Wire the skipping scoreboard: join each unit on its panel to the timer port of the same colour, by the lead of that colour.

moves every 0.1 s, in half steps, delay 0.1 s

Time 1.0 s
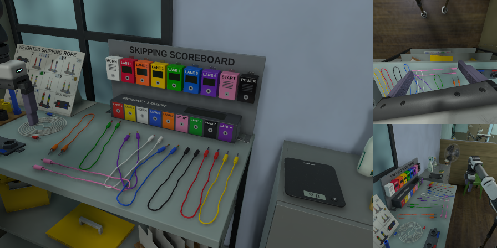C527 R406570382500600500401500514110e322544371

hold
B503498498
B512493493
B523485486
B534478479
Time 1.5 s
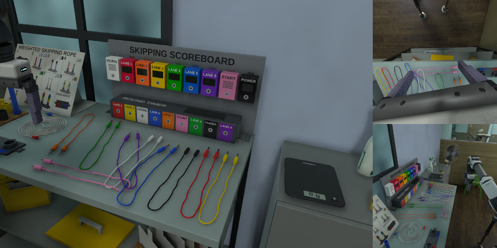C527 R410569384501600500401501515110e324544372

B543472474
B549468470
B552466468
B552465467
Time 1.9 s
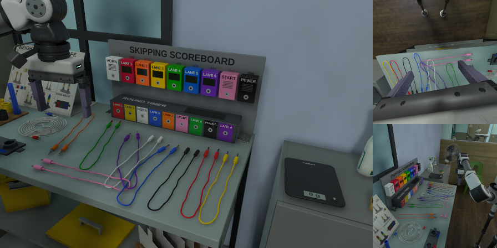C527 R440570398501600500403500524110e355544395

B550467469
B545470472
B538475476
B529481482
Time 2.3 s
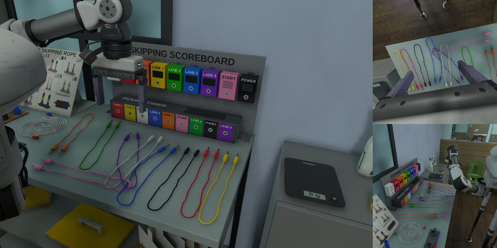C527 R466570407500600500405500532110e377544410

B518489489
B507496496
hold
hold
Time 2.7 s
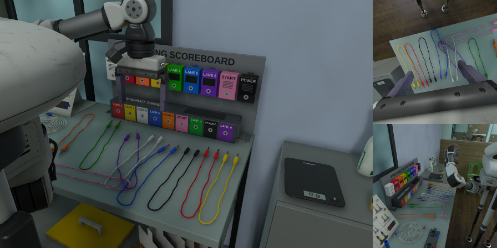C527 R475570410500600500406500535110e390544417

hold
hold
hold
hold
hold
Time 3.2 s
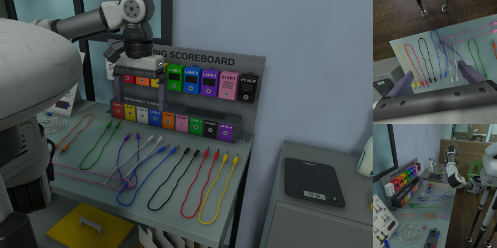C527 R475570410501600500406500534110e390544417

R503502497497498499500
R509504490494494496500
R515506484488490492500e496502500
R521506477485486489500e492502497
R527506470480482486500e490504497
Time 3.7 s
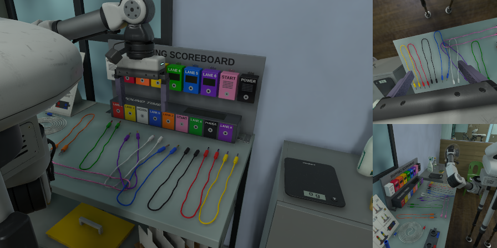C527 R477571408504600496405505530110e390544417

R534506466475478484500e491506499
R540502459468472482500e489506498
R545496455462466480500e486508497
R551488453456462480500e484510497
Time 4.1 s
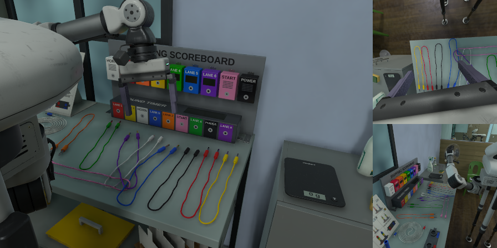C527 R484572401517596480403520512110e388545416

R555480453450456481500e484512497
R558468456442452481500e481512496
R561456464436446484500e479512495
R563446474429442486500e479514495
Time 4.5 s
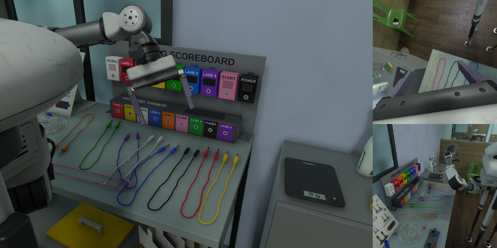C527 R497566390543577454411530466110e384547415

R564436489421440489500e479516495
R566428509415438490500e479516495
R561422532407436492500e476516494
R555424556402434496500
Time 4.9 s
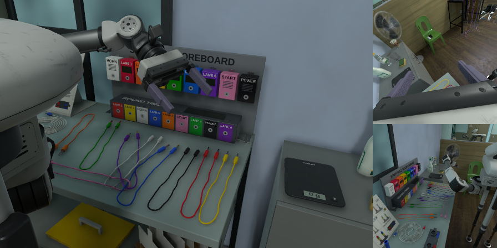C527 R511553390572542444438501421110e380549414

R548430580397434499500
R538440605392434496500
R524456630387434496500
R507476647385434496500
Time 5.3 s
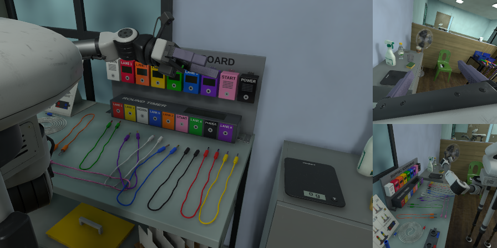C527 R519540405593508463473447420110e376552413

R491502657385436495500
R474528662384436493500
R461550656388436491500
R454562633391438490500
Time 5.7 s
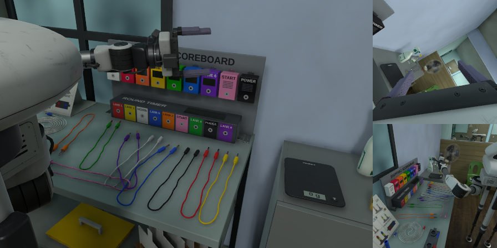C527 R517540437599492511494402481110e371555410

R451576608396442490500
R445592587401444493500
R439606566406444495500e495506498
R435612542412446499500e496508500
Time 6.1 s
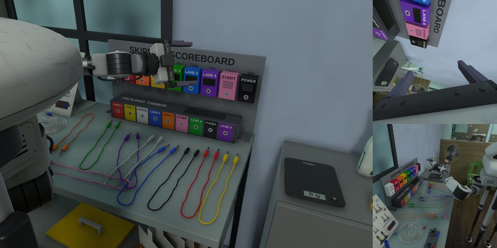C527 R507556462585511552480416551110e369557409

R431616522417448501500e496508500
R427612515423446501500e496506500
R423604516429444499500e501508502
R423596516435442499500e500510504
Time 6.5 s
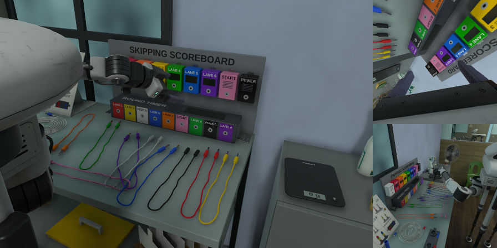C527 R492580468561546564452458577110e368560409

R424586508442444500500e500512504
R431574498451448501500e499508503
R439562491458454503500e501508504
R448552488467462504500e501508504
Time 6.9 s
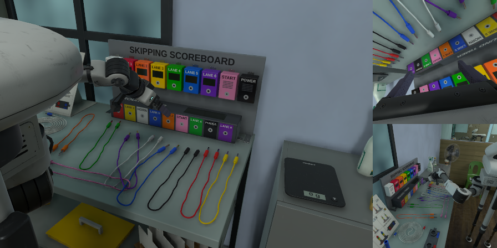C527 R476598469537572558422490562110e367562410

R456542487474468504500e501510504
R465530487478474504500
R475522490484482504500
R487514494490490502500
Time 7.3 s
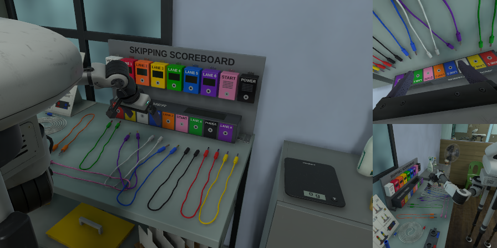C527 R466607466522584549409499541110e367564410

R495506498
R497500499500498500500
hold
hold
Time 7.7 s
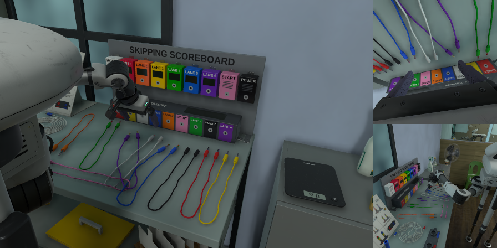C527 R464609466519587546407500537110e367564410

R506514511500500500460
R510530522500500500460
R513548534498500501460
R515556539
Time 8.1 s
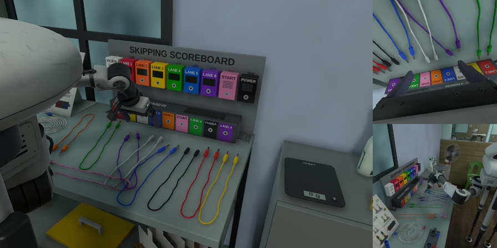C527 R465613469518587546407500536103e369568413

R514552537500500500460
R511538528502502499460
R505520513502500499460
R501506504500500500460
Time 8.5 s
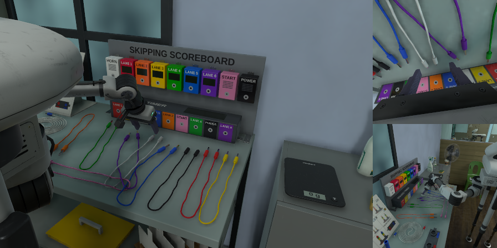C527 R468623476519587546407500537069e372573416

R500500500500500500465
hold
hold
hold
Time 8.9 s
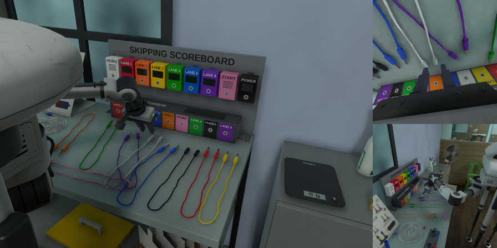C527 R468624476519587546407500537030e372573416

hold
hold
hold
R504518511e508498505
R508534521e515508511
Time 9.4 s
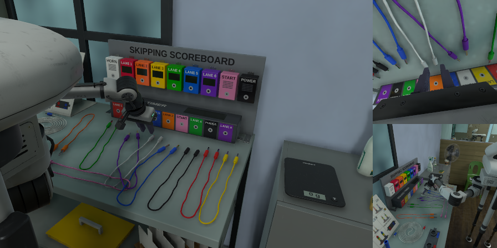C527 R468624476519587546407500537027e372573416

R510540520e516518513
R508538514500498500500
R504534511
R503530507
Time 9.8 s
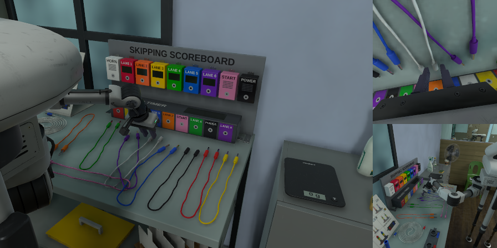C527 R470632480518587546407500536027e374576419

R501518504
hold
R500502500
R500502500500500500473
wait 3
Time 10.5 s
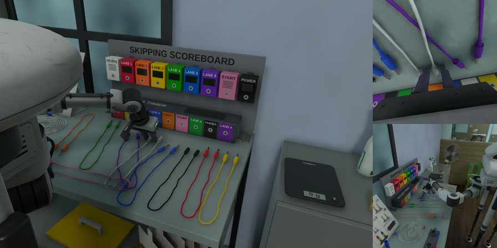C527 R470635480518587547407500536027e375578419

hold
hold
hold
hold
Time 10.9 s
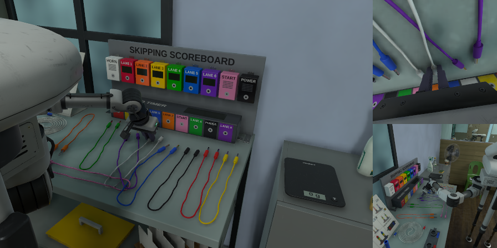C527 R470635481518587547407500536013e375578419

hold
R492480507
R482456515
R471436524e486468486
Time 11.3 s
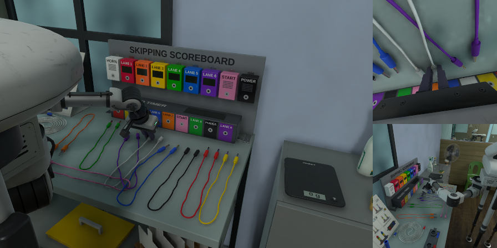C527 R468631482518587547407500536013e374577419

R459432528e482464481
R441434537
R427442545
R420446549e470486473
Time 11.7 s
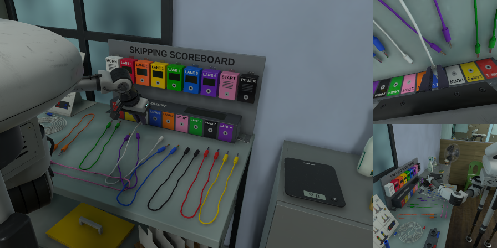C527 R458619488518587546407500536013e371572415

R418450550e476486477
R418450550e479488478
R418452548e485490484
R418450548501498502500e488490485
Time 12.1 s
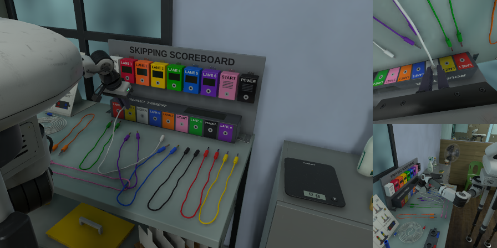C527 R441608499518587546407500536013e365569410

R418450550e495490491
R418450550e498490494
R421450551e504488500
R424452554e515486511
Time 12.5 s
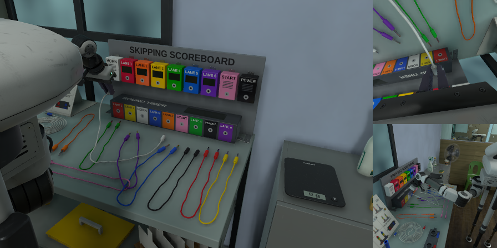C527 R423597509517587546407500536013e364567408

R436460563e527490522
R464478574e547492540
R496494581
R518506575
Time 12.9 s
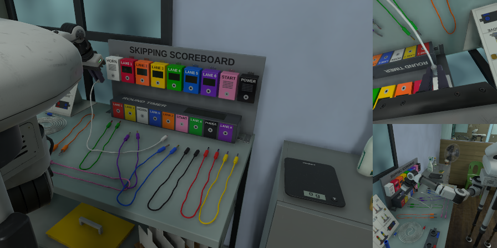C527 R413590525518587546407500536013e374565416

R521510561
R513506536
hold
R503500501500498500500
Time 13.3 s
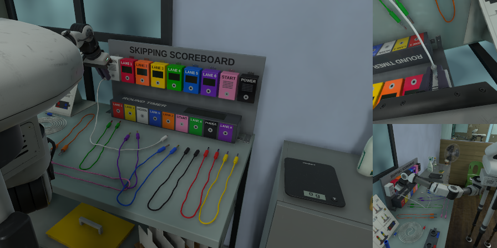C527 R416591533517587546407500535013e382566422

hold
hold
hold
R504500509
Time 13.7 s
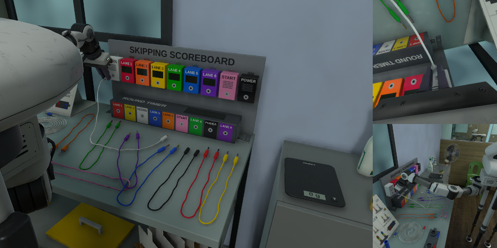C527 R416591533517587546406500535013e383566422

R507500519
R510500520
R507500519
R507500519
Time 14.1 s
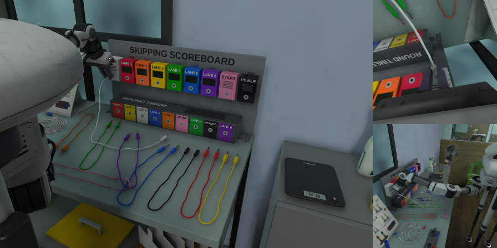C527 R417591536517587546406500535013e387566424

R509504522
R509504524
R511506524
hold
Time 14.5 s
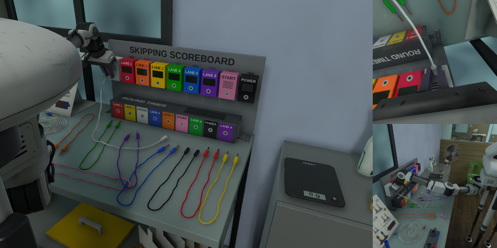C527 R418591539517588544406500535013e395566428

R506506517
hold
hold
R504502509
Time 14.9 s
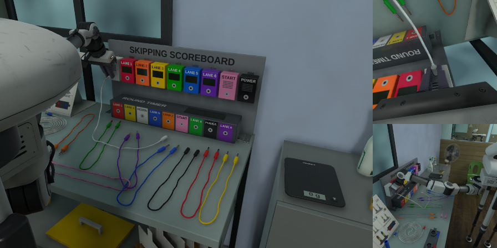C527 R418591539517588544406500535013e395566428

R501500504506500500514
R501500502
R501500502504500499500
hold
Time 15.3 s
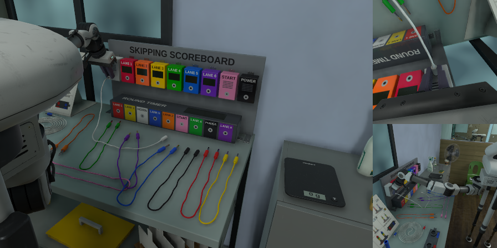C527 R419591539517587546406500535021e393566427

hold
R500498500
hold
hold
hold
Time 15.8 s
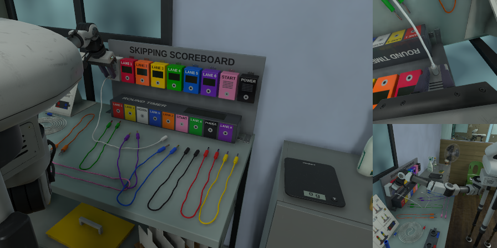C527 R419591539517587546406500535027e392566427

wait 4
R501480491e493486492
R508464476e482476487
R526470450500502500500e453482473
R546494425500506500500e430494462
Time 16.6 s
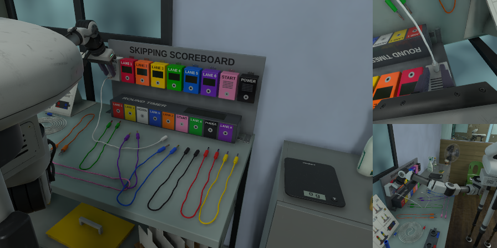C527 R419587537517587547406500535027e390563425

R556504410500506500500e427500459
R559508407498506501500e440500461
R562512410497506499500e456496468
R564518414499506498500e464498473
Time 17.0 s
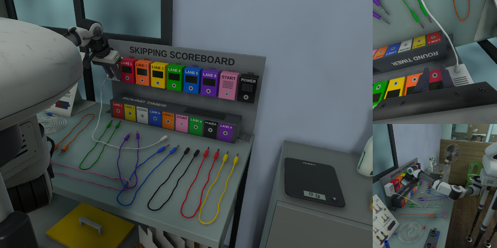C527 R430587520518587546408499538027e376563417

R565526418499506498500e473502480
R570538424499506498500e483508489
R571550433498506501500e493512498
R572558441498506501500e500514504
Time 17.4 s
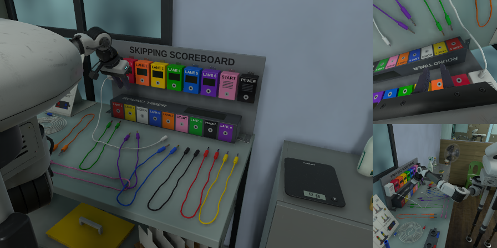C527 R444592503521587546409500542027e370563412

R571560445499506498500e506516511
R569562446499506498500e509516512
R569562446500506500500
R569564446498506501500
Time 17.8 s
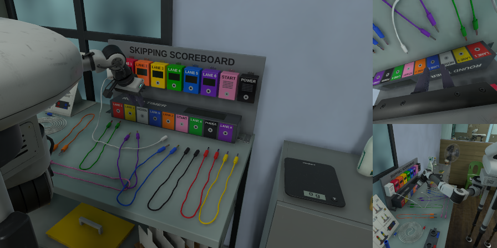C527 R459605491523587545411500545027e371566414

R570562448498506501500
R566560449499506498500e526520522
R556550455e524512519
R541538467500504500500
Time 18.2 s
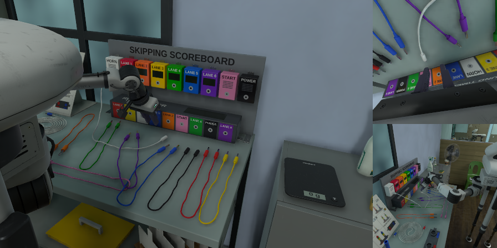C527 R474618480524587543413500549027e376570419

R523520483
R507508495
hold
R500500500
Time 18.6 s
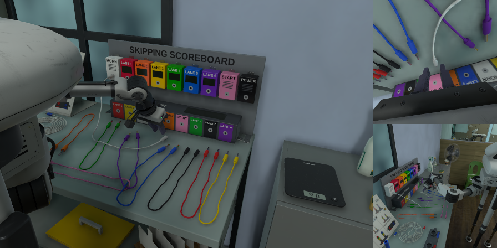C527 R479624476525587543414500550027e379572421

R501502502
R507516512500502500500
R513530523500504500500
R516538526
R512538521500502500500
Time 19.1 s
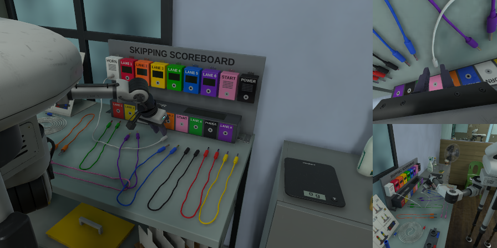C527 R481628479526587543415500552027e381575423

R509536514e509516507
R504532509e506510504
R503518503
hold
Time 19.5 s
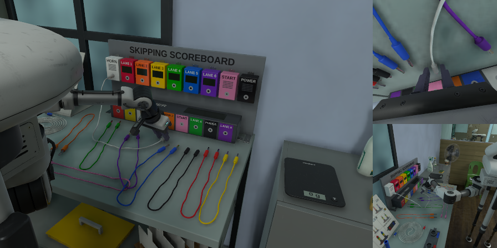C527 R483635482526587542415500553027e383578424

hold
R500502500500500500473
hold
hold
hold
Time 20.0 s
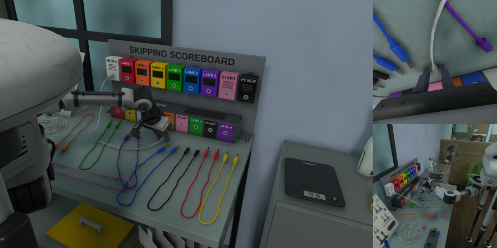C527 R483635482526587543415499552022e383578424

hold
hold
hold
hold
R493482505499498498500
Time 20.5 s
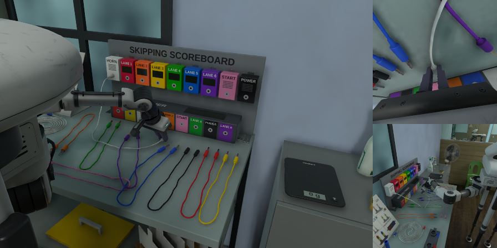C527 R483635482526587543415499552012e383578424

R483460511499496498500
R467444519500494500500
R454442526501492502500e478466483
R440456533500490500500e473476480
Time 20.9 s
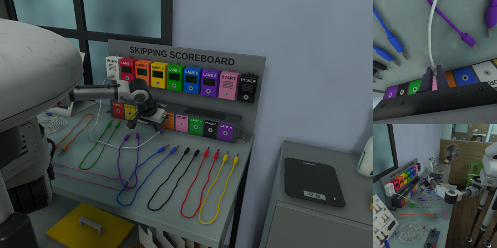C527 R476625485524587543413500549012e379573422

R428476540500488500500e468490478
R422490547500488500500e466500477
R420496549500488500500e474504482
R425502550500488500500e477508485
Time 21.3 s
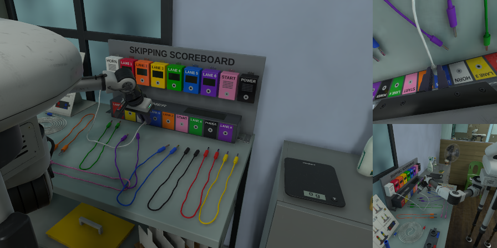C527 R462622493521587545409500542012e374572418

R436510550500490500500e489510493
R466524547501492502500
R495532538
R508522521500498500500
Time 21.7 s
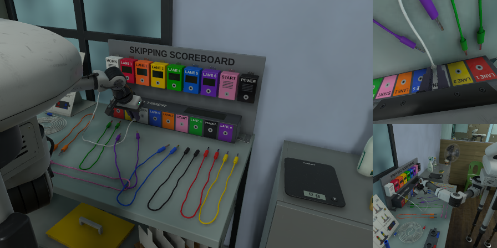C527 R452626504517587546407500536012e373576418

R503508507
hold
hold
hold
hold
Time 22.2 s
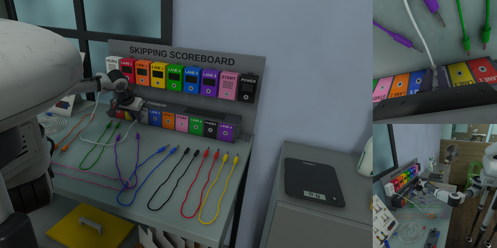C527 R452627505518587546407500536012e373577418

hold
R502500510
R503498520
R506500521
R507500519
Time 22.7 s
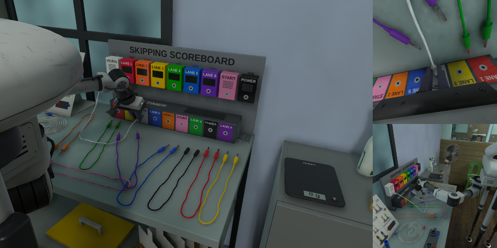C527 R453627507518587546407500536012e375577419

R509500518
R509502522
R509502524
R509504524e517500511
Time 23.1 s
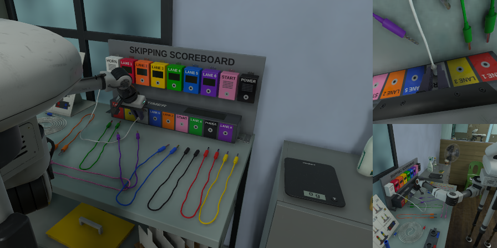C527 R454627510517588544407500536012e379578422

R509504524e514500510
Re508498505
hold
hold
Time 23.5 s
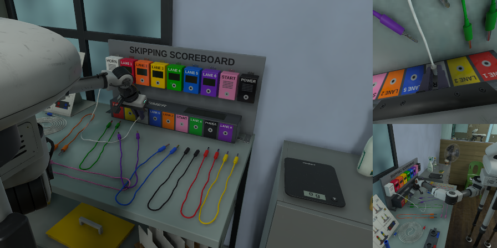C527 R455627511517588544406500535013e380577422

R504500509
R501498502506500498514
hold
hold
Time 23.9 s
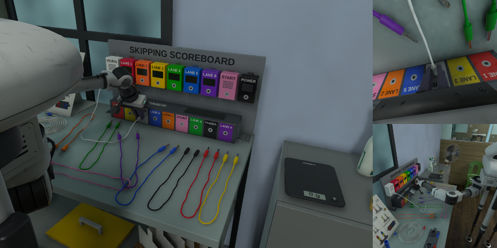C527 R455627511517588545406500535013e379577422

hold
hold
hold
R499500498
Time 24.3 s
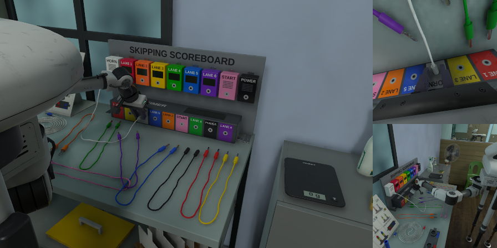C527 R455627512517587546406500535027e379577422

hold
hold
hold
R502482493
R504466481500502500500
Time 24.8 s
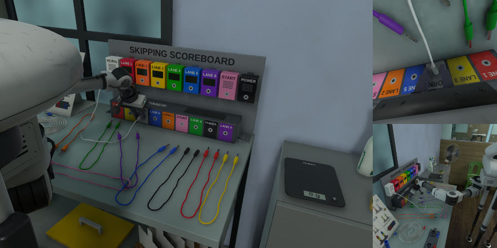C527 R455626511517587546406500535027e378576421

R516470453500506500500
R530490427500508500500e479486484
R538500413500510500500e478482483
R540504408500510500500
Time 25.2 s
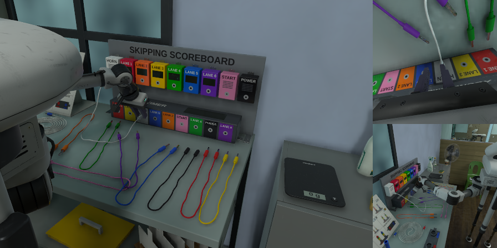C527 R459622500519587546408500539027e374573418

R540504408498510501500
R542504407498510501500
R540504408500510500500e493494494
R540506408500512500500e496490495
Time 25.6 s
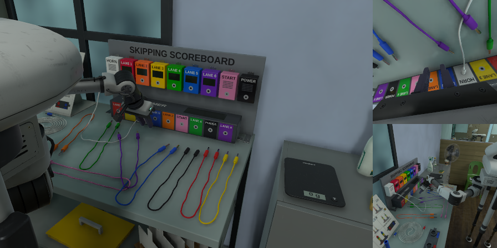C527 R468622480523587544411500546027e372571416

R541506410500512500500e502490499
R539506412498510501500e503494503
R533504428497508499500e506496504
R524502446499506498500
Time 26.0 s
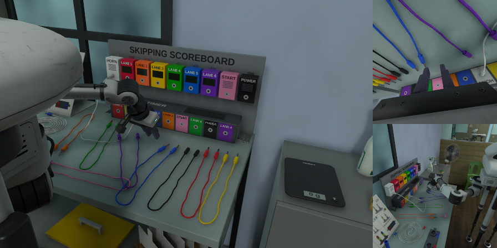C527 R476623464525587543415499552027e372570416

R513500472500504500500
R505500490
hold
hold
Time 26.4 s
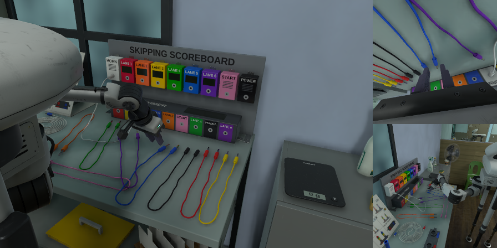C527 R479624456527587542416500555027e373569417

R507516512
R515534522500502500500
R517542523
R512538519500502500500
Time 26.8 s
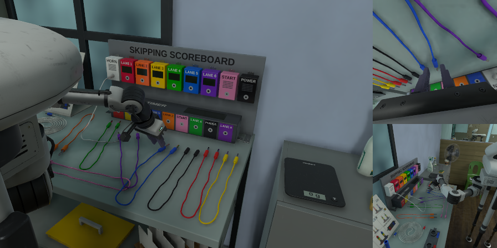C527 R481628459527587541417500555027e375572419

R509534512e510518509
R505530507e504512505
R503520503e503506503
hold
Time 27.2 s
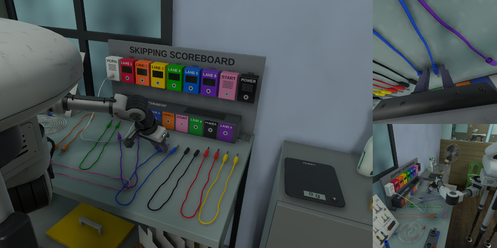C527 R482635461527587541417500556027e377576421

hold
R500504500500500500473
hold
hold
hold
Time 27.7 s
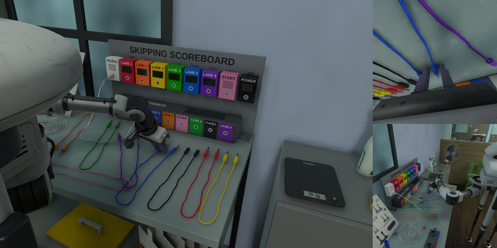C527 R482635462527587542417499555015e377576421

hold
hold
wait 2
R498484507497498499500
R491464516497496499500
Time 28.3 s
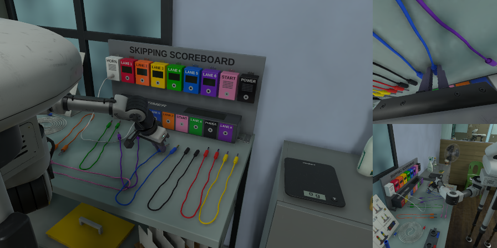C527 R482635462527587542417499556013e377575421

R481446529500492500500
R473442540500490500500e494468489
R465456554500488500500e489478489
R457474568500486500500e490490491
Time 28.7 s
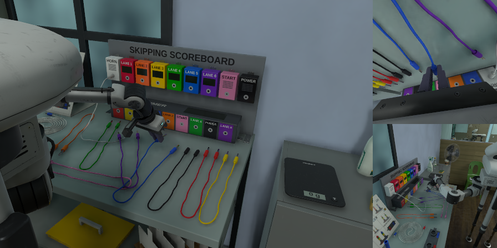C527 R479625467525587542414500551013e376571419

R454490575500486500500e492500495
R453496578500486500500e495504498
R458504576500486500500e501506502
R467512572501488502500
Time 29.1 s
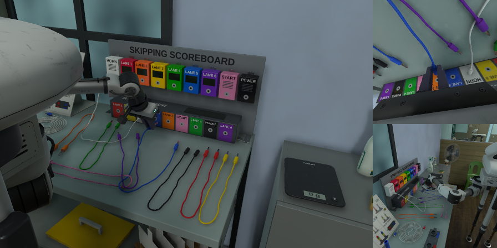C527 R468622484520587544409500541013e374571418

R486522559501492502500
R501530542500494500500
R508522521
hold
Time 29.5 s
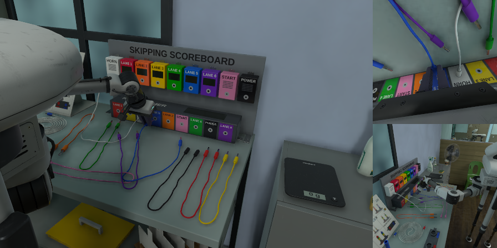C527 R465626495518588545407500536013e377574421

hold
hold
R500500500
R501500502
R502498510
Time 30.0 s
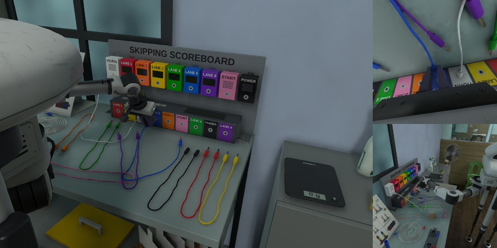C527 R466627496517587545407500536013e378575421

R503498520
R507498523
R508500521
R508500521
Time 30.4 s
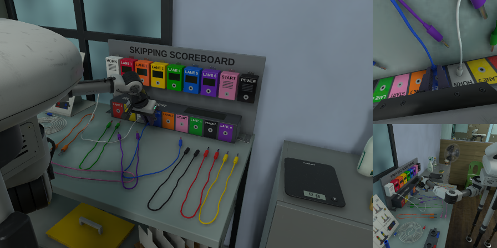C527 R467627500517587545407500536013e381575423

R509502524e519498510
R511502528e521496511
R511502530
R511502528
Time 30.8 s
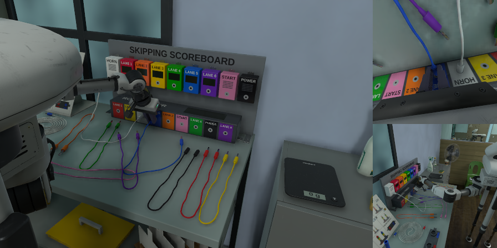C527 R469627505517588545407500536013e385575425

R510504526
hold
R507504519
hold
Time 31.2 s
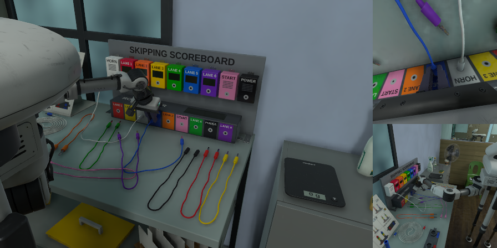C527 R469627506517588544407500536013e387576426

hold
R504502509
R501500504506500498514
R501500502
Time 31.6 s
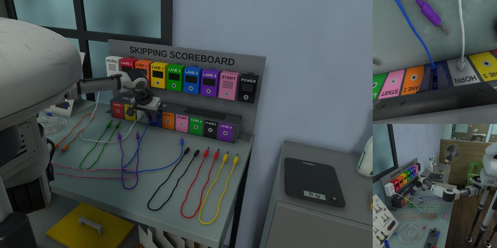C527 R469627506517588544407500535013e386575426

hold
hold
hold
hold
hold
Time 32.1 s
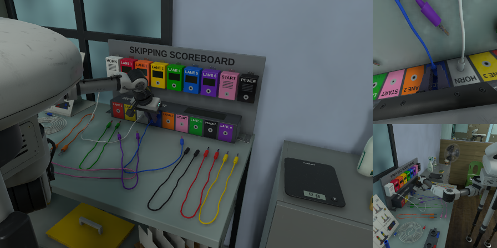C527 R469627506517588545407500536018e386576426

hold
hold
hold
R502480493
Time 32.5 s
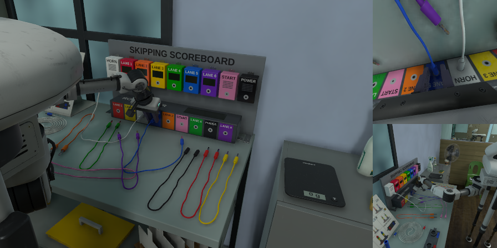C527 R469627506517587545407500536027e386576426

R506464483500498500500
R528472462500490500500e511468500
R549492443500480500500
R564504431500476500500
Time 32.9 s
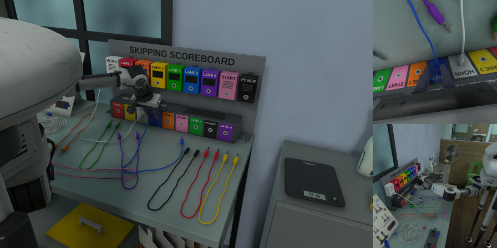C527 R473622500515587547405500531027e388570426

R563506429500476500500
R564506426501476502500e551482517
R564506426501476502500e560480518
R565506428498476501500e567484518
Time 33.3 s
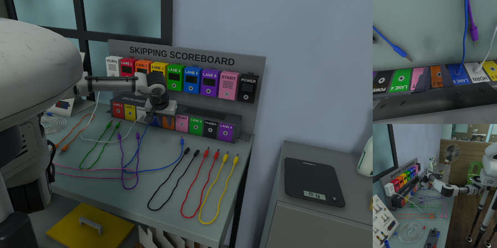C527 R487623485506587550401500513027e398567429

R562506432498476501500e566490516
R551504442500480500500e558494512
R539504457500486500500e546496508
R521502477
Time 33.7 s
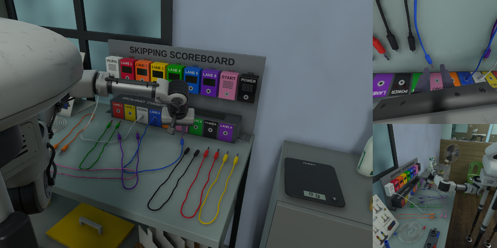C527 R498624473499587550400500499027e409566432

R507500491500498500500
hold
R498500501
hold
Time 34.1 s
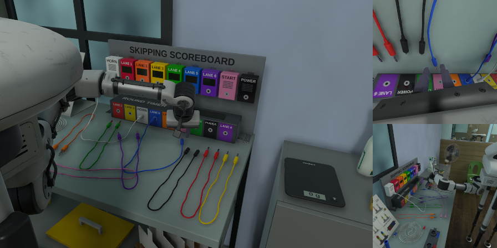C527 R501624470498587550400500496027e412565432

hold
hold
R501502502
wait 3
R502516510
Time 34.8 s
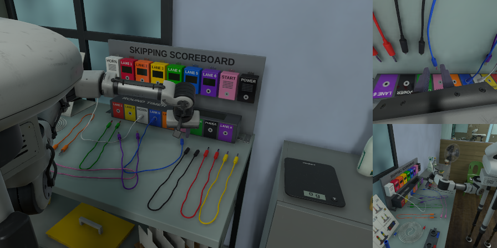C527 R501624470498587550400500496027e412566432

R502530523
R503538525500502500500
R503536518
R502532512
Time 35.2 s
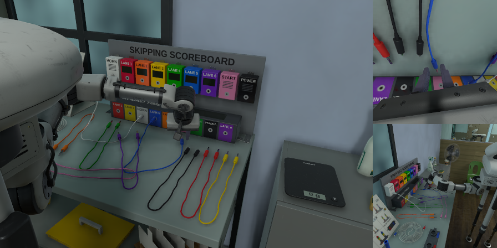C527 R501629474498587550400500496027e413569433

R500528506
R501518502
Re502494499
R500502500
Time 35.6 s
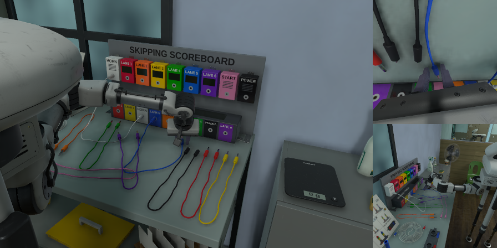C527 R501635476498586550400500497027e413572434

R500502500498500501473
hold
hold
hold
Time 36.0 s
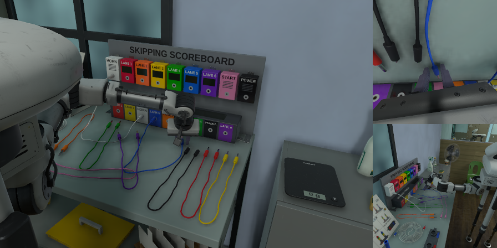C527 R501635476498587550400499497027e414571434

hold
hold
hold
hold
R500480496499504498500
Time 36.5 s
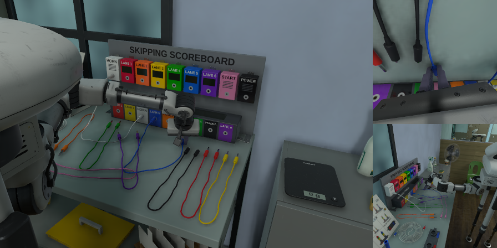C527 R501635475498587550400499497012e414571434

R499456492499508498500
R498430488500512500500
R496418491500514500500e481460488
R494410500500516500500e477456485
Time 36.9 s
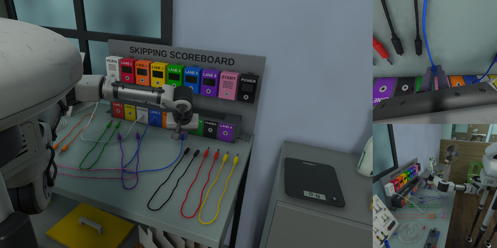C527 R501626474501587549400500502012e411568433

R491406510500518500500e479458484
R486404520500518500500e477464485
R487404527500520500500e479466484
R489408534500520500500
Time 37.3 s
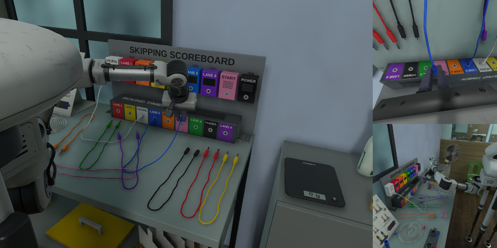C527 R499607475507587549401500515012e406559429

R497418544500520500500
R509450558500518500500
R520482569500516500500e534508511
R524502568500514500500e537512512
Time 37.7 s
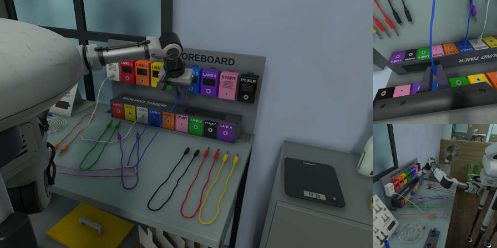C527 R499590484514587546404500529012e406556428

R521508556500510500500e534514511
R512506532
hold
R500500500502500499500
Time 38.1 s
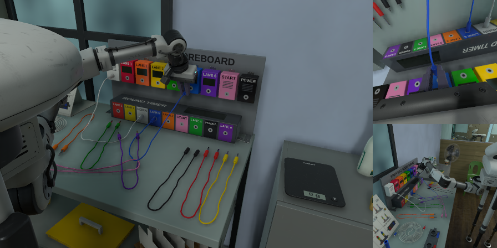C527 R503591496517588544407500536012e413559430

hold
R501500502
R504498509
R505498519
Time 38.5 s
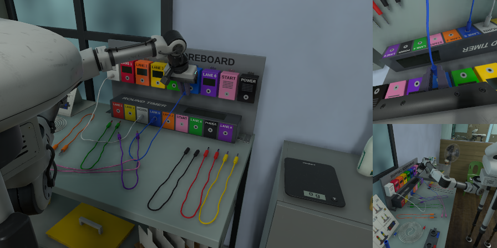C527 R503591496517587545407500536012e413559430

R506500521
R507502519
R510502520
R511502524
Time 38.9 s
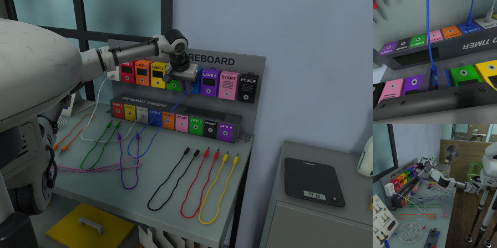C527 R504591500517588545407500536012e416559431

R513502527
R513502527
R513502527
R512504525
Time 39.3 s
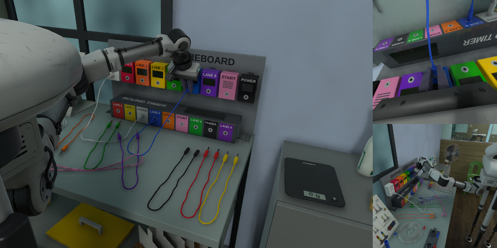C527 R506591505517588545406500535013e421561432

hold
hold
R505502509e493494498
R503500503506502498514
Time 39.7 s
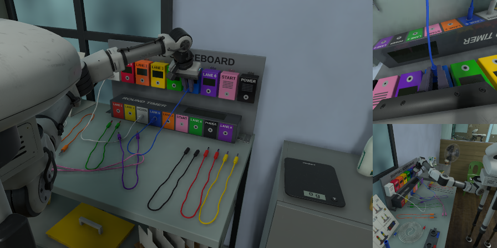C527 R506591506516589544406499535013e423560432

R503500501
hold
hold
hold
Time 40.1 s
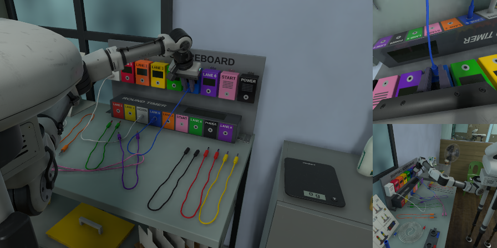C527 R506591506516588545406499535025e422560432

hold
hold
hold
R493480494
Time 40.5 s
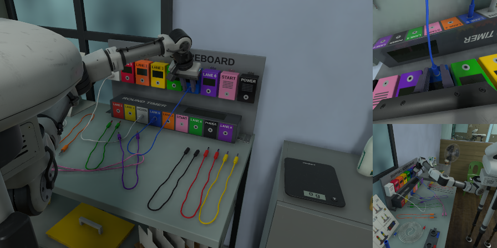C527 R506591506517587546407499536027e422560432

R484464487499496498500
R456472474500490500500
R428492463500482500500e426482485
R411506457500478500500e411484480
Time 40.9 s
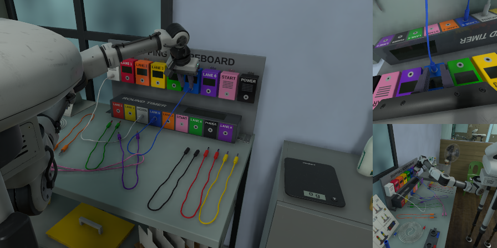C527 R502586503516587546406500533027e417558431

R409512453500478500491e412486476
R410520455500476500500
R411526457498476501500
R413538458498476501500
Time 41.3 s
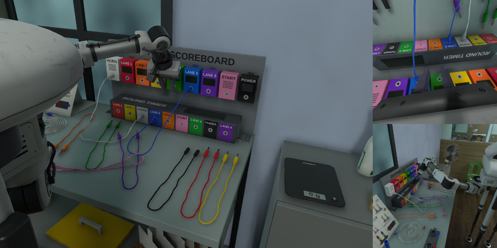C527 R484588494508587549401500517027e399555426

R416546459498476501500e431504471
R420552460500476500500e435506469
R421554461500476500500e439512470
R422558463498476501500e444516470
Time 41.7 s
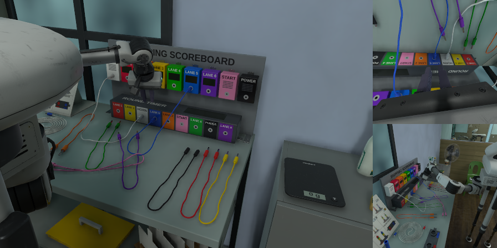C527 R464599484499587550400500497018e380557418

R424558464498476501500e447514469
R424556464501476502500
R426554464501476502500
R439546470500480500500
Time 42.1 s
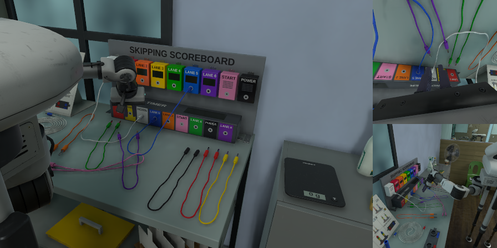C527 R447611476489586549402500479018e369561411

R455534478500486500500
R474518488498492501500
hold
hold
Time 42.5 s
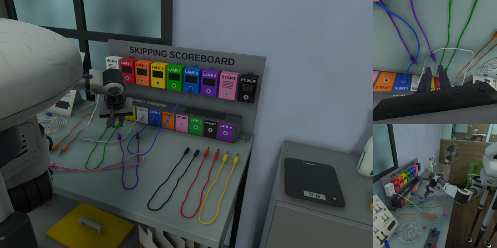C527 R439617472485587548404500471018e365563408

hold
hold
R500516511e504502505
R500534522500498500500e506512511
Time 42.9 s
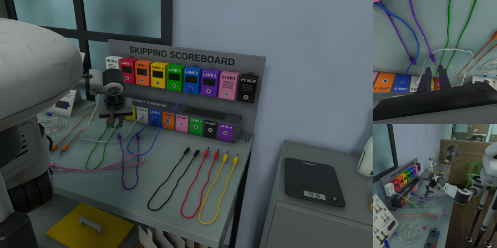C527 R439618473485587547404499471018e365563408

R499544530500496500500e508524516
R499548532e511524517
R498546529500498500500
R498544522
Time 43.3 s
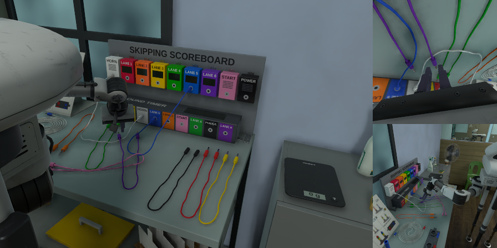C527 R439628479484587547405499469018e367568412

R499540515502498499500
R499534509
R500520504
hold
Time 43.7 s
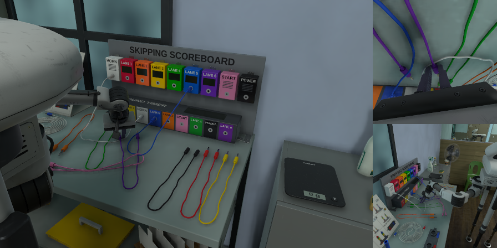C527 R438634482484586548405500468018e368572413

R500508500498500501483
hold
hold
R498506501
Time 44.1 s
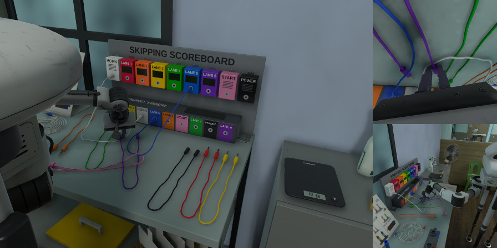C527 R439634482484586548405500468013e368572413

hold
hold
R499492496498502501500
R500474494498504501500e495480491
R503454490500508500500e493472488
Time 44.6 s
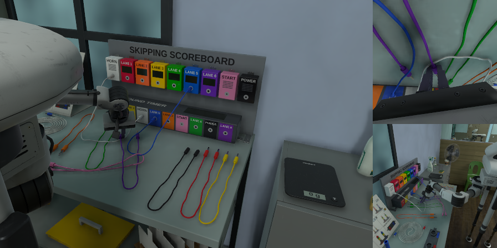C527 R439633481484587547405500469013e368572413

R503442486500510500500e492466484
R503448486500508500500
R503460490500506500500
R503478497
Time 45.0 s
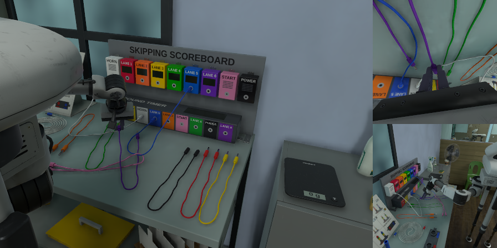C527 R439622479487587548403500474013e366566410

hold
hold
hold
R519488499500504500500
R542476497500508500500
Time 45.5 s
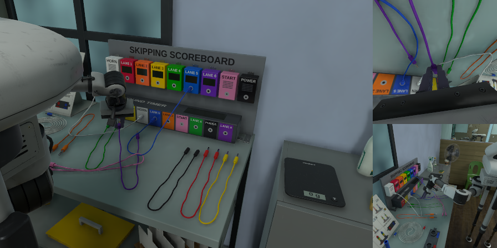C527 R440620479488587548403500475013e366564410

R565464497500514500500e537480524
R582458497500518500500e548478531
R591454498500518500500e556478534
R593454497500518500500e560478533
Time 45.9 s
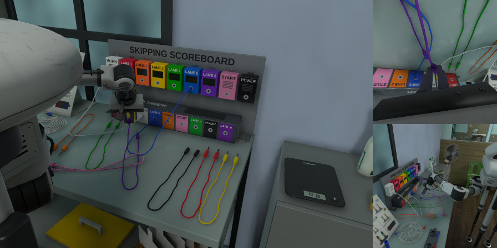C527 R452614478492587549401500484013e373561414

R593454497500520500500e561480530
R592454495500520500500e564482529
R592454495500520500500e566482526
R593454497499520498500e567482524
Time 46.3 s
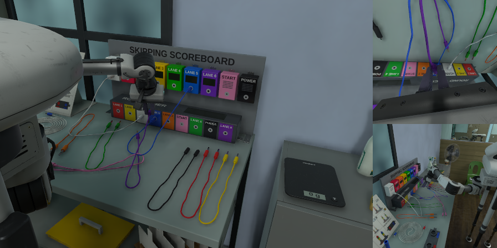C527 R472604477499587549400499498013e386557421

R593454497499518498500e571502529
R593452497500518500500e573516530
R593454497500520500500e578506524
R591456498500520500500e576490514
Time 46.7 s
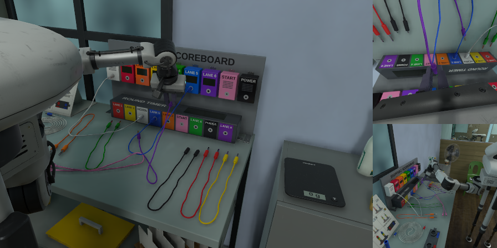C527 R495592476507588548401500514013e406556428

R591460504500520500500e576488510
R587472516500520500500e576496508
R570496538502518499500e564510510
R550520554501514497500e547522510
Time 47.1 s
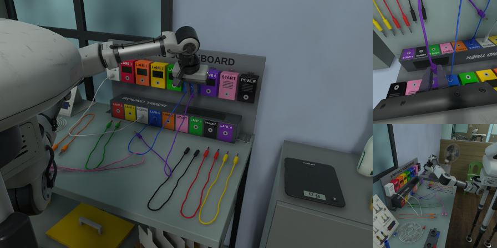C527 R512585478512588546404499527013e418555430

R532530556501512497500e531524509
R518528549500510500500
R509516529
hold
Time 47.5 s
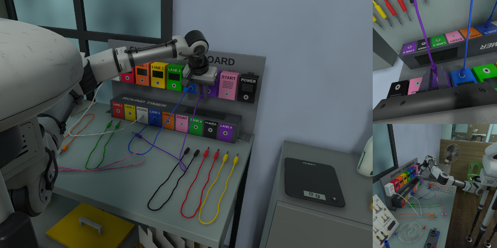C527 R520590488517588545407500536013e427559432

hold
R498500501
hold
R501500502
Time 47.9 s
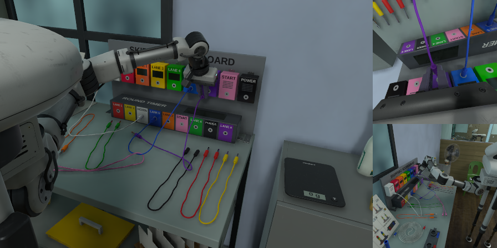C527 R520591490517588545407500536013e427560432

R502496512
R507494523
R509496524
R510500520
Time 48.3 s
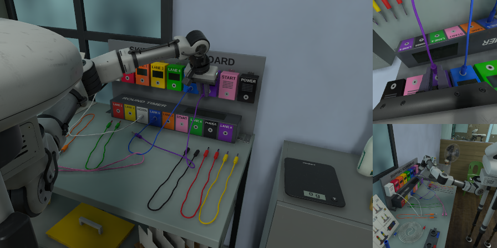C527 R521590493517588544407500536013e429560432

R509502522502500499500
R511504528
R513504527
R512502532
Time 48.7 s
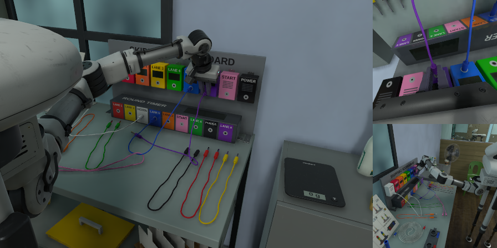C527 R523590497517588544407500536013e433561432

R512504532
R513504536
R511504528
hold
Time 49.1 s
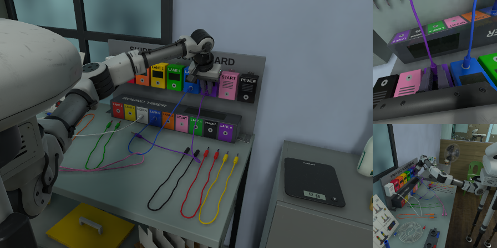C527 R524591500516589543407499536013e438562431

hold
R502500510
R500500504505500496514e485492501
hold
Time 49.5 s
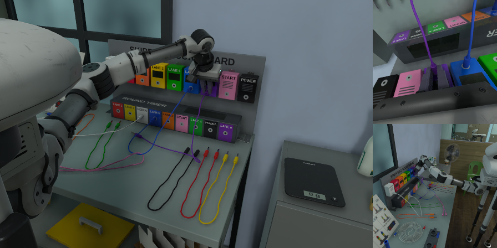C527 R524591500516589543407500536013e439562431

R501500504
R501500502
hold
hold
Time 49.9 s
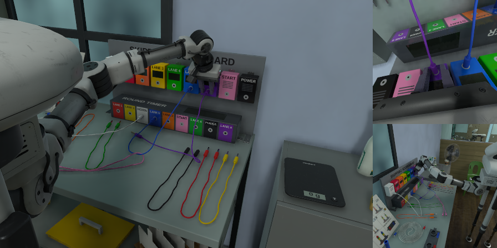C527 R524591501517588545407500536027e437561432

hold
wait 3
R502498499
hold
hold
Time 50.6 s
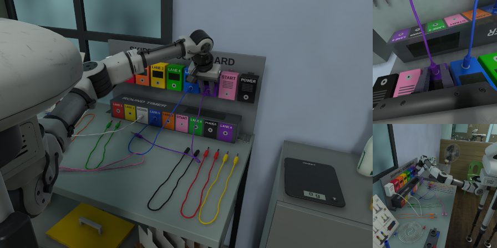C527 R524590501517588545407500536027e437561431

hold
R495480491498498501500
R488464479498494501500
R472472459498482501500
R456496442497472503500
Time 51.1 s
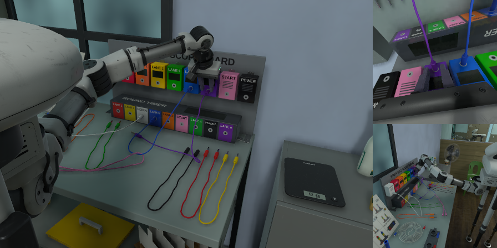C527 R523586499516588545406500534027e436559431

R448508436496466501500e450480498
R446512437496462501500e453480494
R442518443496462501500e456488495
R439524452494464502500e458494497
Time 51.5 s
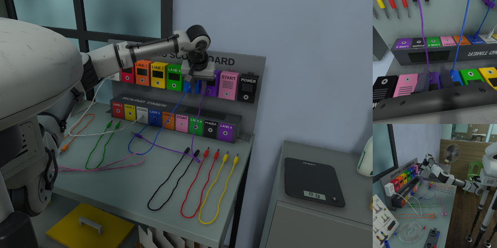C527 R512587484504589546400500508027e424555430

R435528463494464500500
R433530470494462500500
R431534475496462500500
R429534478496464500500
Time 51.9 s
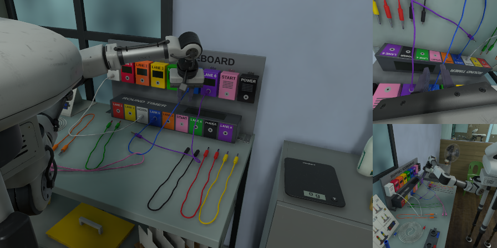C527 R500592477493590543401500484027e417555430

R428534480496464500500e453506494
R428534480496464500500e457504493
R428536480496464500500e457508493
R431538481496464500500e457516495
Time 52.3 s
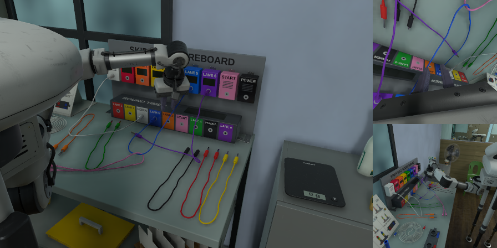C527 R485599473483591538409500459027e407557429

R441544490496464500500e467518498
R451550501495464498500e477522500
R464552512497468497500
R477548517497474499500
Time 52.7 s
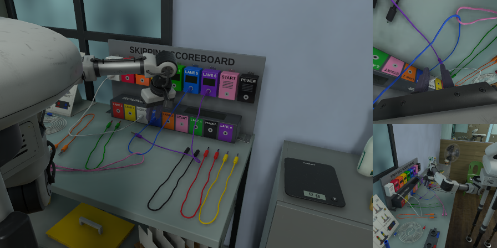C527 R472609471475592530423500436027e399560428

R487528511498484501500
R497510503
hold
hold
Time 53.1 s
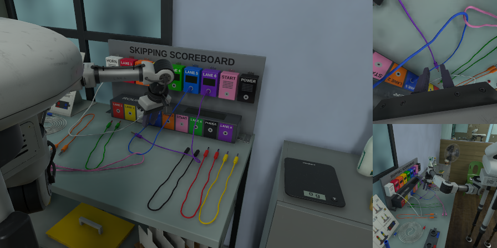C527 R469615473472593525432499427027e399564429

R498520505500500500500
R493542511500498500500
R490556514500496500500e495526504
R491558516500496500500e497522503
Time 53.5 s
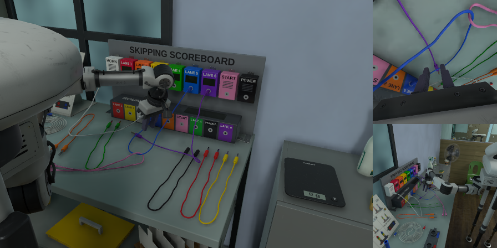C527 R468621475472593525433499426027e399567429

R489556517500496500500
R486552518500496500500
R474538527
R463522533502498499500
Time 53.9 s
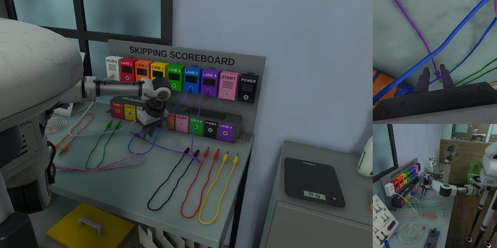C527 R464633480471593524435499424027e397573430

R463512531
R471510526
R484506515e492496497
hold
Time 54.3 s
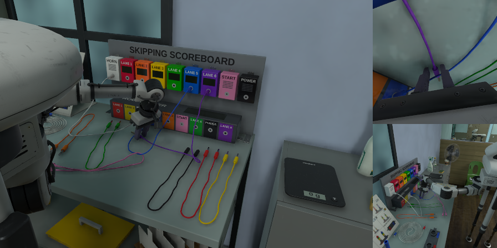C527 R458635485471593524435500424027e394574429

R496502501500500500473
R498502501
hold
hold
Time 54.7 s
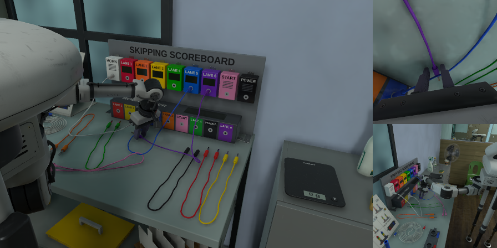C527 R458635485471593524435500424027e394574429

hold
hold
hold
hold
R513496484500504500500
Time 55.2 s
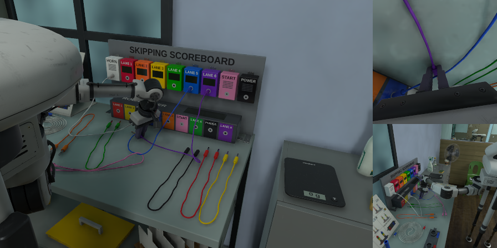C527 R457635485471593524435500424013e394574429

R526492467500510500500
R537490452500514500500
R540488446500516500500
R535470450498518501500e504482499
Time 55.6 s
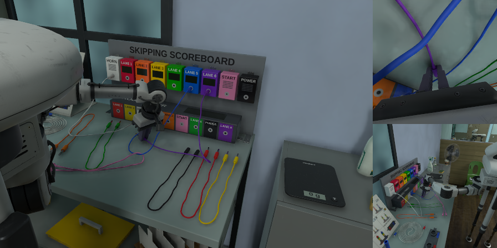C527 R463634477473593527430500429013e394573429

R525450458498520501500e498470494
R516440468499518498500e495466491
R509446477500514500500e495470491
R504468488500508500500e498480494
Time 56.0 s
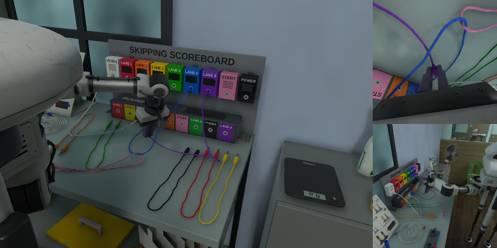C527 R468622469477593530420500440013e394567427

R503490497500504500500e499494498
hold
hold
hold
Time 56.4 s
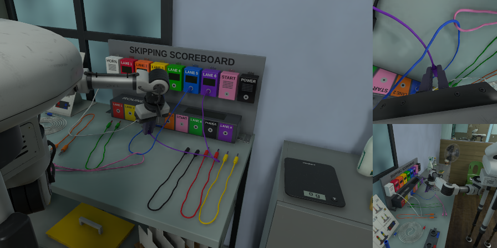C527 R469621468478593530419500441013e394566427

hold
R511482489500506500500
R526464477500512500500
R549450466500520500500
R569446461500526500500e543472507
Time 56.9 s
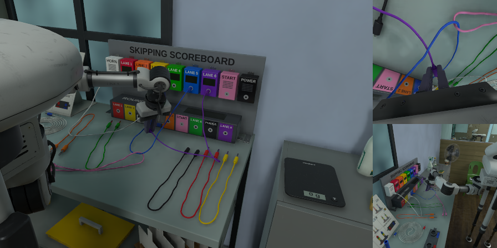C527 R471617466479593531417500445013e395564427

R587452465498532501500e560474511
R597464474498534501500e571482514
R603472478499532498500e575488512
R605472477499532498500e578490509
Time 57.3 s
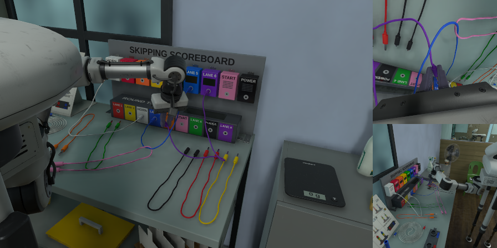C527 R489607459486593534407499464013e407560430

R605470477500534500500e579492506
R605474479500534500500e581494504
R608482485501534497500e582498501
R606494492499534498500e578504498
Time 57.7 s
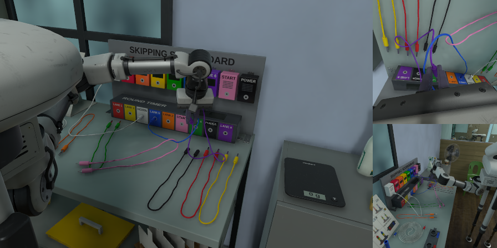C527 R511601454495593536401499488013e424558431

R595518507499534498500
R582540520499532498500
R555560533499528498500
R529572538499524498500e508542510
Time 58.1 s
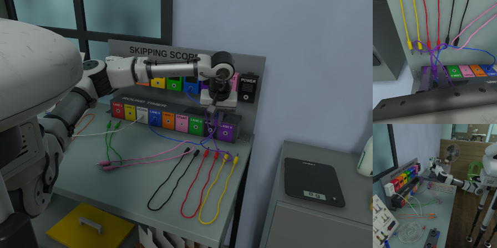C527 R532604455504593535401499512013e439561431

R516578541501522497500e500542511
R513576540502522499500e499542509
R513568534500520500500e500538506
R510552526499516498500
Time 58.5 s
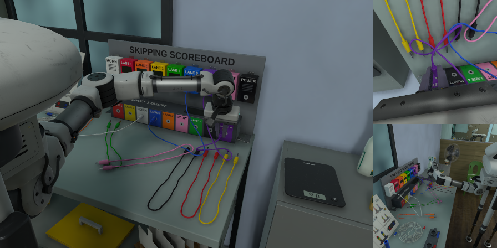C527 R537620464510593534404499529013e441570433

R504530516
hold
R500500500
hold
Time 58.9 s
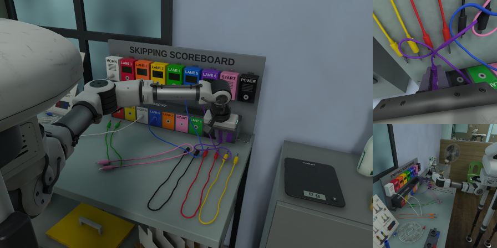C527 R538627467513593533407500536013e440575434

R501500502
R504498511
R507496519
R508498521
R508500521
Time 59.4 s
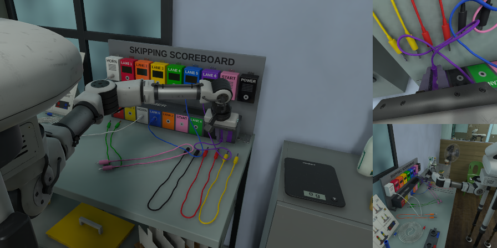C527 R539626470513594533407500536013e442575433

R509502522
R509502524
R511502528
R511502530
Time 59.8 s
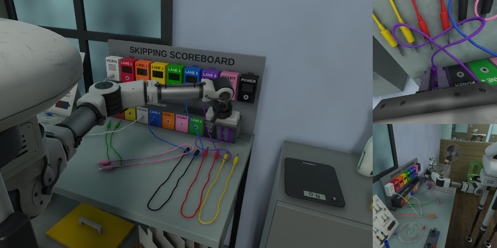C527 R541627474513594533407500536013e446576433

R511502528
R510504526
hold
R506504517504502499500
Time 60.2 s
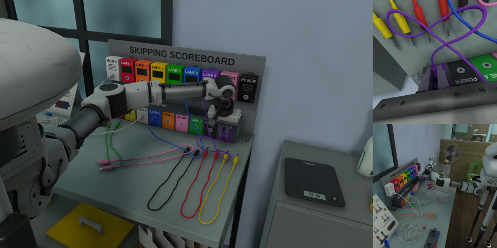C527 R542627477512594532406500535013e448577432

hold
hold
R504502509
R503500503505500496514e490492502
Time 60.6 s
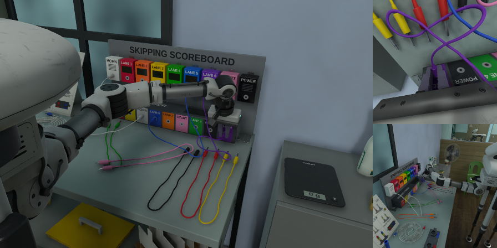C527 R542627477511594532407499536013e449577432

hold
hold
R500500500
hold
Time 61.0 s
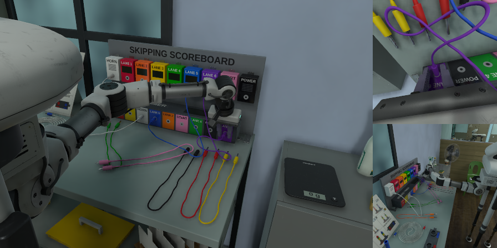C527 R542627478513593533407500536027e448576432

hold
hold
R496482491502500499500
R493462481506500498500
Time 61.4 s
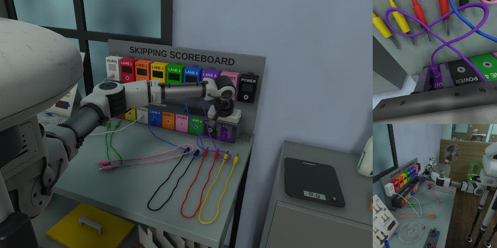C527 R542626478513593534407500536027e447576432

R489440470509500496500
R485428461511500496500e468456499
R482422458513500495500e464448496
R483424460511500496500e468452495
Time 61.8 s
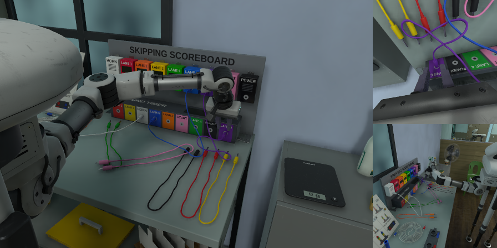C527 R539611470516589542407500536027e440567432

R487438466509500496500
R491454476507500497500
R494476485
hold
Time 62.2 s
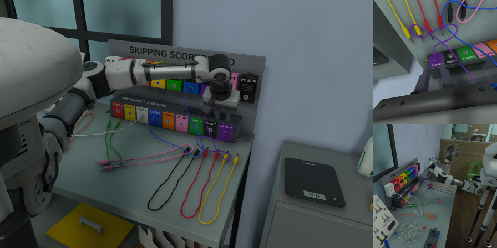C527 R537601464518587546407500536027e436561432

hold
hold
hold
R476504509500498500500
R447510518500494500500e456500504
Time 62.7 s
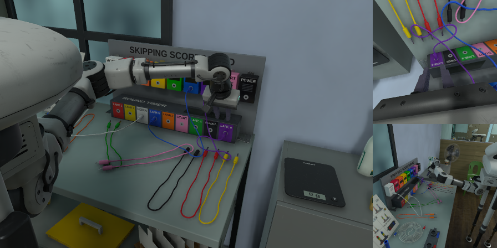C527 R536601464518587546407500536027e436561432

R420516526500490500500e430500503
R404518530500488500500e419502501
R397520533500486500500e412510499
R396520535500486500500e414510494
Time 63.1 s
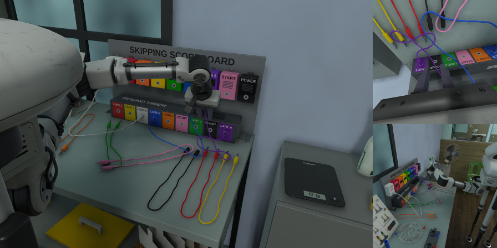C527 R516605471514587548404500527027e418562432

R396522535500486500500e415510490
R395522533499486503500e418512486
R397520533498486501500e421512483
R397520533500486500500e421508477
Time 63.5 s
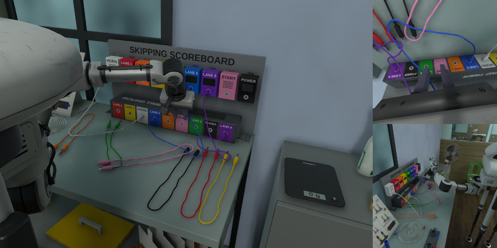C527 R496609477509587549402500519027e404564430

R395520533500486500500
R395520533501486502500
R398520535500488500500e431516471
R398522535500488500500e434512467
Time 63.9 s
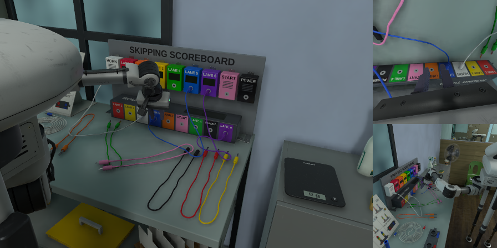C527 R474613484504587550400500509027e388567425

R395520533500486500500e440512467
R397520533501486502500e445516467
R398520535500486500500e449514466
R396522535500486500500e453514466
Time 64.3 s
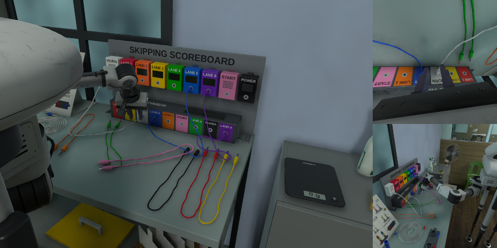C527 R449618492499587550400500498027e372571416

R395520533500486500500e455514466
R399520532500488500500e460516468
R414516528500490500500e472514476
R435514520501490502500e480506482
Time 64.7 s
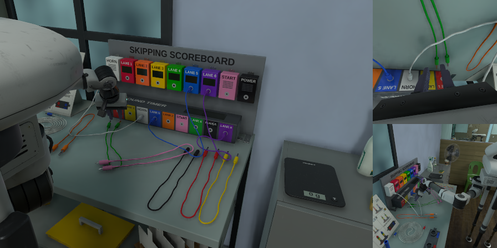C527 R430622498495587549401500490027e364573410

R466508511
R489502504500498500500
hold
hold
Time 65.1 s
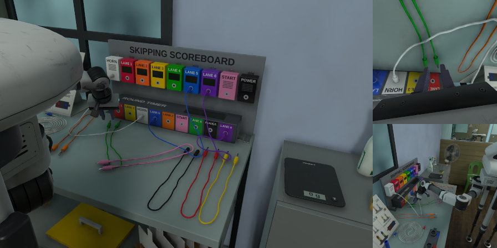C527 R423623500493587549401500487027e362574408

R497516510500502500500
R492534518500504500500
R491544521500504500500
R494540517
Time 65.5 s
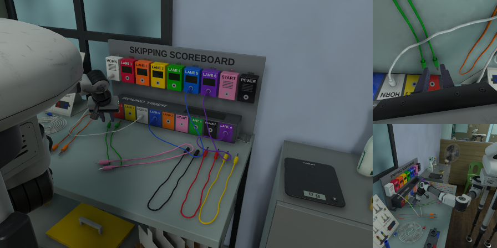C527 R422629503494587549401500489027e362578409

R498534511
R501528508e504512505
R501518504e500502500
hold
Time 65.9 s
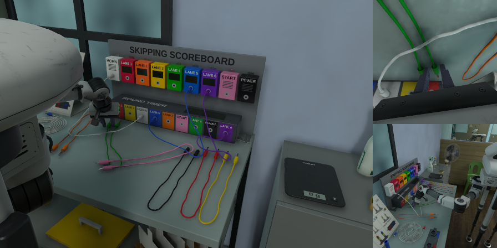C527 R422635505494587549401500489027e363581410

R500502500500500500473
hold
hold
hold
hold
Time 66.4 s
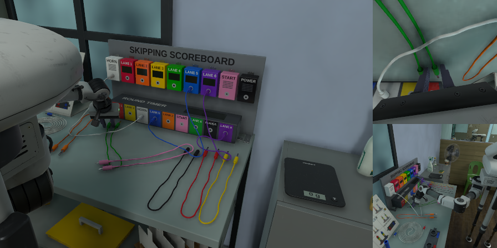C527 R421635505494587549401499489023e363581410

hold
hold
hold
R510478498500504500500
R524454495500508500500
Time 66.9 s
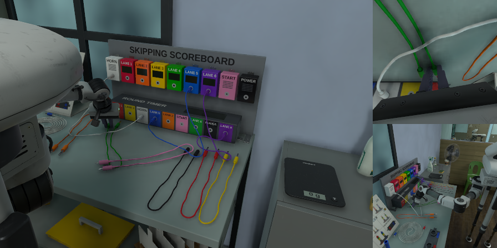C527 R421635505494587549401499489012e363581410

R538434492500510500500
R549430488500512500500e517462511
R564430482500514500500e522458513
R578434475500516500500e528462517
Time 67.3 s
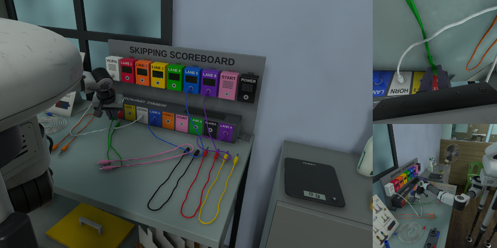C527 R431621503498587550400499497012e366573412

R585440470498518501500e531470520
R589442469498518501500e536470523
R587444469500516500500e538470522
R587444469500516500500e540472521
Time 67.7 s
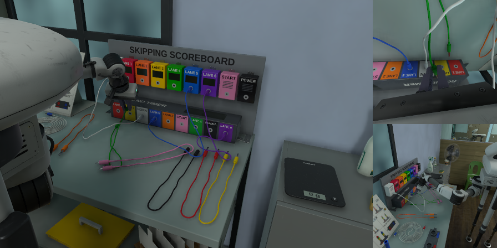C527 R447610497504587549400499508012e371568415

R587442469500518500500e545472522
R589442469499518498500e548468520
R589444475499518498500e553472523
R588450488500518500500e560476524
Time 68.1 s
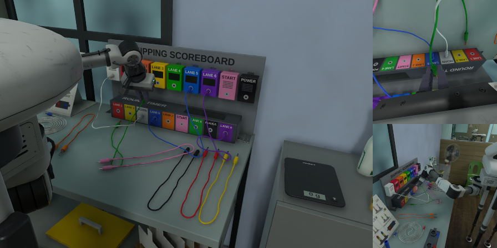C527 R468596490511587548403500522012e384560421

R572470522500516500500e564492529
R557490553500514500500e562502528
R539504564500512500500
R526508558500508500500
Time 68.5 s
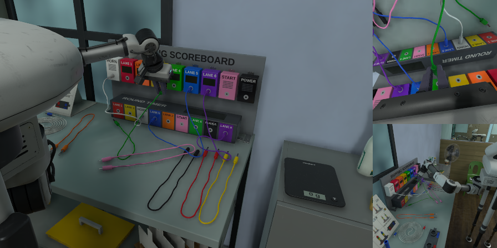C527 R481590494515588546405500532012e394559425

R512506536
R502502512502502499500
hold
hold
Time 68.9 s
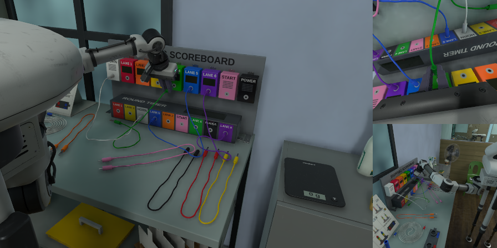C527 R485591502517588545407500536012e400561428

hold
hold
hold
hold
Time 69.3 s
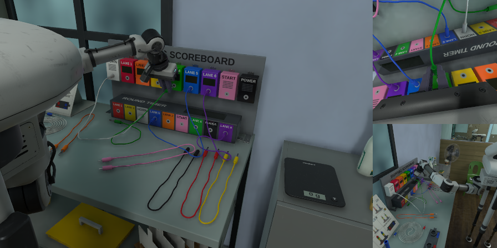C527 R485591502517587545407500536012e400561428

R503498514
R507496523
R509498524
R508500521
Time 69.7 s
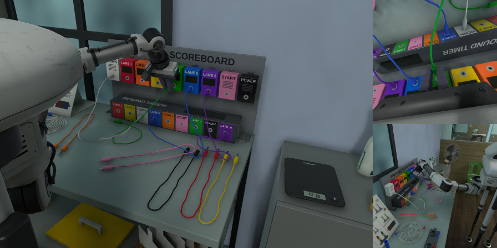C527 R486591506517587545407500536012e403561429

R510502520
R511502524
R513502527
R513502529e527498505
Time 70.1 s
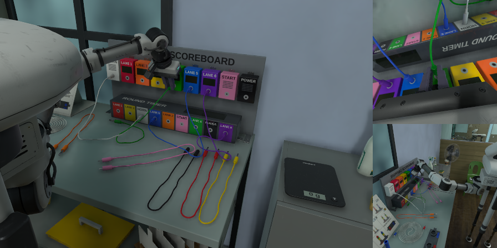C527 R488591510517588545407500536012e408562431

R511504528
R510504526
R509504518
hold
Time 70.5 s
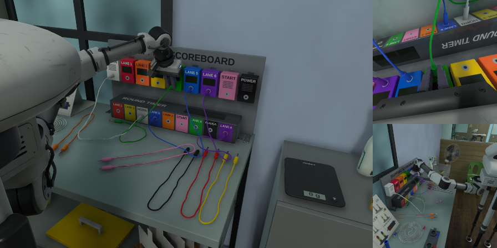C527 R489591513516589544407499536013e412562431

hold
R504502509
R501500504505500496515
R501500502
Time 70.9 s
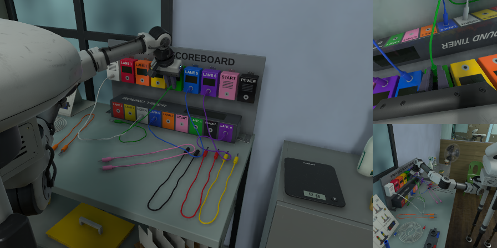C527 R489591513516588544407499536012e411562431

hold
hold
hold
hold
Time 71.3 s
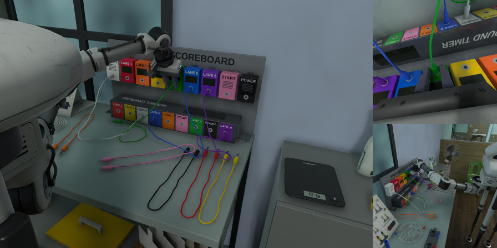C527 R489591513517588545407500536028e410562431

hold
hold
hold
R493480492500498500500
R481464484500492500500
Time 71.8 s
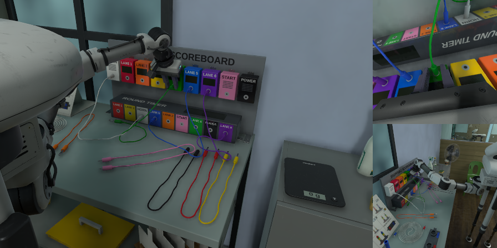C527 R489591513517587545407500536028e410562431

R458470473500480500500
R436494467501468502500e447474479
R427506466500464500500
R425510466500462500500
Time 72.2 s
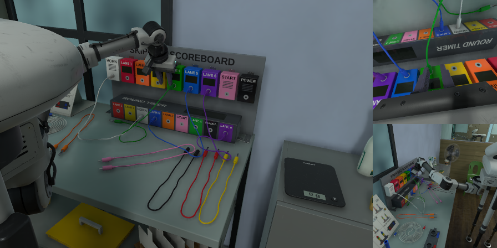C527 R481586508511587548403500523028e403558428

R429514471498462501500
R435522480498462501507
R438530489500462500500e473492487
R442536499500462500500
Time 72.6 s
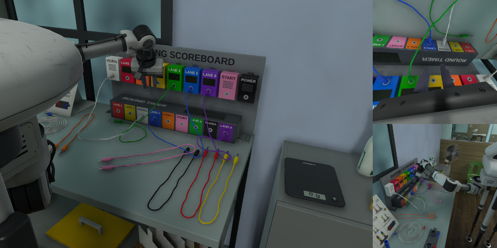C527 R466589502498587549400500495028e393556424

R445544508498462501500
R451552517498462501500
R454558524501462502500
R456560525501464502500
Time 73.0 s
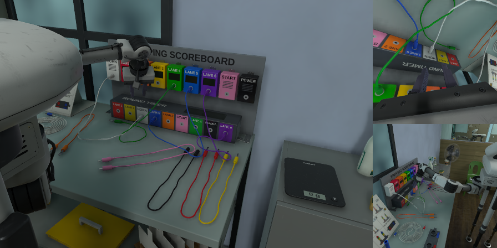C527 R452600504482587546407500464035e390559424

R456560525500464500500e511522513
R455560528500462500500e513522512
R457560527500462500500
R459560526500464500500
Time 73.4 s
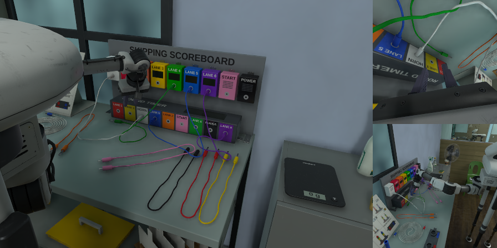C527 R444611509471587540418500442035e392563426

R460554524501466502500
R467544519501472502500
R482526509500484500500
hold
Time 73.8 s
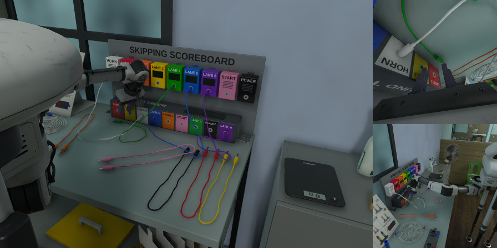C527 R436622514462586532435499424035e395570429

R500500500
hold
R498502501
R488516502
R481530505e488508496
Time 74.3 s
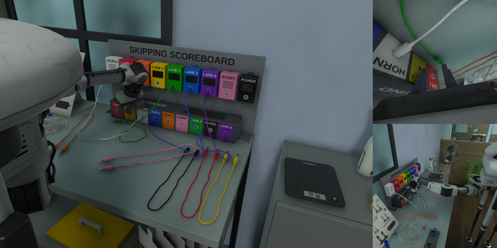C527 R434624514461587532436500423035e395571429

R478536504
R482534503
R488534502
R494530502
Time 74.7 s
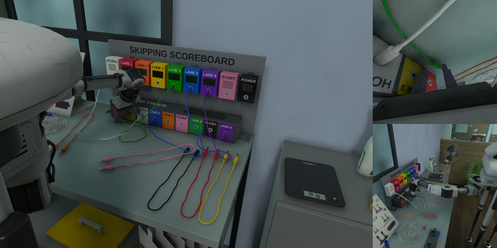C527 R430631515461587532436500423035e393574428

R496522501
R497518503499498503466
R496514501497498503500
R496512501
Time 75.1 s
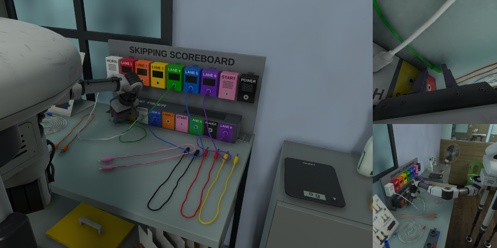C527 R430633515463587534436502423035e391575428

hold
hold
hold
hold
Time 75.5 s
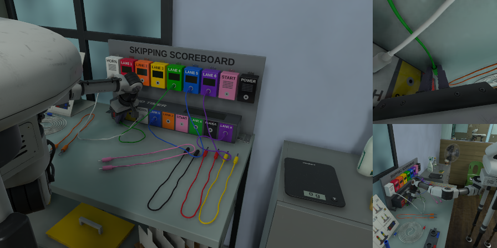C527 R430633515463586534436502423013e391575428

hold
R496504489495508504500
R493500477494518502500
R494500466496522500500e457486478
R495500464497520499510
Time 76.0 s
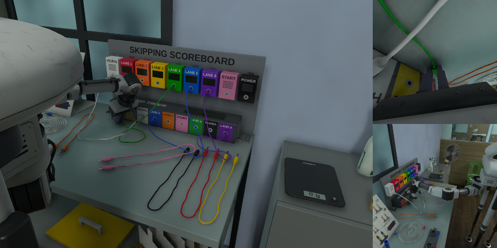C527 R429633513464587535431500428013e388575427

R498500477497514499507
hold
R500500500
hold
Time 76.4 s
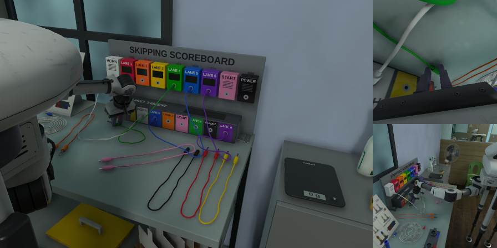C527 R429633508468588537424500435022e382573423

R497504503
R494508507500500500480
hold
R497512503
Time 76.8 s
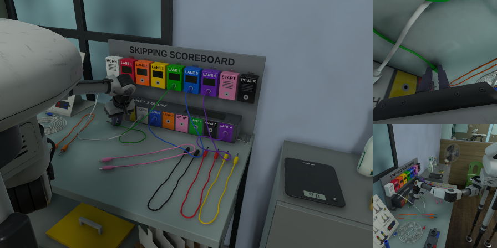C527 R428633509468587537424500435013e382573423

hold
hold
hold
hold
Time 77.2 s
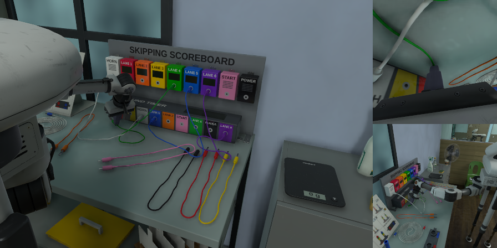C527 R428632509468587537424500435000e382573423

hold
R496496501500500500527
R498476501
R504458494
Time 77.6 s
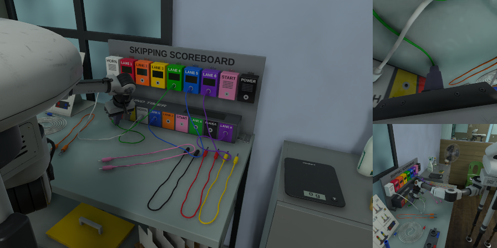C527 R428632509468587537424500435000e382572423

R510454488e503472497
R507472491
hold
hold
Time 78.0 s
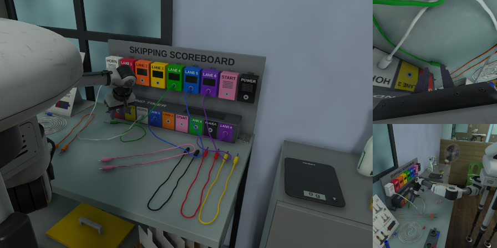C527 R429625507468587537424500435027e382569422

R500500500
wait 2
R495506504500484500519
R491512510501470502500
R488518513501464502500
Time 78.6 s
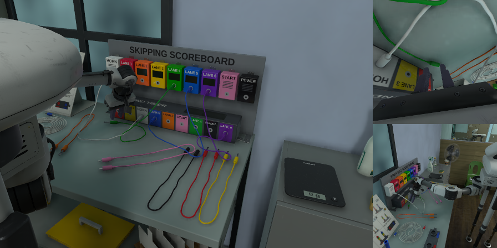C527 R428626508464587534431500427027e385570424

R488520513501464502500
R487524511501472502500
R489528511501484502500e519510510
R488532509500492500500
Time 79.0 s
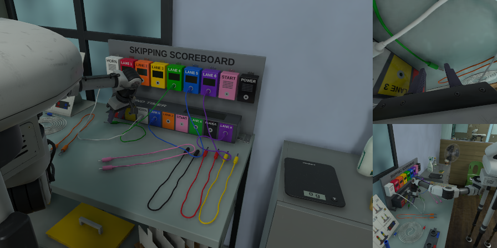C527 R426631510457587526447500415046e391573427

R492530507500498500500
R495520504
hold
hold
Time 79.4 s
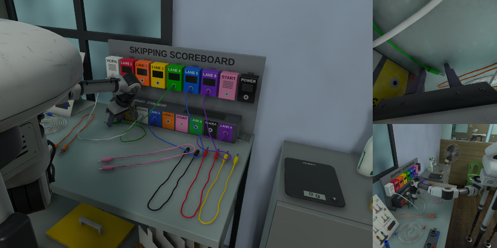C527 R425634511457587526448500414046e391575428

R498504501500500500460
R498504501500500500460
R498504501500500500460
R500504500500500500460
R501504502500500500473
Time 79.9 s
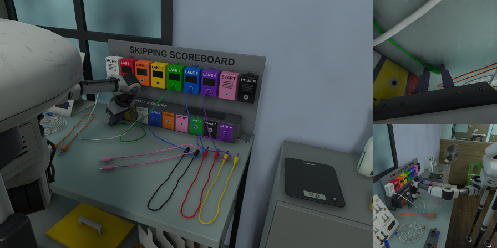C527 R424634511457586526448500414014e391575428

hold
hold
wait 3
R503484490500506500500
R508462476500514500500
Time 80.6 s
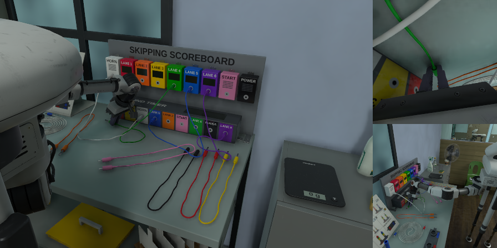C527 R424634511457586526448500414012e391575428

R515440460500520500500e466458477
R521436447499524498500e462454472
R530438439499530498500e463456471
R537444433498532501500e465464470
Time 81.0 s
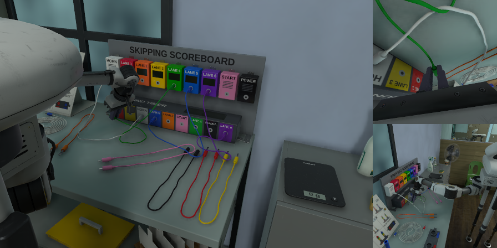C527 R429621500463587534433500426012e382565422

R546452425498534501500e470468473
R555462419500536500500e476472475
R561472417500536500500e481476479
R564480416497536499500e488484485
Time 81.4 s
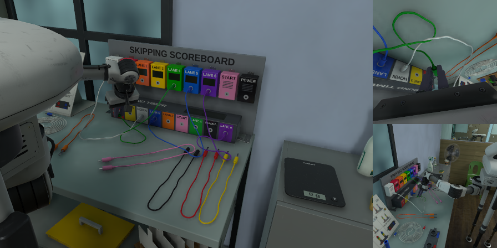C527 R440612484472586542416500445012e377559416

R568484421497536499500e497488493
R576488429498538501500e508492503
R585492447500538500500e523496515
R593498463499538498500e534498521
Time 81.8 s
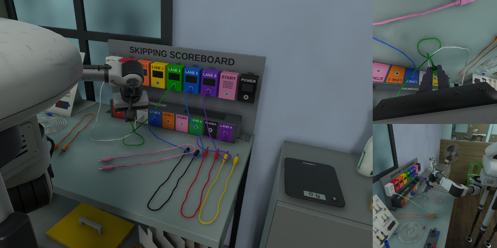C527 R457610469485587548405499470012e378557416

R600504481497538499500
R607508494498538501500
R610514503500538500500e564516538
R610516508499536498500e564514533
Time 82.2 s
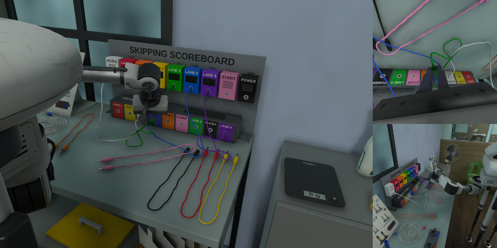C527 R479611467498587549400499498012e390559424

R602522515499536498500
R595534524499536498500
R586544534501536497500
R576548537501532497500e546538521
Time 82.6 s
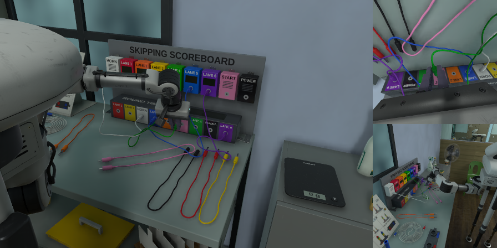C527 R499618472511588547403500524012e403566430

R559546537502524499500e541534517
R541540534500514500500e530530512
R519524523499506498500e517516506
R505510509
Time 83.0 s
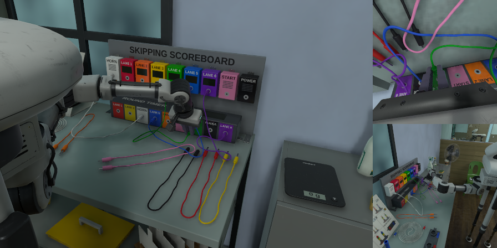C527 R509626478517588545407500536012e410572433

R500500500
hold
hold
hold
R502498512
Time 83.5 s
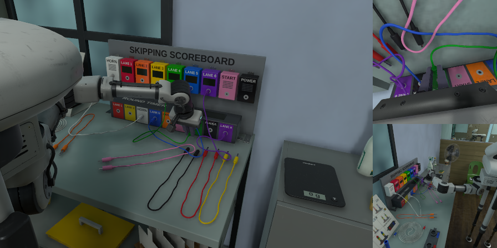C527 R509626479517588545407500536012e410572433

R507498523
R509500524
R507500519
R504500509
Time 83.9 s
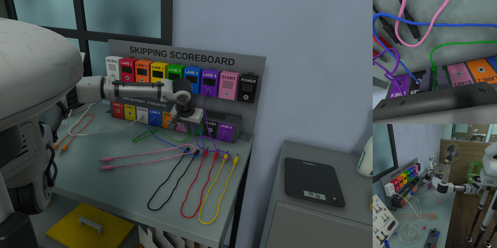C527 R510626483517588545407500536012e412572433

hold
hold
R504500511
R509500522
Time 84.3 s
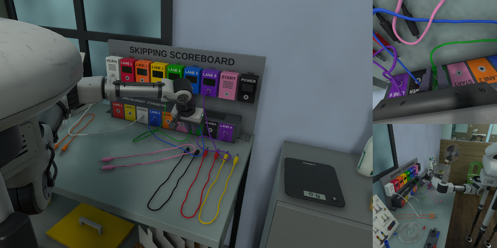C527 R511626484517588545407500536012e413573434

R511502528
R511502530
R512502532
R511502530e513500501
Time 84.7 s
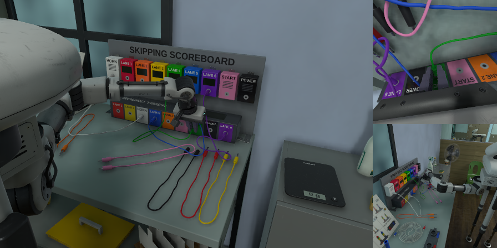C527 R512626488517588544407500536012e415574434

R509502522e506496500
R508502521506502498500
hold
hold
R507502523
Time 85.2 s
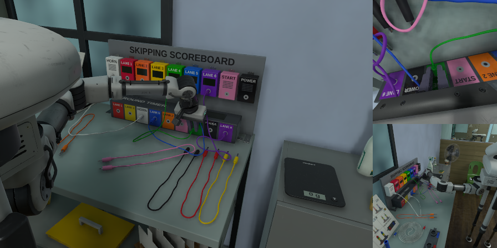C527 R513626489516589543407499536013e417573434

R508502527
hold
hold
hold
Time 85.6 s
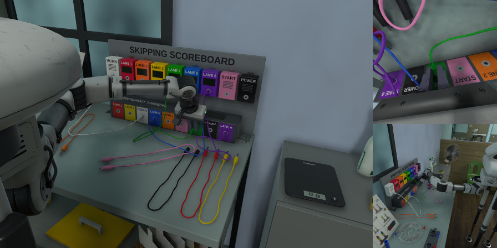C527 R513626489516589543407499536013e418573434

R505502513
R501500504507500497514
hold
R501498504504502499500
hold
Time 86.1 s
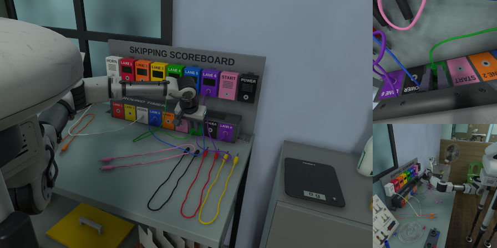C527 R513626489516588545406499535016e417573434

hold
hold
hold
hold
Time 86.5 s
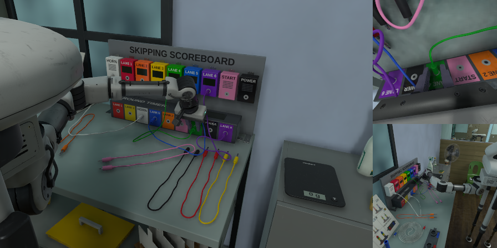C527 R513626490517587545407499536027e417573434

R496484491
R492464479
R486440469e479464491
R483428461e476456488
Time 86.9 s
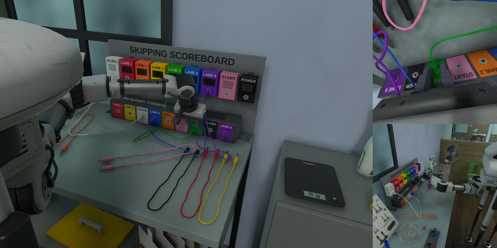C527 R512623488517587546407499536027e415572434

R484422459502500499500e475454486
R484426459e478460487
R487438466e482466487
R491454476e490474491
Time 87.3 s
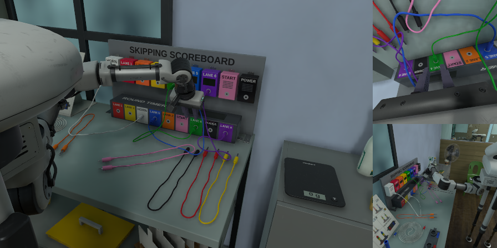C527 R509607479518587547407500536027e410562431

R495476487
hold
hold
hold
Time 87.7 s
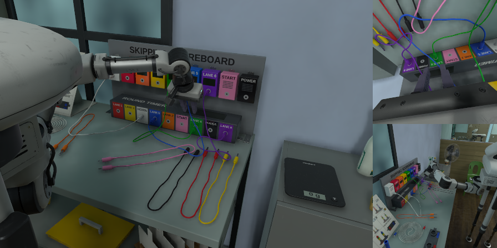C527 R508601476518587546407500536027e409559430

R500500500
R501500497500500500494
R510502481
R520504458
R531506435
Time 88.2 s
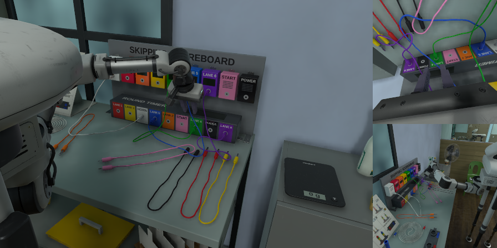C527 R508601474518587546407500536027e409559430

R540508419e530484499
R543510411
R543510411
R543510411
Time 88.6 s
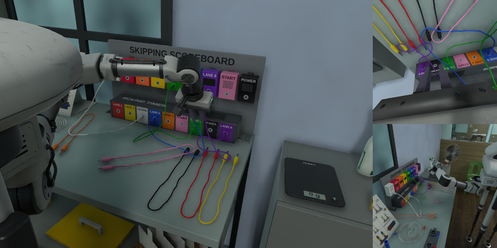C527 R516602458518587547407500536021e415556430

R543510411e560508505
R543508411e562516506
R542508413e565514503
R535508429500498500500e557502498
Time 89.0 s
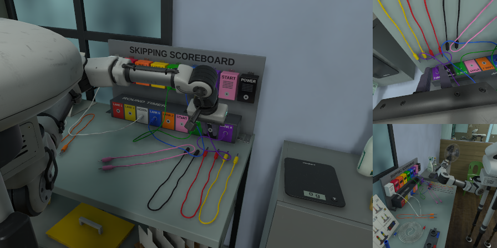C527 R526604439518587547407500536021e426557431

R527506447
R515504471
hold
hold
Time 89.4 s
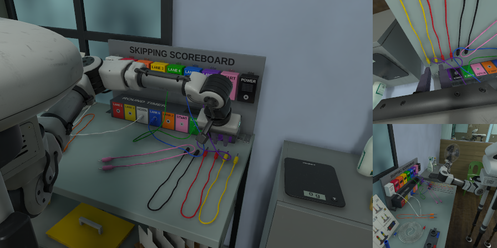C527 R532606427517586547406500535021e436558430

hold
R504522509
R509548518
R512568525e507532508
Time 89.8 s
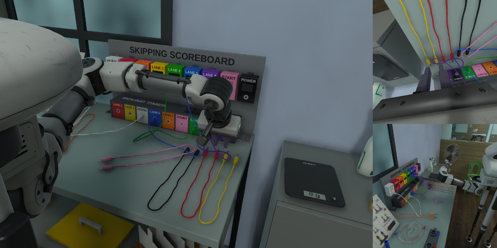C527 R532609429517587547406500535021e436559431

R513578529e507534508
R516580530
R516578530498500501500
R515564533
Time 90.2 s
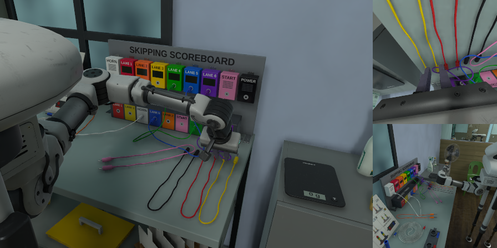C527 R536627436517587547406499535021e438569433

R513546536
R513526536e503512501
R513514534e506504500
R512506532e506504500
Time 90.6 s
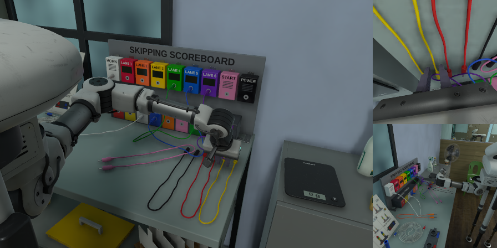C527 R538634443517587546406499535021e440573434

R513504529e504506500
R513504527e506506500
R510502526e506506500
R506502517e500502500
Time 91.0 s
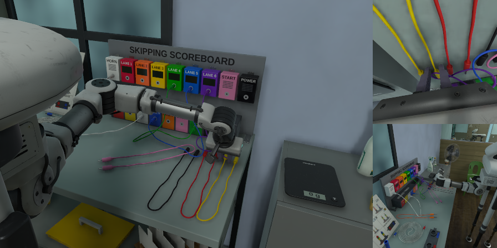C527 R541635448517587546406499535021e441574433

R503502507501498497490
R501502504502498499479
R499502503500500500500
hold
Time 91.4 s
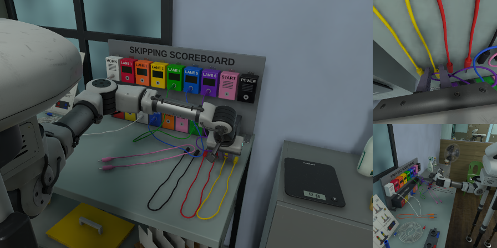C527 R541635450517587547406500534011e441574433

hold
hold
hold
hold
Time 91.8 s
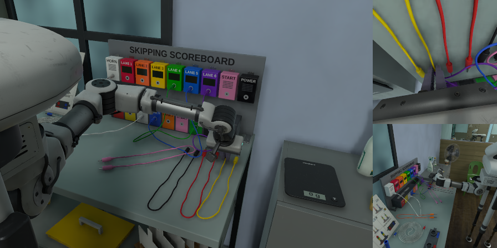C527 R541634450517587547406500535006e441574433

hold
hold
R500504500
R496504491
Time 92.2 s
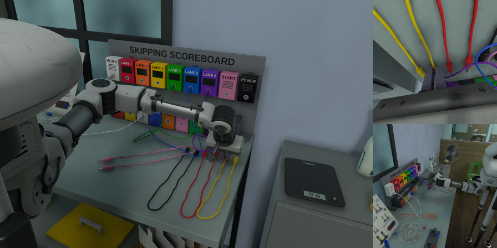C527 R541634450517587547406500535005e441574433

R490502474
R484500457
R483498449e496492500
R482496447e497490499
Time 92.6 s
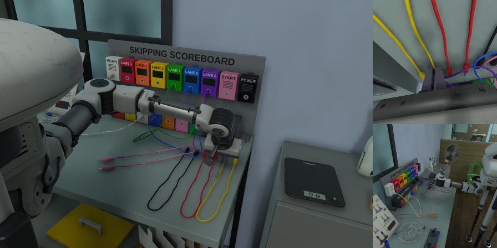C527 R539635444517587547406500534005e440574434

R479498446e496492500
R481500443e496492500
R482506441
R485512437
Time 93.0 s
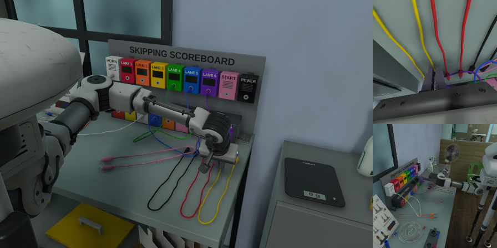C527 R533633434517585550405499533005e438571434

R489516431
R495520436490506502517
R501524446
hold
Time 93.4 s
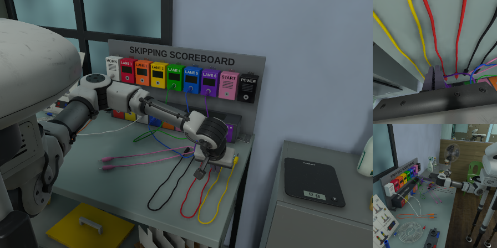C527 R531632429516584552405499532003e438571434

hold
R505510485
hold
hold
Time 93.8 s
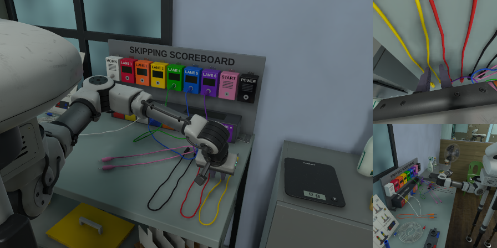C527 R532634423517586548406500535022e440572433

hold
hold
R501486502499500503505e499484498
R500464504
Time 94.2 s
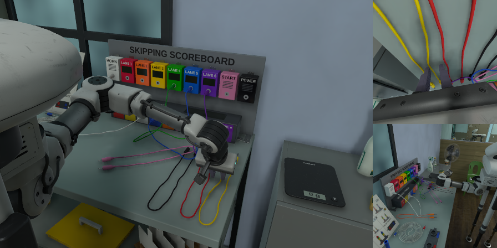C527 R532634423518587547406500535022e439572433

R504450509
R503454514
R504472511
hold
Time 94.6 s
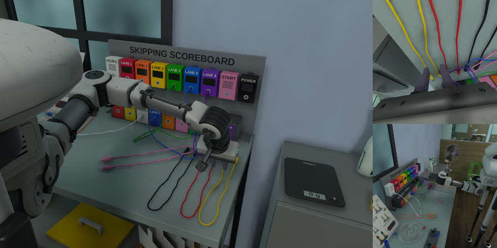C527 R532625425517587547406500535027e439568433

hold
hold
hold
R504498516498486501493
R507498529494472502500e520498497
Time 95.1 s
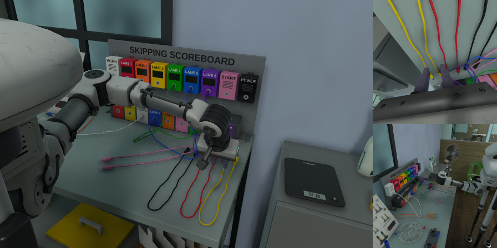C527 R533624427515587547405499531027e439567433

R509498535492466501500e524496495
R509498535492464501500
R509498535492464501500
R509498535492464501500
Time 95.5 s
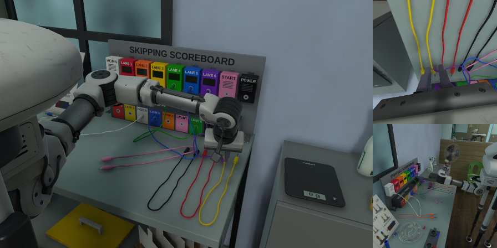C527 R534623434502590544400500505020e445568432

R509496535492464501500
R509498535492464501500
R506506532493464498500
R502514529493464498500e522510496
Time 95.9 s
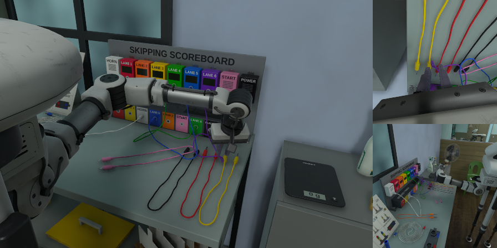C527 R536623441492592538402499482020e450569431

R499522526493468498500
R500528522495474498500
R497534516497484499500
R499532509
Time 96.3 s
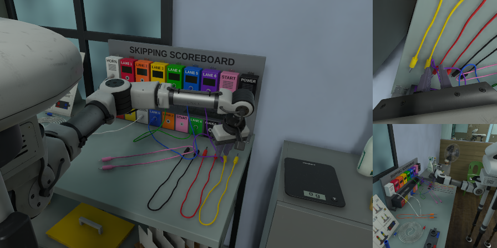C527 R536629446486594531408499460020e453574431

R500520504500498500500
hold
hold
R500502500500500500480
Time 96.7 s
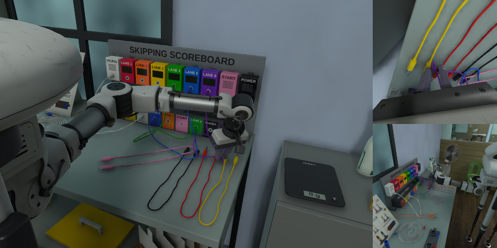C527 R536632447485594531409499459020e453575431

hold
hold
hold
hold
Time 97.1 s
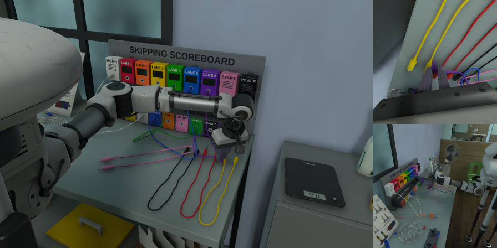C527 R536632447486594531409499459005e453575431

hold
hold
hold
R501480502
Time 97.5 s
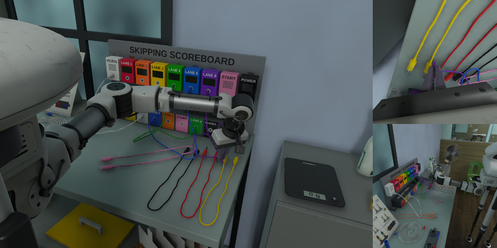C527 R536632447485594531409499459005e453575431

R504462505500498500500
R514450514500494500500e515472490
R524454525500494500500e533474485
R538472537500492500500e544488481
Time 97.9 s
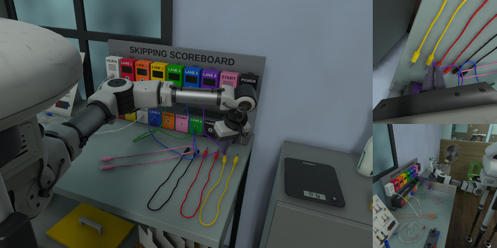C527 R538623449484594530410499456004e457571429

R546494549502492499500e555500477
R550510552502492499500
R546518547502494499500
R535530536502496499500
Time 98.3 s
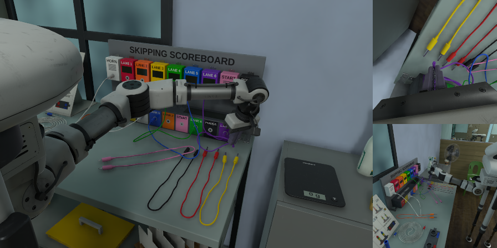C527 R547623458483594529413499451004e466572425

R526538529502496499500
R519540521
R514538514500498500516
R507524508
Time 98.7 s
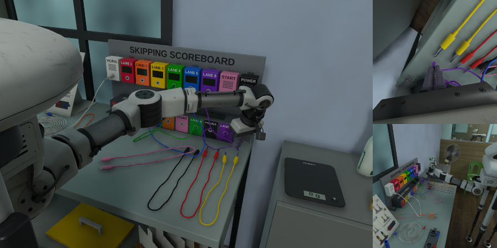C527 R552630464482594529414499449004e475577421

hold
hold
hold
hold
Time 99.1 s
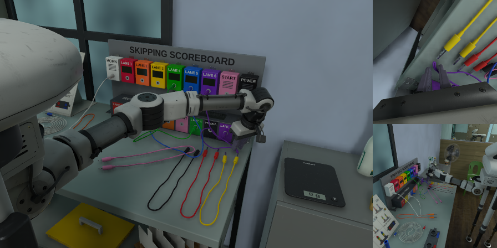C527 R552632464482594529414499449020e476579420

hold
hold
R507482491500504500504
R509464479503508501500
R504452466503514501500e485468506
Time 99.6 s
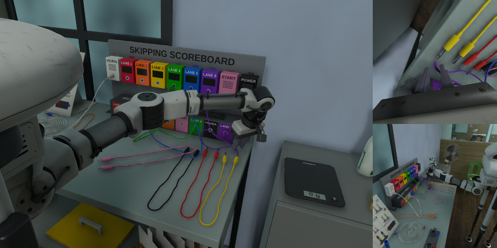C527 R553628462483594530413499451024e476577420

R493454460504522500500e464464518
R477464455505528502500e446468527
R463478452505532502500e431474533
R456484451505532502500
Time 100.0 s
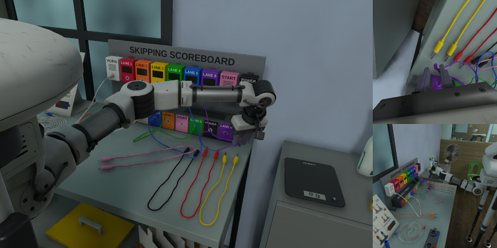C527 R549621453488592537405500469024e466570425

R452486452507532502500
R450490457507534502500
R449494466507534502500
R443498474504532500500e424484518
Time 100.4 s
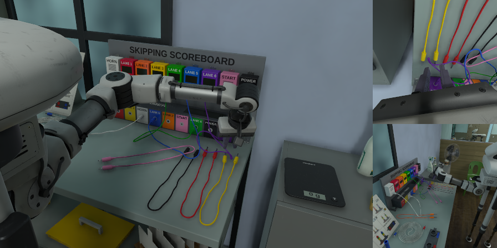C527 R540619445496590543400500490024e454567429

R439502480504532500500
R435504486506532500500
R436504490506532500500
R441504492506530498500e416496504
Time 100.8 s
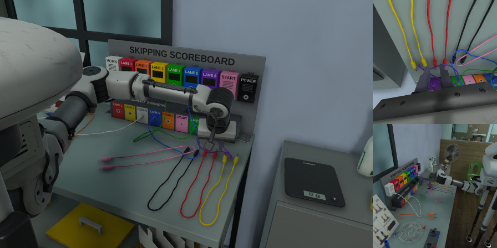C527 R527619441507588547401500514024e437565432

R452504492504524499500
R473504495502514499500
R491502499
hold
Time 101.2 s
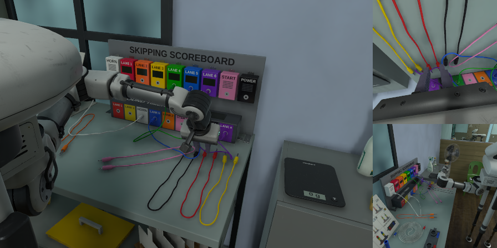C527 R519620440515587548404500529024e423565433

R500500500
R500504500500500500496
R503524501
R506546504
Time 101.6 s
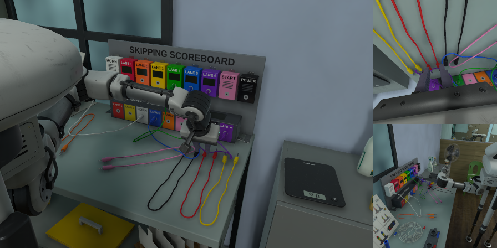C527 R519621440514587548404500529024e422565433

R509556512e508524505
R509554518
R509540524500502500500
R507526529
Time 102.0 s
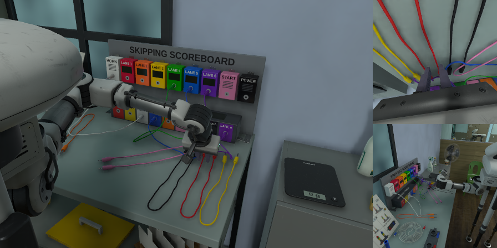C527 R521633444514587548404500529020e424571434

R505512530
R502506529
R502502529
R503502531e500498500
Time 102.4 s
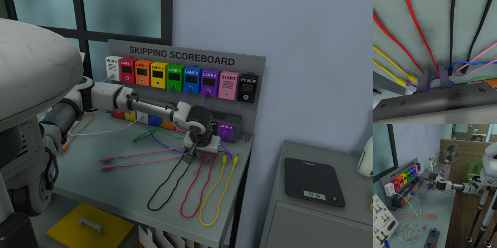C527 R522635449514587547405500530020e424573435

R507502529
R508502527500500500480
R504502516
hold
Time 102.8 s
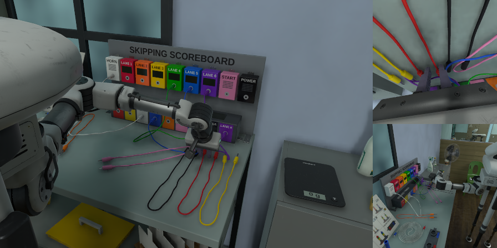C527 R523635455514587547405499530015e425573435

R501502502
hold
hold
hold
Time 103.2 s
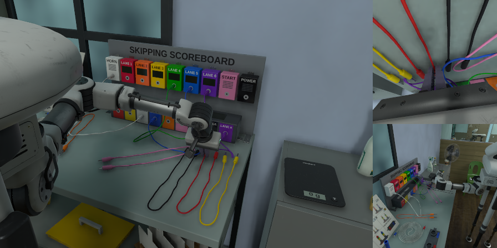C527 R523635455514587548405499530005e425573435

hold
R500502500500500500522
hold
hold
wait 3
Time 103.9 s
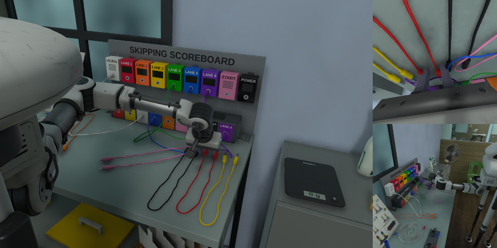C527 R523635455515587548405500530027e425573435

R500502506
R504500516
R507500525
R508502527
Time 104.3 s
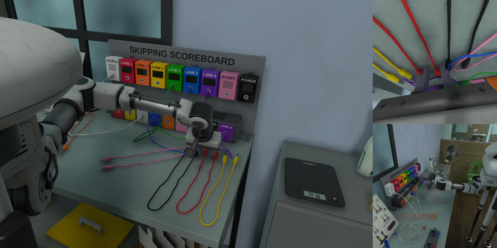C527 R523635457514587547405499530027e425574435

R506502521
hold
R501502504
R501502502500500500490
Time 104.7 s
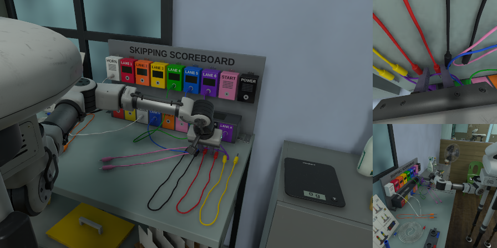C527 R525635460514587547405499530027e426574435

R501502502500500500490
R501502502502500499490
R501502502501500497490
R502502499499500498491
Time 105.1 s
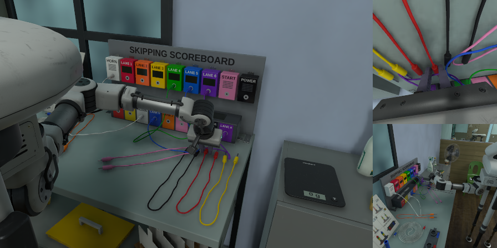C527 R524635461514587548404499530017e426574435

R502502499500500500491
R502502499500500500493
R500502500500500500494
R500502500500500500494
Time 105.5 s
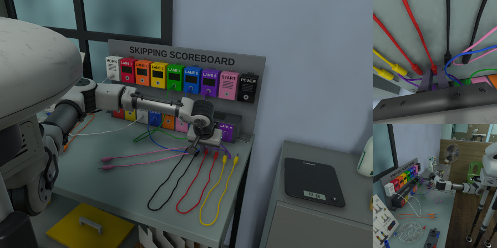C527 R525635461514587548404499529013e426575435

hold
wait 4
R495498482e499488498
R490494463
R487492449
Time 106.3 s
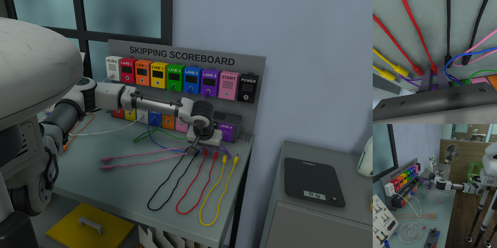C527 R524635458514587548404499529013e426574435

R482492442
R482488441498502501500e490486497
R481480443e488480496
R479460450e487472494
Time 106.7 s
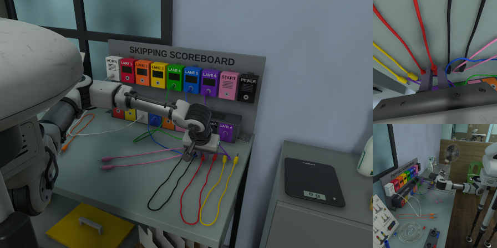C527 R521632446515587548405500530013e423572434

R478442459e485466493
R482444468
R487458477
R494478489
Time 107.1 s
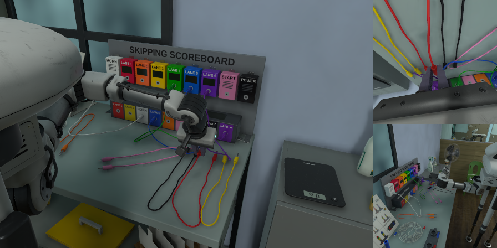C527 R517621438515587547405500530013e420565433

R499492496
hold
R500500500
hold
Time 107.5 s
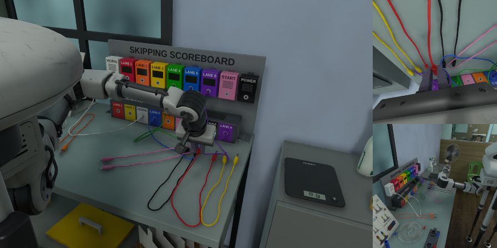C527 R516620437515587547405500530013e420564433

R497500503
R482498513
R463496527502502499500
R444498543e432500489
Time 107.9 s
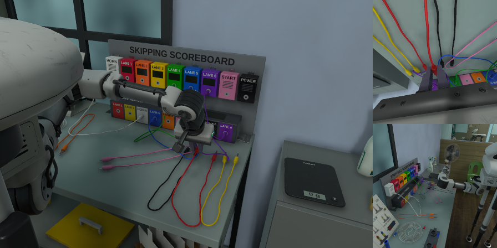C527 R514619439515587547405500530013e418564433

R431500554500502500500e417502484
R425502556e411506480
R423500557e414510477
R423500557e417510474
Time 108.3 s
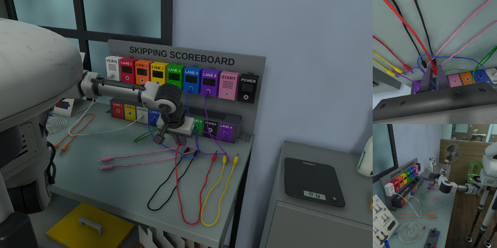C527 R499619450515587547405500532013e401565430

R423502557500502500500e420512470
R425502556e426512468
R424500559e430514467
R424500559e436514467
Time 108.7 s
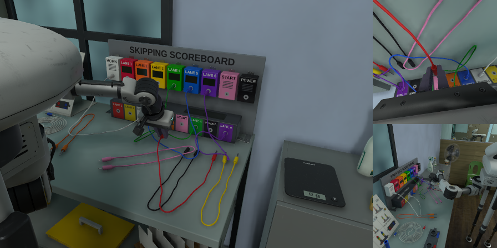C527 R480620464516587547406500533013e381568422

R425502556502500499500e442516466
R423502557e449512466
R423502557500502500500e453512466
R424500559500502500500e458514469
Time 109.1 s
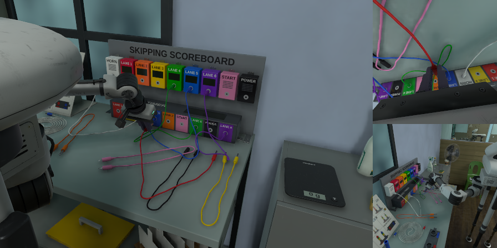C527 R465620474516587547406500533013e372571416

R424500559e463514471
R423500557e469512473
R423502557e472516476
R426502558502502499500e478516481
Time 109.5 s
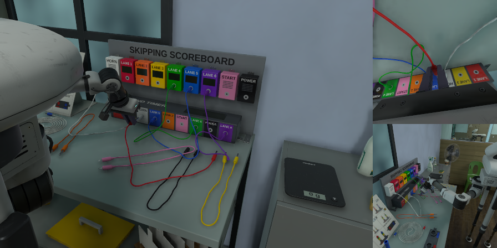C527 R447620488517587547406500534013e363575409

R426502558e480512482
R423500557e487512488
R423502557e490512491
R426506560501502502500
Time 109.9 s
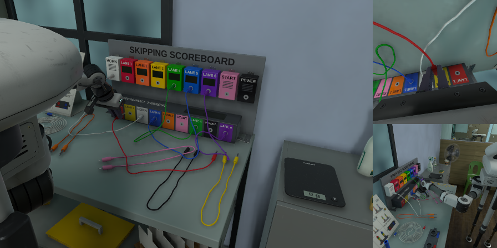C527 R431621500517587547406500535013e359577406

R437512560
R467522555
R495532543
R507524523
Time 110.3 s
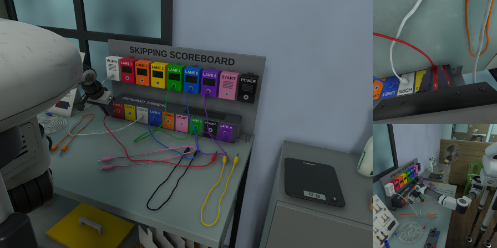C527 R422624511518587546407500536013e361581407

hold
hold
hold
hold
R500502511
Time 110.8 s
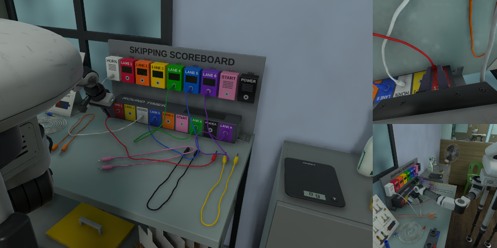C527 R423626512517587547407499536013e362582409

R498504518e510496509
R501504521499500498500
R505500519
R510500520
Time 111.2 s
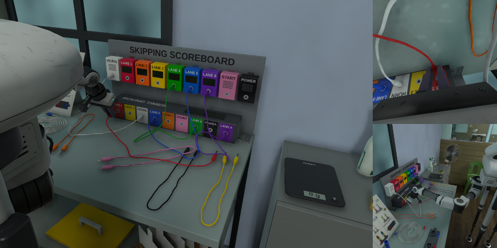C527 R423627515518587546407500536013e364582411

R511500524
R513500527
R513502529
R513502529
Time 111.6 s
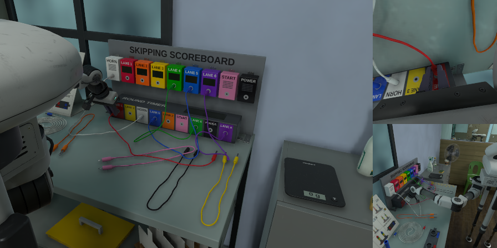C527 R424627520517588545407500536013e369583415

R513504529
R510504520
hold
hold
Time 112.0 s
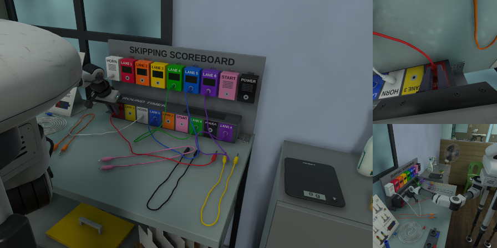C527 R425627522517588545407500536013e371583417

R510504520
R513504523
hold
hold
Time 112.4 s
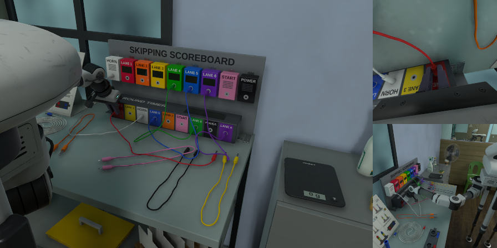C527 R426627522517588544406500535013e372583418

hold
R507502512
R504500505507502497514e492496495
R503498503e492498495
R503498503
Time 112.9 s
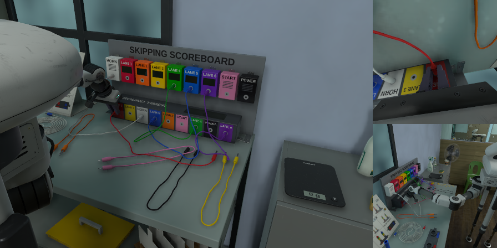C527 R426627522517588545407500536013e371582417

hold
hold
hold
R500500500500500500500
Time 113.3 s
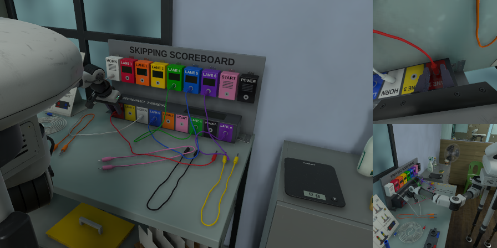C527 R426627523518587546407500536027e370583417

hold
hold
R503480492
R513464482
R538470464
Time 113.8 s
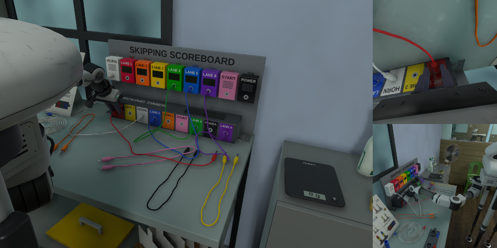C527 R427624522518587547407500536027e370582416

R563488446e496478495
R578498436500498500500
R580500433
R581500433e508486505
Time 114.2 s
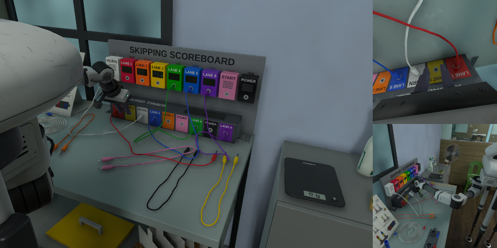C527 R440621510517587547406500535027e369578415

R582502435498500501500e514484510
R580502435e520486514
R580502435e525484516
R580500433500498500500
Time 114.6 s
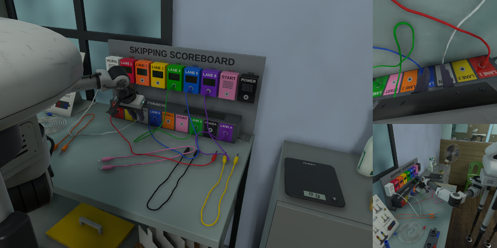C527 R460622495517587547406499535027e373574418

R580500433
R580500433e539492524
R580502435e546488525
R580502435498500501500e550486526
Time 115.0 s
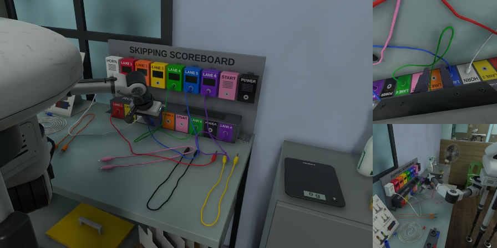C527 R475622483516586547406499534027e379572421

R580502435e557488527
R582500435497498499500e561486526
R580500433
R580500433
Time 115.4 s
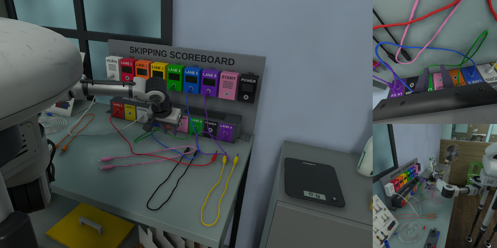C527 R492622469516587547406500533027e391569427

R580500435500500500500e577492522
R580502435e584490519
R580502435500498500500e587492516
R580500435e588494512
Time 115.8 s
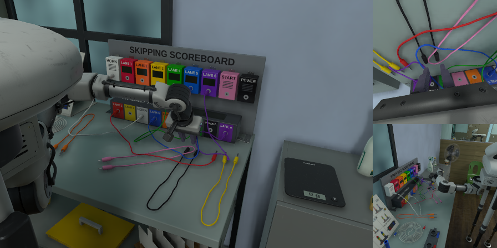C527 R509622455516587547405500532027e407568432

R577500439e588496507
R564500448e578498503
R547500461e558498500
R526502477500500500500
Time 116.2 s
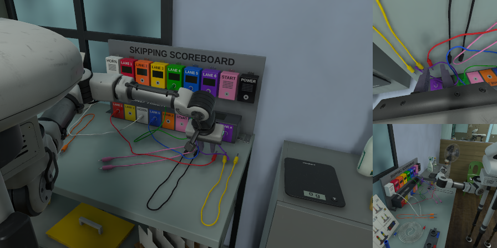C527 R525622443516587547405500532027e425567434

hold
hold
hold
R506520504500502500500
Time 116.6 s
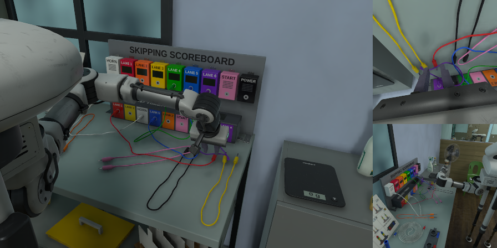C527 R527622441516587547405500531027e429567433

R510542509
R509550514500502500500
R509544518
R509532522e505514502
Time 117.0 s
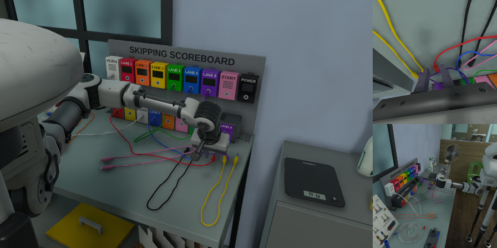C527 R529631444516587547406500533027e430572434

R509524524e503506501
R510514526
R509510524
R506504515
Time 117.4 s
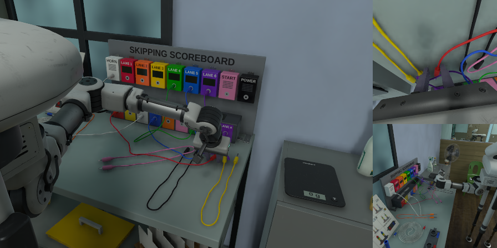C527 R530635449516587547406499533027e431573435

R503502507
R501502504500500500473
hold
hold
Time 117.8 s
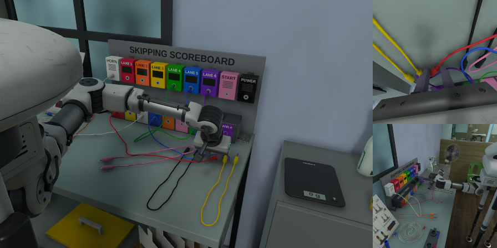C527 R531635450516587547405499533024e432574435

hold
hold
hold
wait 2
R493494481
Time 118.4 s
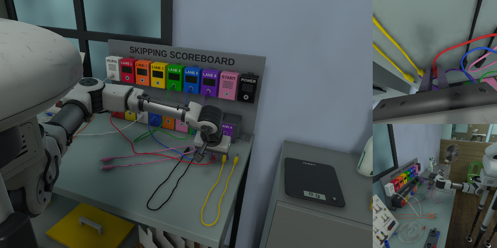C527 R531635450516587547405499533013e432574435

R486488463
R479482450
R473480446e482478498
R469462452
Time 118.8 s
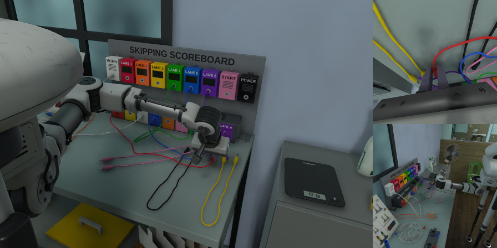C527 R527632442516587547406500533013e429572434

R468442465498502501500
R473440478
R479452484
R488472492
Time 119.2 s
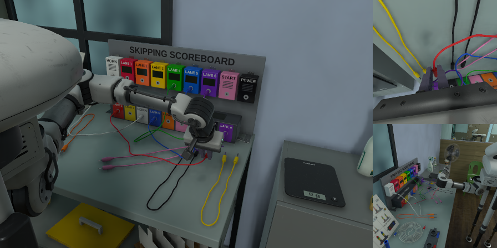C527 R522622435517587546406500534013e425567434

Re497486497
hold
hold
hold
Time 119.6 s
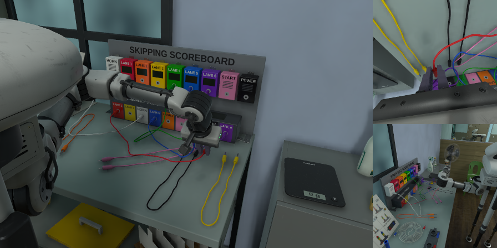C527 R520619434517587546406500534013e424564433

R482492515
R463482531
R439476549
R426476558e411496487
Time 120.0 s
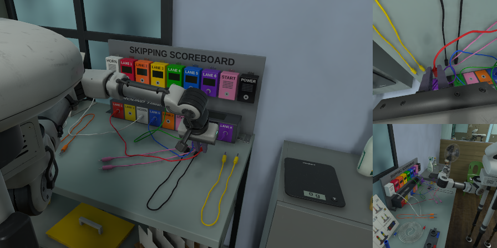C527 R517617437517587546406500534013e419564433

R419474563e407494480
R420472565e410498476
R420472565e413502473
R418474565e418506471
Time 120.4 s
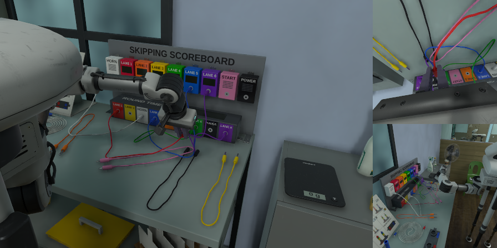C527 R500612450517587546406500534013e400564429

R418474565e424506469
R420474565500502500500e432506468
R420474565e439506468
R418474565e447504469
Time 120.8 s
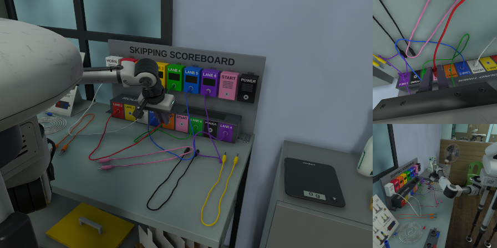C527 R480605466517587545406500535013e380565420

R418472565
R420472565
R420474567e465504475
R418474565
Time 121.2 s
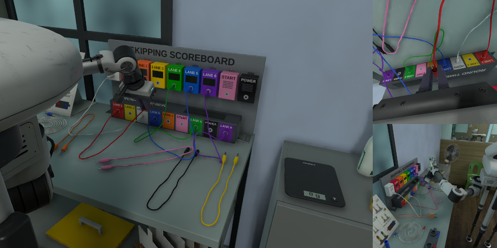C527 R465600478517587545406500535013e373567416

R418474565503500501500
R420474565
R420472565e488502490
R420474567500502500500e493494492
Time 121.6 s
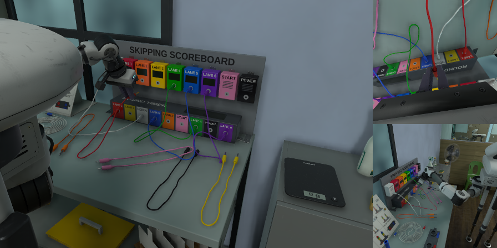C527 R447595492517587546406500535013e367568412

R424476571
R437480575
R468490580
R500502584e554496541
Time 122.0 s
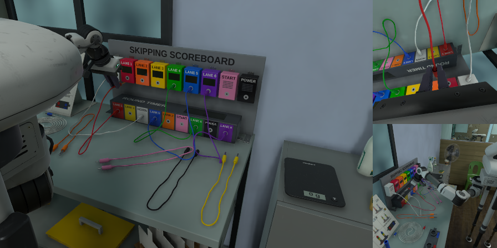C527 R431590506518588545407500536013e368568412

R520508576e561492543
R523508560
R515504533
R507502512
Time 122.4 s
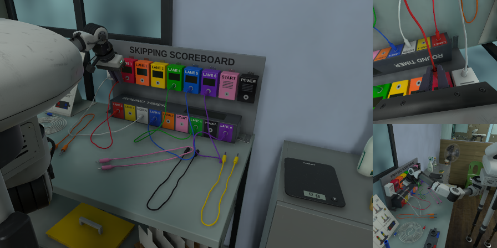C527 R433591523517588545407500536013e380568421

hold
hold
hold
R500502506
R497502510
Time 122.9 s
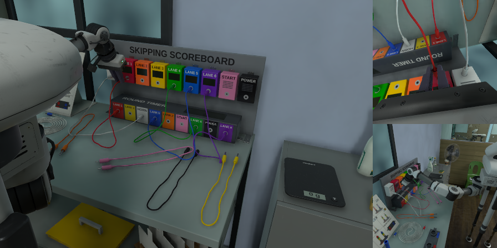C527 R433591523517588544407500536013e381568421

R499504513
R505504518
hold
hold
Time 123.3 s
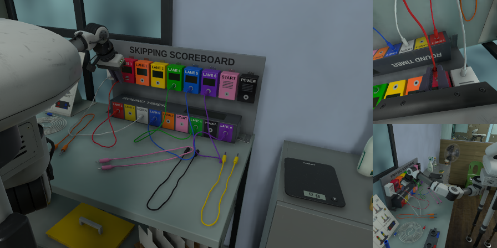C527 R432591523517588544407500537013e381568422

hold
R506504504
R500504496
R495502487
R493498481
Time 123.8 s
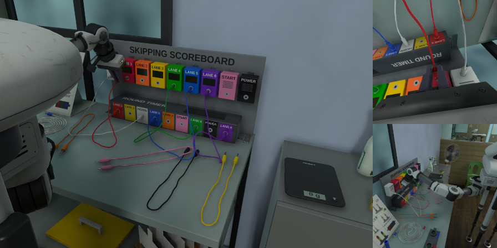C527 R432591523517588545407500536013e380568421

R496498484
hold
hold
hold
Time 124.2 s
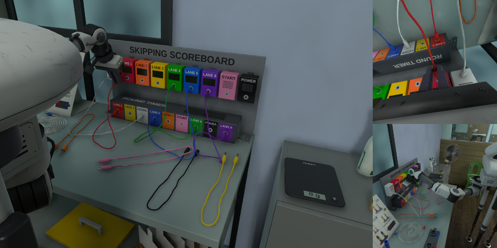C527 R431591520517587545407500536013e377569419

R502500510
R501500521
R506500521
R510500515
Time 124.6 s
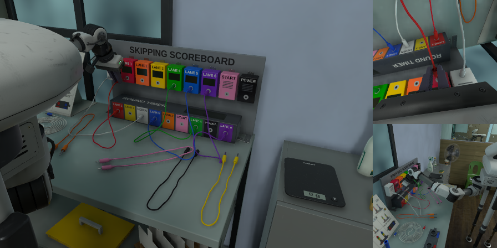C527 R431591522517588545407500536013e379569421

R507500508
hold
hold
hold
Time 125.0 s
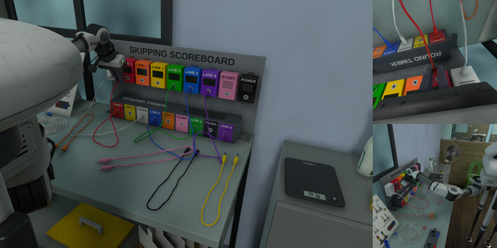C527 R433591525517587545407500536012e381569422

R504500511
R509502522
R513502527e532492516
R513502529e531490514
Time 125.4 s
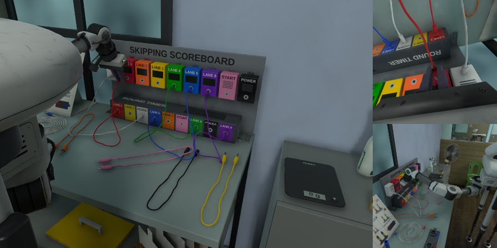C527 R434591527517588544407500536012e385568424

R513502529
R514504531
R511504524
hold
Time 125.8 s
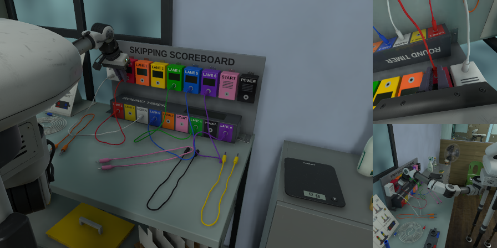C527 R435591530517588544407500536013e390567426

hold
hold
R503500507
R501500504504500499515
R501498502
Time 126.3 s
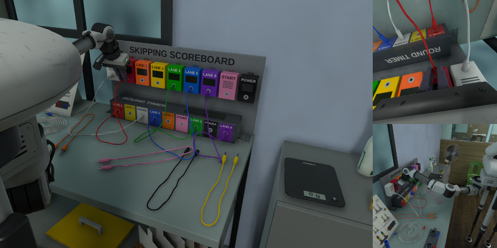C527 R435591530517588544407500536012e390567426

hold
R501500502
hold
hold
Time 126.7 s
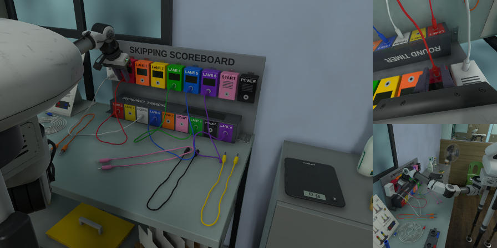C527 R435591531517588545407500536027e389567426

hold
R501480487
R504464471
R518472440
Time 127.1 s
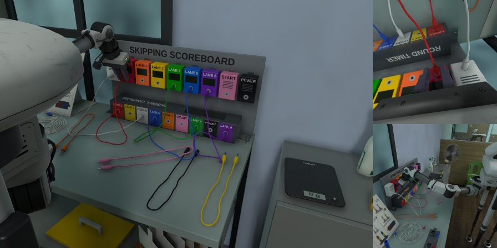C527 R436587528517588545407500536027e387566425

R534496414e442496466
R544510402500498500500e442498464
R550514400e454496470
R557518403e471498481
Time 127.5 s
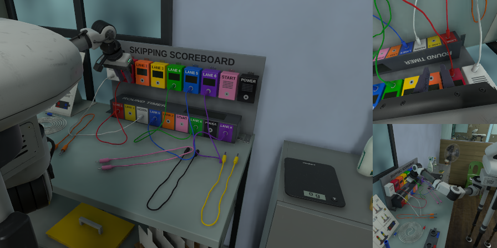C527 R443587511517587546406499535027e378565419

R565524411e482500487
R571528417500498500500e497498497
R577532422e508498505
R580532425497498499500e518500513
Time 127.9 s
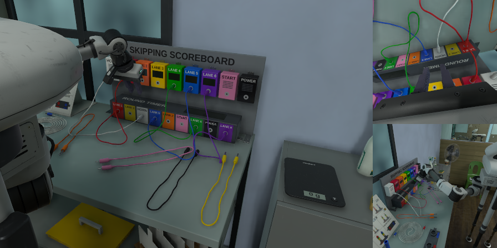C527 R457592493516587547406499534027e374565416

R579534427e525498516
R577534428e530496518
R577532428500498500500e538494522
R577532428e543494524
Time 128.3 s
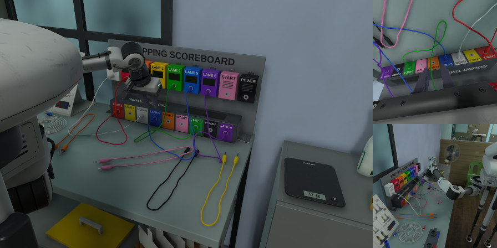C527 R474599478516587546405500533027e379564419

R577534428e550496526
R577532428e559496527
R577532428498498501500e564496527
R577532428e572496526
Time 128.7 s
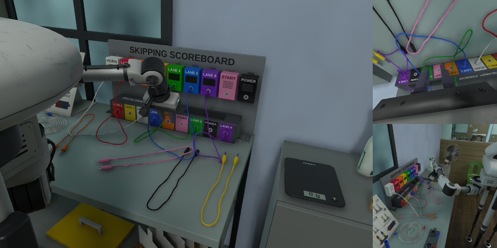C527 R490606462515587547405500532027e389563425

R577534428500498500500e576496525
R577532428e586500523
R577532428500498500500e589500520
R577532428e594504516
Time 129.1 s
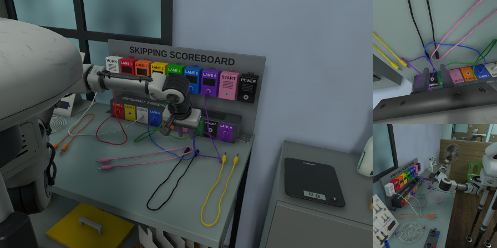C527 R507613447514587547405499530027e406562430

R577532428e596504511
R577532428500498500500
R574532431
R563528442
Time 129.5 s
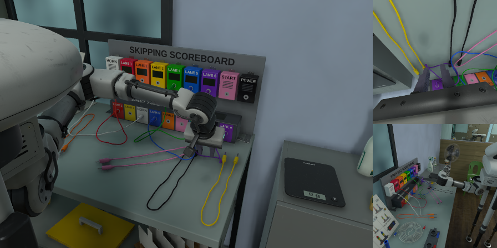C527 R524620432514587548404499529027e427563433

R549520456e564504493
R527510475e536500495
R509502490
hold
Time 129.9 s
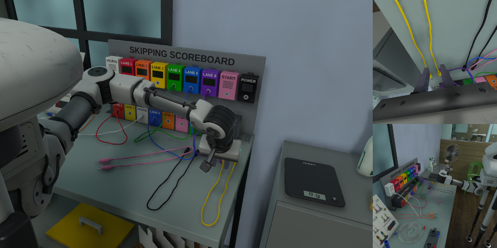C527 R533624424514587548404499528027e441565432

hold
R505510518
R511518534500498500500
R515524546
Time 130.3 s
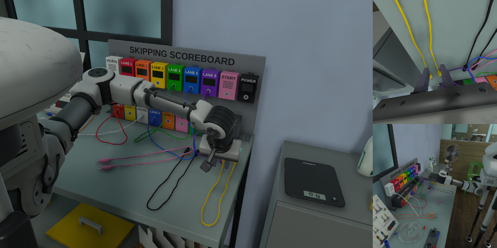C527 R534626427513587548404499528027e441567432

R517524545
R513526540e501512502
R509528531
R507528519
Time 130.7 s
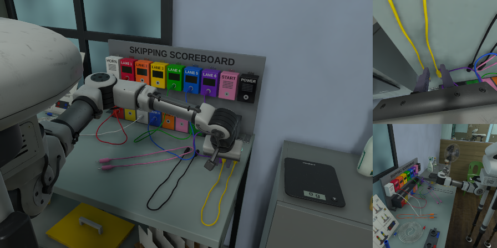C527 R536631436513587548404499528027e442570433

R504528509
R501516504
hold
R500502500
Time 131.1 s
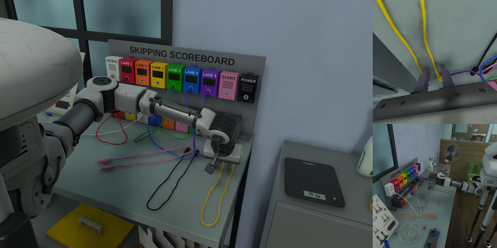C527 R537635437513587548404499528027e442572433

R500502500500500500473
hold
hold
hold
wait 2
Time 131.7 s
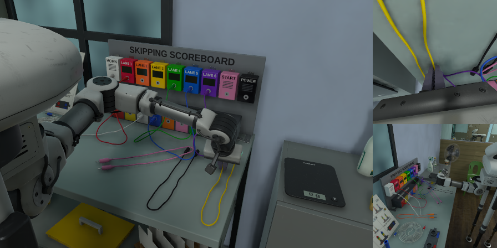C527 R537635437513587548404499528003e442572433

hold
hold
R494494485
R488488468
R483490455e497488499
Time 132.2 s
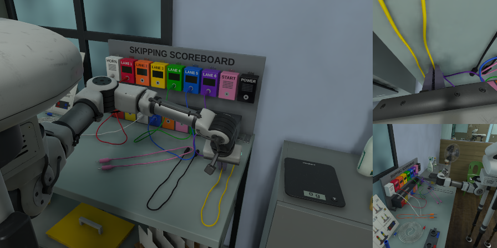C527 R536634434513587548404499528003e442572433

R480498448e499488498
R481504450e502496499
R486506458498500501517e504498499
R493504475e504498499
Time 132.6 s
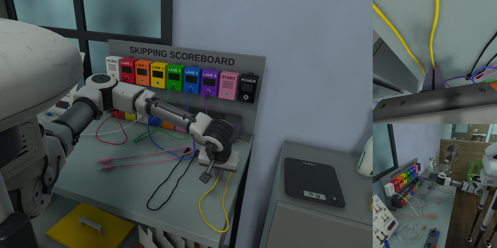C527 R532634423514587548404500528003e442570433

hold
hold
hold
hold
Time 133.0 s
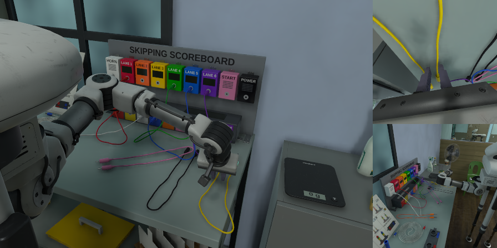C527 R532634422513587548404500528020e442570433

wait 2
R498484494500500500507
R498466494500502500500
R502458512502510499500
R508460531500518500500
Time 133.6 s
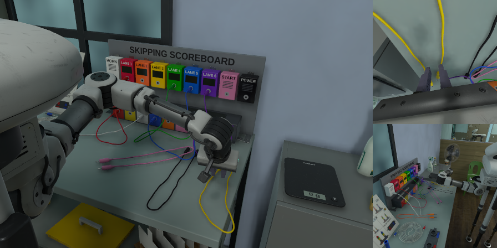C527 R532630422514587547404500529020e442569432

R509470540500520500500
R509478535500518500500e474494504
R505490524e485494501
hold
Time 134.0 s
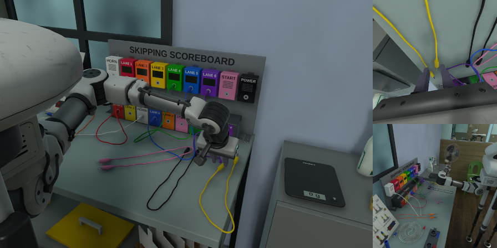C527 R533624429520587545409499542027e436566433

hold
hold
R504514511499512498500
R509530522499522498500
R508538527500522500500
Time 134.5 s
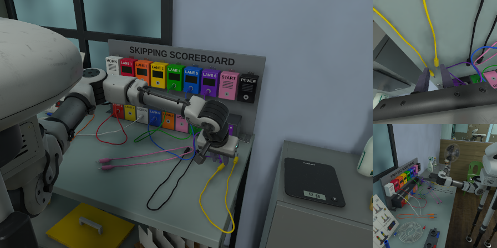C527 R534625430522587544410500545027e435567433

R509536522502516499500
R506534515500510500500e493514503
R505530507
R503518503
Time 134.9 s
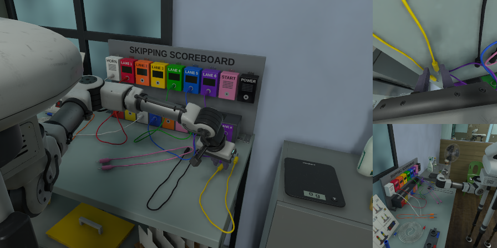C527 R535633435527587541417500555027e432572434

hold
hold
R500500500500500500473
hold
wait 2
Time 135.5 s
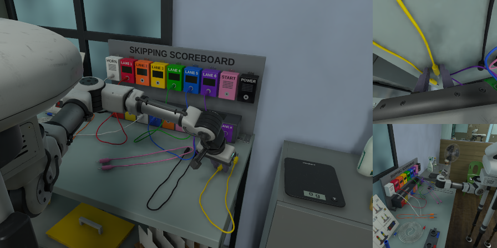C527 R536635436527587541417500556027e432573434

hold
hold
hold
hold
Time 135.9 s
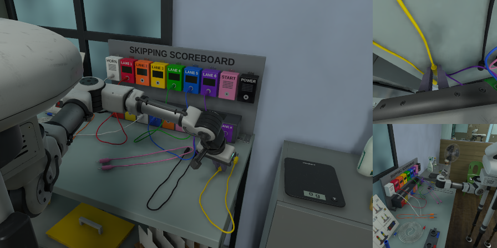C527 R536635436527587541417500556013e432573434

R490476495500498500500
R477452491
R456436497500496500500e456462495
R436436511500496500500e433462493
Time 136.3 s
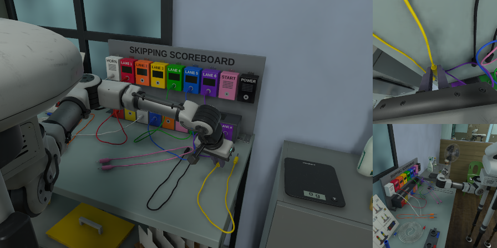C527 R532628434527587541416500555013e430571434

R417446525500496500500e413470490
R407460537500494500500e401482486
R404472547500494500500e397492481
R404480551500494500500e399498476
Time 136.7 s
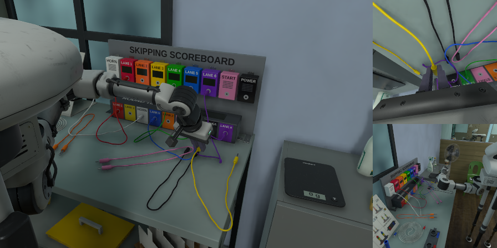C527 R514618441526587542414500551013e413565432

R405488555500494500500e404504472
R407496559498494501500e410512470
R408500561499494503500e413512467
R408500561501494502500e420512464
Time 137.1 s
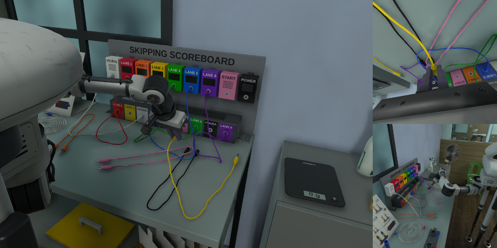C527 R492616454523587543412500548013e387566425

R409498560500494500500e428510461
R410500562500494500500e431512460
R413504565500494500500e442520464
R420506565e452522469
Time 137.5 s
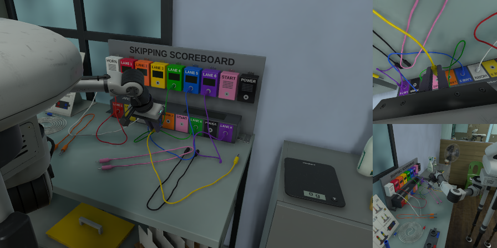C527 R474616465522587543410500544013e375568418

R427508566501496502500e465514475
R433510566501494502500e473512480
R438510566500494500500e482516487
R440512568500494500500e483518489
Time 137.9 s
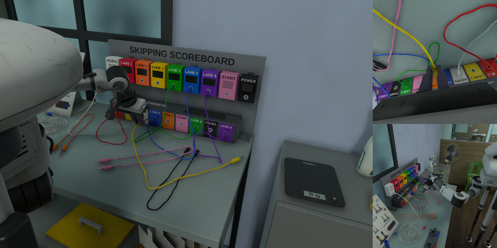C527 R459618479519588544409500541013e367572413

R441516570e489518493
R443520571500496500500e495516498
R446524572500496500500
R452526572500496500500
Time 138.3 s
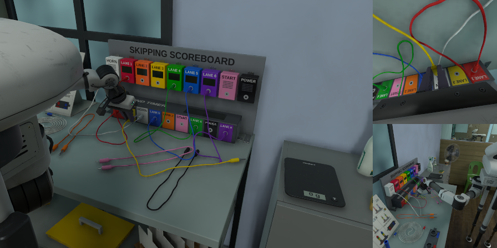C527 R446621494518588544408500538013e365576411

R458526563500496500500
R466522551503496501500
R481512529
hold
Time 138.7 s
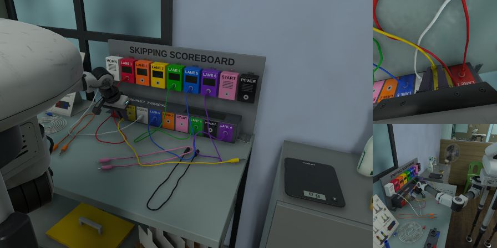C527 R438627507517588545407499536013e367581413

R500498500500500500500
hold
R501500502
R497502510
R496502519e506496504
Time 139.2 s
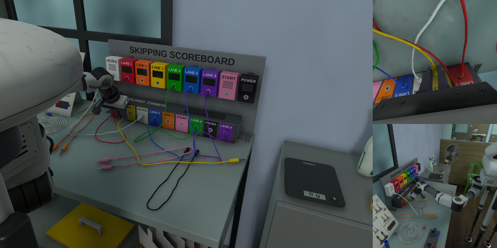C527 R438627507517588545407499536013e367581413

R499502520
R505500518
R510502520
R512502525
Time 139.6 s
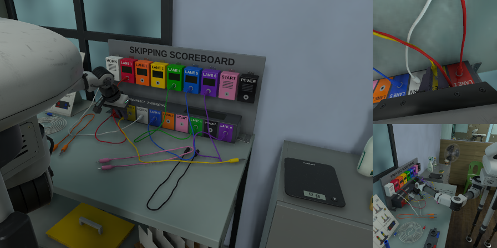C527 R438627511517588545407499536013e370581416

R513502527
R513502527
R513504527
R513504529
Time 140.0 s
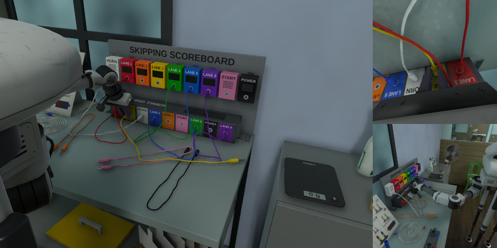C527 R439627515516589544407499536013e373582418

hold
hold
R504502509
R501500504506500498514
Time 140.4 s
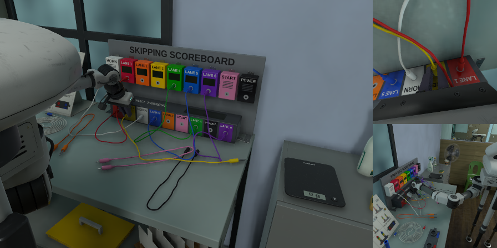C527 R440627516516589543407499536013e375582420

R501500502e491494493
Re494496496
hold
hold
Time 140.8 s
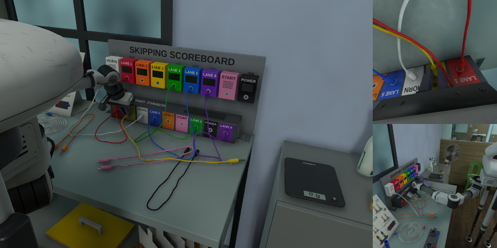C527 R440627516516588544407499536013e374581419

hold
hold
hold
R502478493500502500500
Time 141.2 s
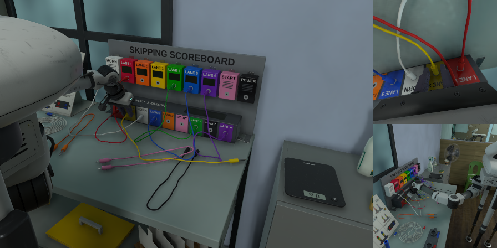C527 R440627517517588545407499536027e374581419

R506458481500504500500
R523452453500510500500
R540458429500516500500e481478484
R548462418500520500500e480478482
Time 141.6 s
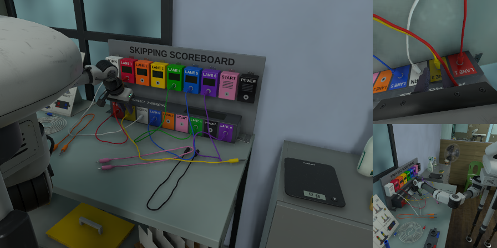C527 R442620512518588544408499539027e372578417

R551462414500522500500e483478483
R553462414499522498500e486482486
R555466415499524498500e492482490
R561472417500524500500e501484497
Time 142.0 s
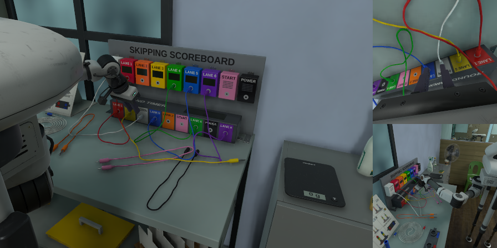C527 R453612494525587542415500552027e368574414

R569480422500524500500e511490507
R579490427500524500500e521492516
R584500434498524501500e530494523
R589508443499524498500e538498528
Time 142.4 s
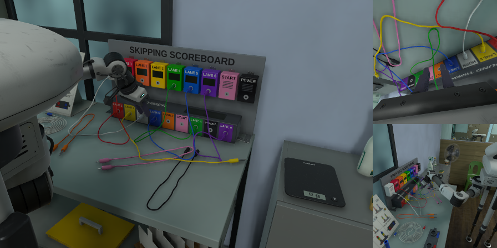C527 R467607478532587537425499566027e369571414

R593516452499524498500
R593522458500522500500
R595524458500522500500
R595524458499522498500e565506535
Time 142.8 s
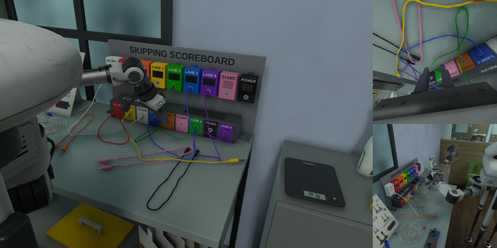C527 R487610467538587531438500578027e379572421

R596524459499522498500e566504533
R594524460499522498500e570510531
R594524460499522498500e573518530
R593524458500522500500e576516527
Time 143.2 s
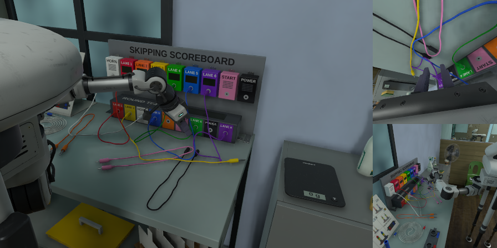C527 R510616457543587523453500588027e397575430

R593524458502522499500e577512522
R594524460501522497500e580516519
R592522461499522498500e578518515
R577518466500518500500e570512510
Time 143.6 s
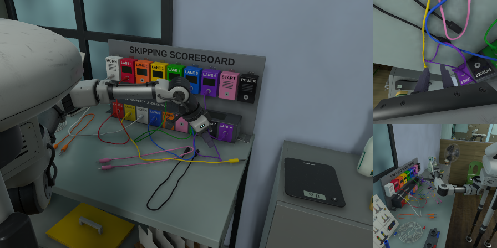C527 R530622448547587515468500595027e415578435

R557514474500514500500e549508505
R531508486
hold
hold
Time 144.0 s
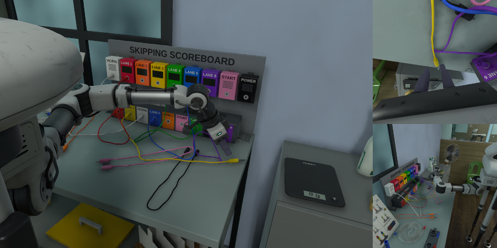C527 R541624444548587511476500597027e422579435

hold
hold
R512516504500502500500
R525532510
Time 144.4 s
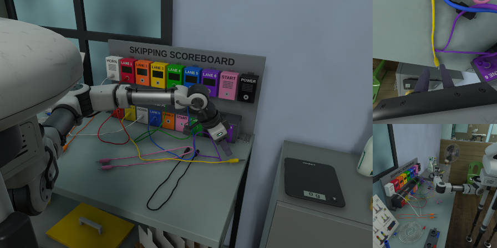C527 R541624444548587511476500597027e422579435

R528538511500502500500
R523536509502502499500
R515534505
R509530501
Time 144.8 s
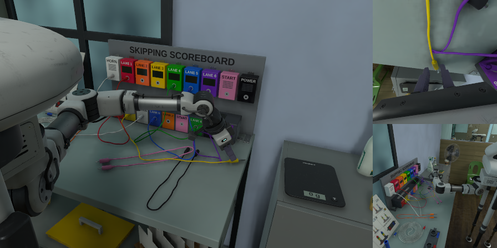C527 R546631446548587511478500597027e427584435

R504518500e503506501
Re500500500
hold
R500502500500500500473
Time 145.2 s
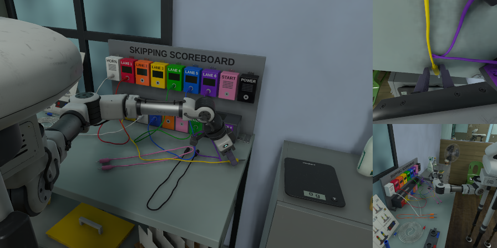C527 R547635446548587511478500598027e428585436

hold
hold
hold
hold
hold
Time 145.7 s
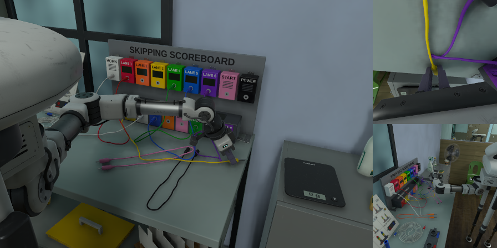C527 R547635446548587512478499597013e428585436

hold
hold
R483482496498496501500
R466462494498490501500e468474499
R449446496500486500500e456460497
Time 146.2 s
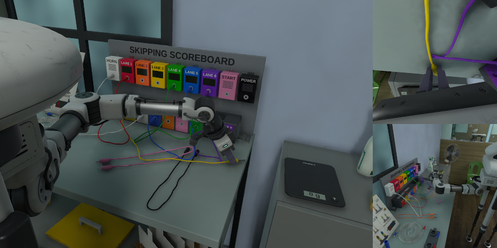C527 R546634446548587511477500597013e427585436

R441440501500484500500e445462495
R430442518500480500500e437464492
R420450537500476500500e431466488
R416458549498474501500e432472485
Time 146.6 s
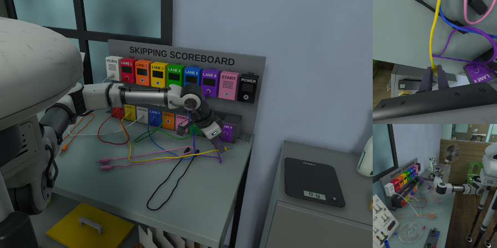C527 R533622447547587518465500594013e415577434

R416460555498474501500
R416460560501476502500
R416462560501476502500e438480478
R416462560501474502500e444474476
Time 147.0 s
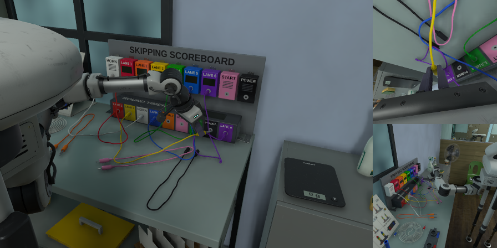C527 R515613458542587526448500585013e401572431

R416460560500474500500e446480476
R415462558500474500500e450484476
R415462558501476502500e454480475
R415462558501476502500e461480476
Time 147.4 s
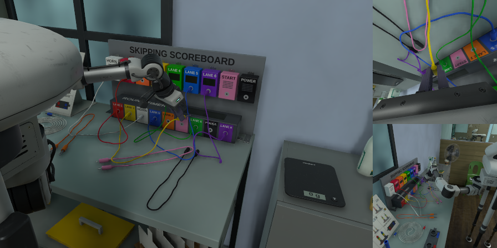C527 R497605470537587533433500574013e389568426

R415462558498474501500e466482477
R415462558500474500500e467480476
R416460560500474500500
R420462565501474502500
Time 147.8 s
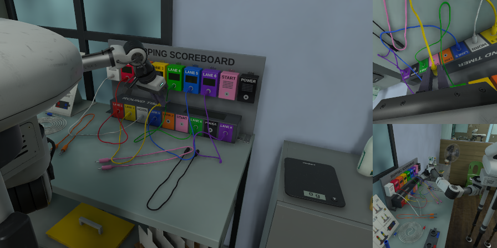C527 R479597483530587539420500560013e381564421

R431470571501474502500
R463484578500476500500e523488510
R497498582500480500500e548490525
R518506575501484502500e558494529
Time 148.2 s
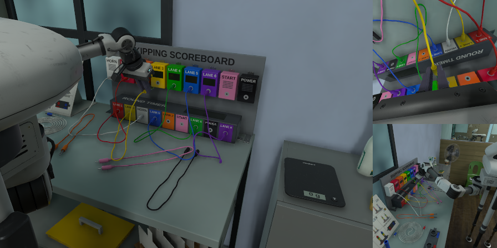C527 R465590497522587543411500545013e381562420

R523510560503488501500e550500524
R515506535502492499500
hold
hold
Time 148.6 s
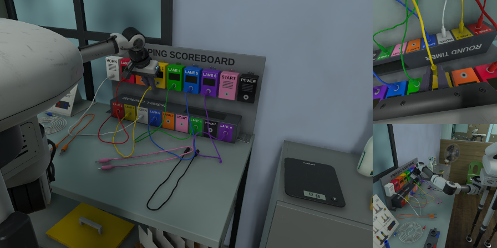C527 R468591510517587546407500536013e391561425

hold
hold
R504500509
R505498518
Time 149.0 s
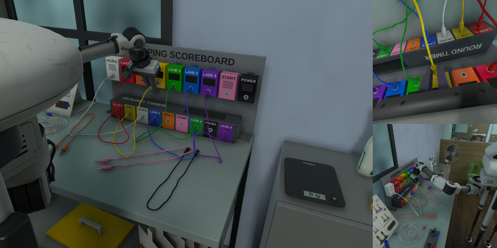C527 R468591510517587546407500536013e391561425

R505500519
R507500519
R510500522
R512504525
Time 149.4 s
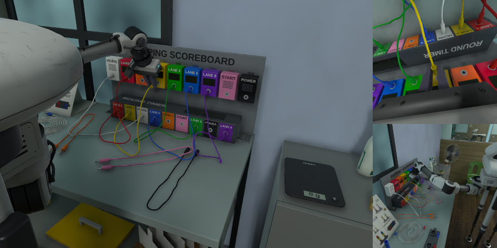C527 R469591513517587546407500536013e394562426

R512502525
R513504527
R513504527
R513504527
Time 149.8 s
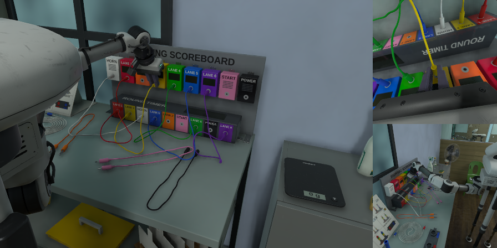C527 R471591518517588544407500536013e401563429

R510504520
hold
R508506516
hold
R508504514
R505502509
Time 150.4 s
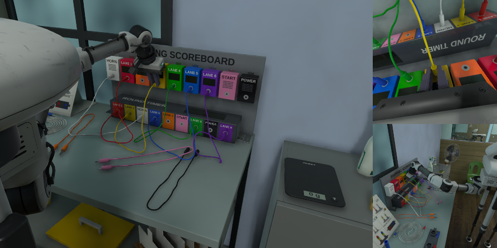C527 R471591519516588544407500536013e402563429

R503500503506502498514
R503500501
Re492496497
R501500502
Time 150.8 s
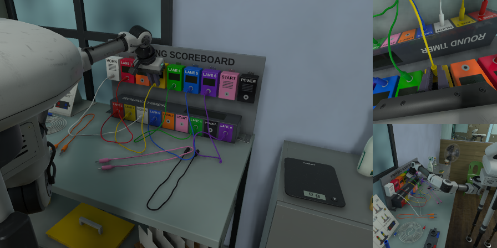C527 R471591519517588545407499536019e401563429

hold
hold
hold
R498482488
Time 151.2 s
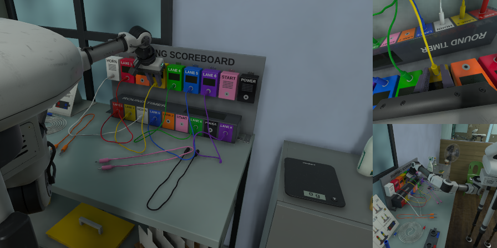C527 R471591520517587546407499536027e401562429

R498466473
R512470446
R529488425e475480486
R541502412e477480485
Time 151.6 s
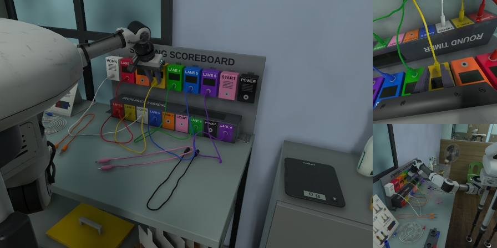C527 R472586514518587546407500536027e398560427

R550506411e488482490
R561502419e507484497
R575496433e532482505
R589488453e559486514
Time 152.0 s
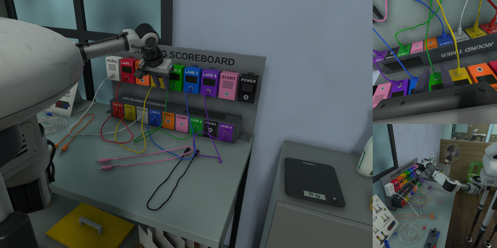C527 R482587496517587546407499536027e395556425

R596480472e580506525
R600476488
R601476496
R598480504
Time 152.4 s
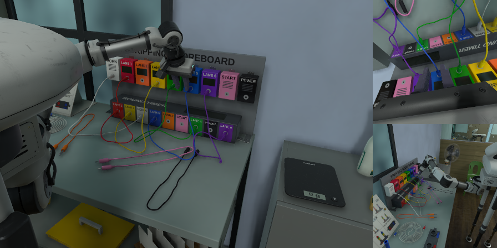C527 R503583489517587546407500536027e411555429

R590492513
R563514525
R533530530
R509524524502500499500
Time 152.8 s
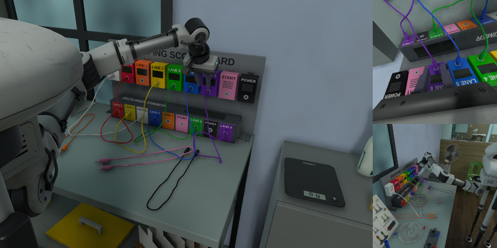C527 R521581491517587546407500536027e430556430

hold
hold
hold
R503512507e502500499
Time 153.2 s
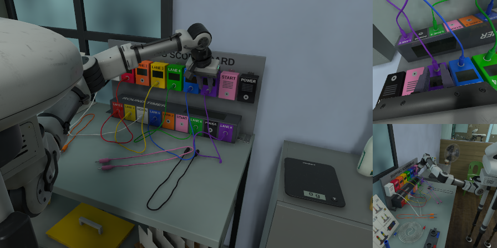C527 R522584494517587546407499536027e432558431

R506522515e507506502
R506528517e508512503
R505526513
R504524509
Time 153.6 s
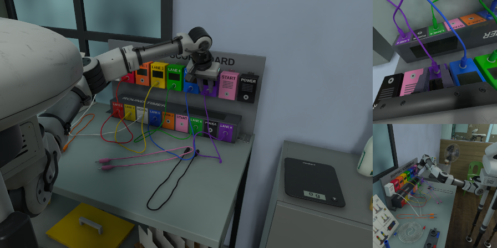C527 R523588497518587546407500536027e433559431

R502522506
R501514504
hold
R500500500
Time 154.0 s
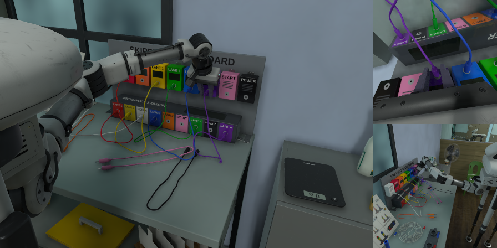C527 R524593498517587546407499536027e433561432

R500500500500500500473
hold
hold
hold
hold
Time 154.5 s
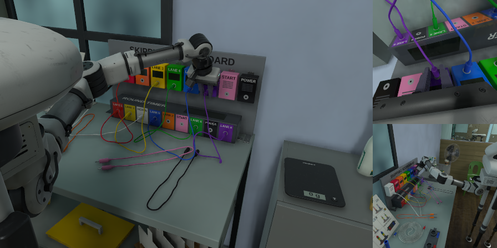C527 R524593498517587546407499536016e433561432

hold
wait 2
R505502507
R506502517
R509504524
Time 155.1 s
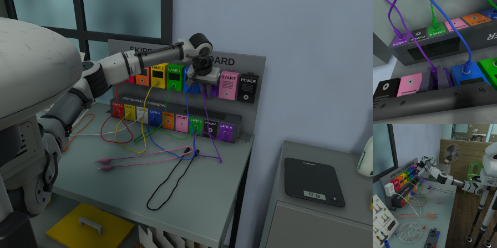C527 R523592499517587546407499536013e435562432

R511506528
R509506522
hold
hold
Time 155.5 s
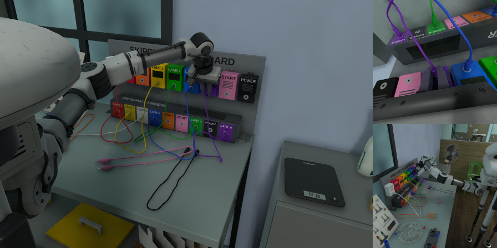C527 R524592500516588545407499536013e437562432

R504502509
R501500502503502497514
hold
hold
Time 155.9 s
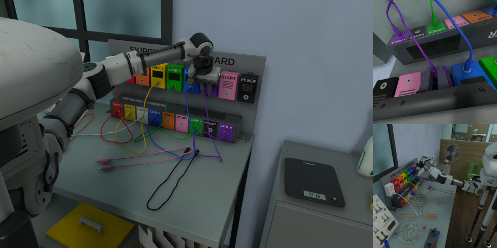C527 R524593500517587546407500536013e436562432

hold
hold
R500500500
hold
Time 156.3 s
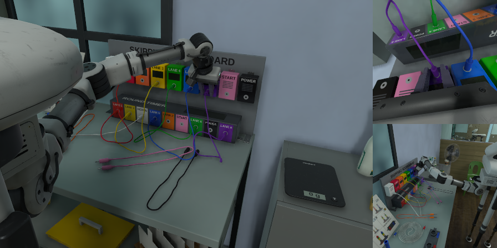C527 R524592500518587546407500536027e435562432

hold
hold
R497476493
R495452481e495468491
R483450451500498500500e469462491
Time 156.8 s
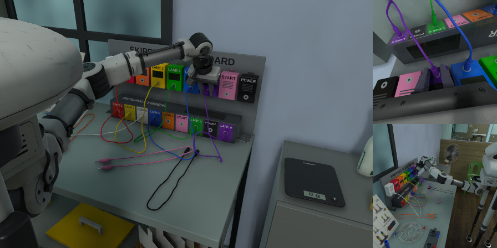C527 R524591500518587546407500536027e435561432

R472468421e444470493
R467490401e432482496
R465506396e431486494
R467522397500498500500e440492495
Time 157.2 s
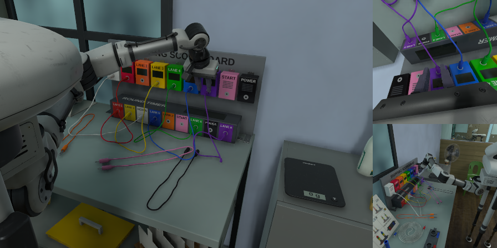C527 R519584485518587547407500536027e425555430

R471538400e449500496
R474552403498498501500e458506497
R475560405e467510498
R475562407498498501500e474512499
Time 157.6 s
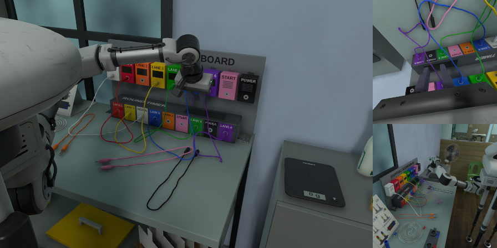C527 R513591464517586548406500535027e413554429

R477560406498498501500e481512501
R477560406e487508501
R477562410498498501500
R480568424
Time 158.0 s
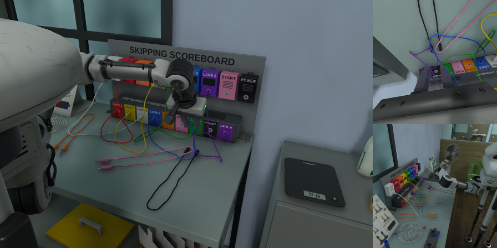C527 R508605442517586548406500533027e408557429

R484574440
R489572459e507522508
R493562477498498501500
R496536491
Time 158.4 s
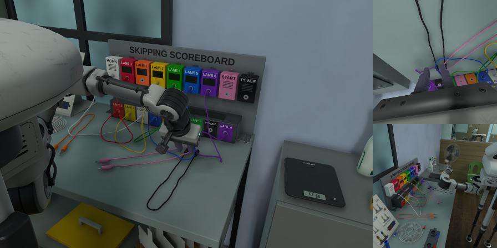C527 R505618431516587548405500533027e409561430

hold
hold
hold
R507516512
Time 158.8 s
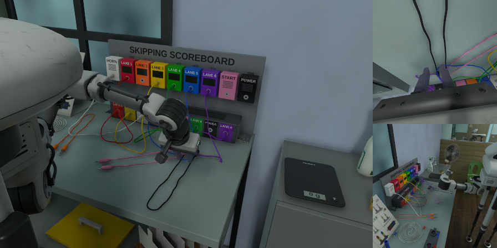C527 R505623430516587547405500532027e410563431

R514532525
R515540529
R512540525
R508536516e506516504
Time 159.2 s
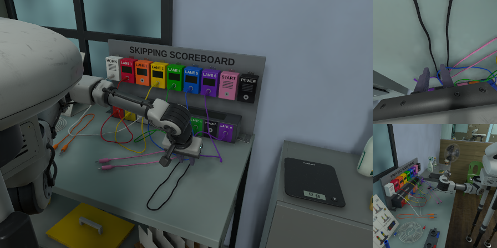C527 R507629435515587547405499532027e411566432

R504530509e503510503
R501518504
hold
hold
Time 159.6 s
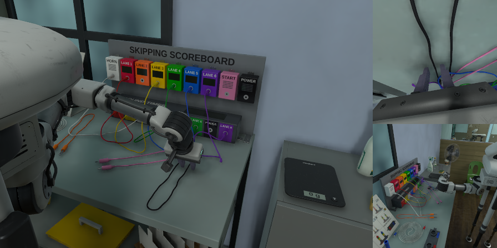C527 R508635436515587547405499532027e412569433

R500500500500500500473
hold
hold
hold
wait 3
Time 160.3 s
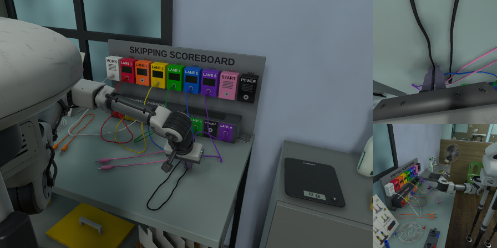C527 R508635436515587547405499532002e412569433

hold
R506494481
R509488460
R514490446
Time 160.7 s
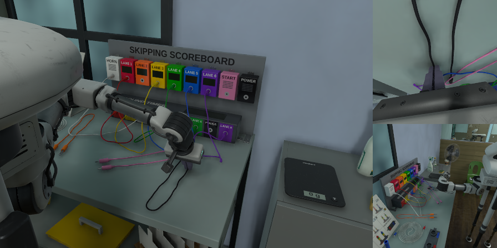C527 R508634434516587547405500532002e413569433

R516496440e539490502
R516502436
R515504437
R514504441
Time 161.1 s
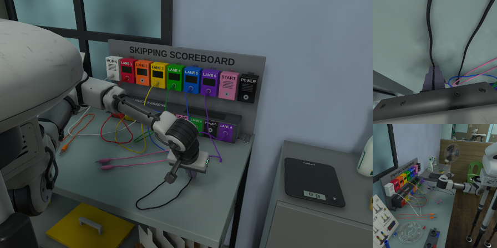C527 R512633419516587547405500532002e424568434

R513504450500500500518
R506502472
hold
R500500500
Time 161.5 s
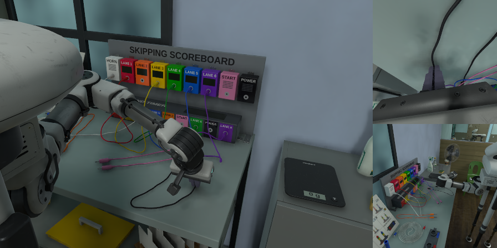C527 R514634413516587548405500532010e430569434

hold
hold
hold
hold
R499478496500500500507
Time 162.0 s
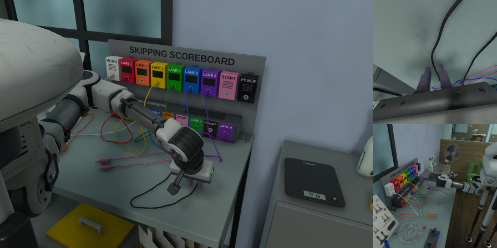C527 R514634413516587547405500532020e430569434

R500456500500498500500e494474496
R509456535500490500500e493472494
R520468569500484500500e492484497
R523480577498484501500e497496499
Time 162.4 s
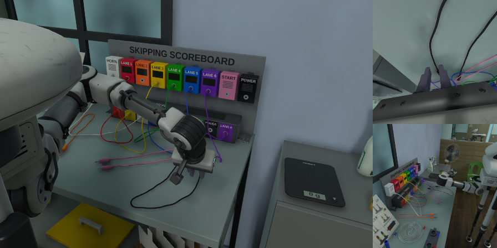C527 R515626417514587548404500527023e429565433

R518486564500486500500
R509492535
hold
hold
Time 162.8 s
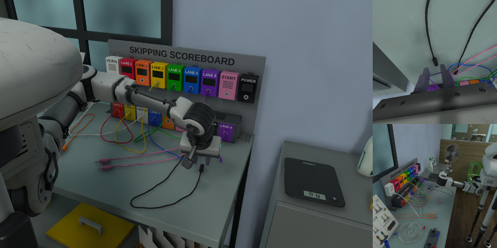C527 R518624428510587549402500520027e428564433

R500500500
R501502502
R502516512
R503532520
R504538522
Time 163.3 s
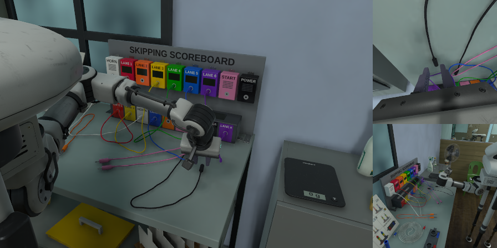C527 R518627430510587549402500520027e428566433

R505536518
R504532511e505514502
R503530507e501506502
R501518504e504506500
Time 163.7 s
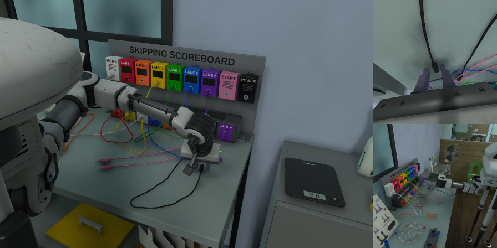C527 R519634433510587549402500520027e429569434

hold
R500502500
R500502500498500501473
hold
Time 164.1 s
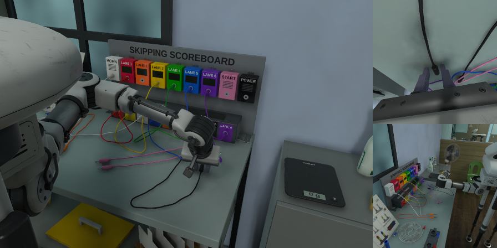C527 R519635433509587549402499520027e429570434

hold
hold
hold
hold
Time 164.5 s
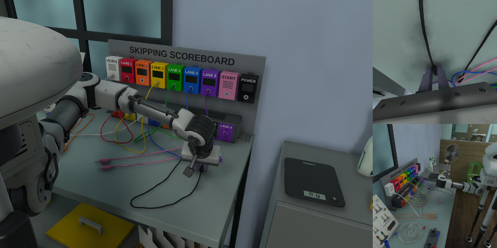C527 R519635433509587549402499520013e429570434

hold
hold
R508478510
R516454520500502500500
R528432528500504500500e506468493
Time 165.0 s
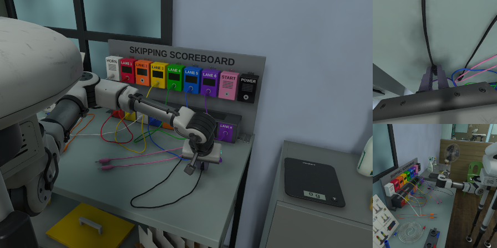C527 R520632435509587548402499520013e429570434

R535424536500506500500e512466491
R547422546500506500500e522470491
R557426553500508500500e533476492
R562426558500508500500e541480491
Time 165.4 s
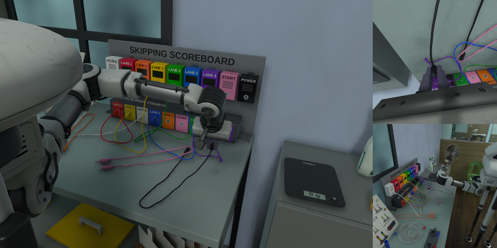C527 R529616443511587547403499524013e432563433

R563426559499508498500e549480488
R563428559501506497500e550480485
R563430559502508499500e558482482
R565434563502508499500e563486480
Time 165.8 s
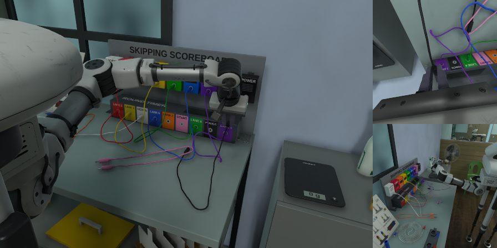C527 R542601455514588546404500529013e442559430

R562442568500508500500e566490477
R552464574500506500500e567500479
R543488580502504499500e561512481
R535504575502504499500e556518483
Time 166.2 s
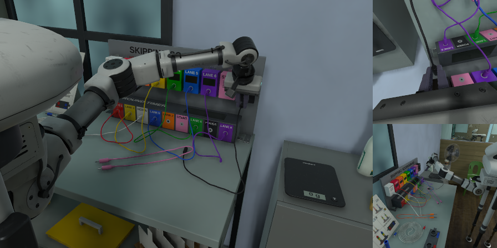C527 R554590470516588544406499534013e456557425

R526510563502504499500e546518485
R514508537e526510490
hold
hold
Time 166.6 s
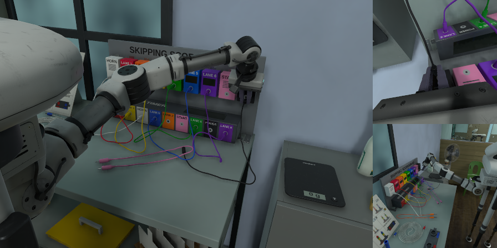C527 R558591481517588545407500536013e466560422

hold
hold
R498498511
R498494522
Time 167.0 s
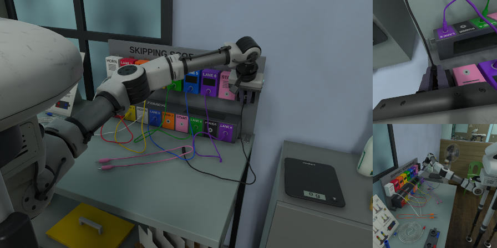C527 R558591481517588545407499536013e466560422

R501496525
R507500523
R509504524
R508506527
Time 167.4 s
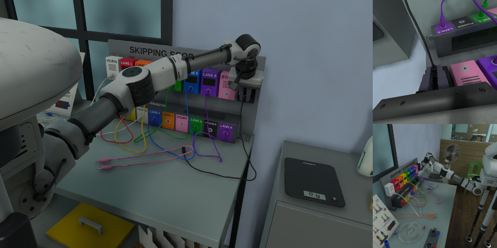C527 R558590485516588544407499536013e469561420

R506506521
hold
hold
R504502509
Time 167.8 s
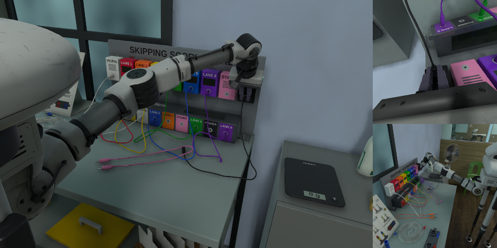C527 R559590486516589543407499536013e473561418

R501502504503500497514
R501500502
hold
hold
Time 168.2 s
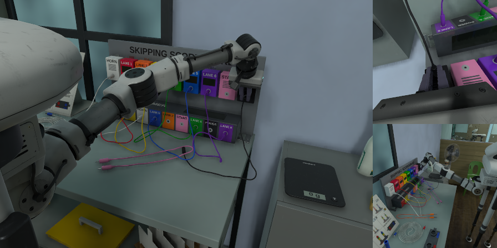C527 R559591486516588544407500536013e471561420

hold
hold
hold
hold
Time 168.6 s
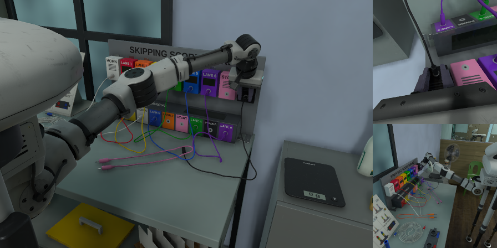C527 R559591486517588544407500536027e471561420

R495480491
R488464479500496500500
R472472453500484500500e458472514
R458498428500472500500e440474523
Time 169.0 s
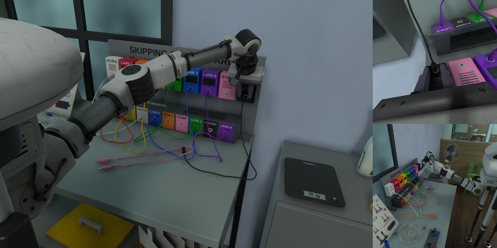C527 R556586481515588545405500531027e466558421

R449516417501466502500e439480521
R445524418501464502500e451488517
R446534424500464500500e456494514
R444544431500462500500e466500513
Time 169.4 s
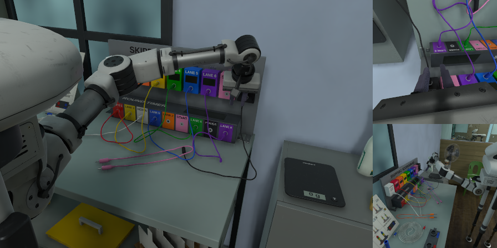C527 R545590464503587549400500506027e454555425

R444554436499462503500e475508512
R445558440499464503500e476512511
R444560442498464501500e479516512
R444560442498464501500e483516511
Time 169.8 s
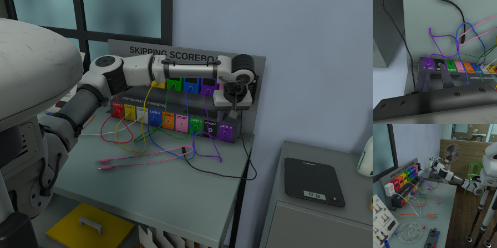C527 R535600453492587549401500483027e450556427

R444560442498462501500e485518510
R445562440501462502500e491524510
R445560440501464502500e491504504
R446558443499466503500e491490499
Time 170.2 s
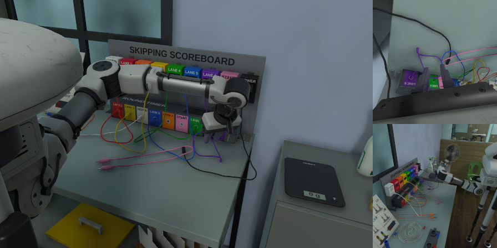C527 R523613440479587545409500458027e447560429

R454548451498470501500e494498500
R466538462498476501500
R481520479500486500500
R493506492
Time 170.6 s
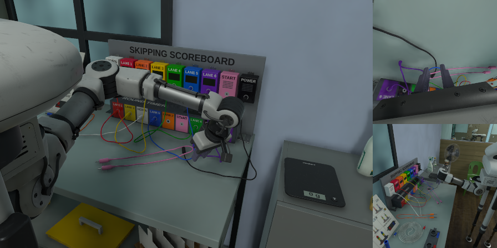C527 R515623431470587540420500441027e445560429

hold
hold
R500516511498494501495
R498532518498488501500
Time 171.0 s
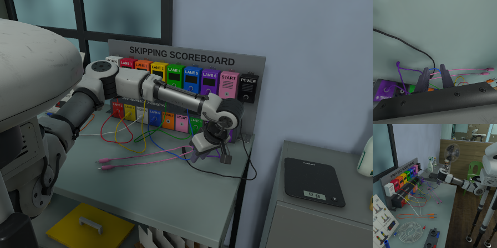C527 R514623431470587540420500440027e445560430

R498540518500486500500e511508500
R497540516500488500500e513492495
R496536512500492500500e509494496
R497532508e501506502
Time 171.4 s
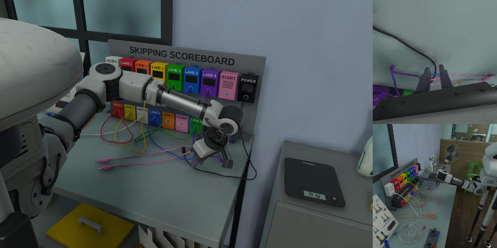C527 R514632435465587536427499432022e447562430

R497518503
hold
R500502500
R500502500500500500478
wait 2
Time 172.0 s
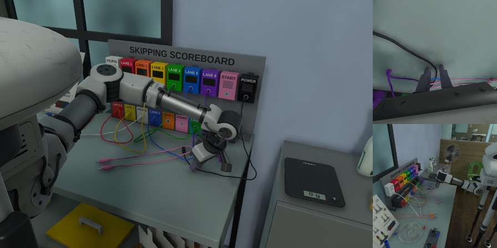C527 R513634435466587537427500432022e447562430

hold
hold
hold
hold
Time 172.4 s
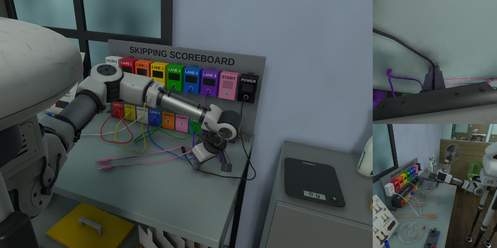C527 R513634435466587537427500432003e447562430

hold
hold
R499498481500510500500
R500494461500520500500
R501490451500528500500
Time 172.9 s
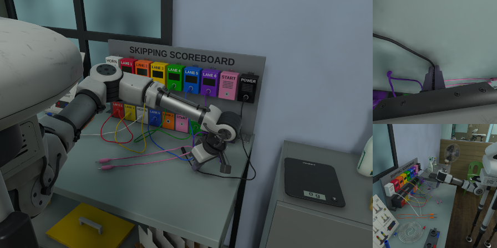C527 R513634433468587538423500436003e446562430

R496492450500530500500
R490498452498532501500e489484498
R489500453498532501500e487486499
R487500454500534500500e487488499
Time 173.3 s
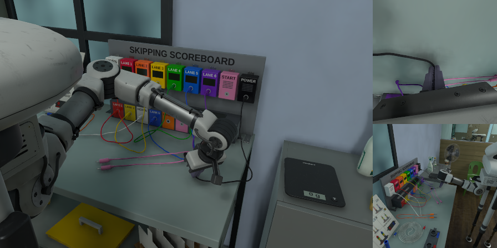C527 R512633422477587544411499454003e445560430

R486502456500534500500e485488499
R486502456500532500500
R487502456498532501500
R488502457497530499500
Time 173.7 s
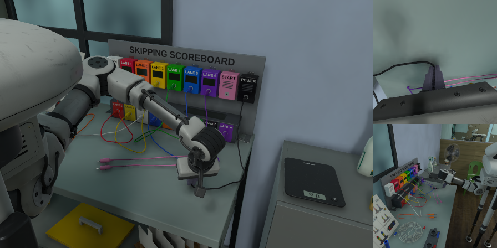C527 R510633413488586549403499477003e442557429

R490502463499526498519
R493500477500516500500
hold
hold
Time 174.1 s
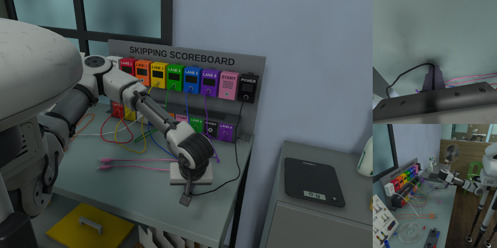C527 R508634406496587550400499493003e440557430

R500502500500500500500
hold
R500500500
hold
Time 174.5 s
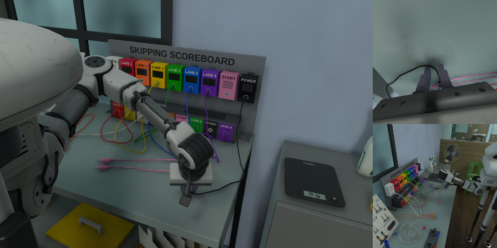C527 R508634406496587550400499493022e440557430

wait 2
R500482506500500500505
R500464517500502500500e479476495
R499458537500504500500e462474495
R500464558500508500500e447502507
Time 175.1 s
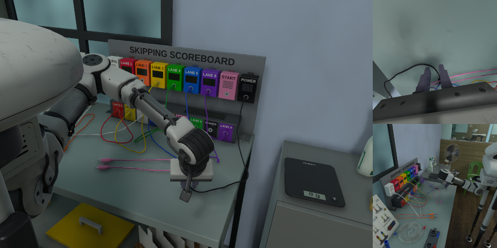C527 R508629409497587550400499494022e436553429

R500476573500510500493e440530516
R497486578500510500500
R498492567502508499500
R500494551502506499500
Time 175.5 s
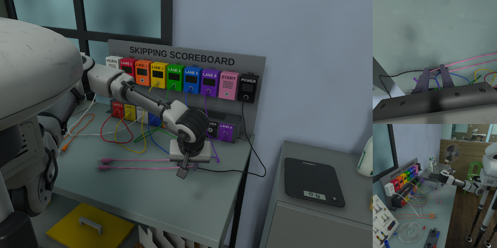C527 R507624422499587549400499500027e427557431

R500496528502504499500
R499500509
hold
hold
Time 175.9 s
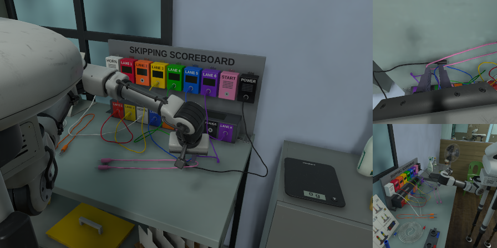C527 R507624429501587550400499503020e422558431

hold
hold
R479500501498486501507
R458500503498472501500
R446500503498466501500e477492496
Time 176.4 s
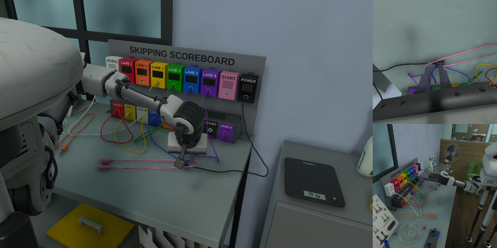C527 R504624429498587549400499497020e422558431

R446498503500464500500e473488495
R444498504500462500500
R443500502498462501500
R443500502498462501500
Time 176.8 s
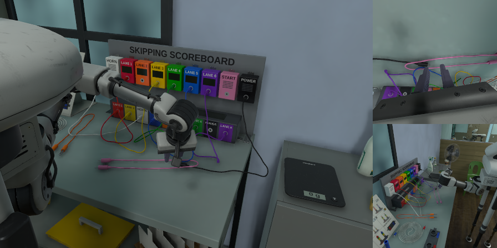C527 R493623430485587547405500470027e417557430

R443500502498462501500
R443500502498462501500e467494493
R443500502500462500500
R445500502500462500500
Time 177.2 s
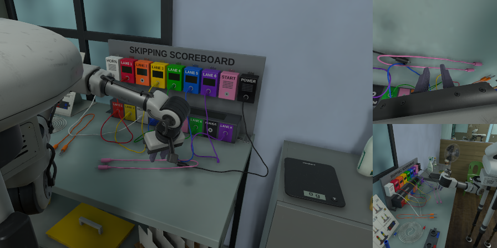C527 R479624430472588539418500442027e408556429

R445500502498462501500
R445498502498464501500
R447498501499464498500
R446500499499462498500e460494485
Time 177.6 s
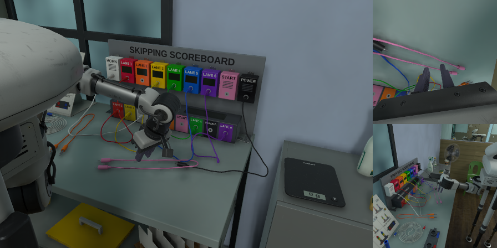C527 R467623431463588529437500422027e400557427

R446500499500462500500
R447500501500462500500
R447500501498462501500
R447500501498462501500
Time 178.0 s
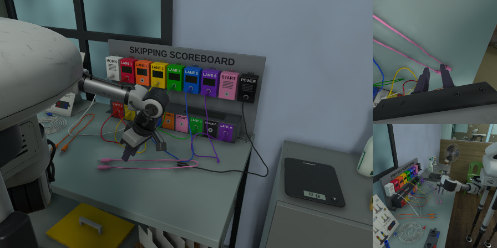C527 R456623431457589518462500408027e391556423

R447500501500464500500
R449500500499466498500
R455498500499468498500e468480472
R474498499500480500500e484476480
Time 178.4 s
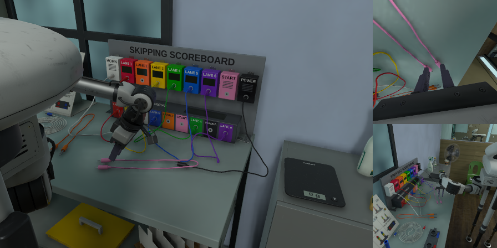C527 R446623431455589507483499401027e384557420

hold
R500502500
hold
R498502501
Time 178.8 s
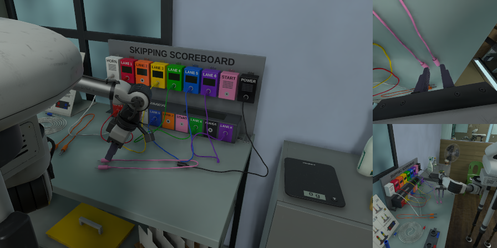C527 R444623431455589505489500401027e382554417

R489516498
R478532498
R474540499
R478538500
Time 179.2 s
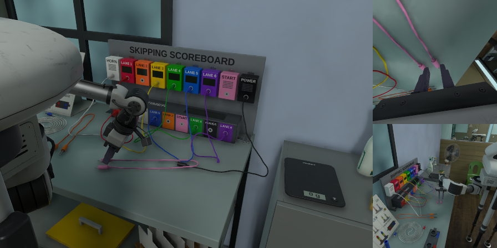C527 R440629430454589505489500401027e379557417

R485536499
R491530499e498506501
R496518500e502498499
R500506500
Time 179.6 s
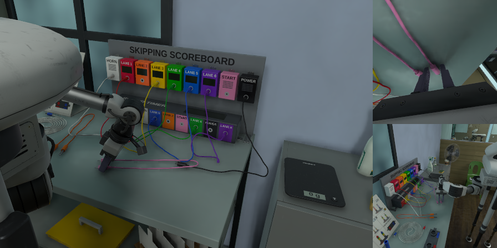C527 R437635430454589505489500401027e378558416

hold
R500502500500500500473
hold
hold
hold
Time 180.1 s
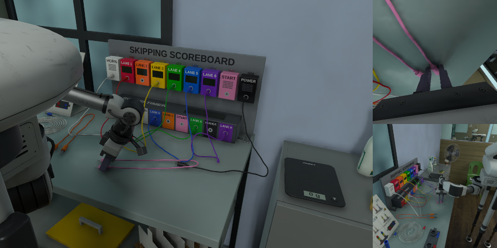C527 R438635431454589505489500401014e378558416

hold
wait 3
R510482498497508499500
R521458499497516499500
R534436500500522500500
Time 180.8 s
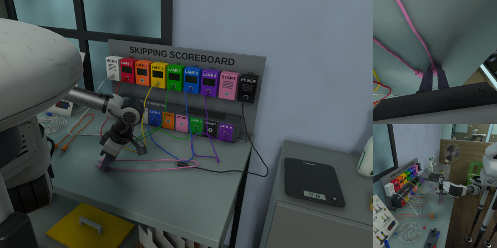C527 R438634430455589506487500401013e378558416

R543430501501528502500
R555430505500532500500
R567434507500534500500e547468512
R574440508500536500500e555470515
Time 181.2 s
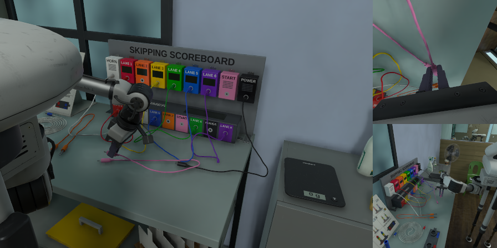C527 R447619431457589514468500405013e383552417

R576442510500538500500e557476515
R576444510500536500500e554480514
R576444510500536500500e556482513
R578444509500536500500e556482511
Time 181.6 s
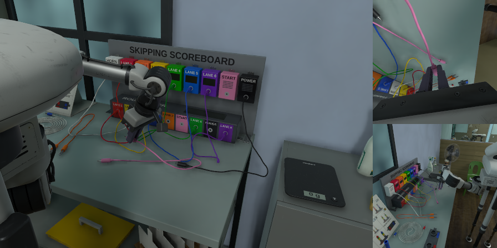C527 R464607432462589525444499417013e395546420

R579444511501538497500e554484507
R578450515501538497500e552488508
R578456520500536500500e552492508
R577466529500536500500e552498508
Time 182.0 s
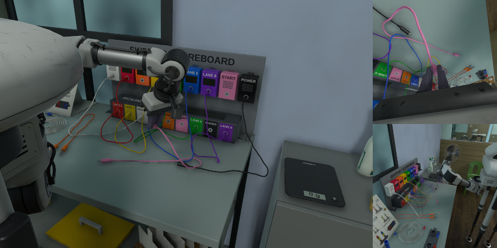C527 R483594435472589535421499438013e410542423

R577474535500536500500e548504509
R578482543501536497500e547508510
R579490549501538497500e545512511
R578496554501538497500e543516512
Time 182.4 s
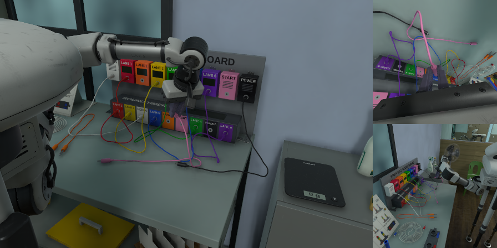C527 R497589442480589540409499458013e418543424

R580500558501536497500e545518511
R578502560502536499500e547520510
R578502560500538500500e546522508
R578502558499538498500e546524508
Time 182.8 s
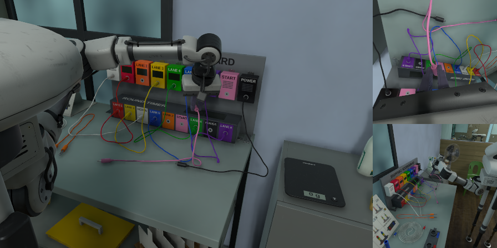C527 R514588454492589544401499484013e428547427

R577502561501536497500e545524506
R570504567501536497500e543524505
R562508573501534497500e540526504
R548512576501532497500e536530505
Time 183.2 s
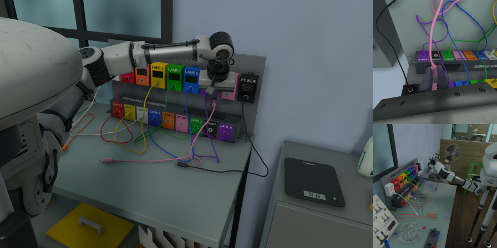C527 R531589469506590544401499514013e441553428

R538514578502528499500e536530504
R530514572502524499500e530526501
R522512558501520497500e527520503
R513508534e513512501
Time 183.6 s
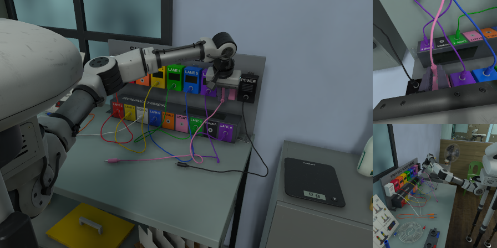C527 R539591484514590542406499533013e448559429

hold
hold
R498500501500500500500
hold
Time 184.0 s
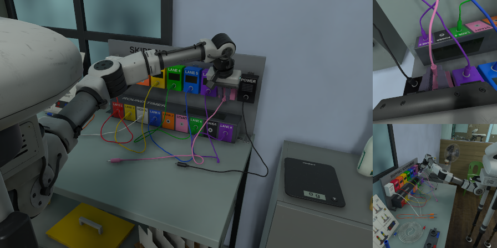C527 R540592487516589542407500536013e448559429

R499498503
R500494511
R503492518
R505494519
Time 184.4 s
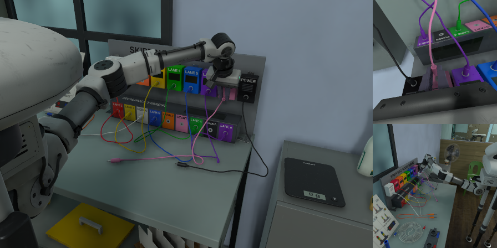C527 R540591488516590542407500536013e449559428

R505498519
R507500519
R509502522
R509504524
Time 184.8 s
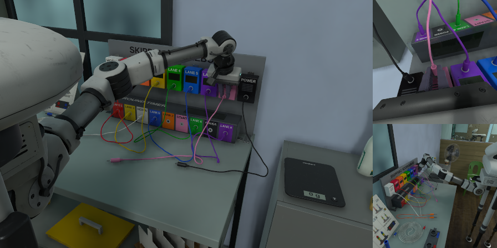C527 R541591492516590541407500536013e454560427

R507504523
R505504519
hold
hold
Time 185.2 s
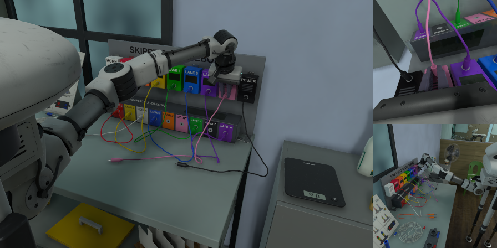C527 R541591493515591540407499536013e456560426

R504502511
R501500504506500498514
R501500502
hold
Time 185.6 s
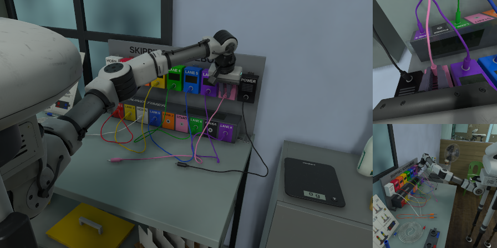C527 R541591493515590540407499536013e456560427

hold
hold
hold
hold
hold
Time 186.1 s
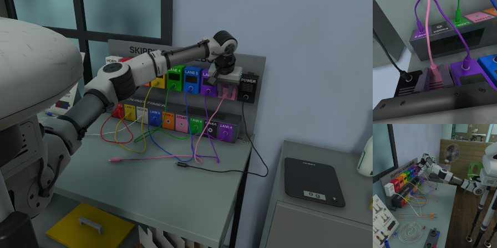C527 R541591493515590542407499536027e455560427

R495480493500498500500
R488464481500492500500
R481470462500480500500e477472496
R476492449500470500500e472474500
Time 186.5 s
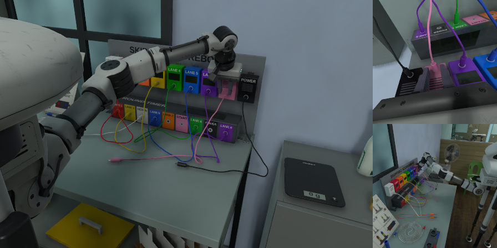C527 R540586490514589543405500532027e454558427

R472506444500464500500e473480502
R472508444500462500500
R471512447501464502500
R472516449501464502494
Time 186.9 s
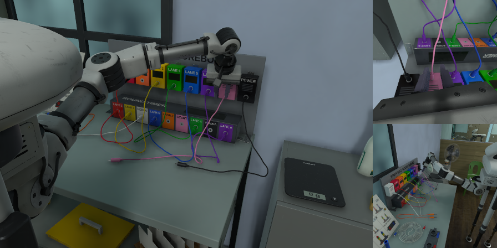C527 R534587479503589545400500506027e448554427

R471520451501464502500
R472524453500462500500e493494498
R473530457500462500500e497496499
R474532459501464502500
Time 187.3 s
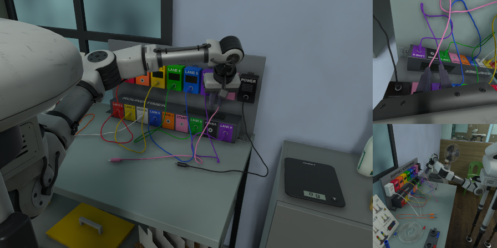C527 R528592467489588545403500476021e445552427

R472536461501464502500
R472538461501464502500
R472538461501462502500
R474538461500462500500
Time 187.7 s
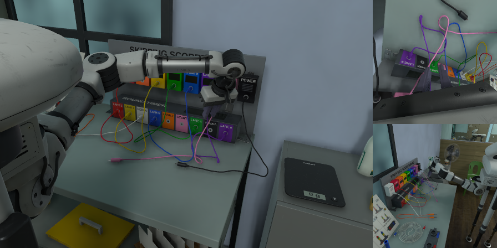C527 R523599460478588542411500454021e445554428

R474538461500464500500e501510504
R473538463501464502500e501506502
R472538461501464502500e504502500
R474540461499464503500e503494497
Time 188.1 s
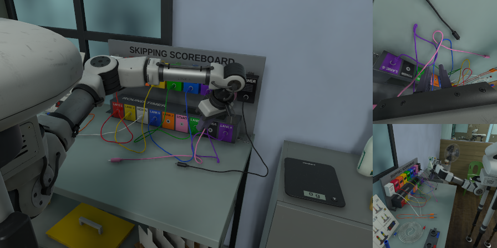C527 R517607452467587536427500432021e446556428

R474538461499462503500e502500499
R474536461501462502500e501506502
R474538459501464502500e498502501
R474538461500464500500e497494499
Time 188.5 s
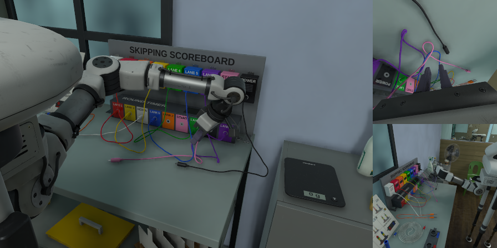C527 R512615443457587526448500415021e446557428

R477534462498466501500e498498501
R479530467499470503500
R488520479501482502500
hold
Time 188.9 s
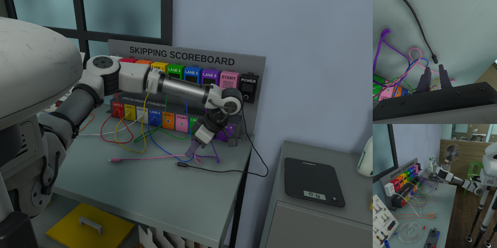C527 R507623436452586515469499405021e446557429

hold
hold
R491518505499498498505
R484534508499496498500
R482542509500496500500
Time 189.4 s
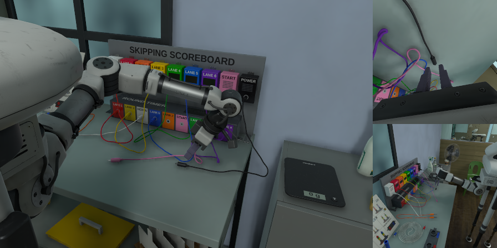C527 R506624436452587515470500405021e445558429

R486538508500496500500e498502501
R489536506e502486495
R493528503e505490496
R498516501
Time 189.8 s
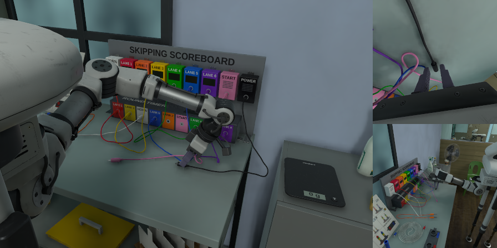C527 R503633438452587514473500404026e444558429

R500506500
R500502500
R500502500498500501475
hold
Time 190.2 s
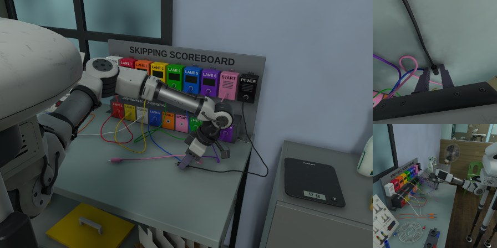C527 R503634438452586513473500404025e444559430

hold
hold
hold
hold
R500502500500500500500
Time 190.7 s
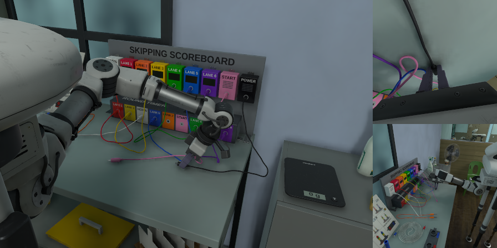C527 R503634438451586513473500404013e444559430

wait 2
R496482501500512500500
R493460505500524500500
R493444509500532500500
R496442512500536500500e477462490
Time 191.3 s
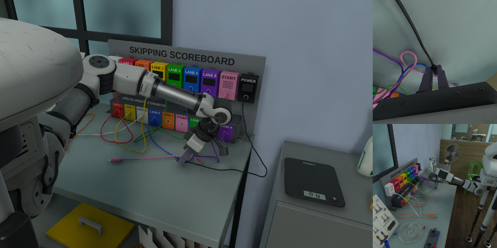C527 R502627439454587520459500409013e441554429

R500448522500536500500e479462489
R504454528500536500500e481470490
R509462535500536500500e483480494
R514470537500538500500
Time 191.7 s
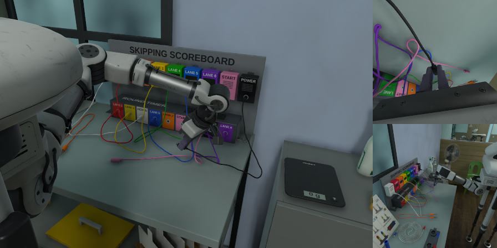C527 R502618443460586530439499421013e437549427

R518472542500538500500e482506505
R519474544501536497500e480518510
R517478545501536497500
R517482545500536500500
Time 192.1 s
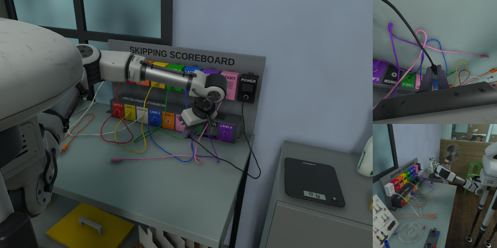C527 R506612453471587541418500443013e433550428

R521486543500536500500
R521492545502536499500e485522510
R522498547501536497500e484534515
R521502550499536498500
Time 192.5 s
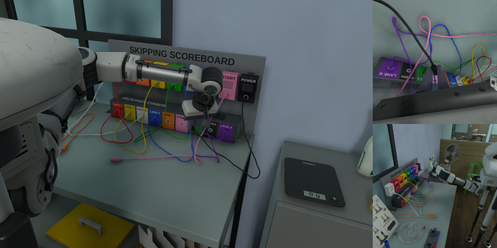C527 R510610462481587546407499464013e431552429

R523504549500538500500
R524504546502538499500
R523510545501536497500
R523514538499536498500
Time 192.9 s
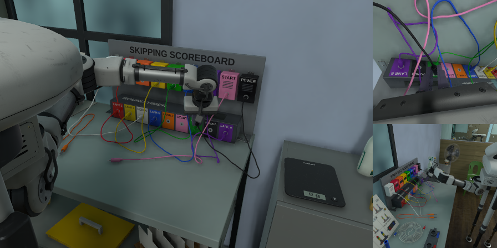C527 R515611473496587549400500493013e427558431

R524524529500536500500e489520506
R525532521500536500500e489522506
R525542514501536497500e490528508
R527546509501534497500
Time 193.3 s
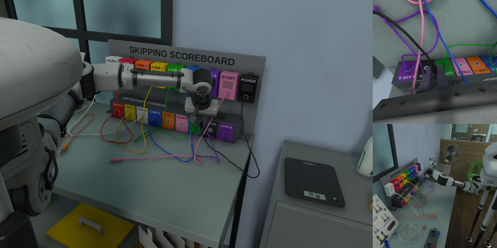C527 R520617478508587549401499517013e426562432

R530546501500528500500
R533542496500522500500
R522526496500512500500
hold
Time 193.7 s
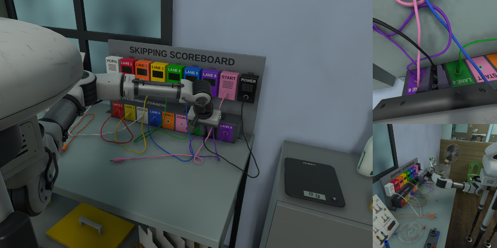C527 R526626479517587546406500535013e426569434

R502500499
hold
hold
hold
R500498511
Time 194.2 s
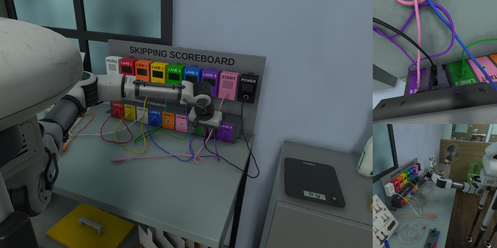C527 R526626478517587546407499536013e427569434

R500498522
R505502524
R507502523
R509502522e513500499
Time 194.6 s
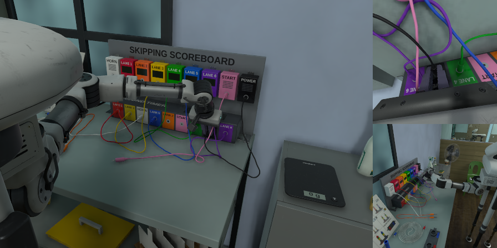C527 R527626482517587546407499536013e428570434

R507504525e513500499
R505504519
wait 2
R503502507
R501500502503500497514
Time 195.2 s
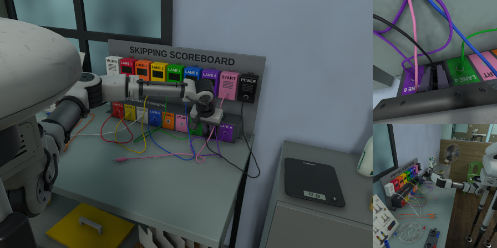C527 R527626484517588545407499536013e430570434

hold
R501500502
hold
hold
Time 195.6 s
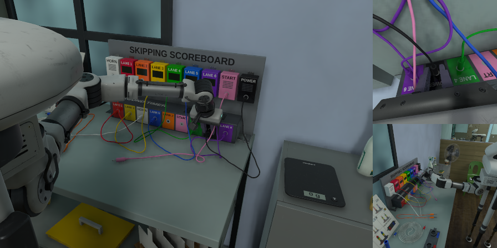C527 R527626484518587546407500536027e429570434

hold
Re499516503
R500498500e498552507
R501498502e501580508
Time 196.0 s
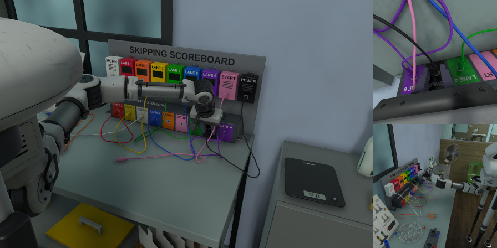C527 R528626484518587546407500536027e429572434

Re505586507
R501498502
hold
R499496503
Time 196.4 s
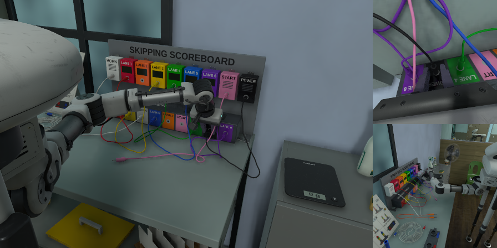C527 R528626484518587546407500536027e429586435

hold
R499500503502500499500
Re534634483
R499498503e585730453
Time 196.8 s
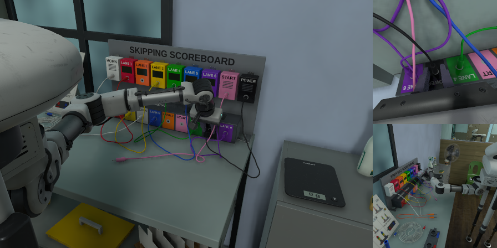C527 R528625485518586547407500536027e429586435

Re586696444
Re568620448
R491504504e552568461
Re549548466
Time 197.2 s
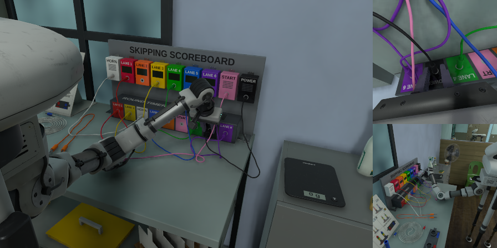C527 R527626484518587546407500536027e444620427

R499502503500500500500
hold
hold
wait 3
R502500499e480474514
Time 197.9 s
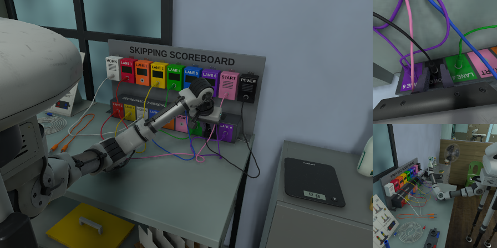C527 R528626484518587546407500537027e444620427

Re463448527
R500498500e458436529
R501502497e462434525
Re465430522
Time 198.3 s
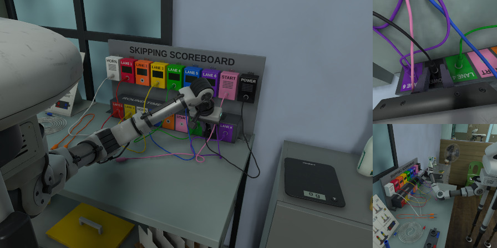C527 R528625484518587546407500536027e438612431

R501502497498502501500e470428518
Re473422514
Re478420510
R499502498e481416507
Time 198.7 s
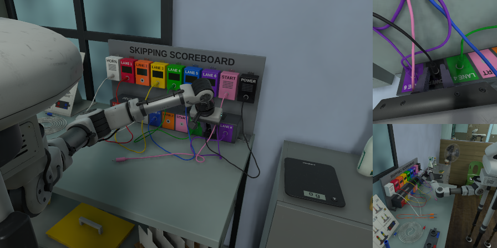C527 R528626484518587546407500537027e430592435

R501502497
R501502497498500501500
hold
R500502500
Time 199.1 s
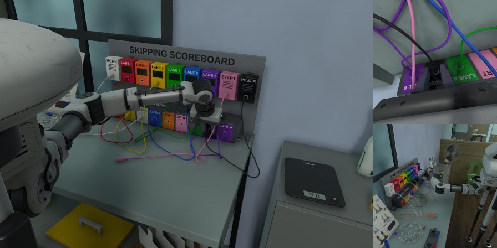C527 R528626484518587546407500536027e429586435

hold
hold
hold
R495478491500498500500
R489456483500496500500
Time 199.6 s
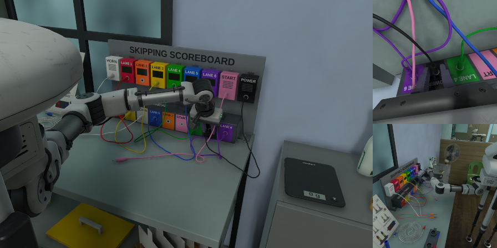C527 R527625483518587546407500536027e429585435

R477440474498486501500
R468438467498474501500e493460498
R461438465498466501500
R458444462496464501500
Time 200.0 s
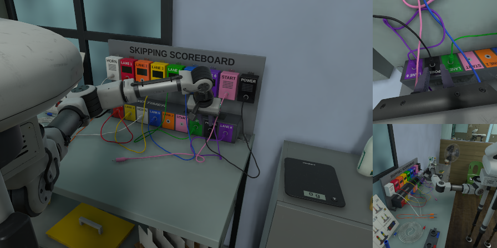C527 R522613478512587547403501524027e427580435

R454456462496464501500
R448468460496464501500e486470497
R442484460496464501500e472458494
R438496460498466501500e462446489
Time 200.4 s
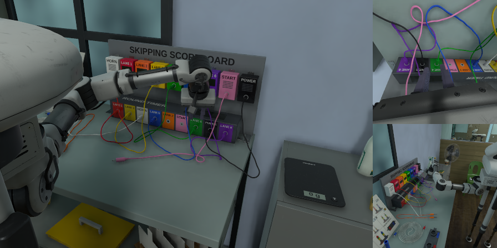C527 R512604469499589547400501497027e425574435

R434504456498466501500e456440485
R432508457496464501500e457440482
R432510457496464500500e460460485
R432510457496466500500e460486490
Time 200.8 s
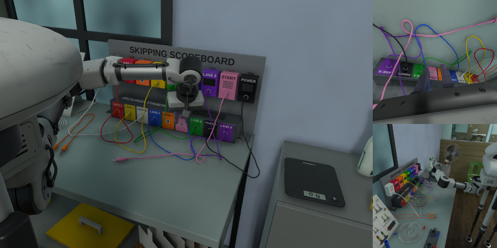C527 R496605459486589543405501469027e414560431

R440508461496468500500e465494492
R452506469496474501500e472484489
R472504483498486501500e486484492
hold
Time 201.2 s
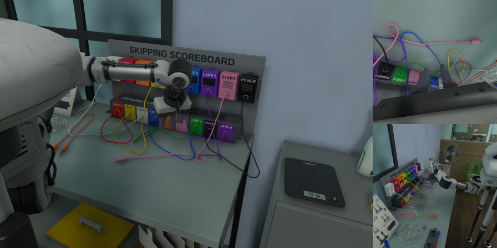C527 R486607453479590539412500452027e408558429

R499500498
hold
R497500499500498500507
R485508495500486500500
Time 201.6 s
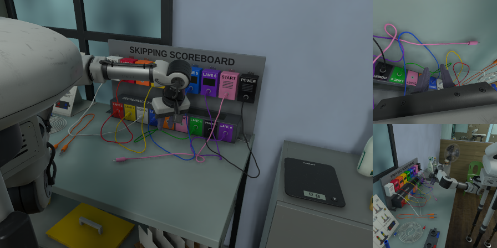C527 R486607453479590538412500452027e407557429

R469518491498474501500
R458522486498466501500e484506497
R456522485497464499500e481486490
R458522484499462498500e479472484
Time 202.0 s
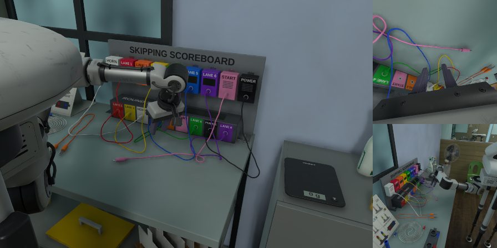C527 R478611450471590532426500433034e404557428

R458522484500462500500e481482488
R458524484498464501500e478500493
R456524485497464499500e474508495
R455524483497462499500e472506494
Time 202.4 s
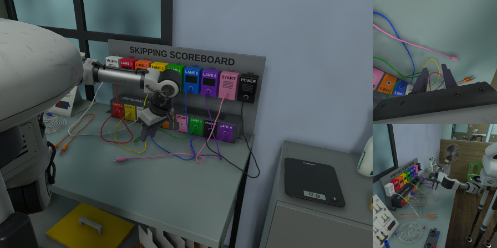C527 R470615447465591524444500417034e401555426

R458522484499462498500e472508494
R459522483499464498500
R459524483500464500500
R460522485498466501500
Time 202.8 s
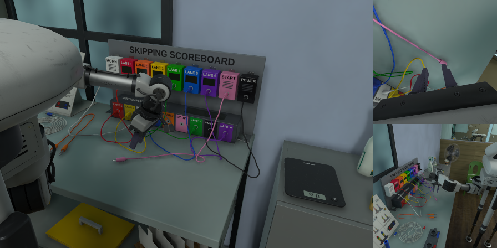C527 R461620443461591513468500405034e394557425

R465520487497468499500e478492487
R479512491499480498500e487484488
hold
hold
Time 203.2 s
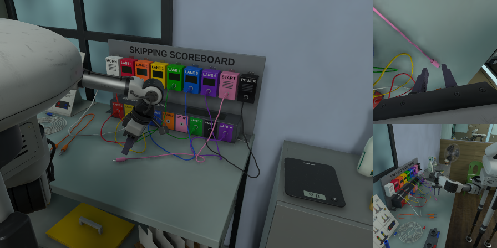C527 R455624441460591506486500401034e390556423

R500500500
R498502501
R489516504
R477532507
R474538505
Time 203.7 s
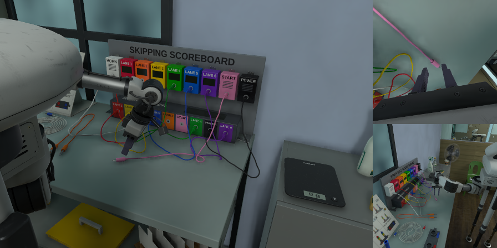C527 R453626442460592506486500401034e388558422

R478538504
R488534502
R492530501
R496518500
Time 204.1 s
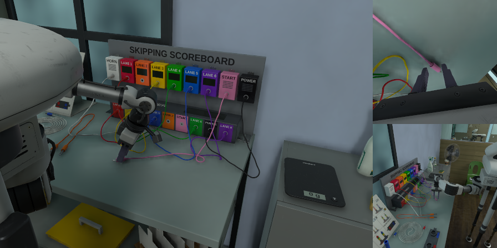C527 R449633442460591506486500401034e385561422

hold
hold
R500502500500500500466
hold
hold
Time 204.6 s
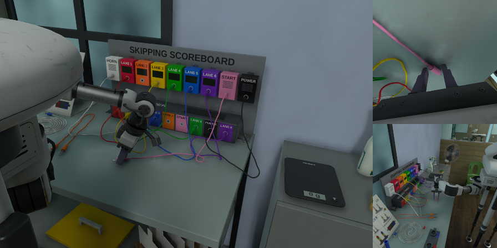C527 R449635442460591506486500401034e385562422

R499502498498500501500
hold
hold
hold
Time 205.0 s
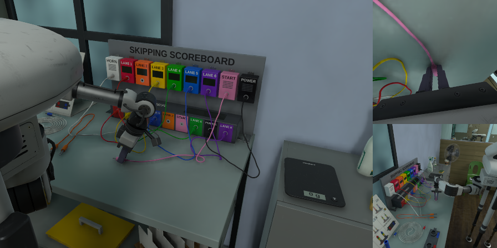C527 R449635442460591506486500401013e385562422

hold
R512486498500512500500
R525468497500524500500
R532456501500532500500e520472501
R535454502500534500500
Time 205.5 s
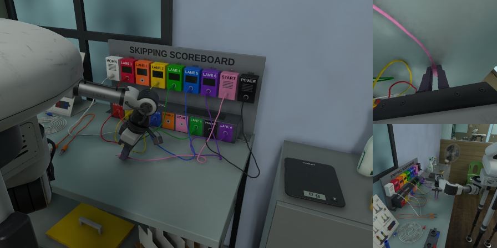C527 R452631442461591510475500403013e387561423

R536460505500536500500
R538468511500536500500
R539474519500536500500
R539480524500536500500
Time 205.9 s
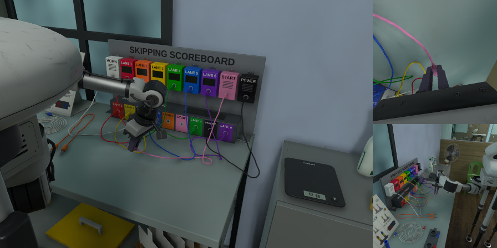C527 R460623444465591520450500413013e391557423

R538486528500536500500e519496506
R540492532502536499500e519496506
R541494534502536499500
R541492534499536498500
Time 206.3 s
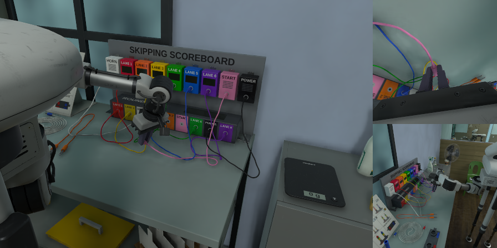C527 R470620451472591530427500432013e396556425

R541492534499536498500
R539494535502536499500
R538496533502536499500e510502505
R537496535500536500500
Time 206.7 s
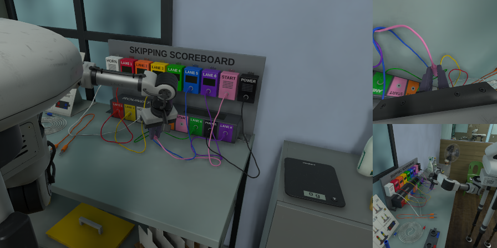C527 R477618457480591535413500451013e399557427

R534496538500536500500
R534500538501536497500
R532502539501536497500
R529502542502536499500e501510504
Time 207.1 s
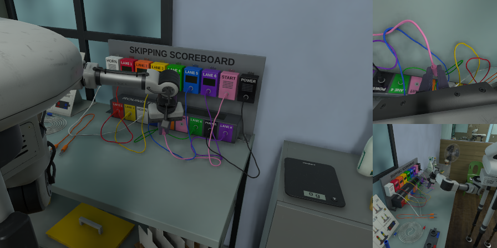C527 R485618465490592539403500475013e400559428

R525504544500536500500e501510504
R525506544500536500500e500516504
R524506546502536499500e502520506
R524506546502536499500e502520506
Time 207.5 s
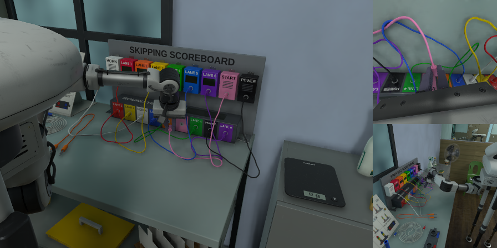C527 R490619475501592540400500502013e401562429

R524512546499536498500e503526507
R524520546499536498500e505530509
R521532543502530499500e507530508
R515536535502524499500
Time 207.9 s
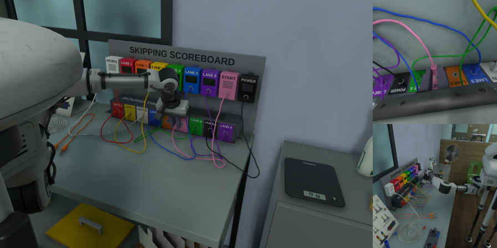C527 R495624486512592538405500530013e403569431

R508524521502514499500
hold
hold
hold
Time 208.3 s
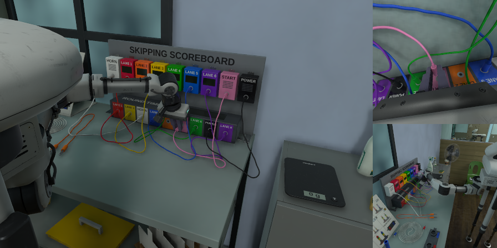C527 R496627489515591538407500536013e404572432

R502500510
R503500520
R506500521
R507500519
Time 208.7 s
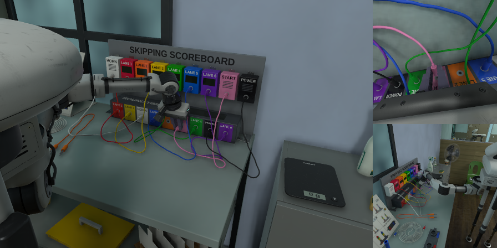C527 R497627491515591538407500536013e405572432

R507500519
R508500521
R509502522
R509504524
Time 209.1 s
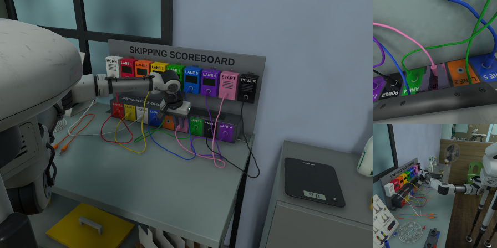C527 R498627494514592537407500536013e407573433

R508504521
hold
hold
R504502509
R501500504504500499514e495492498
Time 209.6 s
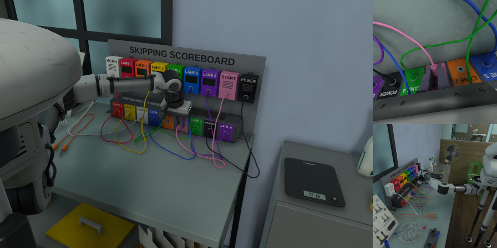C527 R498627495514592536407500536013e409574433

R501500502
hold
hold
hold
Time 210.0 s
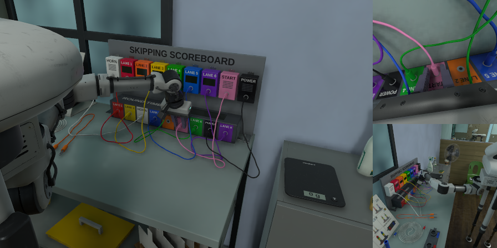C527 R499627495514592538406500535027e409573433

hold
R497476493500504500500
R493452488500508500500
R490440480500520500500
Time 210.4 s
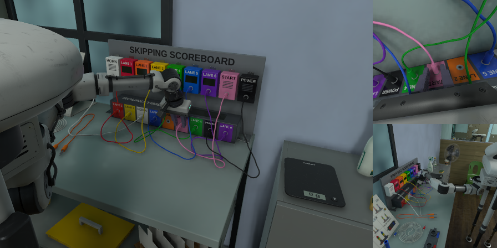C527 R498624494515591538407500537027e408572433

R490442474500532500500e465478487
R487446473502538499500e463480486
R487448473502538499500e463486486
R484456474500538500500e465496487
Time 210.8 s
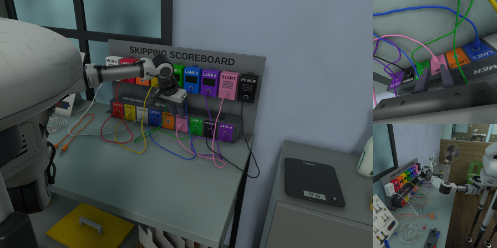C527 R495610488525591533420500560027e399567430

R478462476500538500500e463502488
R471474479499538498500e461508487
R467482480499538498500
R461492483500538500500
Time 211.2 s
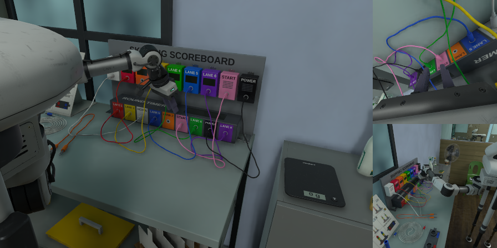C527 R490604483533591524440500580027e391568427

R456498485502538499500
R450506487502538499500
R448510488500538500500
R448514488500538500500e464524484
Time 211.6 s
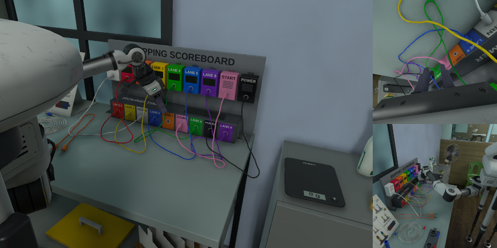C527 R481604481539591516462500592027e385573424

R449512489500538500500
R446512488500538500500
R446514488500538500500
R446514488500538500500
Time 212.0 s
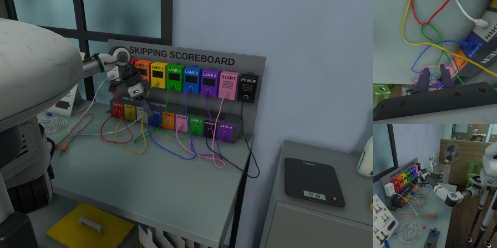C527 R470607478542591505489500599027e377579421

R446512486500538500500e477516485
R446512486500538500500
R444512489500538500500
R446512488500538500500
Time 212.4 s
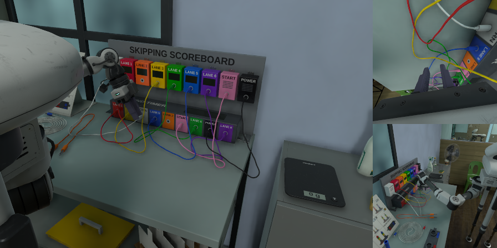C527 R457610475541591491521500598027e372584418

R444514487500538500500
R444512487500538500500e485508489
R444512489500538500500e488504490
R444514489500538500500e491504493
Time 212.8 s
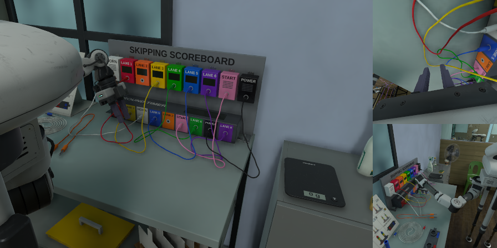C527 R445613472538590480547500588027e369587415

R444514489500538500500e488494490
R444514487500538500500
R444512487500538500500
R444514489500538500500
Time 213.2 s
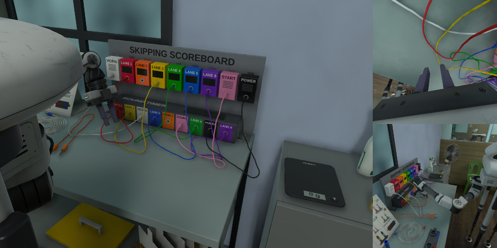C527 R433616469531590470570500572027e367587413

R443514490500538500500
R443514490500540500500
R444514489500540500500
R444514489500538500500
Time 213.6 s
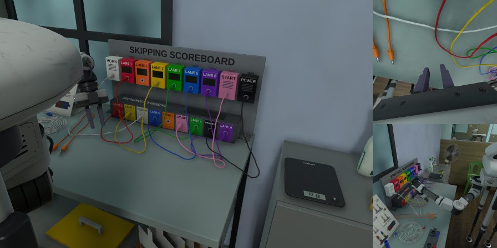C527 R421619467521590462587500549027e365589412

R442512488500538500500
R441512490500538500500
R441512490500538500500e495340474
R441514490500538500500e498346473
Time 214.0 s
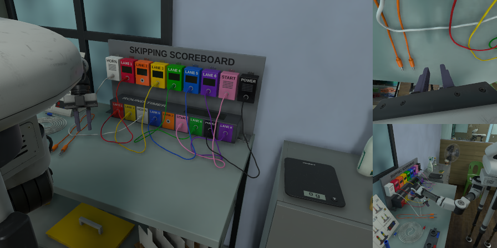C527 R410621465512590457597499526027e363585410

R432510489503538501500e498410477
R439512491500536500500
R451512495500532500500
R471506496500520500500
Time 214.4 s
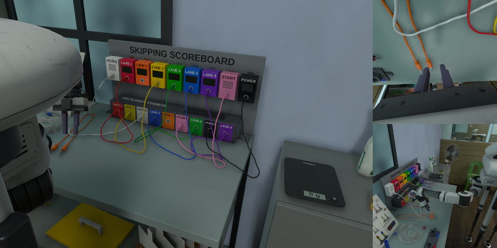C527 R397623463500590456600500500027e362566406

hold
hold
hold
hold
R499516487500494500500
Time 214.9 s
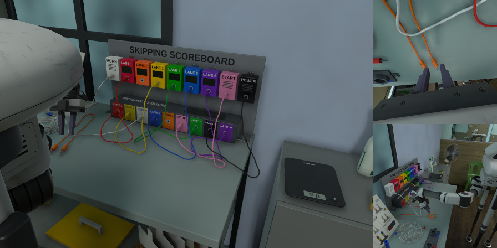C527 R395624463497590456600500494027e361566405

R497532475500490500500
R496538474500488500500e480510480
R496536478500490500500
R499534485
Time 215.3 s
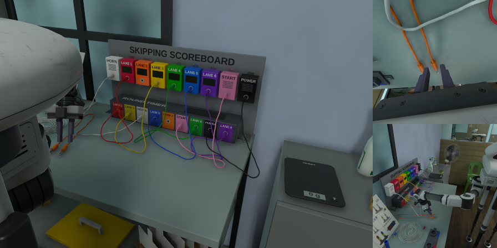C527 R394630458500590456600500500027e358568402

R499530492
R500518496
hold
R500502500
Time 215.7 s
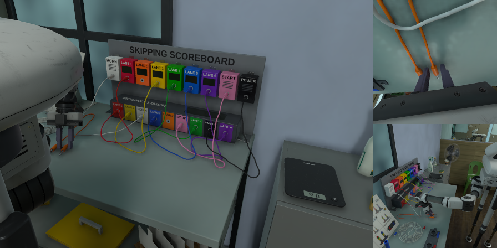C527 R394635457501590456600500502027e356571400

R500502500500500500473
hold
hold
hold
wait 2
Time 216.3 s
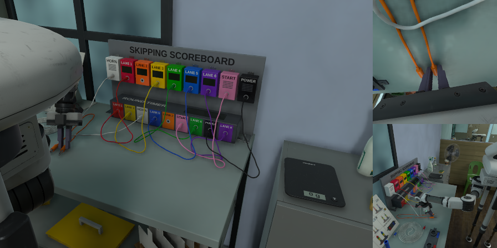C527 R394635457500590456600500502013e356571400

hold
hold
R505482502500486500500
R508462505500472500500
R509448507500466500500e499476492
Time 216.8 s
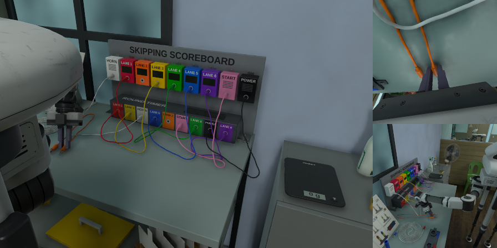C527 R394634457502590456600500505013e356571400

R514448508499464498500e501470491
R517452511500462500500
R519458512498462501500
R527464513498462501500
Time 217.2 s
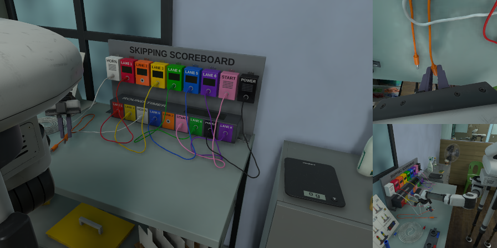C527 R397623458514590459595500531013e356565398

R531468514500462500500
R532470516500462500500e502482495
R532472516500462500500e505476496
R534472517500464500500e506480498
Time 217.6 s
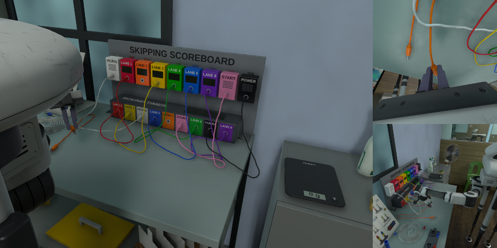C527 R403616461524590464582500557013e356562398

R534472517499464498500e503484497
R533472520499462498500e502484495
R531474520500462500500e499496496
R531474520500462500500e498506501
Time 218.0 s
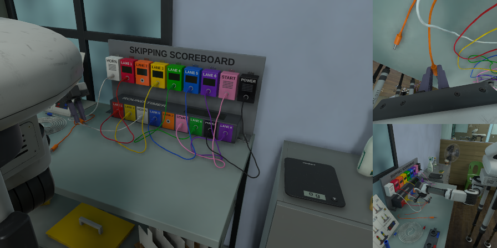C527 R410610465534590472564500577013e357558397

R531476520500462500500e500500500
R532476522500462500500e500502500
R533476524500464500500e498508501
R531478525500464500500
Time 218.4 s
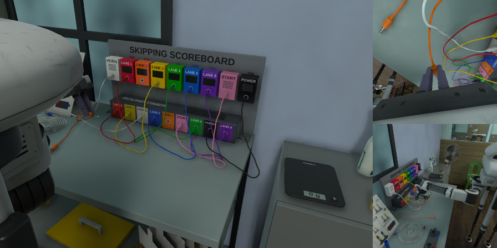C527 R417605470540590482540500592013e357559397

R530480527500462500500
R530480527500462500500e506492504
R530480529500462500500e505502509
R529482532500462500500
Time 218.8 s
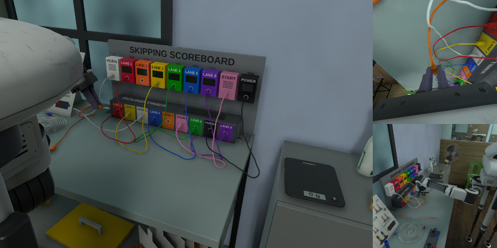C527 R424600476543590496510500600013e358558399

R529484532500462500500
R527484532500464500500e512492510
R528484534500464500500e514498514
R528484534500462500500e516494513
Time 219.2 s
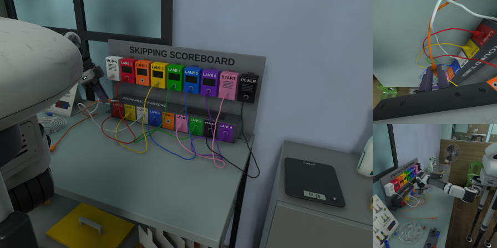C527 R430597482543590506486500599013e360556400

R528484534500462500500e516492513
R525484533500462500500e515498516
R526486535500462500500e518502519
R526486535500462500500e520502520
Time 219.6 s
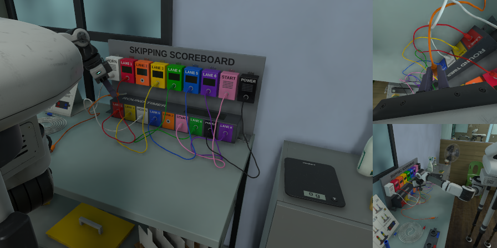C527 R435593490540590518459500591013e364555404

R526486535500462500500e525492521
R525488538500462500500e527490522
R526492539500462500500e531496525
R525496542500462500500e537496529
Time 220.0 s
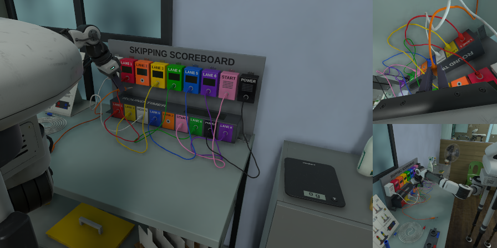C527 R442590498532590529432500574013e371555410

R523498545500464500500e537502529
R523502549500464500500e540508532
R522508552501462502500
R519510550501464502500
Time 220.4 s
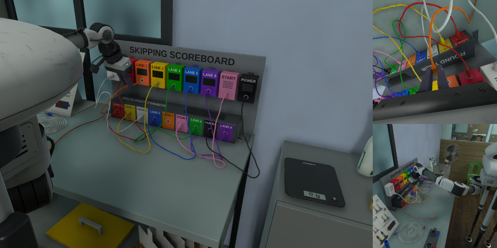C527 R446590507525590536417501556013e377555415

R517506545500470500500
R510504526500482500500
R504502509502492499500
hold
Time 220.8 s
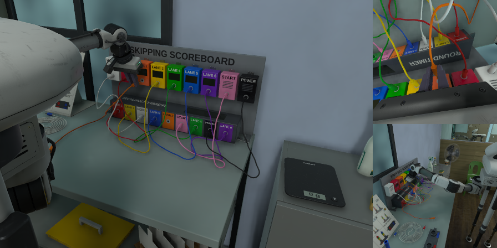C527 R449591516516590540407500537013e387554420

hold
hold
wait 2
R501502502
hold
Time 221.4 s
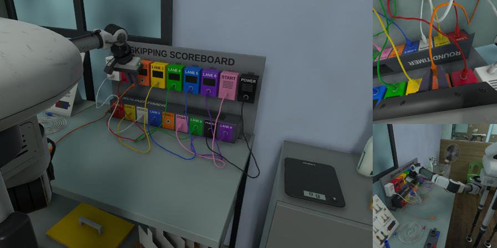C527 R449591516516590541407500536013e386554420

hold
hold
R504496509
R508494521
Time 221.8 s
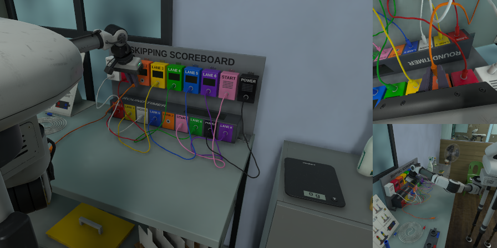C527 R450591516516590541407500536013e386555420

R510498522
R510500520
R509500522
R512500525
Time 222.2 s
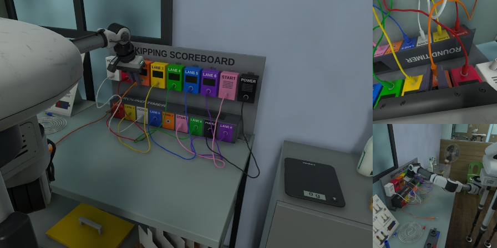C527 R452591521516590541407500536013e392556424

R513500527
R513502529e535502514
R513502527
R512504525
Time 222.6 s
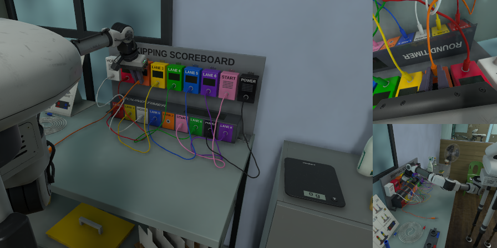C527 R453591526515590540407500536013e397557426

R509504518
hold
hold
R505502509
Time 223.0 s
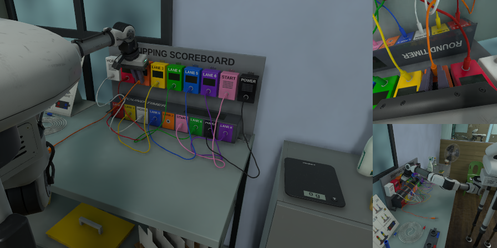C527 R453591526515591539406500535013e400557427

R501500502504502499514
R501500502504502499500
hold
hold
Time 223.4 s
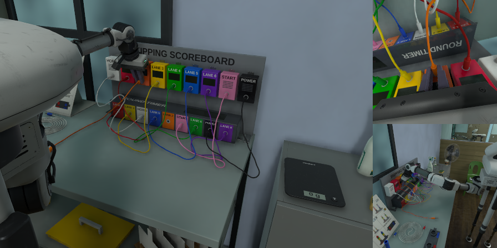C527 R454591526516590540407500536022e399557426

R500500500
hold
hold
hold
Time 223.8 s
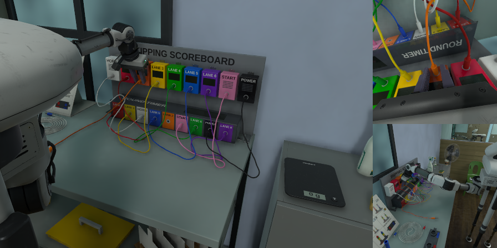C527 R454591526516590541407500536027e398557426

hold
R497476493500502500500
R493456481500508500500
R483462468500520500500
R474484461500532500500e448494477
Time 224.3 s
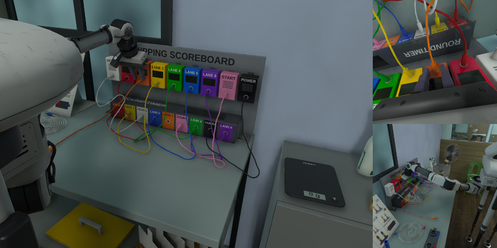C527 R453585524518590540408500540027e395555424

R469496458500538500500
R470496456500538500500
R472498455500538500500
R470498456500538500500
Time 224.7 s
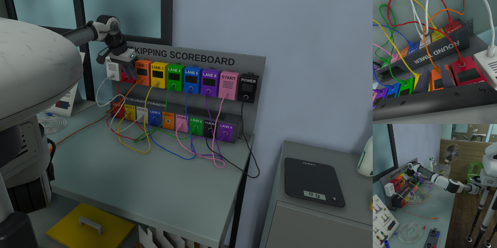C527 R446584514527590534422500563027e383556419

R470500456500538500500
R469502458499540498500e460518479
R468506461500540500500e465518481
R468508461500538500500e472516487
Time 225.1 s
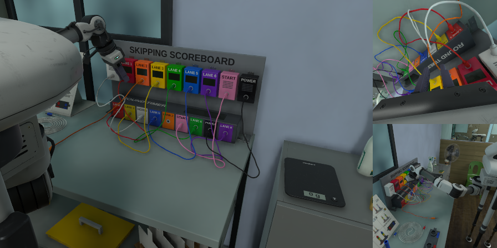C527 R441584506535590526441500581027e376559416

R469512463500538500500
R468516465500538500500
R466520468500538500500
R467522470498538501500
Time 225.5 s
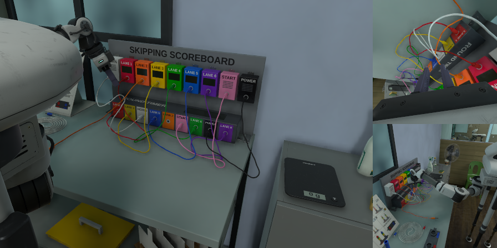C527 R433587498542590514469499595027e369566413

R466524472498538501500e487520494
R464526473500538500500e486518492
R464526473500538500500e490520495
R464526473500538500500e490522495
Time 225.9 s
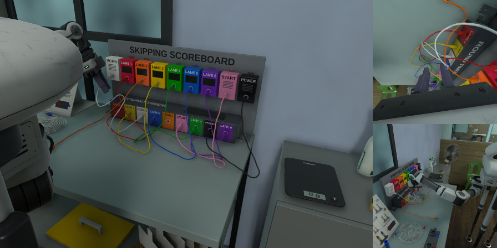C527 R426592491544590501497500600027e366570411

R464526473500538500500e490518495
R464526473500538500500
R464528473500538500500
R462528474501538502500
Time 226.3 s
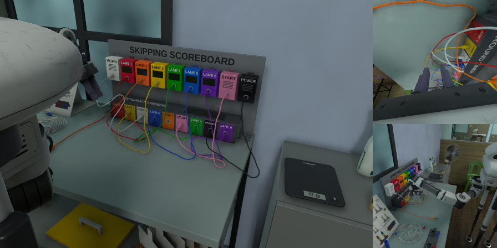C527 R419597486543590490522500598027e365574411

R462528474501538502500e493492492
R464526473500540500500e490476485
R462526474500538500500e491476486
R462526474500538500500e494478489
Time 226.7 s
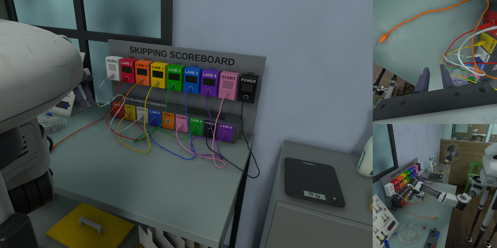C527 R411603480538590479548500587027e363573409

R462528474500538500500e494478489
R462526474500538500500e496472489
R462526474500540500500e496478489
R462528474500540500500e496482491
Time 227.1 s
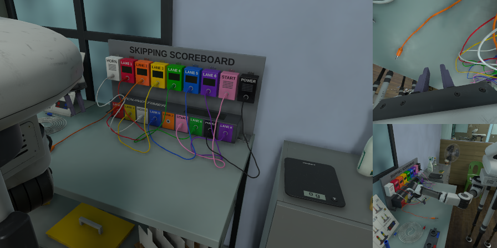C527 R402609474530590468573500568027e361568406

R462528474500538500500e494488489
R460526474501538502500e494488489
R461526476501538502500e496486489
R461526476500538500500e494492489
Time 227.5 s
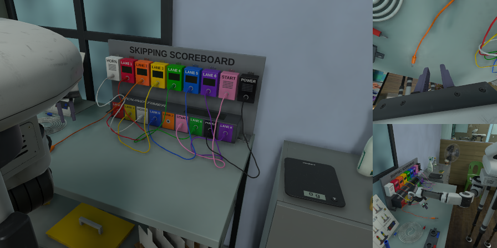C527 R394615468519590461590500544027e360565403

R461528476500538500500e489502487
R459528477500538500500e486506486
R461526476500538500500
R466522479500534500500
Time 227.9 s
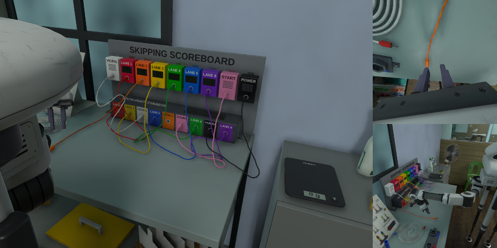C527 R385621463508590456598500517027e357566401

R481512488500520500500
R492504497
hold
hold
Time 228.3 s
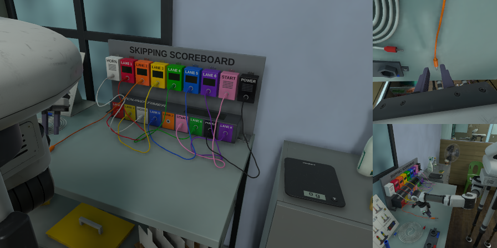C527 R381623461502590456600500505027e356567400

R503516486500508500500
R507532474502516499500
R506540470502516499500e485508482
R503538475500514500500e488508485
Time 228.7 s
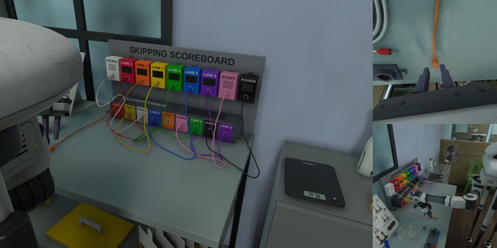C527 R382629457499590456600500496027e354568397

R500536483e494510496
R501532491
R500518496
hold
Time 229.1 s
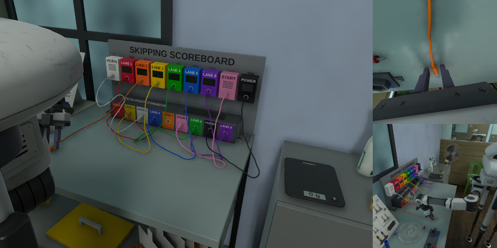C527 R382635454497590456600500493027e353570396

R500502500
R500502500500500500473
hold
hold
hold
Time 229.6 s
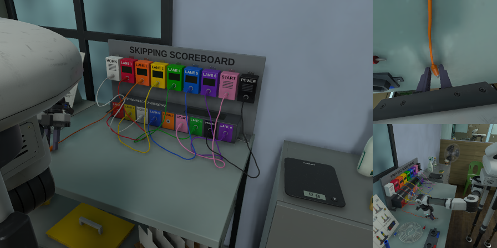C527 R382635454497590456600500493013e353570396

hold
hold
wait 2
R511480502500488500500
R523460504500476500500
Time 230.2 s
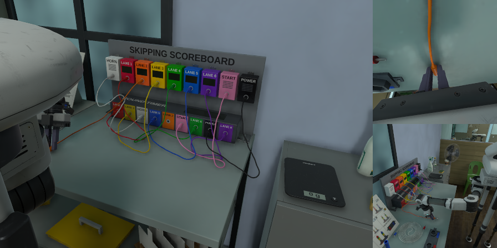C527 R383634455498590456600500496013e353570396

R531448508500468500500
R534448506500464500500e507476502
R543456505500462500500e506476500
R551468504499462498500e504484500
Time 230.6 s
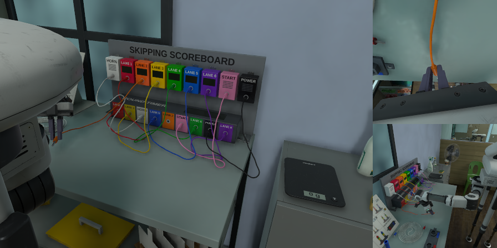C527 R389624456507590457598500518013e354567396

R555478505497462499500e505488502
R557486504498462501500e504488500
R558488501500462500500e502492499
R558488501500462500500e501492497
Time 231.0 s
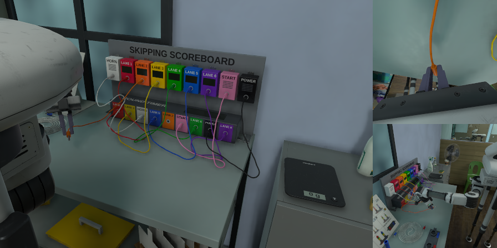C527 R401620457519590460590501545013e355563396

R559488503499462498500e501490497
R560488505499462498500e501490497
R559490503500462500500e503484497
R559490503500462500500
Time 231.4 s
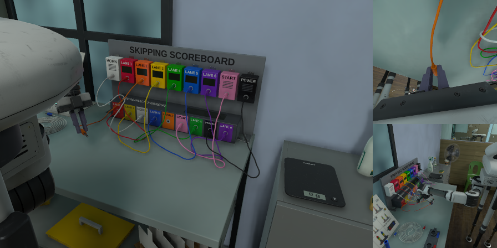C527 R416617458531590469571500570013e355560396

R559488503500462500500e499498498
R557488504500462500500e496512501
R557490504500462500500e501502502
R558488506499462498500
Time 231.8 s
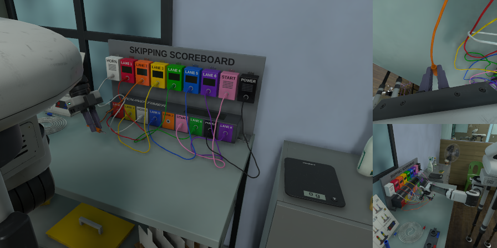C527 R427615458537590477552500585013e355560396

R557488504499462498500e503496501
R555488505500462500500e501502504
R556490507500464500500e507496506
R557492508500464500500e508498510
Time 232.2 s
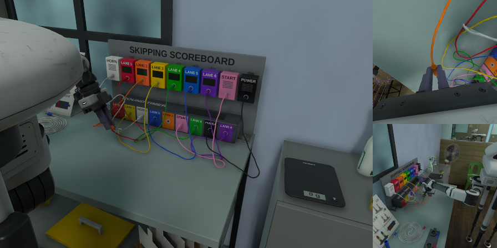C527 R439613460542590488526500597013e356559396

R557494508500462500500e509500512
R556496511500462500500e514490514
R554498514500462500500e517490517
R555500515500462500500e521494522
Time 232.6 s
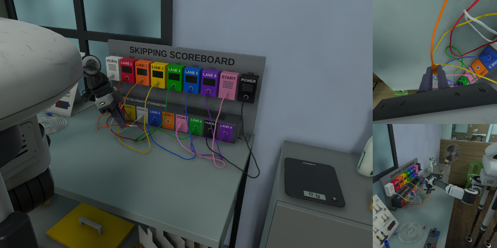C527 R451612462544590500499500600013e358558399

R554502518500462500500e526488522
R555504520500462500500e530490527
R553508521500462500500e530506534
R552510523499462498500e531516537
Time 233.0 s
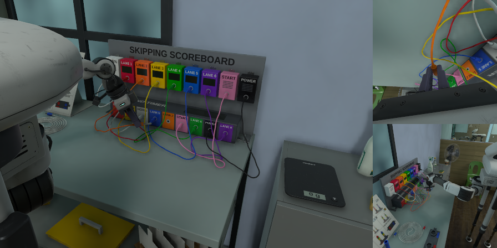C527 R463612466542590513471500596013e364556404

R552510525500462500500e539498535
R552510525500462500500e546494536
R550510526500462500500e546500536
R547514527500462500500e550498535
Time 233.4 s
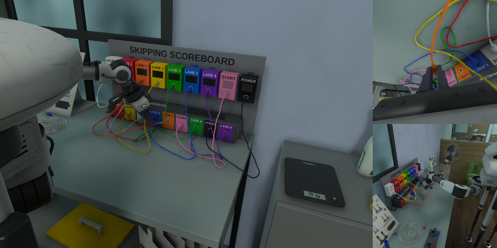C527 R474615471537590524446500584013e372557412

R542518531500462500500e550502535
R537520535500462500500e548514535
R529524538500462500500
R522530541500462500500
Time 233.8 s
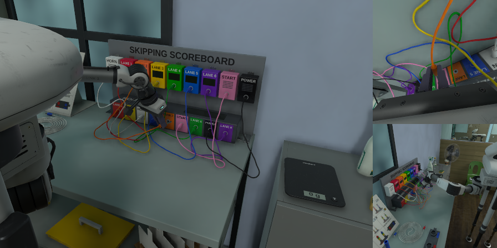C527 R483618478529590533425500566013e382558419

R515530546500462500500
R504530545500462500500
R483526539500468500500
R464520529500478500500e496502500
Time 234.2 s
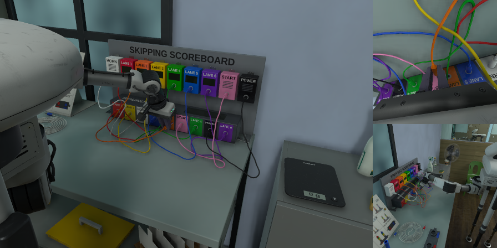C527 R484625488518590540409500541013e392560425

R470510516500488500500e492498497
hold
hold
hold
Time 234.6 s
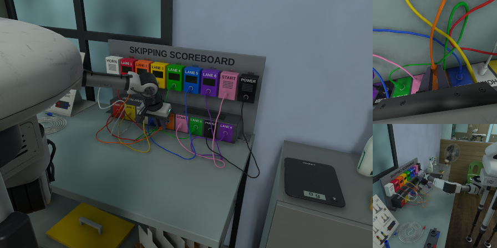C527 R480627490516590541407500536013e391560425

R504498509
R506498521
R509500522
R510500520
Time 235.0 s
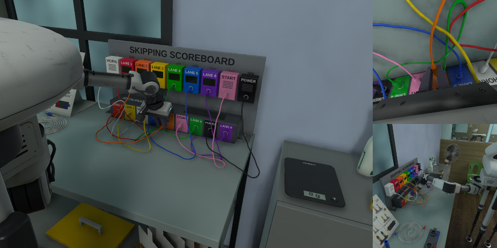C527 R481627494516590541407500536013e393561426

R508500521
R512502525
R513502527
R513502529e523504509
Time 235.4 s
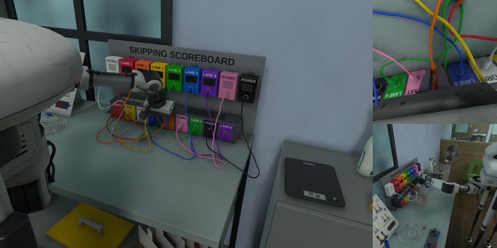C527 R482627498515590541407500536013e396563427

R511502530
R512504532
R509504522
hold
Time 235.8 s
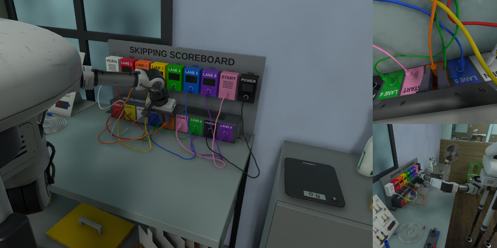C527 R484626501515591539407500536013e399563429

hold
hold
R504502509
R501500504504500499514
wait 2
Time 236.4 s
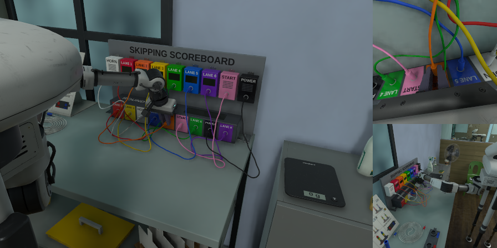C527 R484627501515591540407500536013e399563429

R501500504
hold
hold
hold
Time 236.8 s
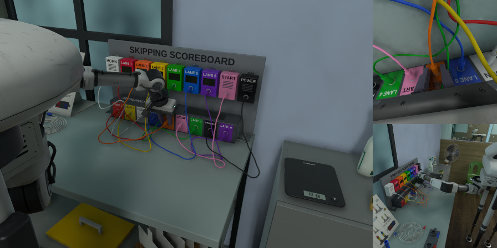C527 R484627501515590541407500536027e399563429

hold
R498478488
R495456474
R490444452
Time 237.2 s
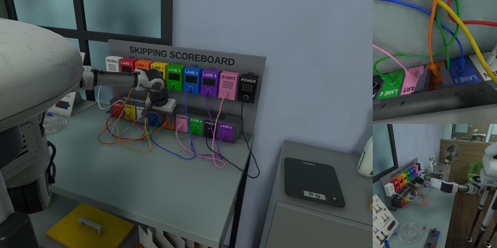C527 R484625500515590541407500536027e398563428

R489444431500500500533e459476477
R487442420e454482475
R484438418e455496478
R483434421e459492477
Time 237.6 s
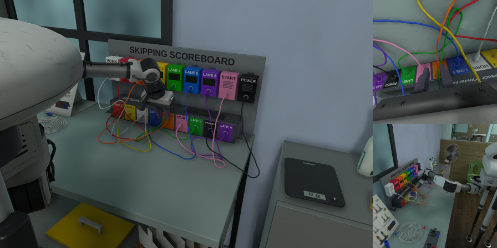C527 R482613487516590541407500536027e391557423

R481432426e464494479
R481430426e469494480
R481432428e473488478
R484442440e480496486
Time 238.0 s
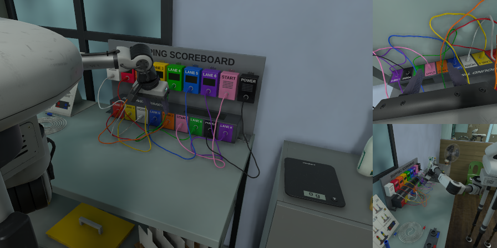C527 R478598471516590541407500536060e383556419

R487456456e489510498
R493478477e494512502
R497494493e499508503
hold
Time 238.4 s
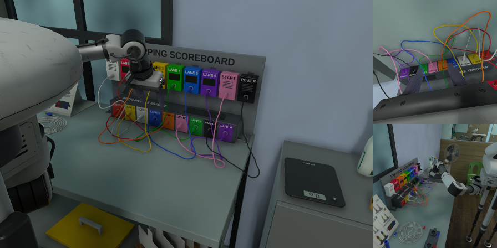C527 R475589461516590541407500536060e379556417

hold
hold
hold
hold
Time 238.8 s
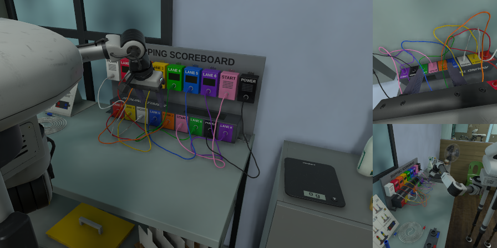C527 R475589461516590541407500536060e380557417

hold
hold
hold
hold
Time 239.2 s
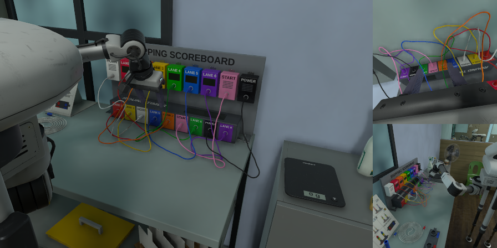C527 R475589461516590540407500536060e380557417

done
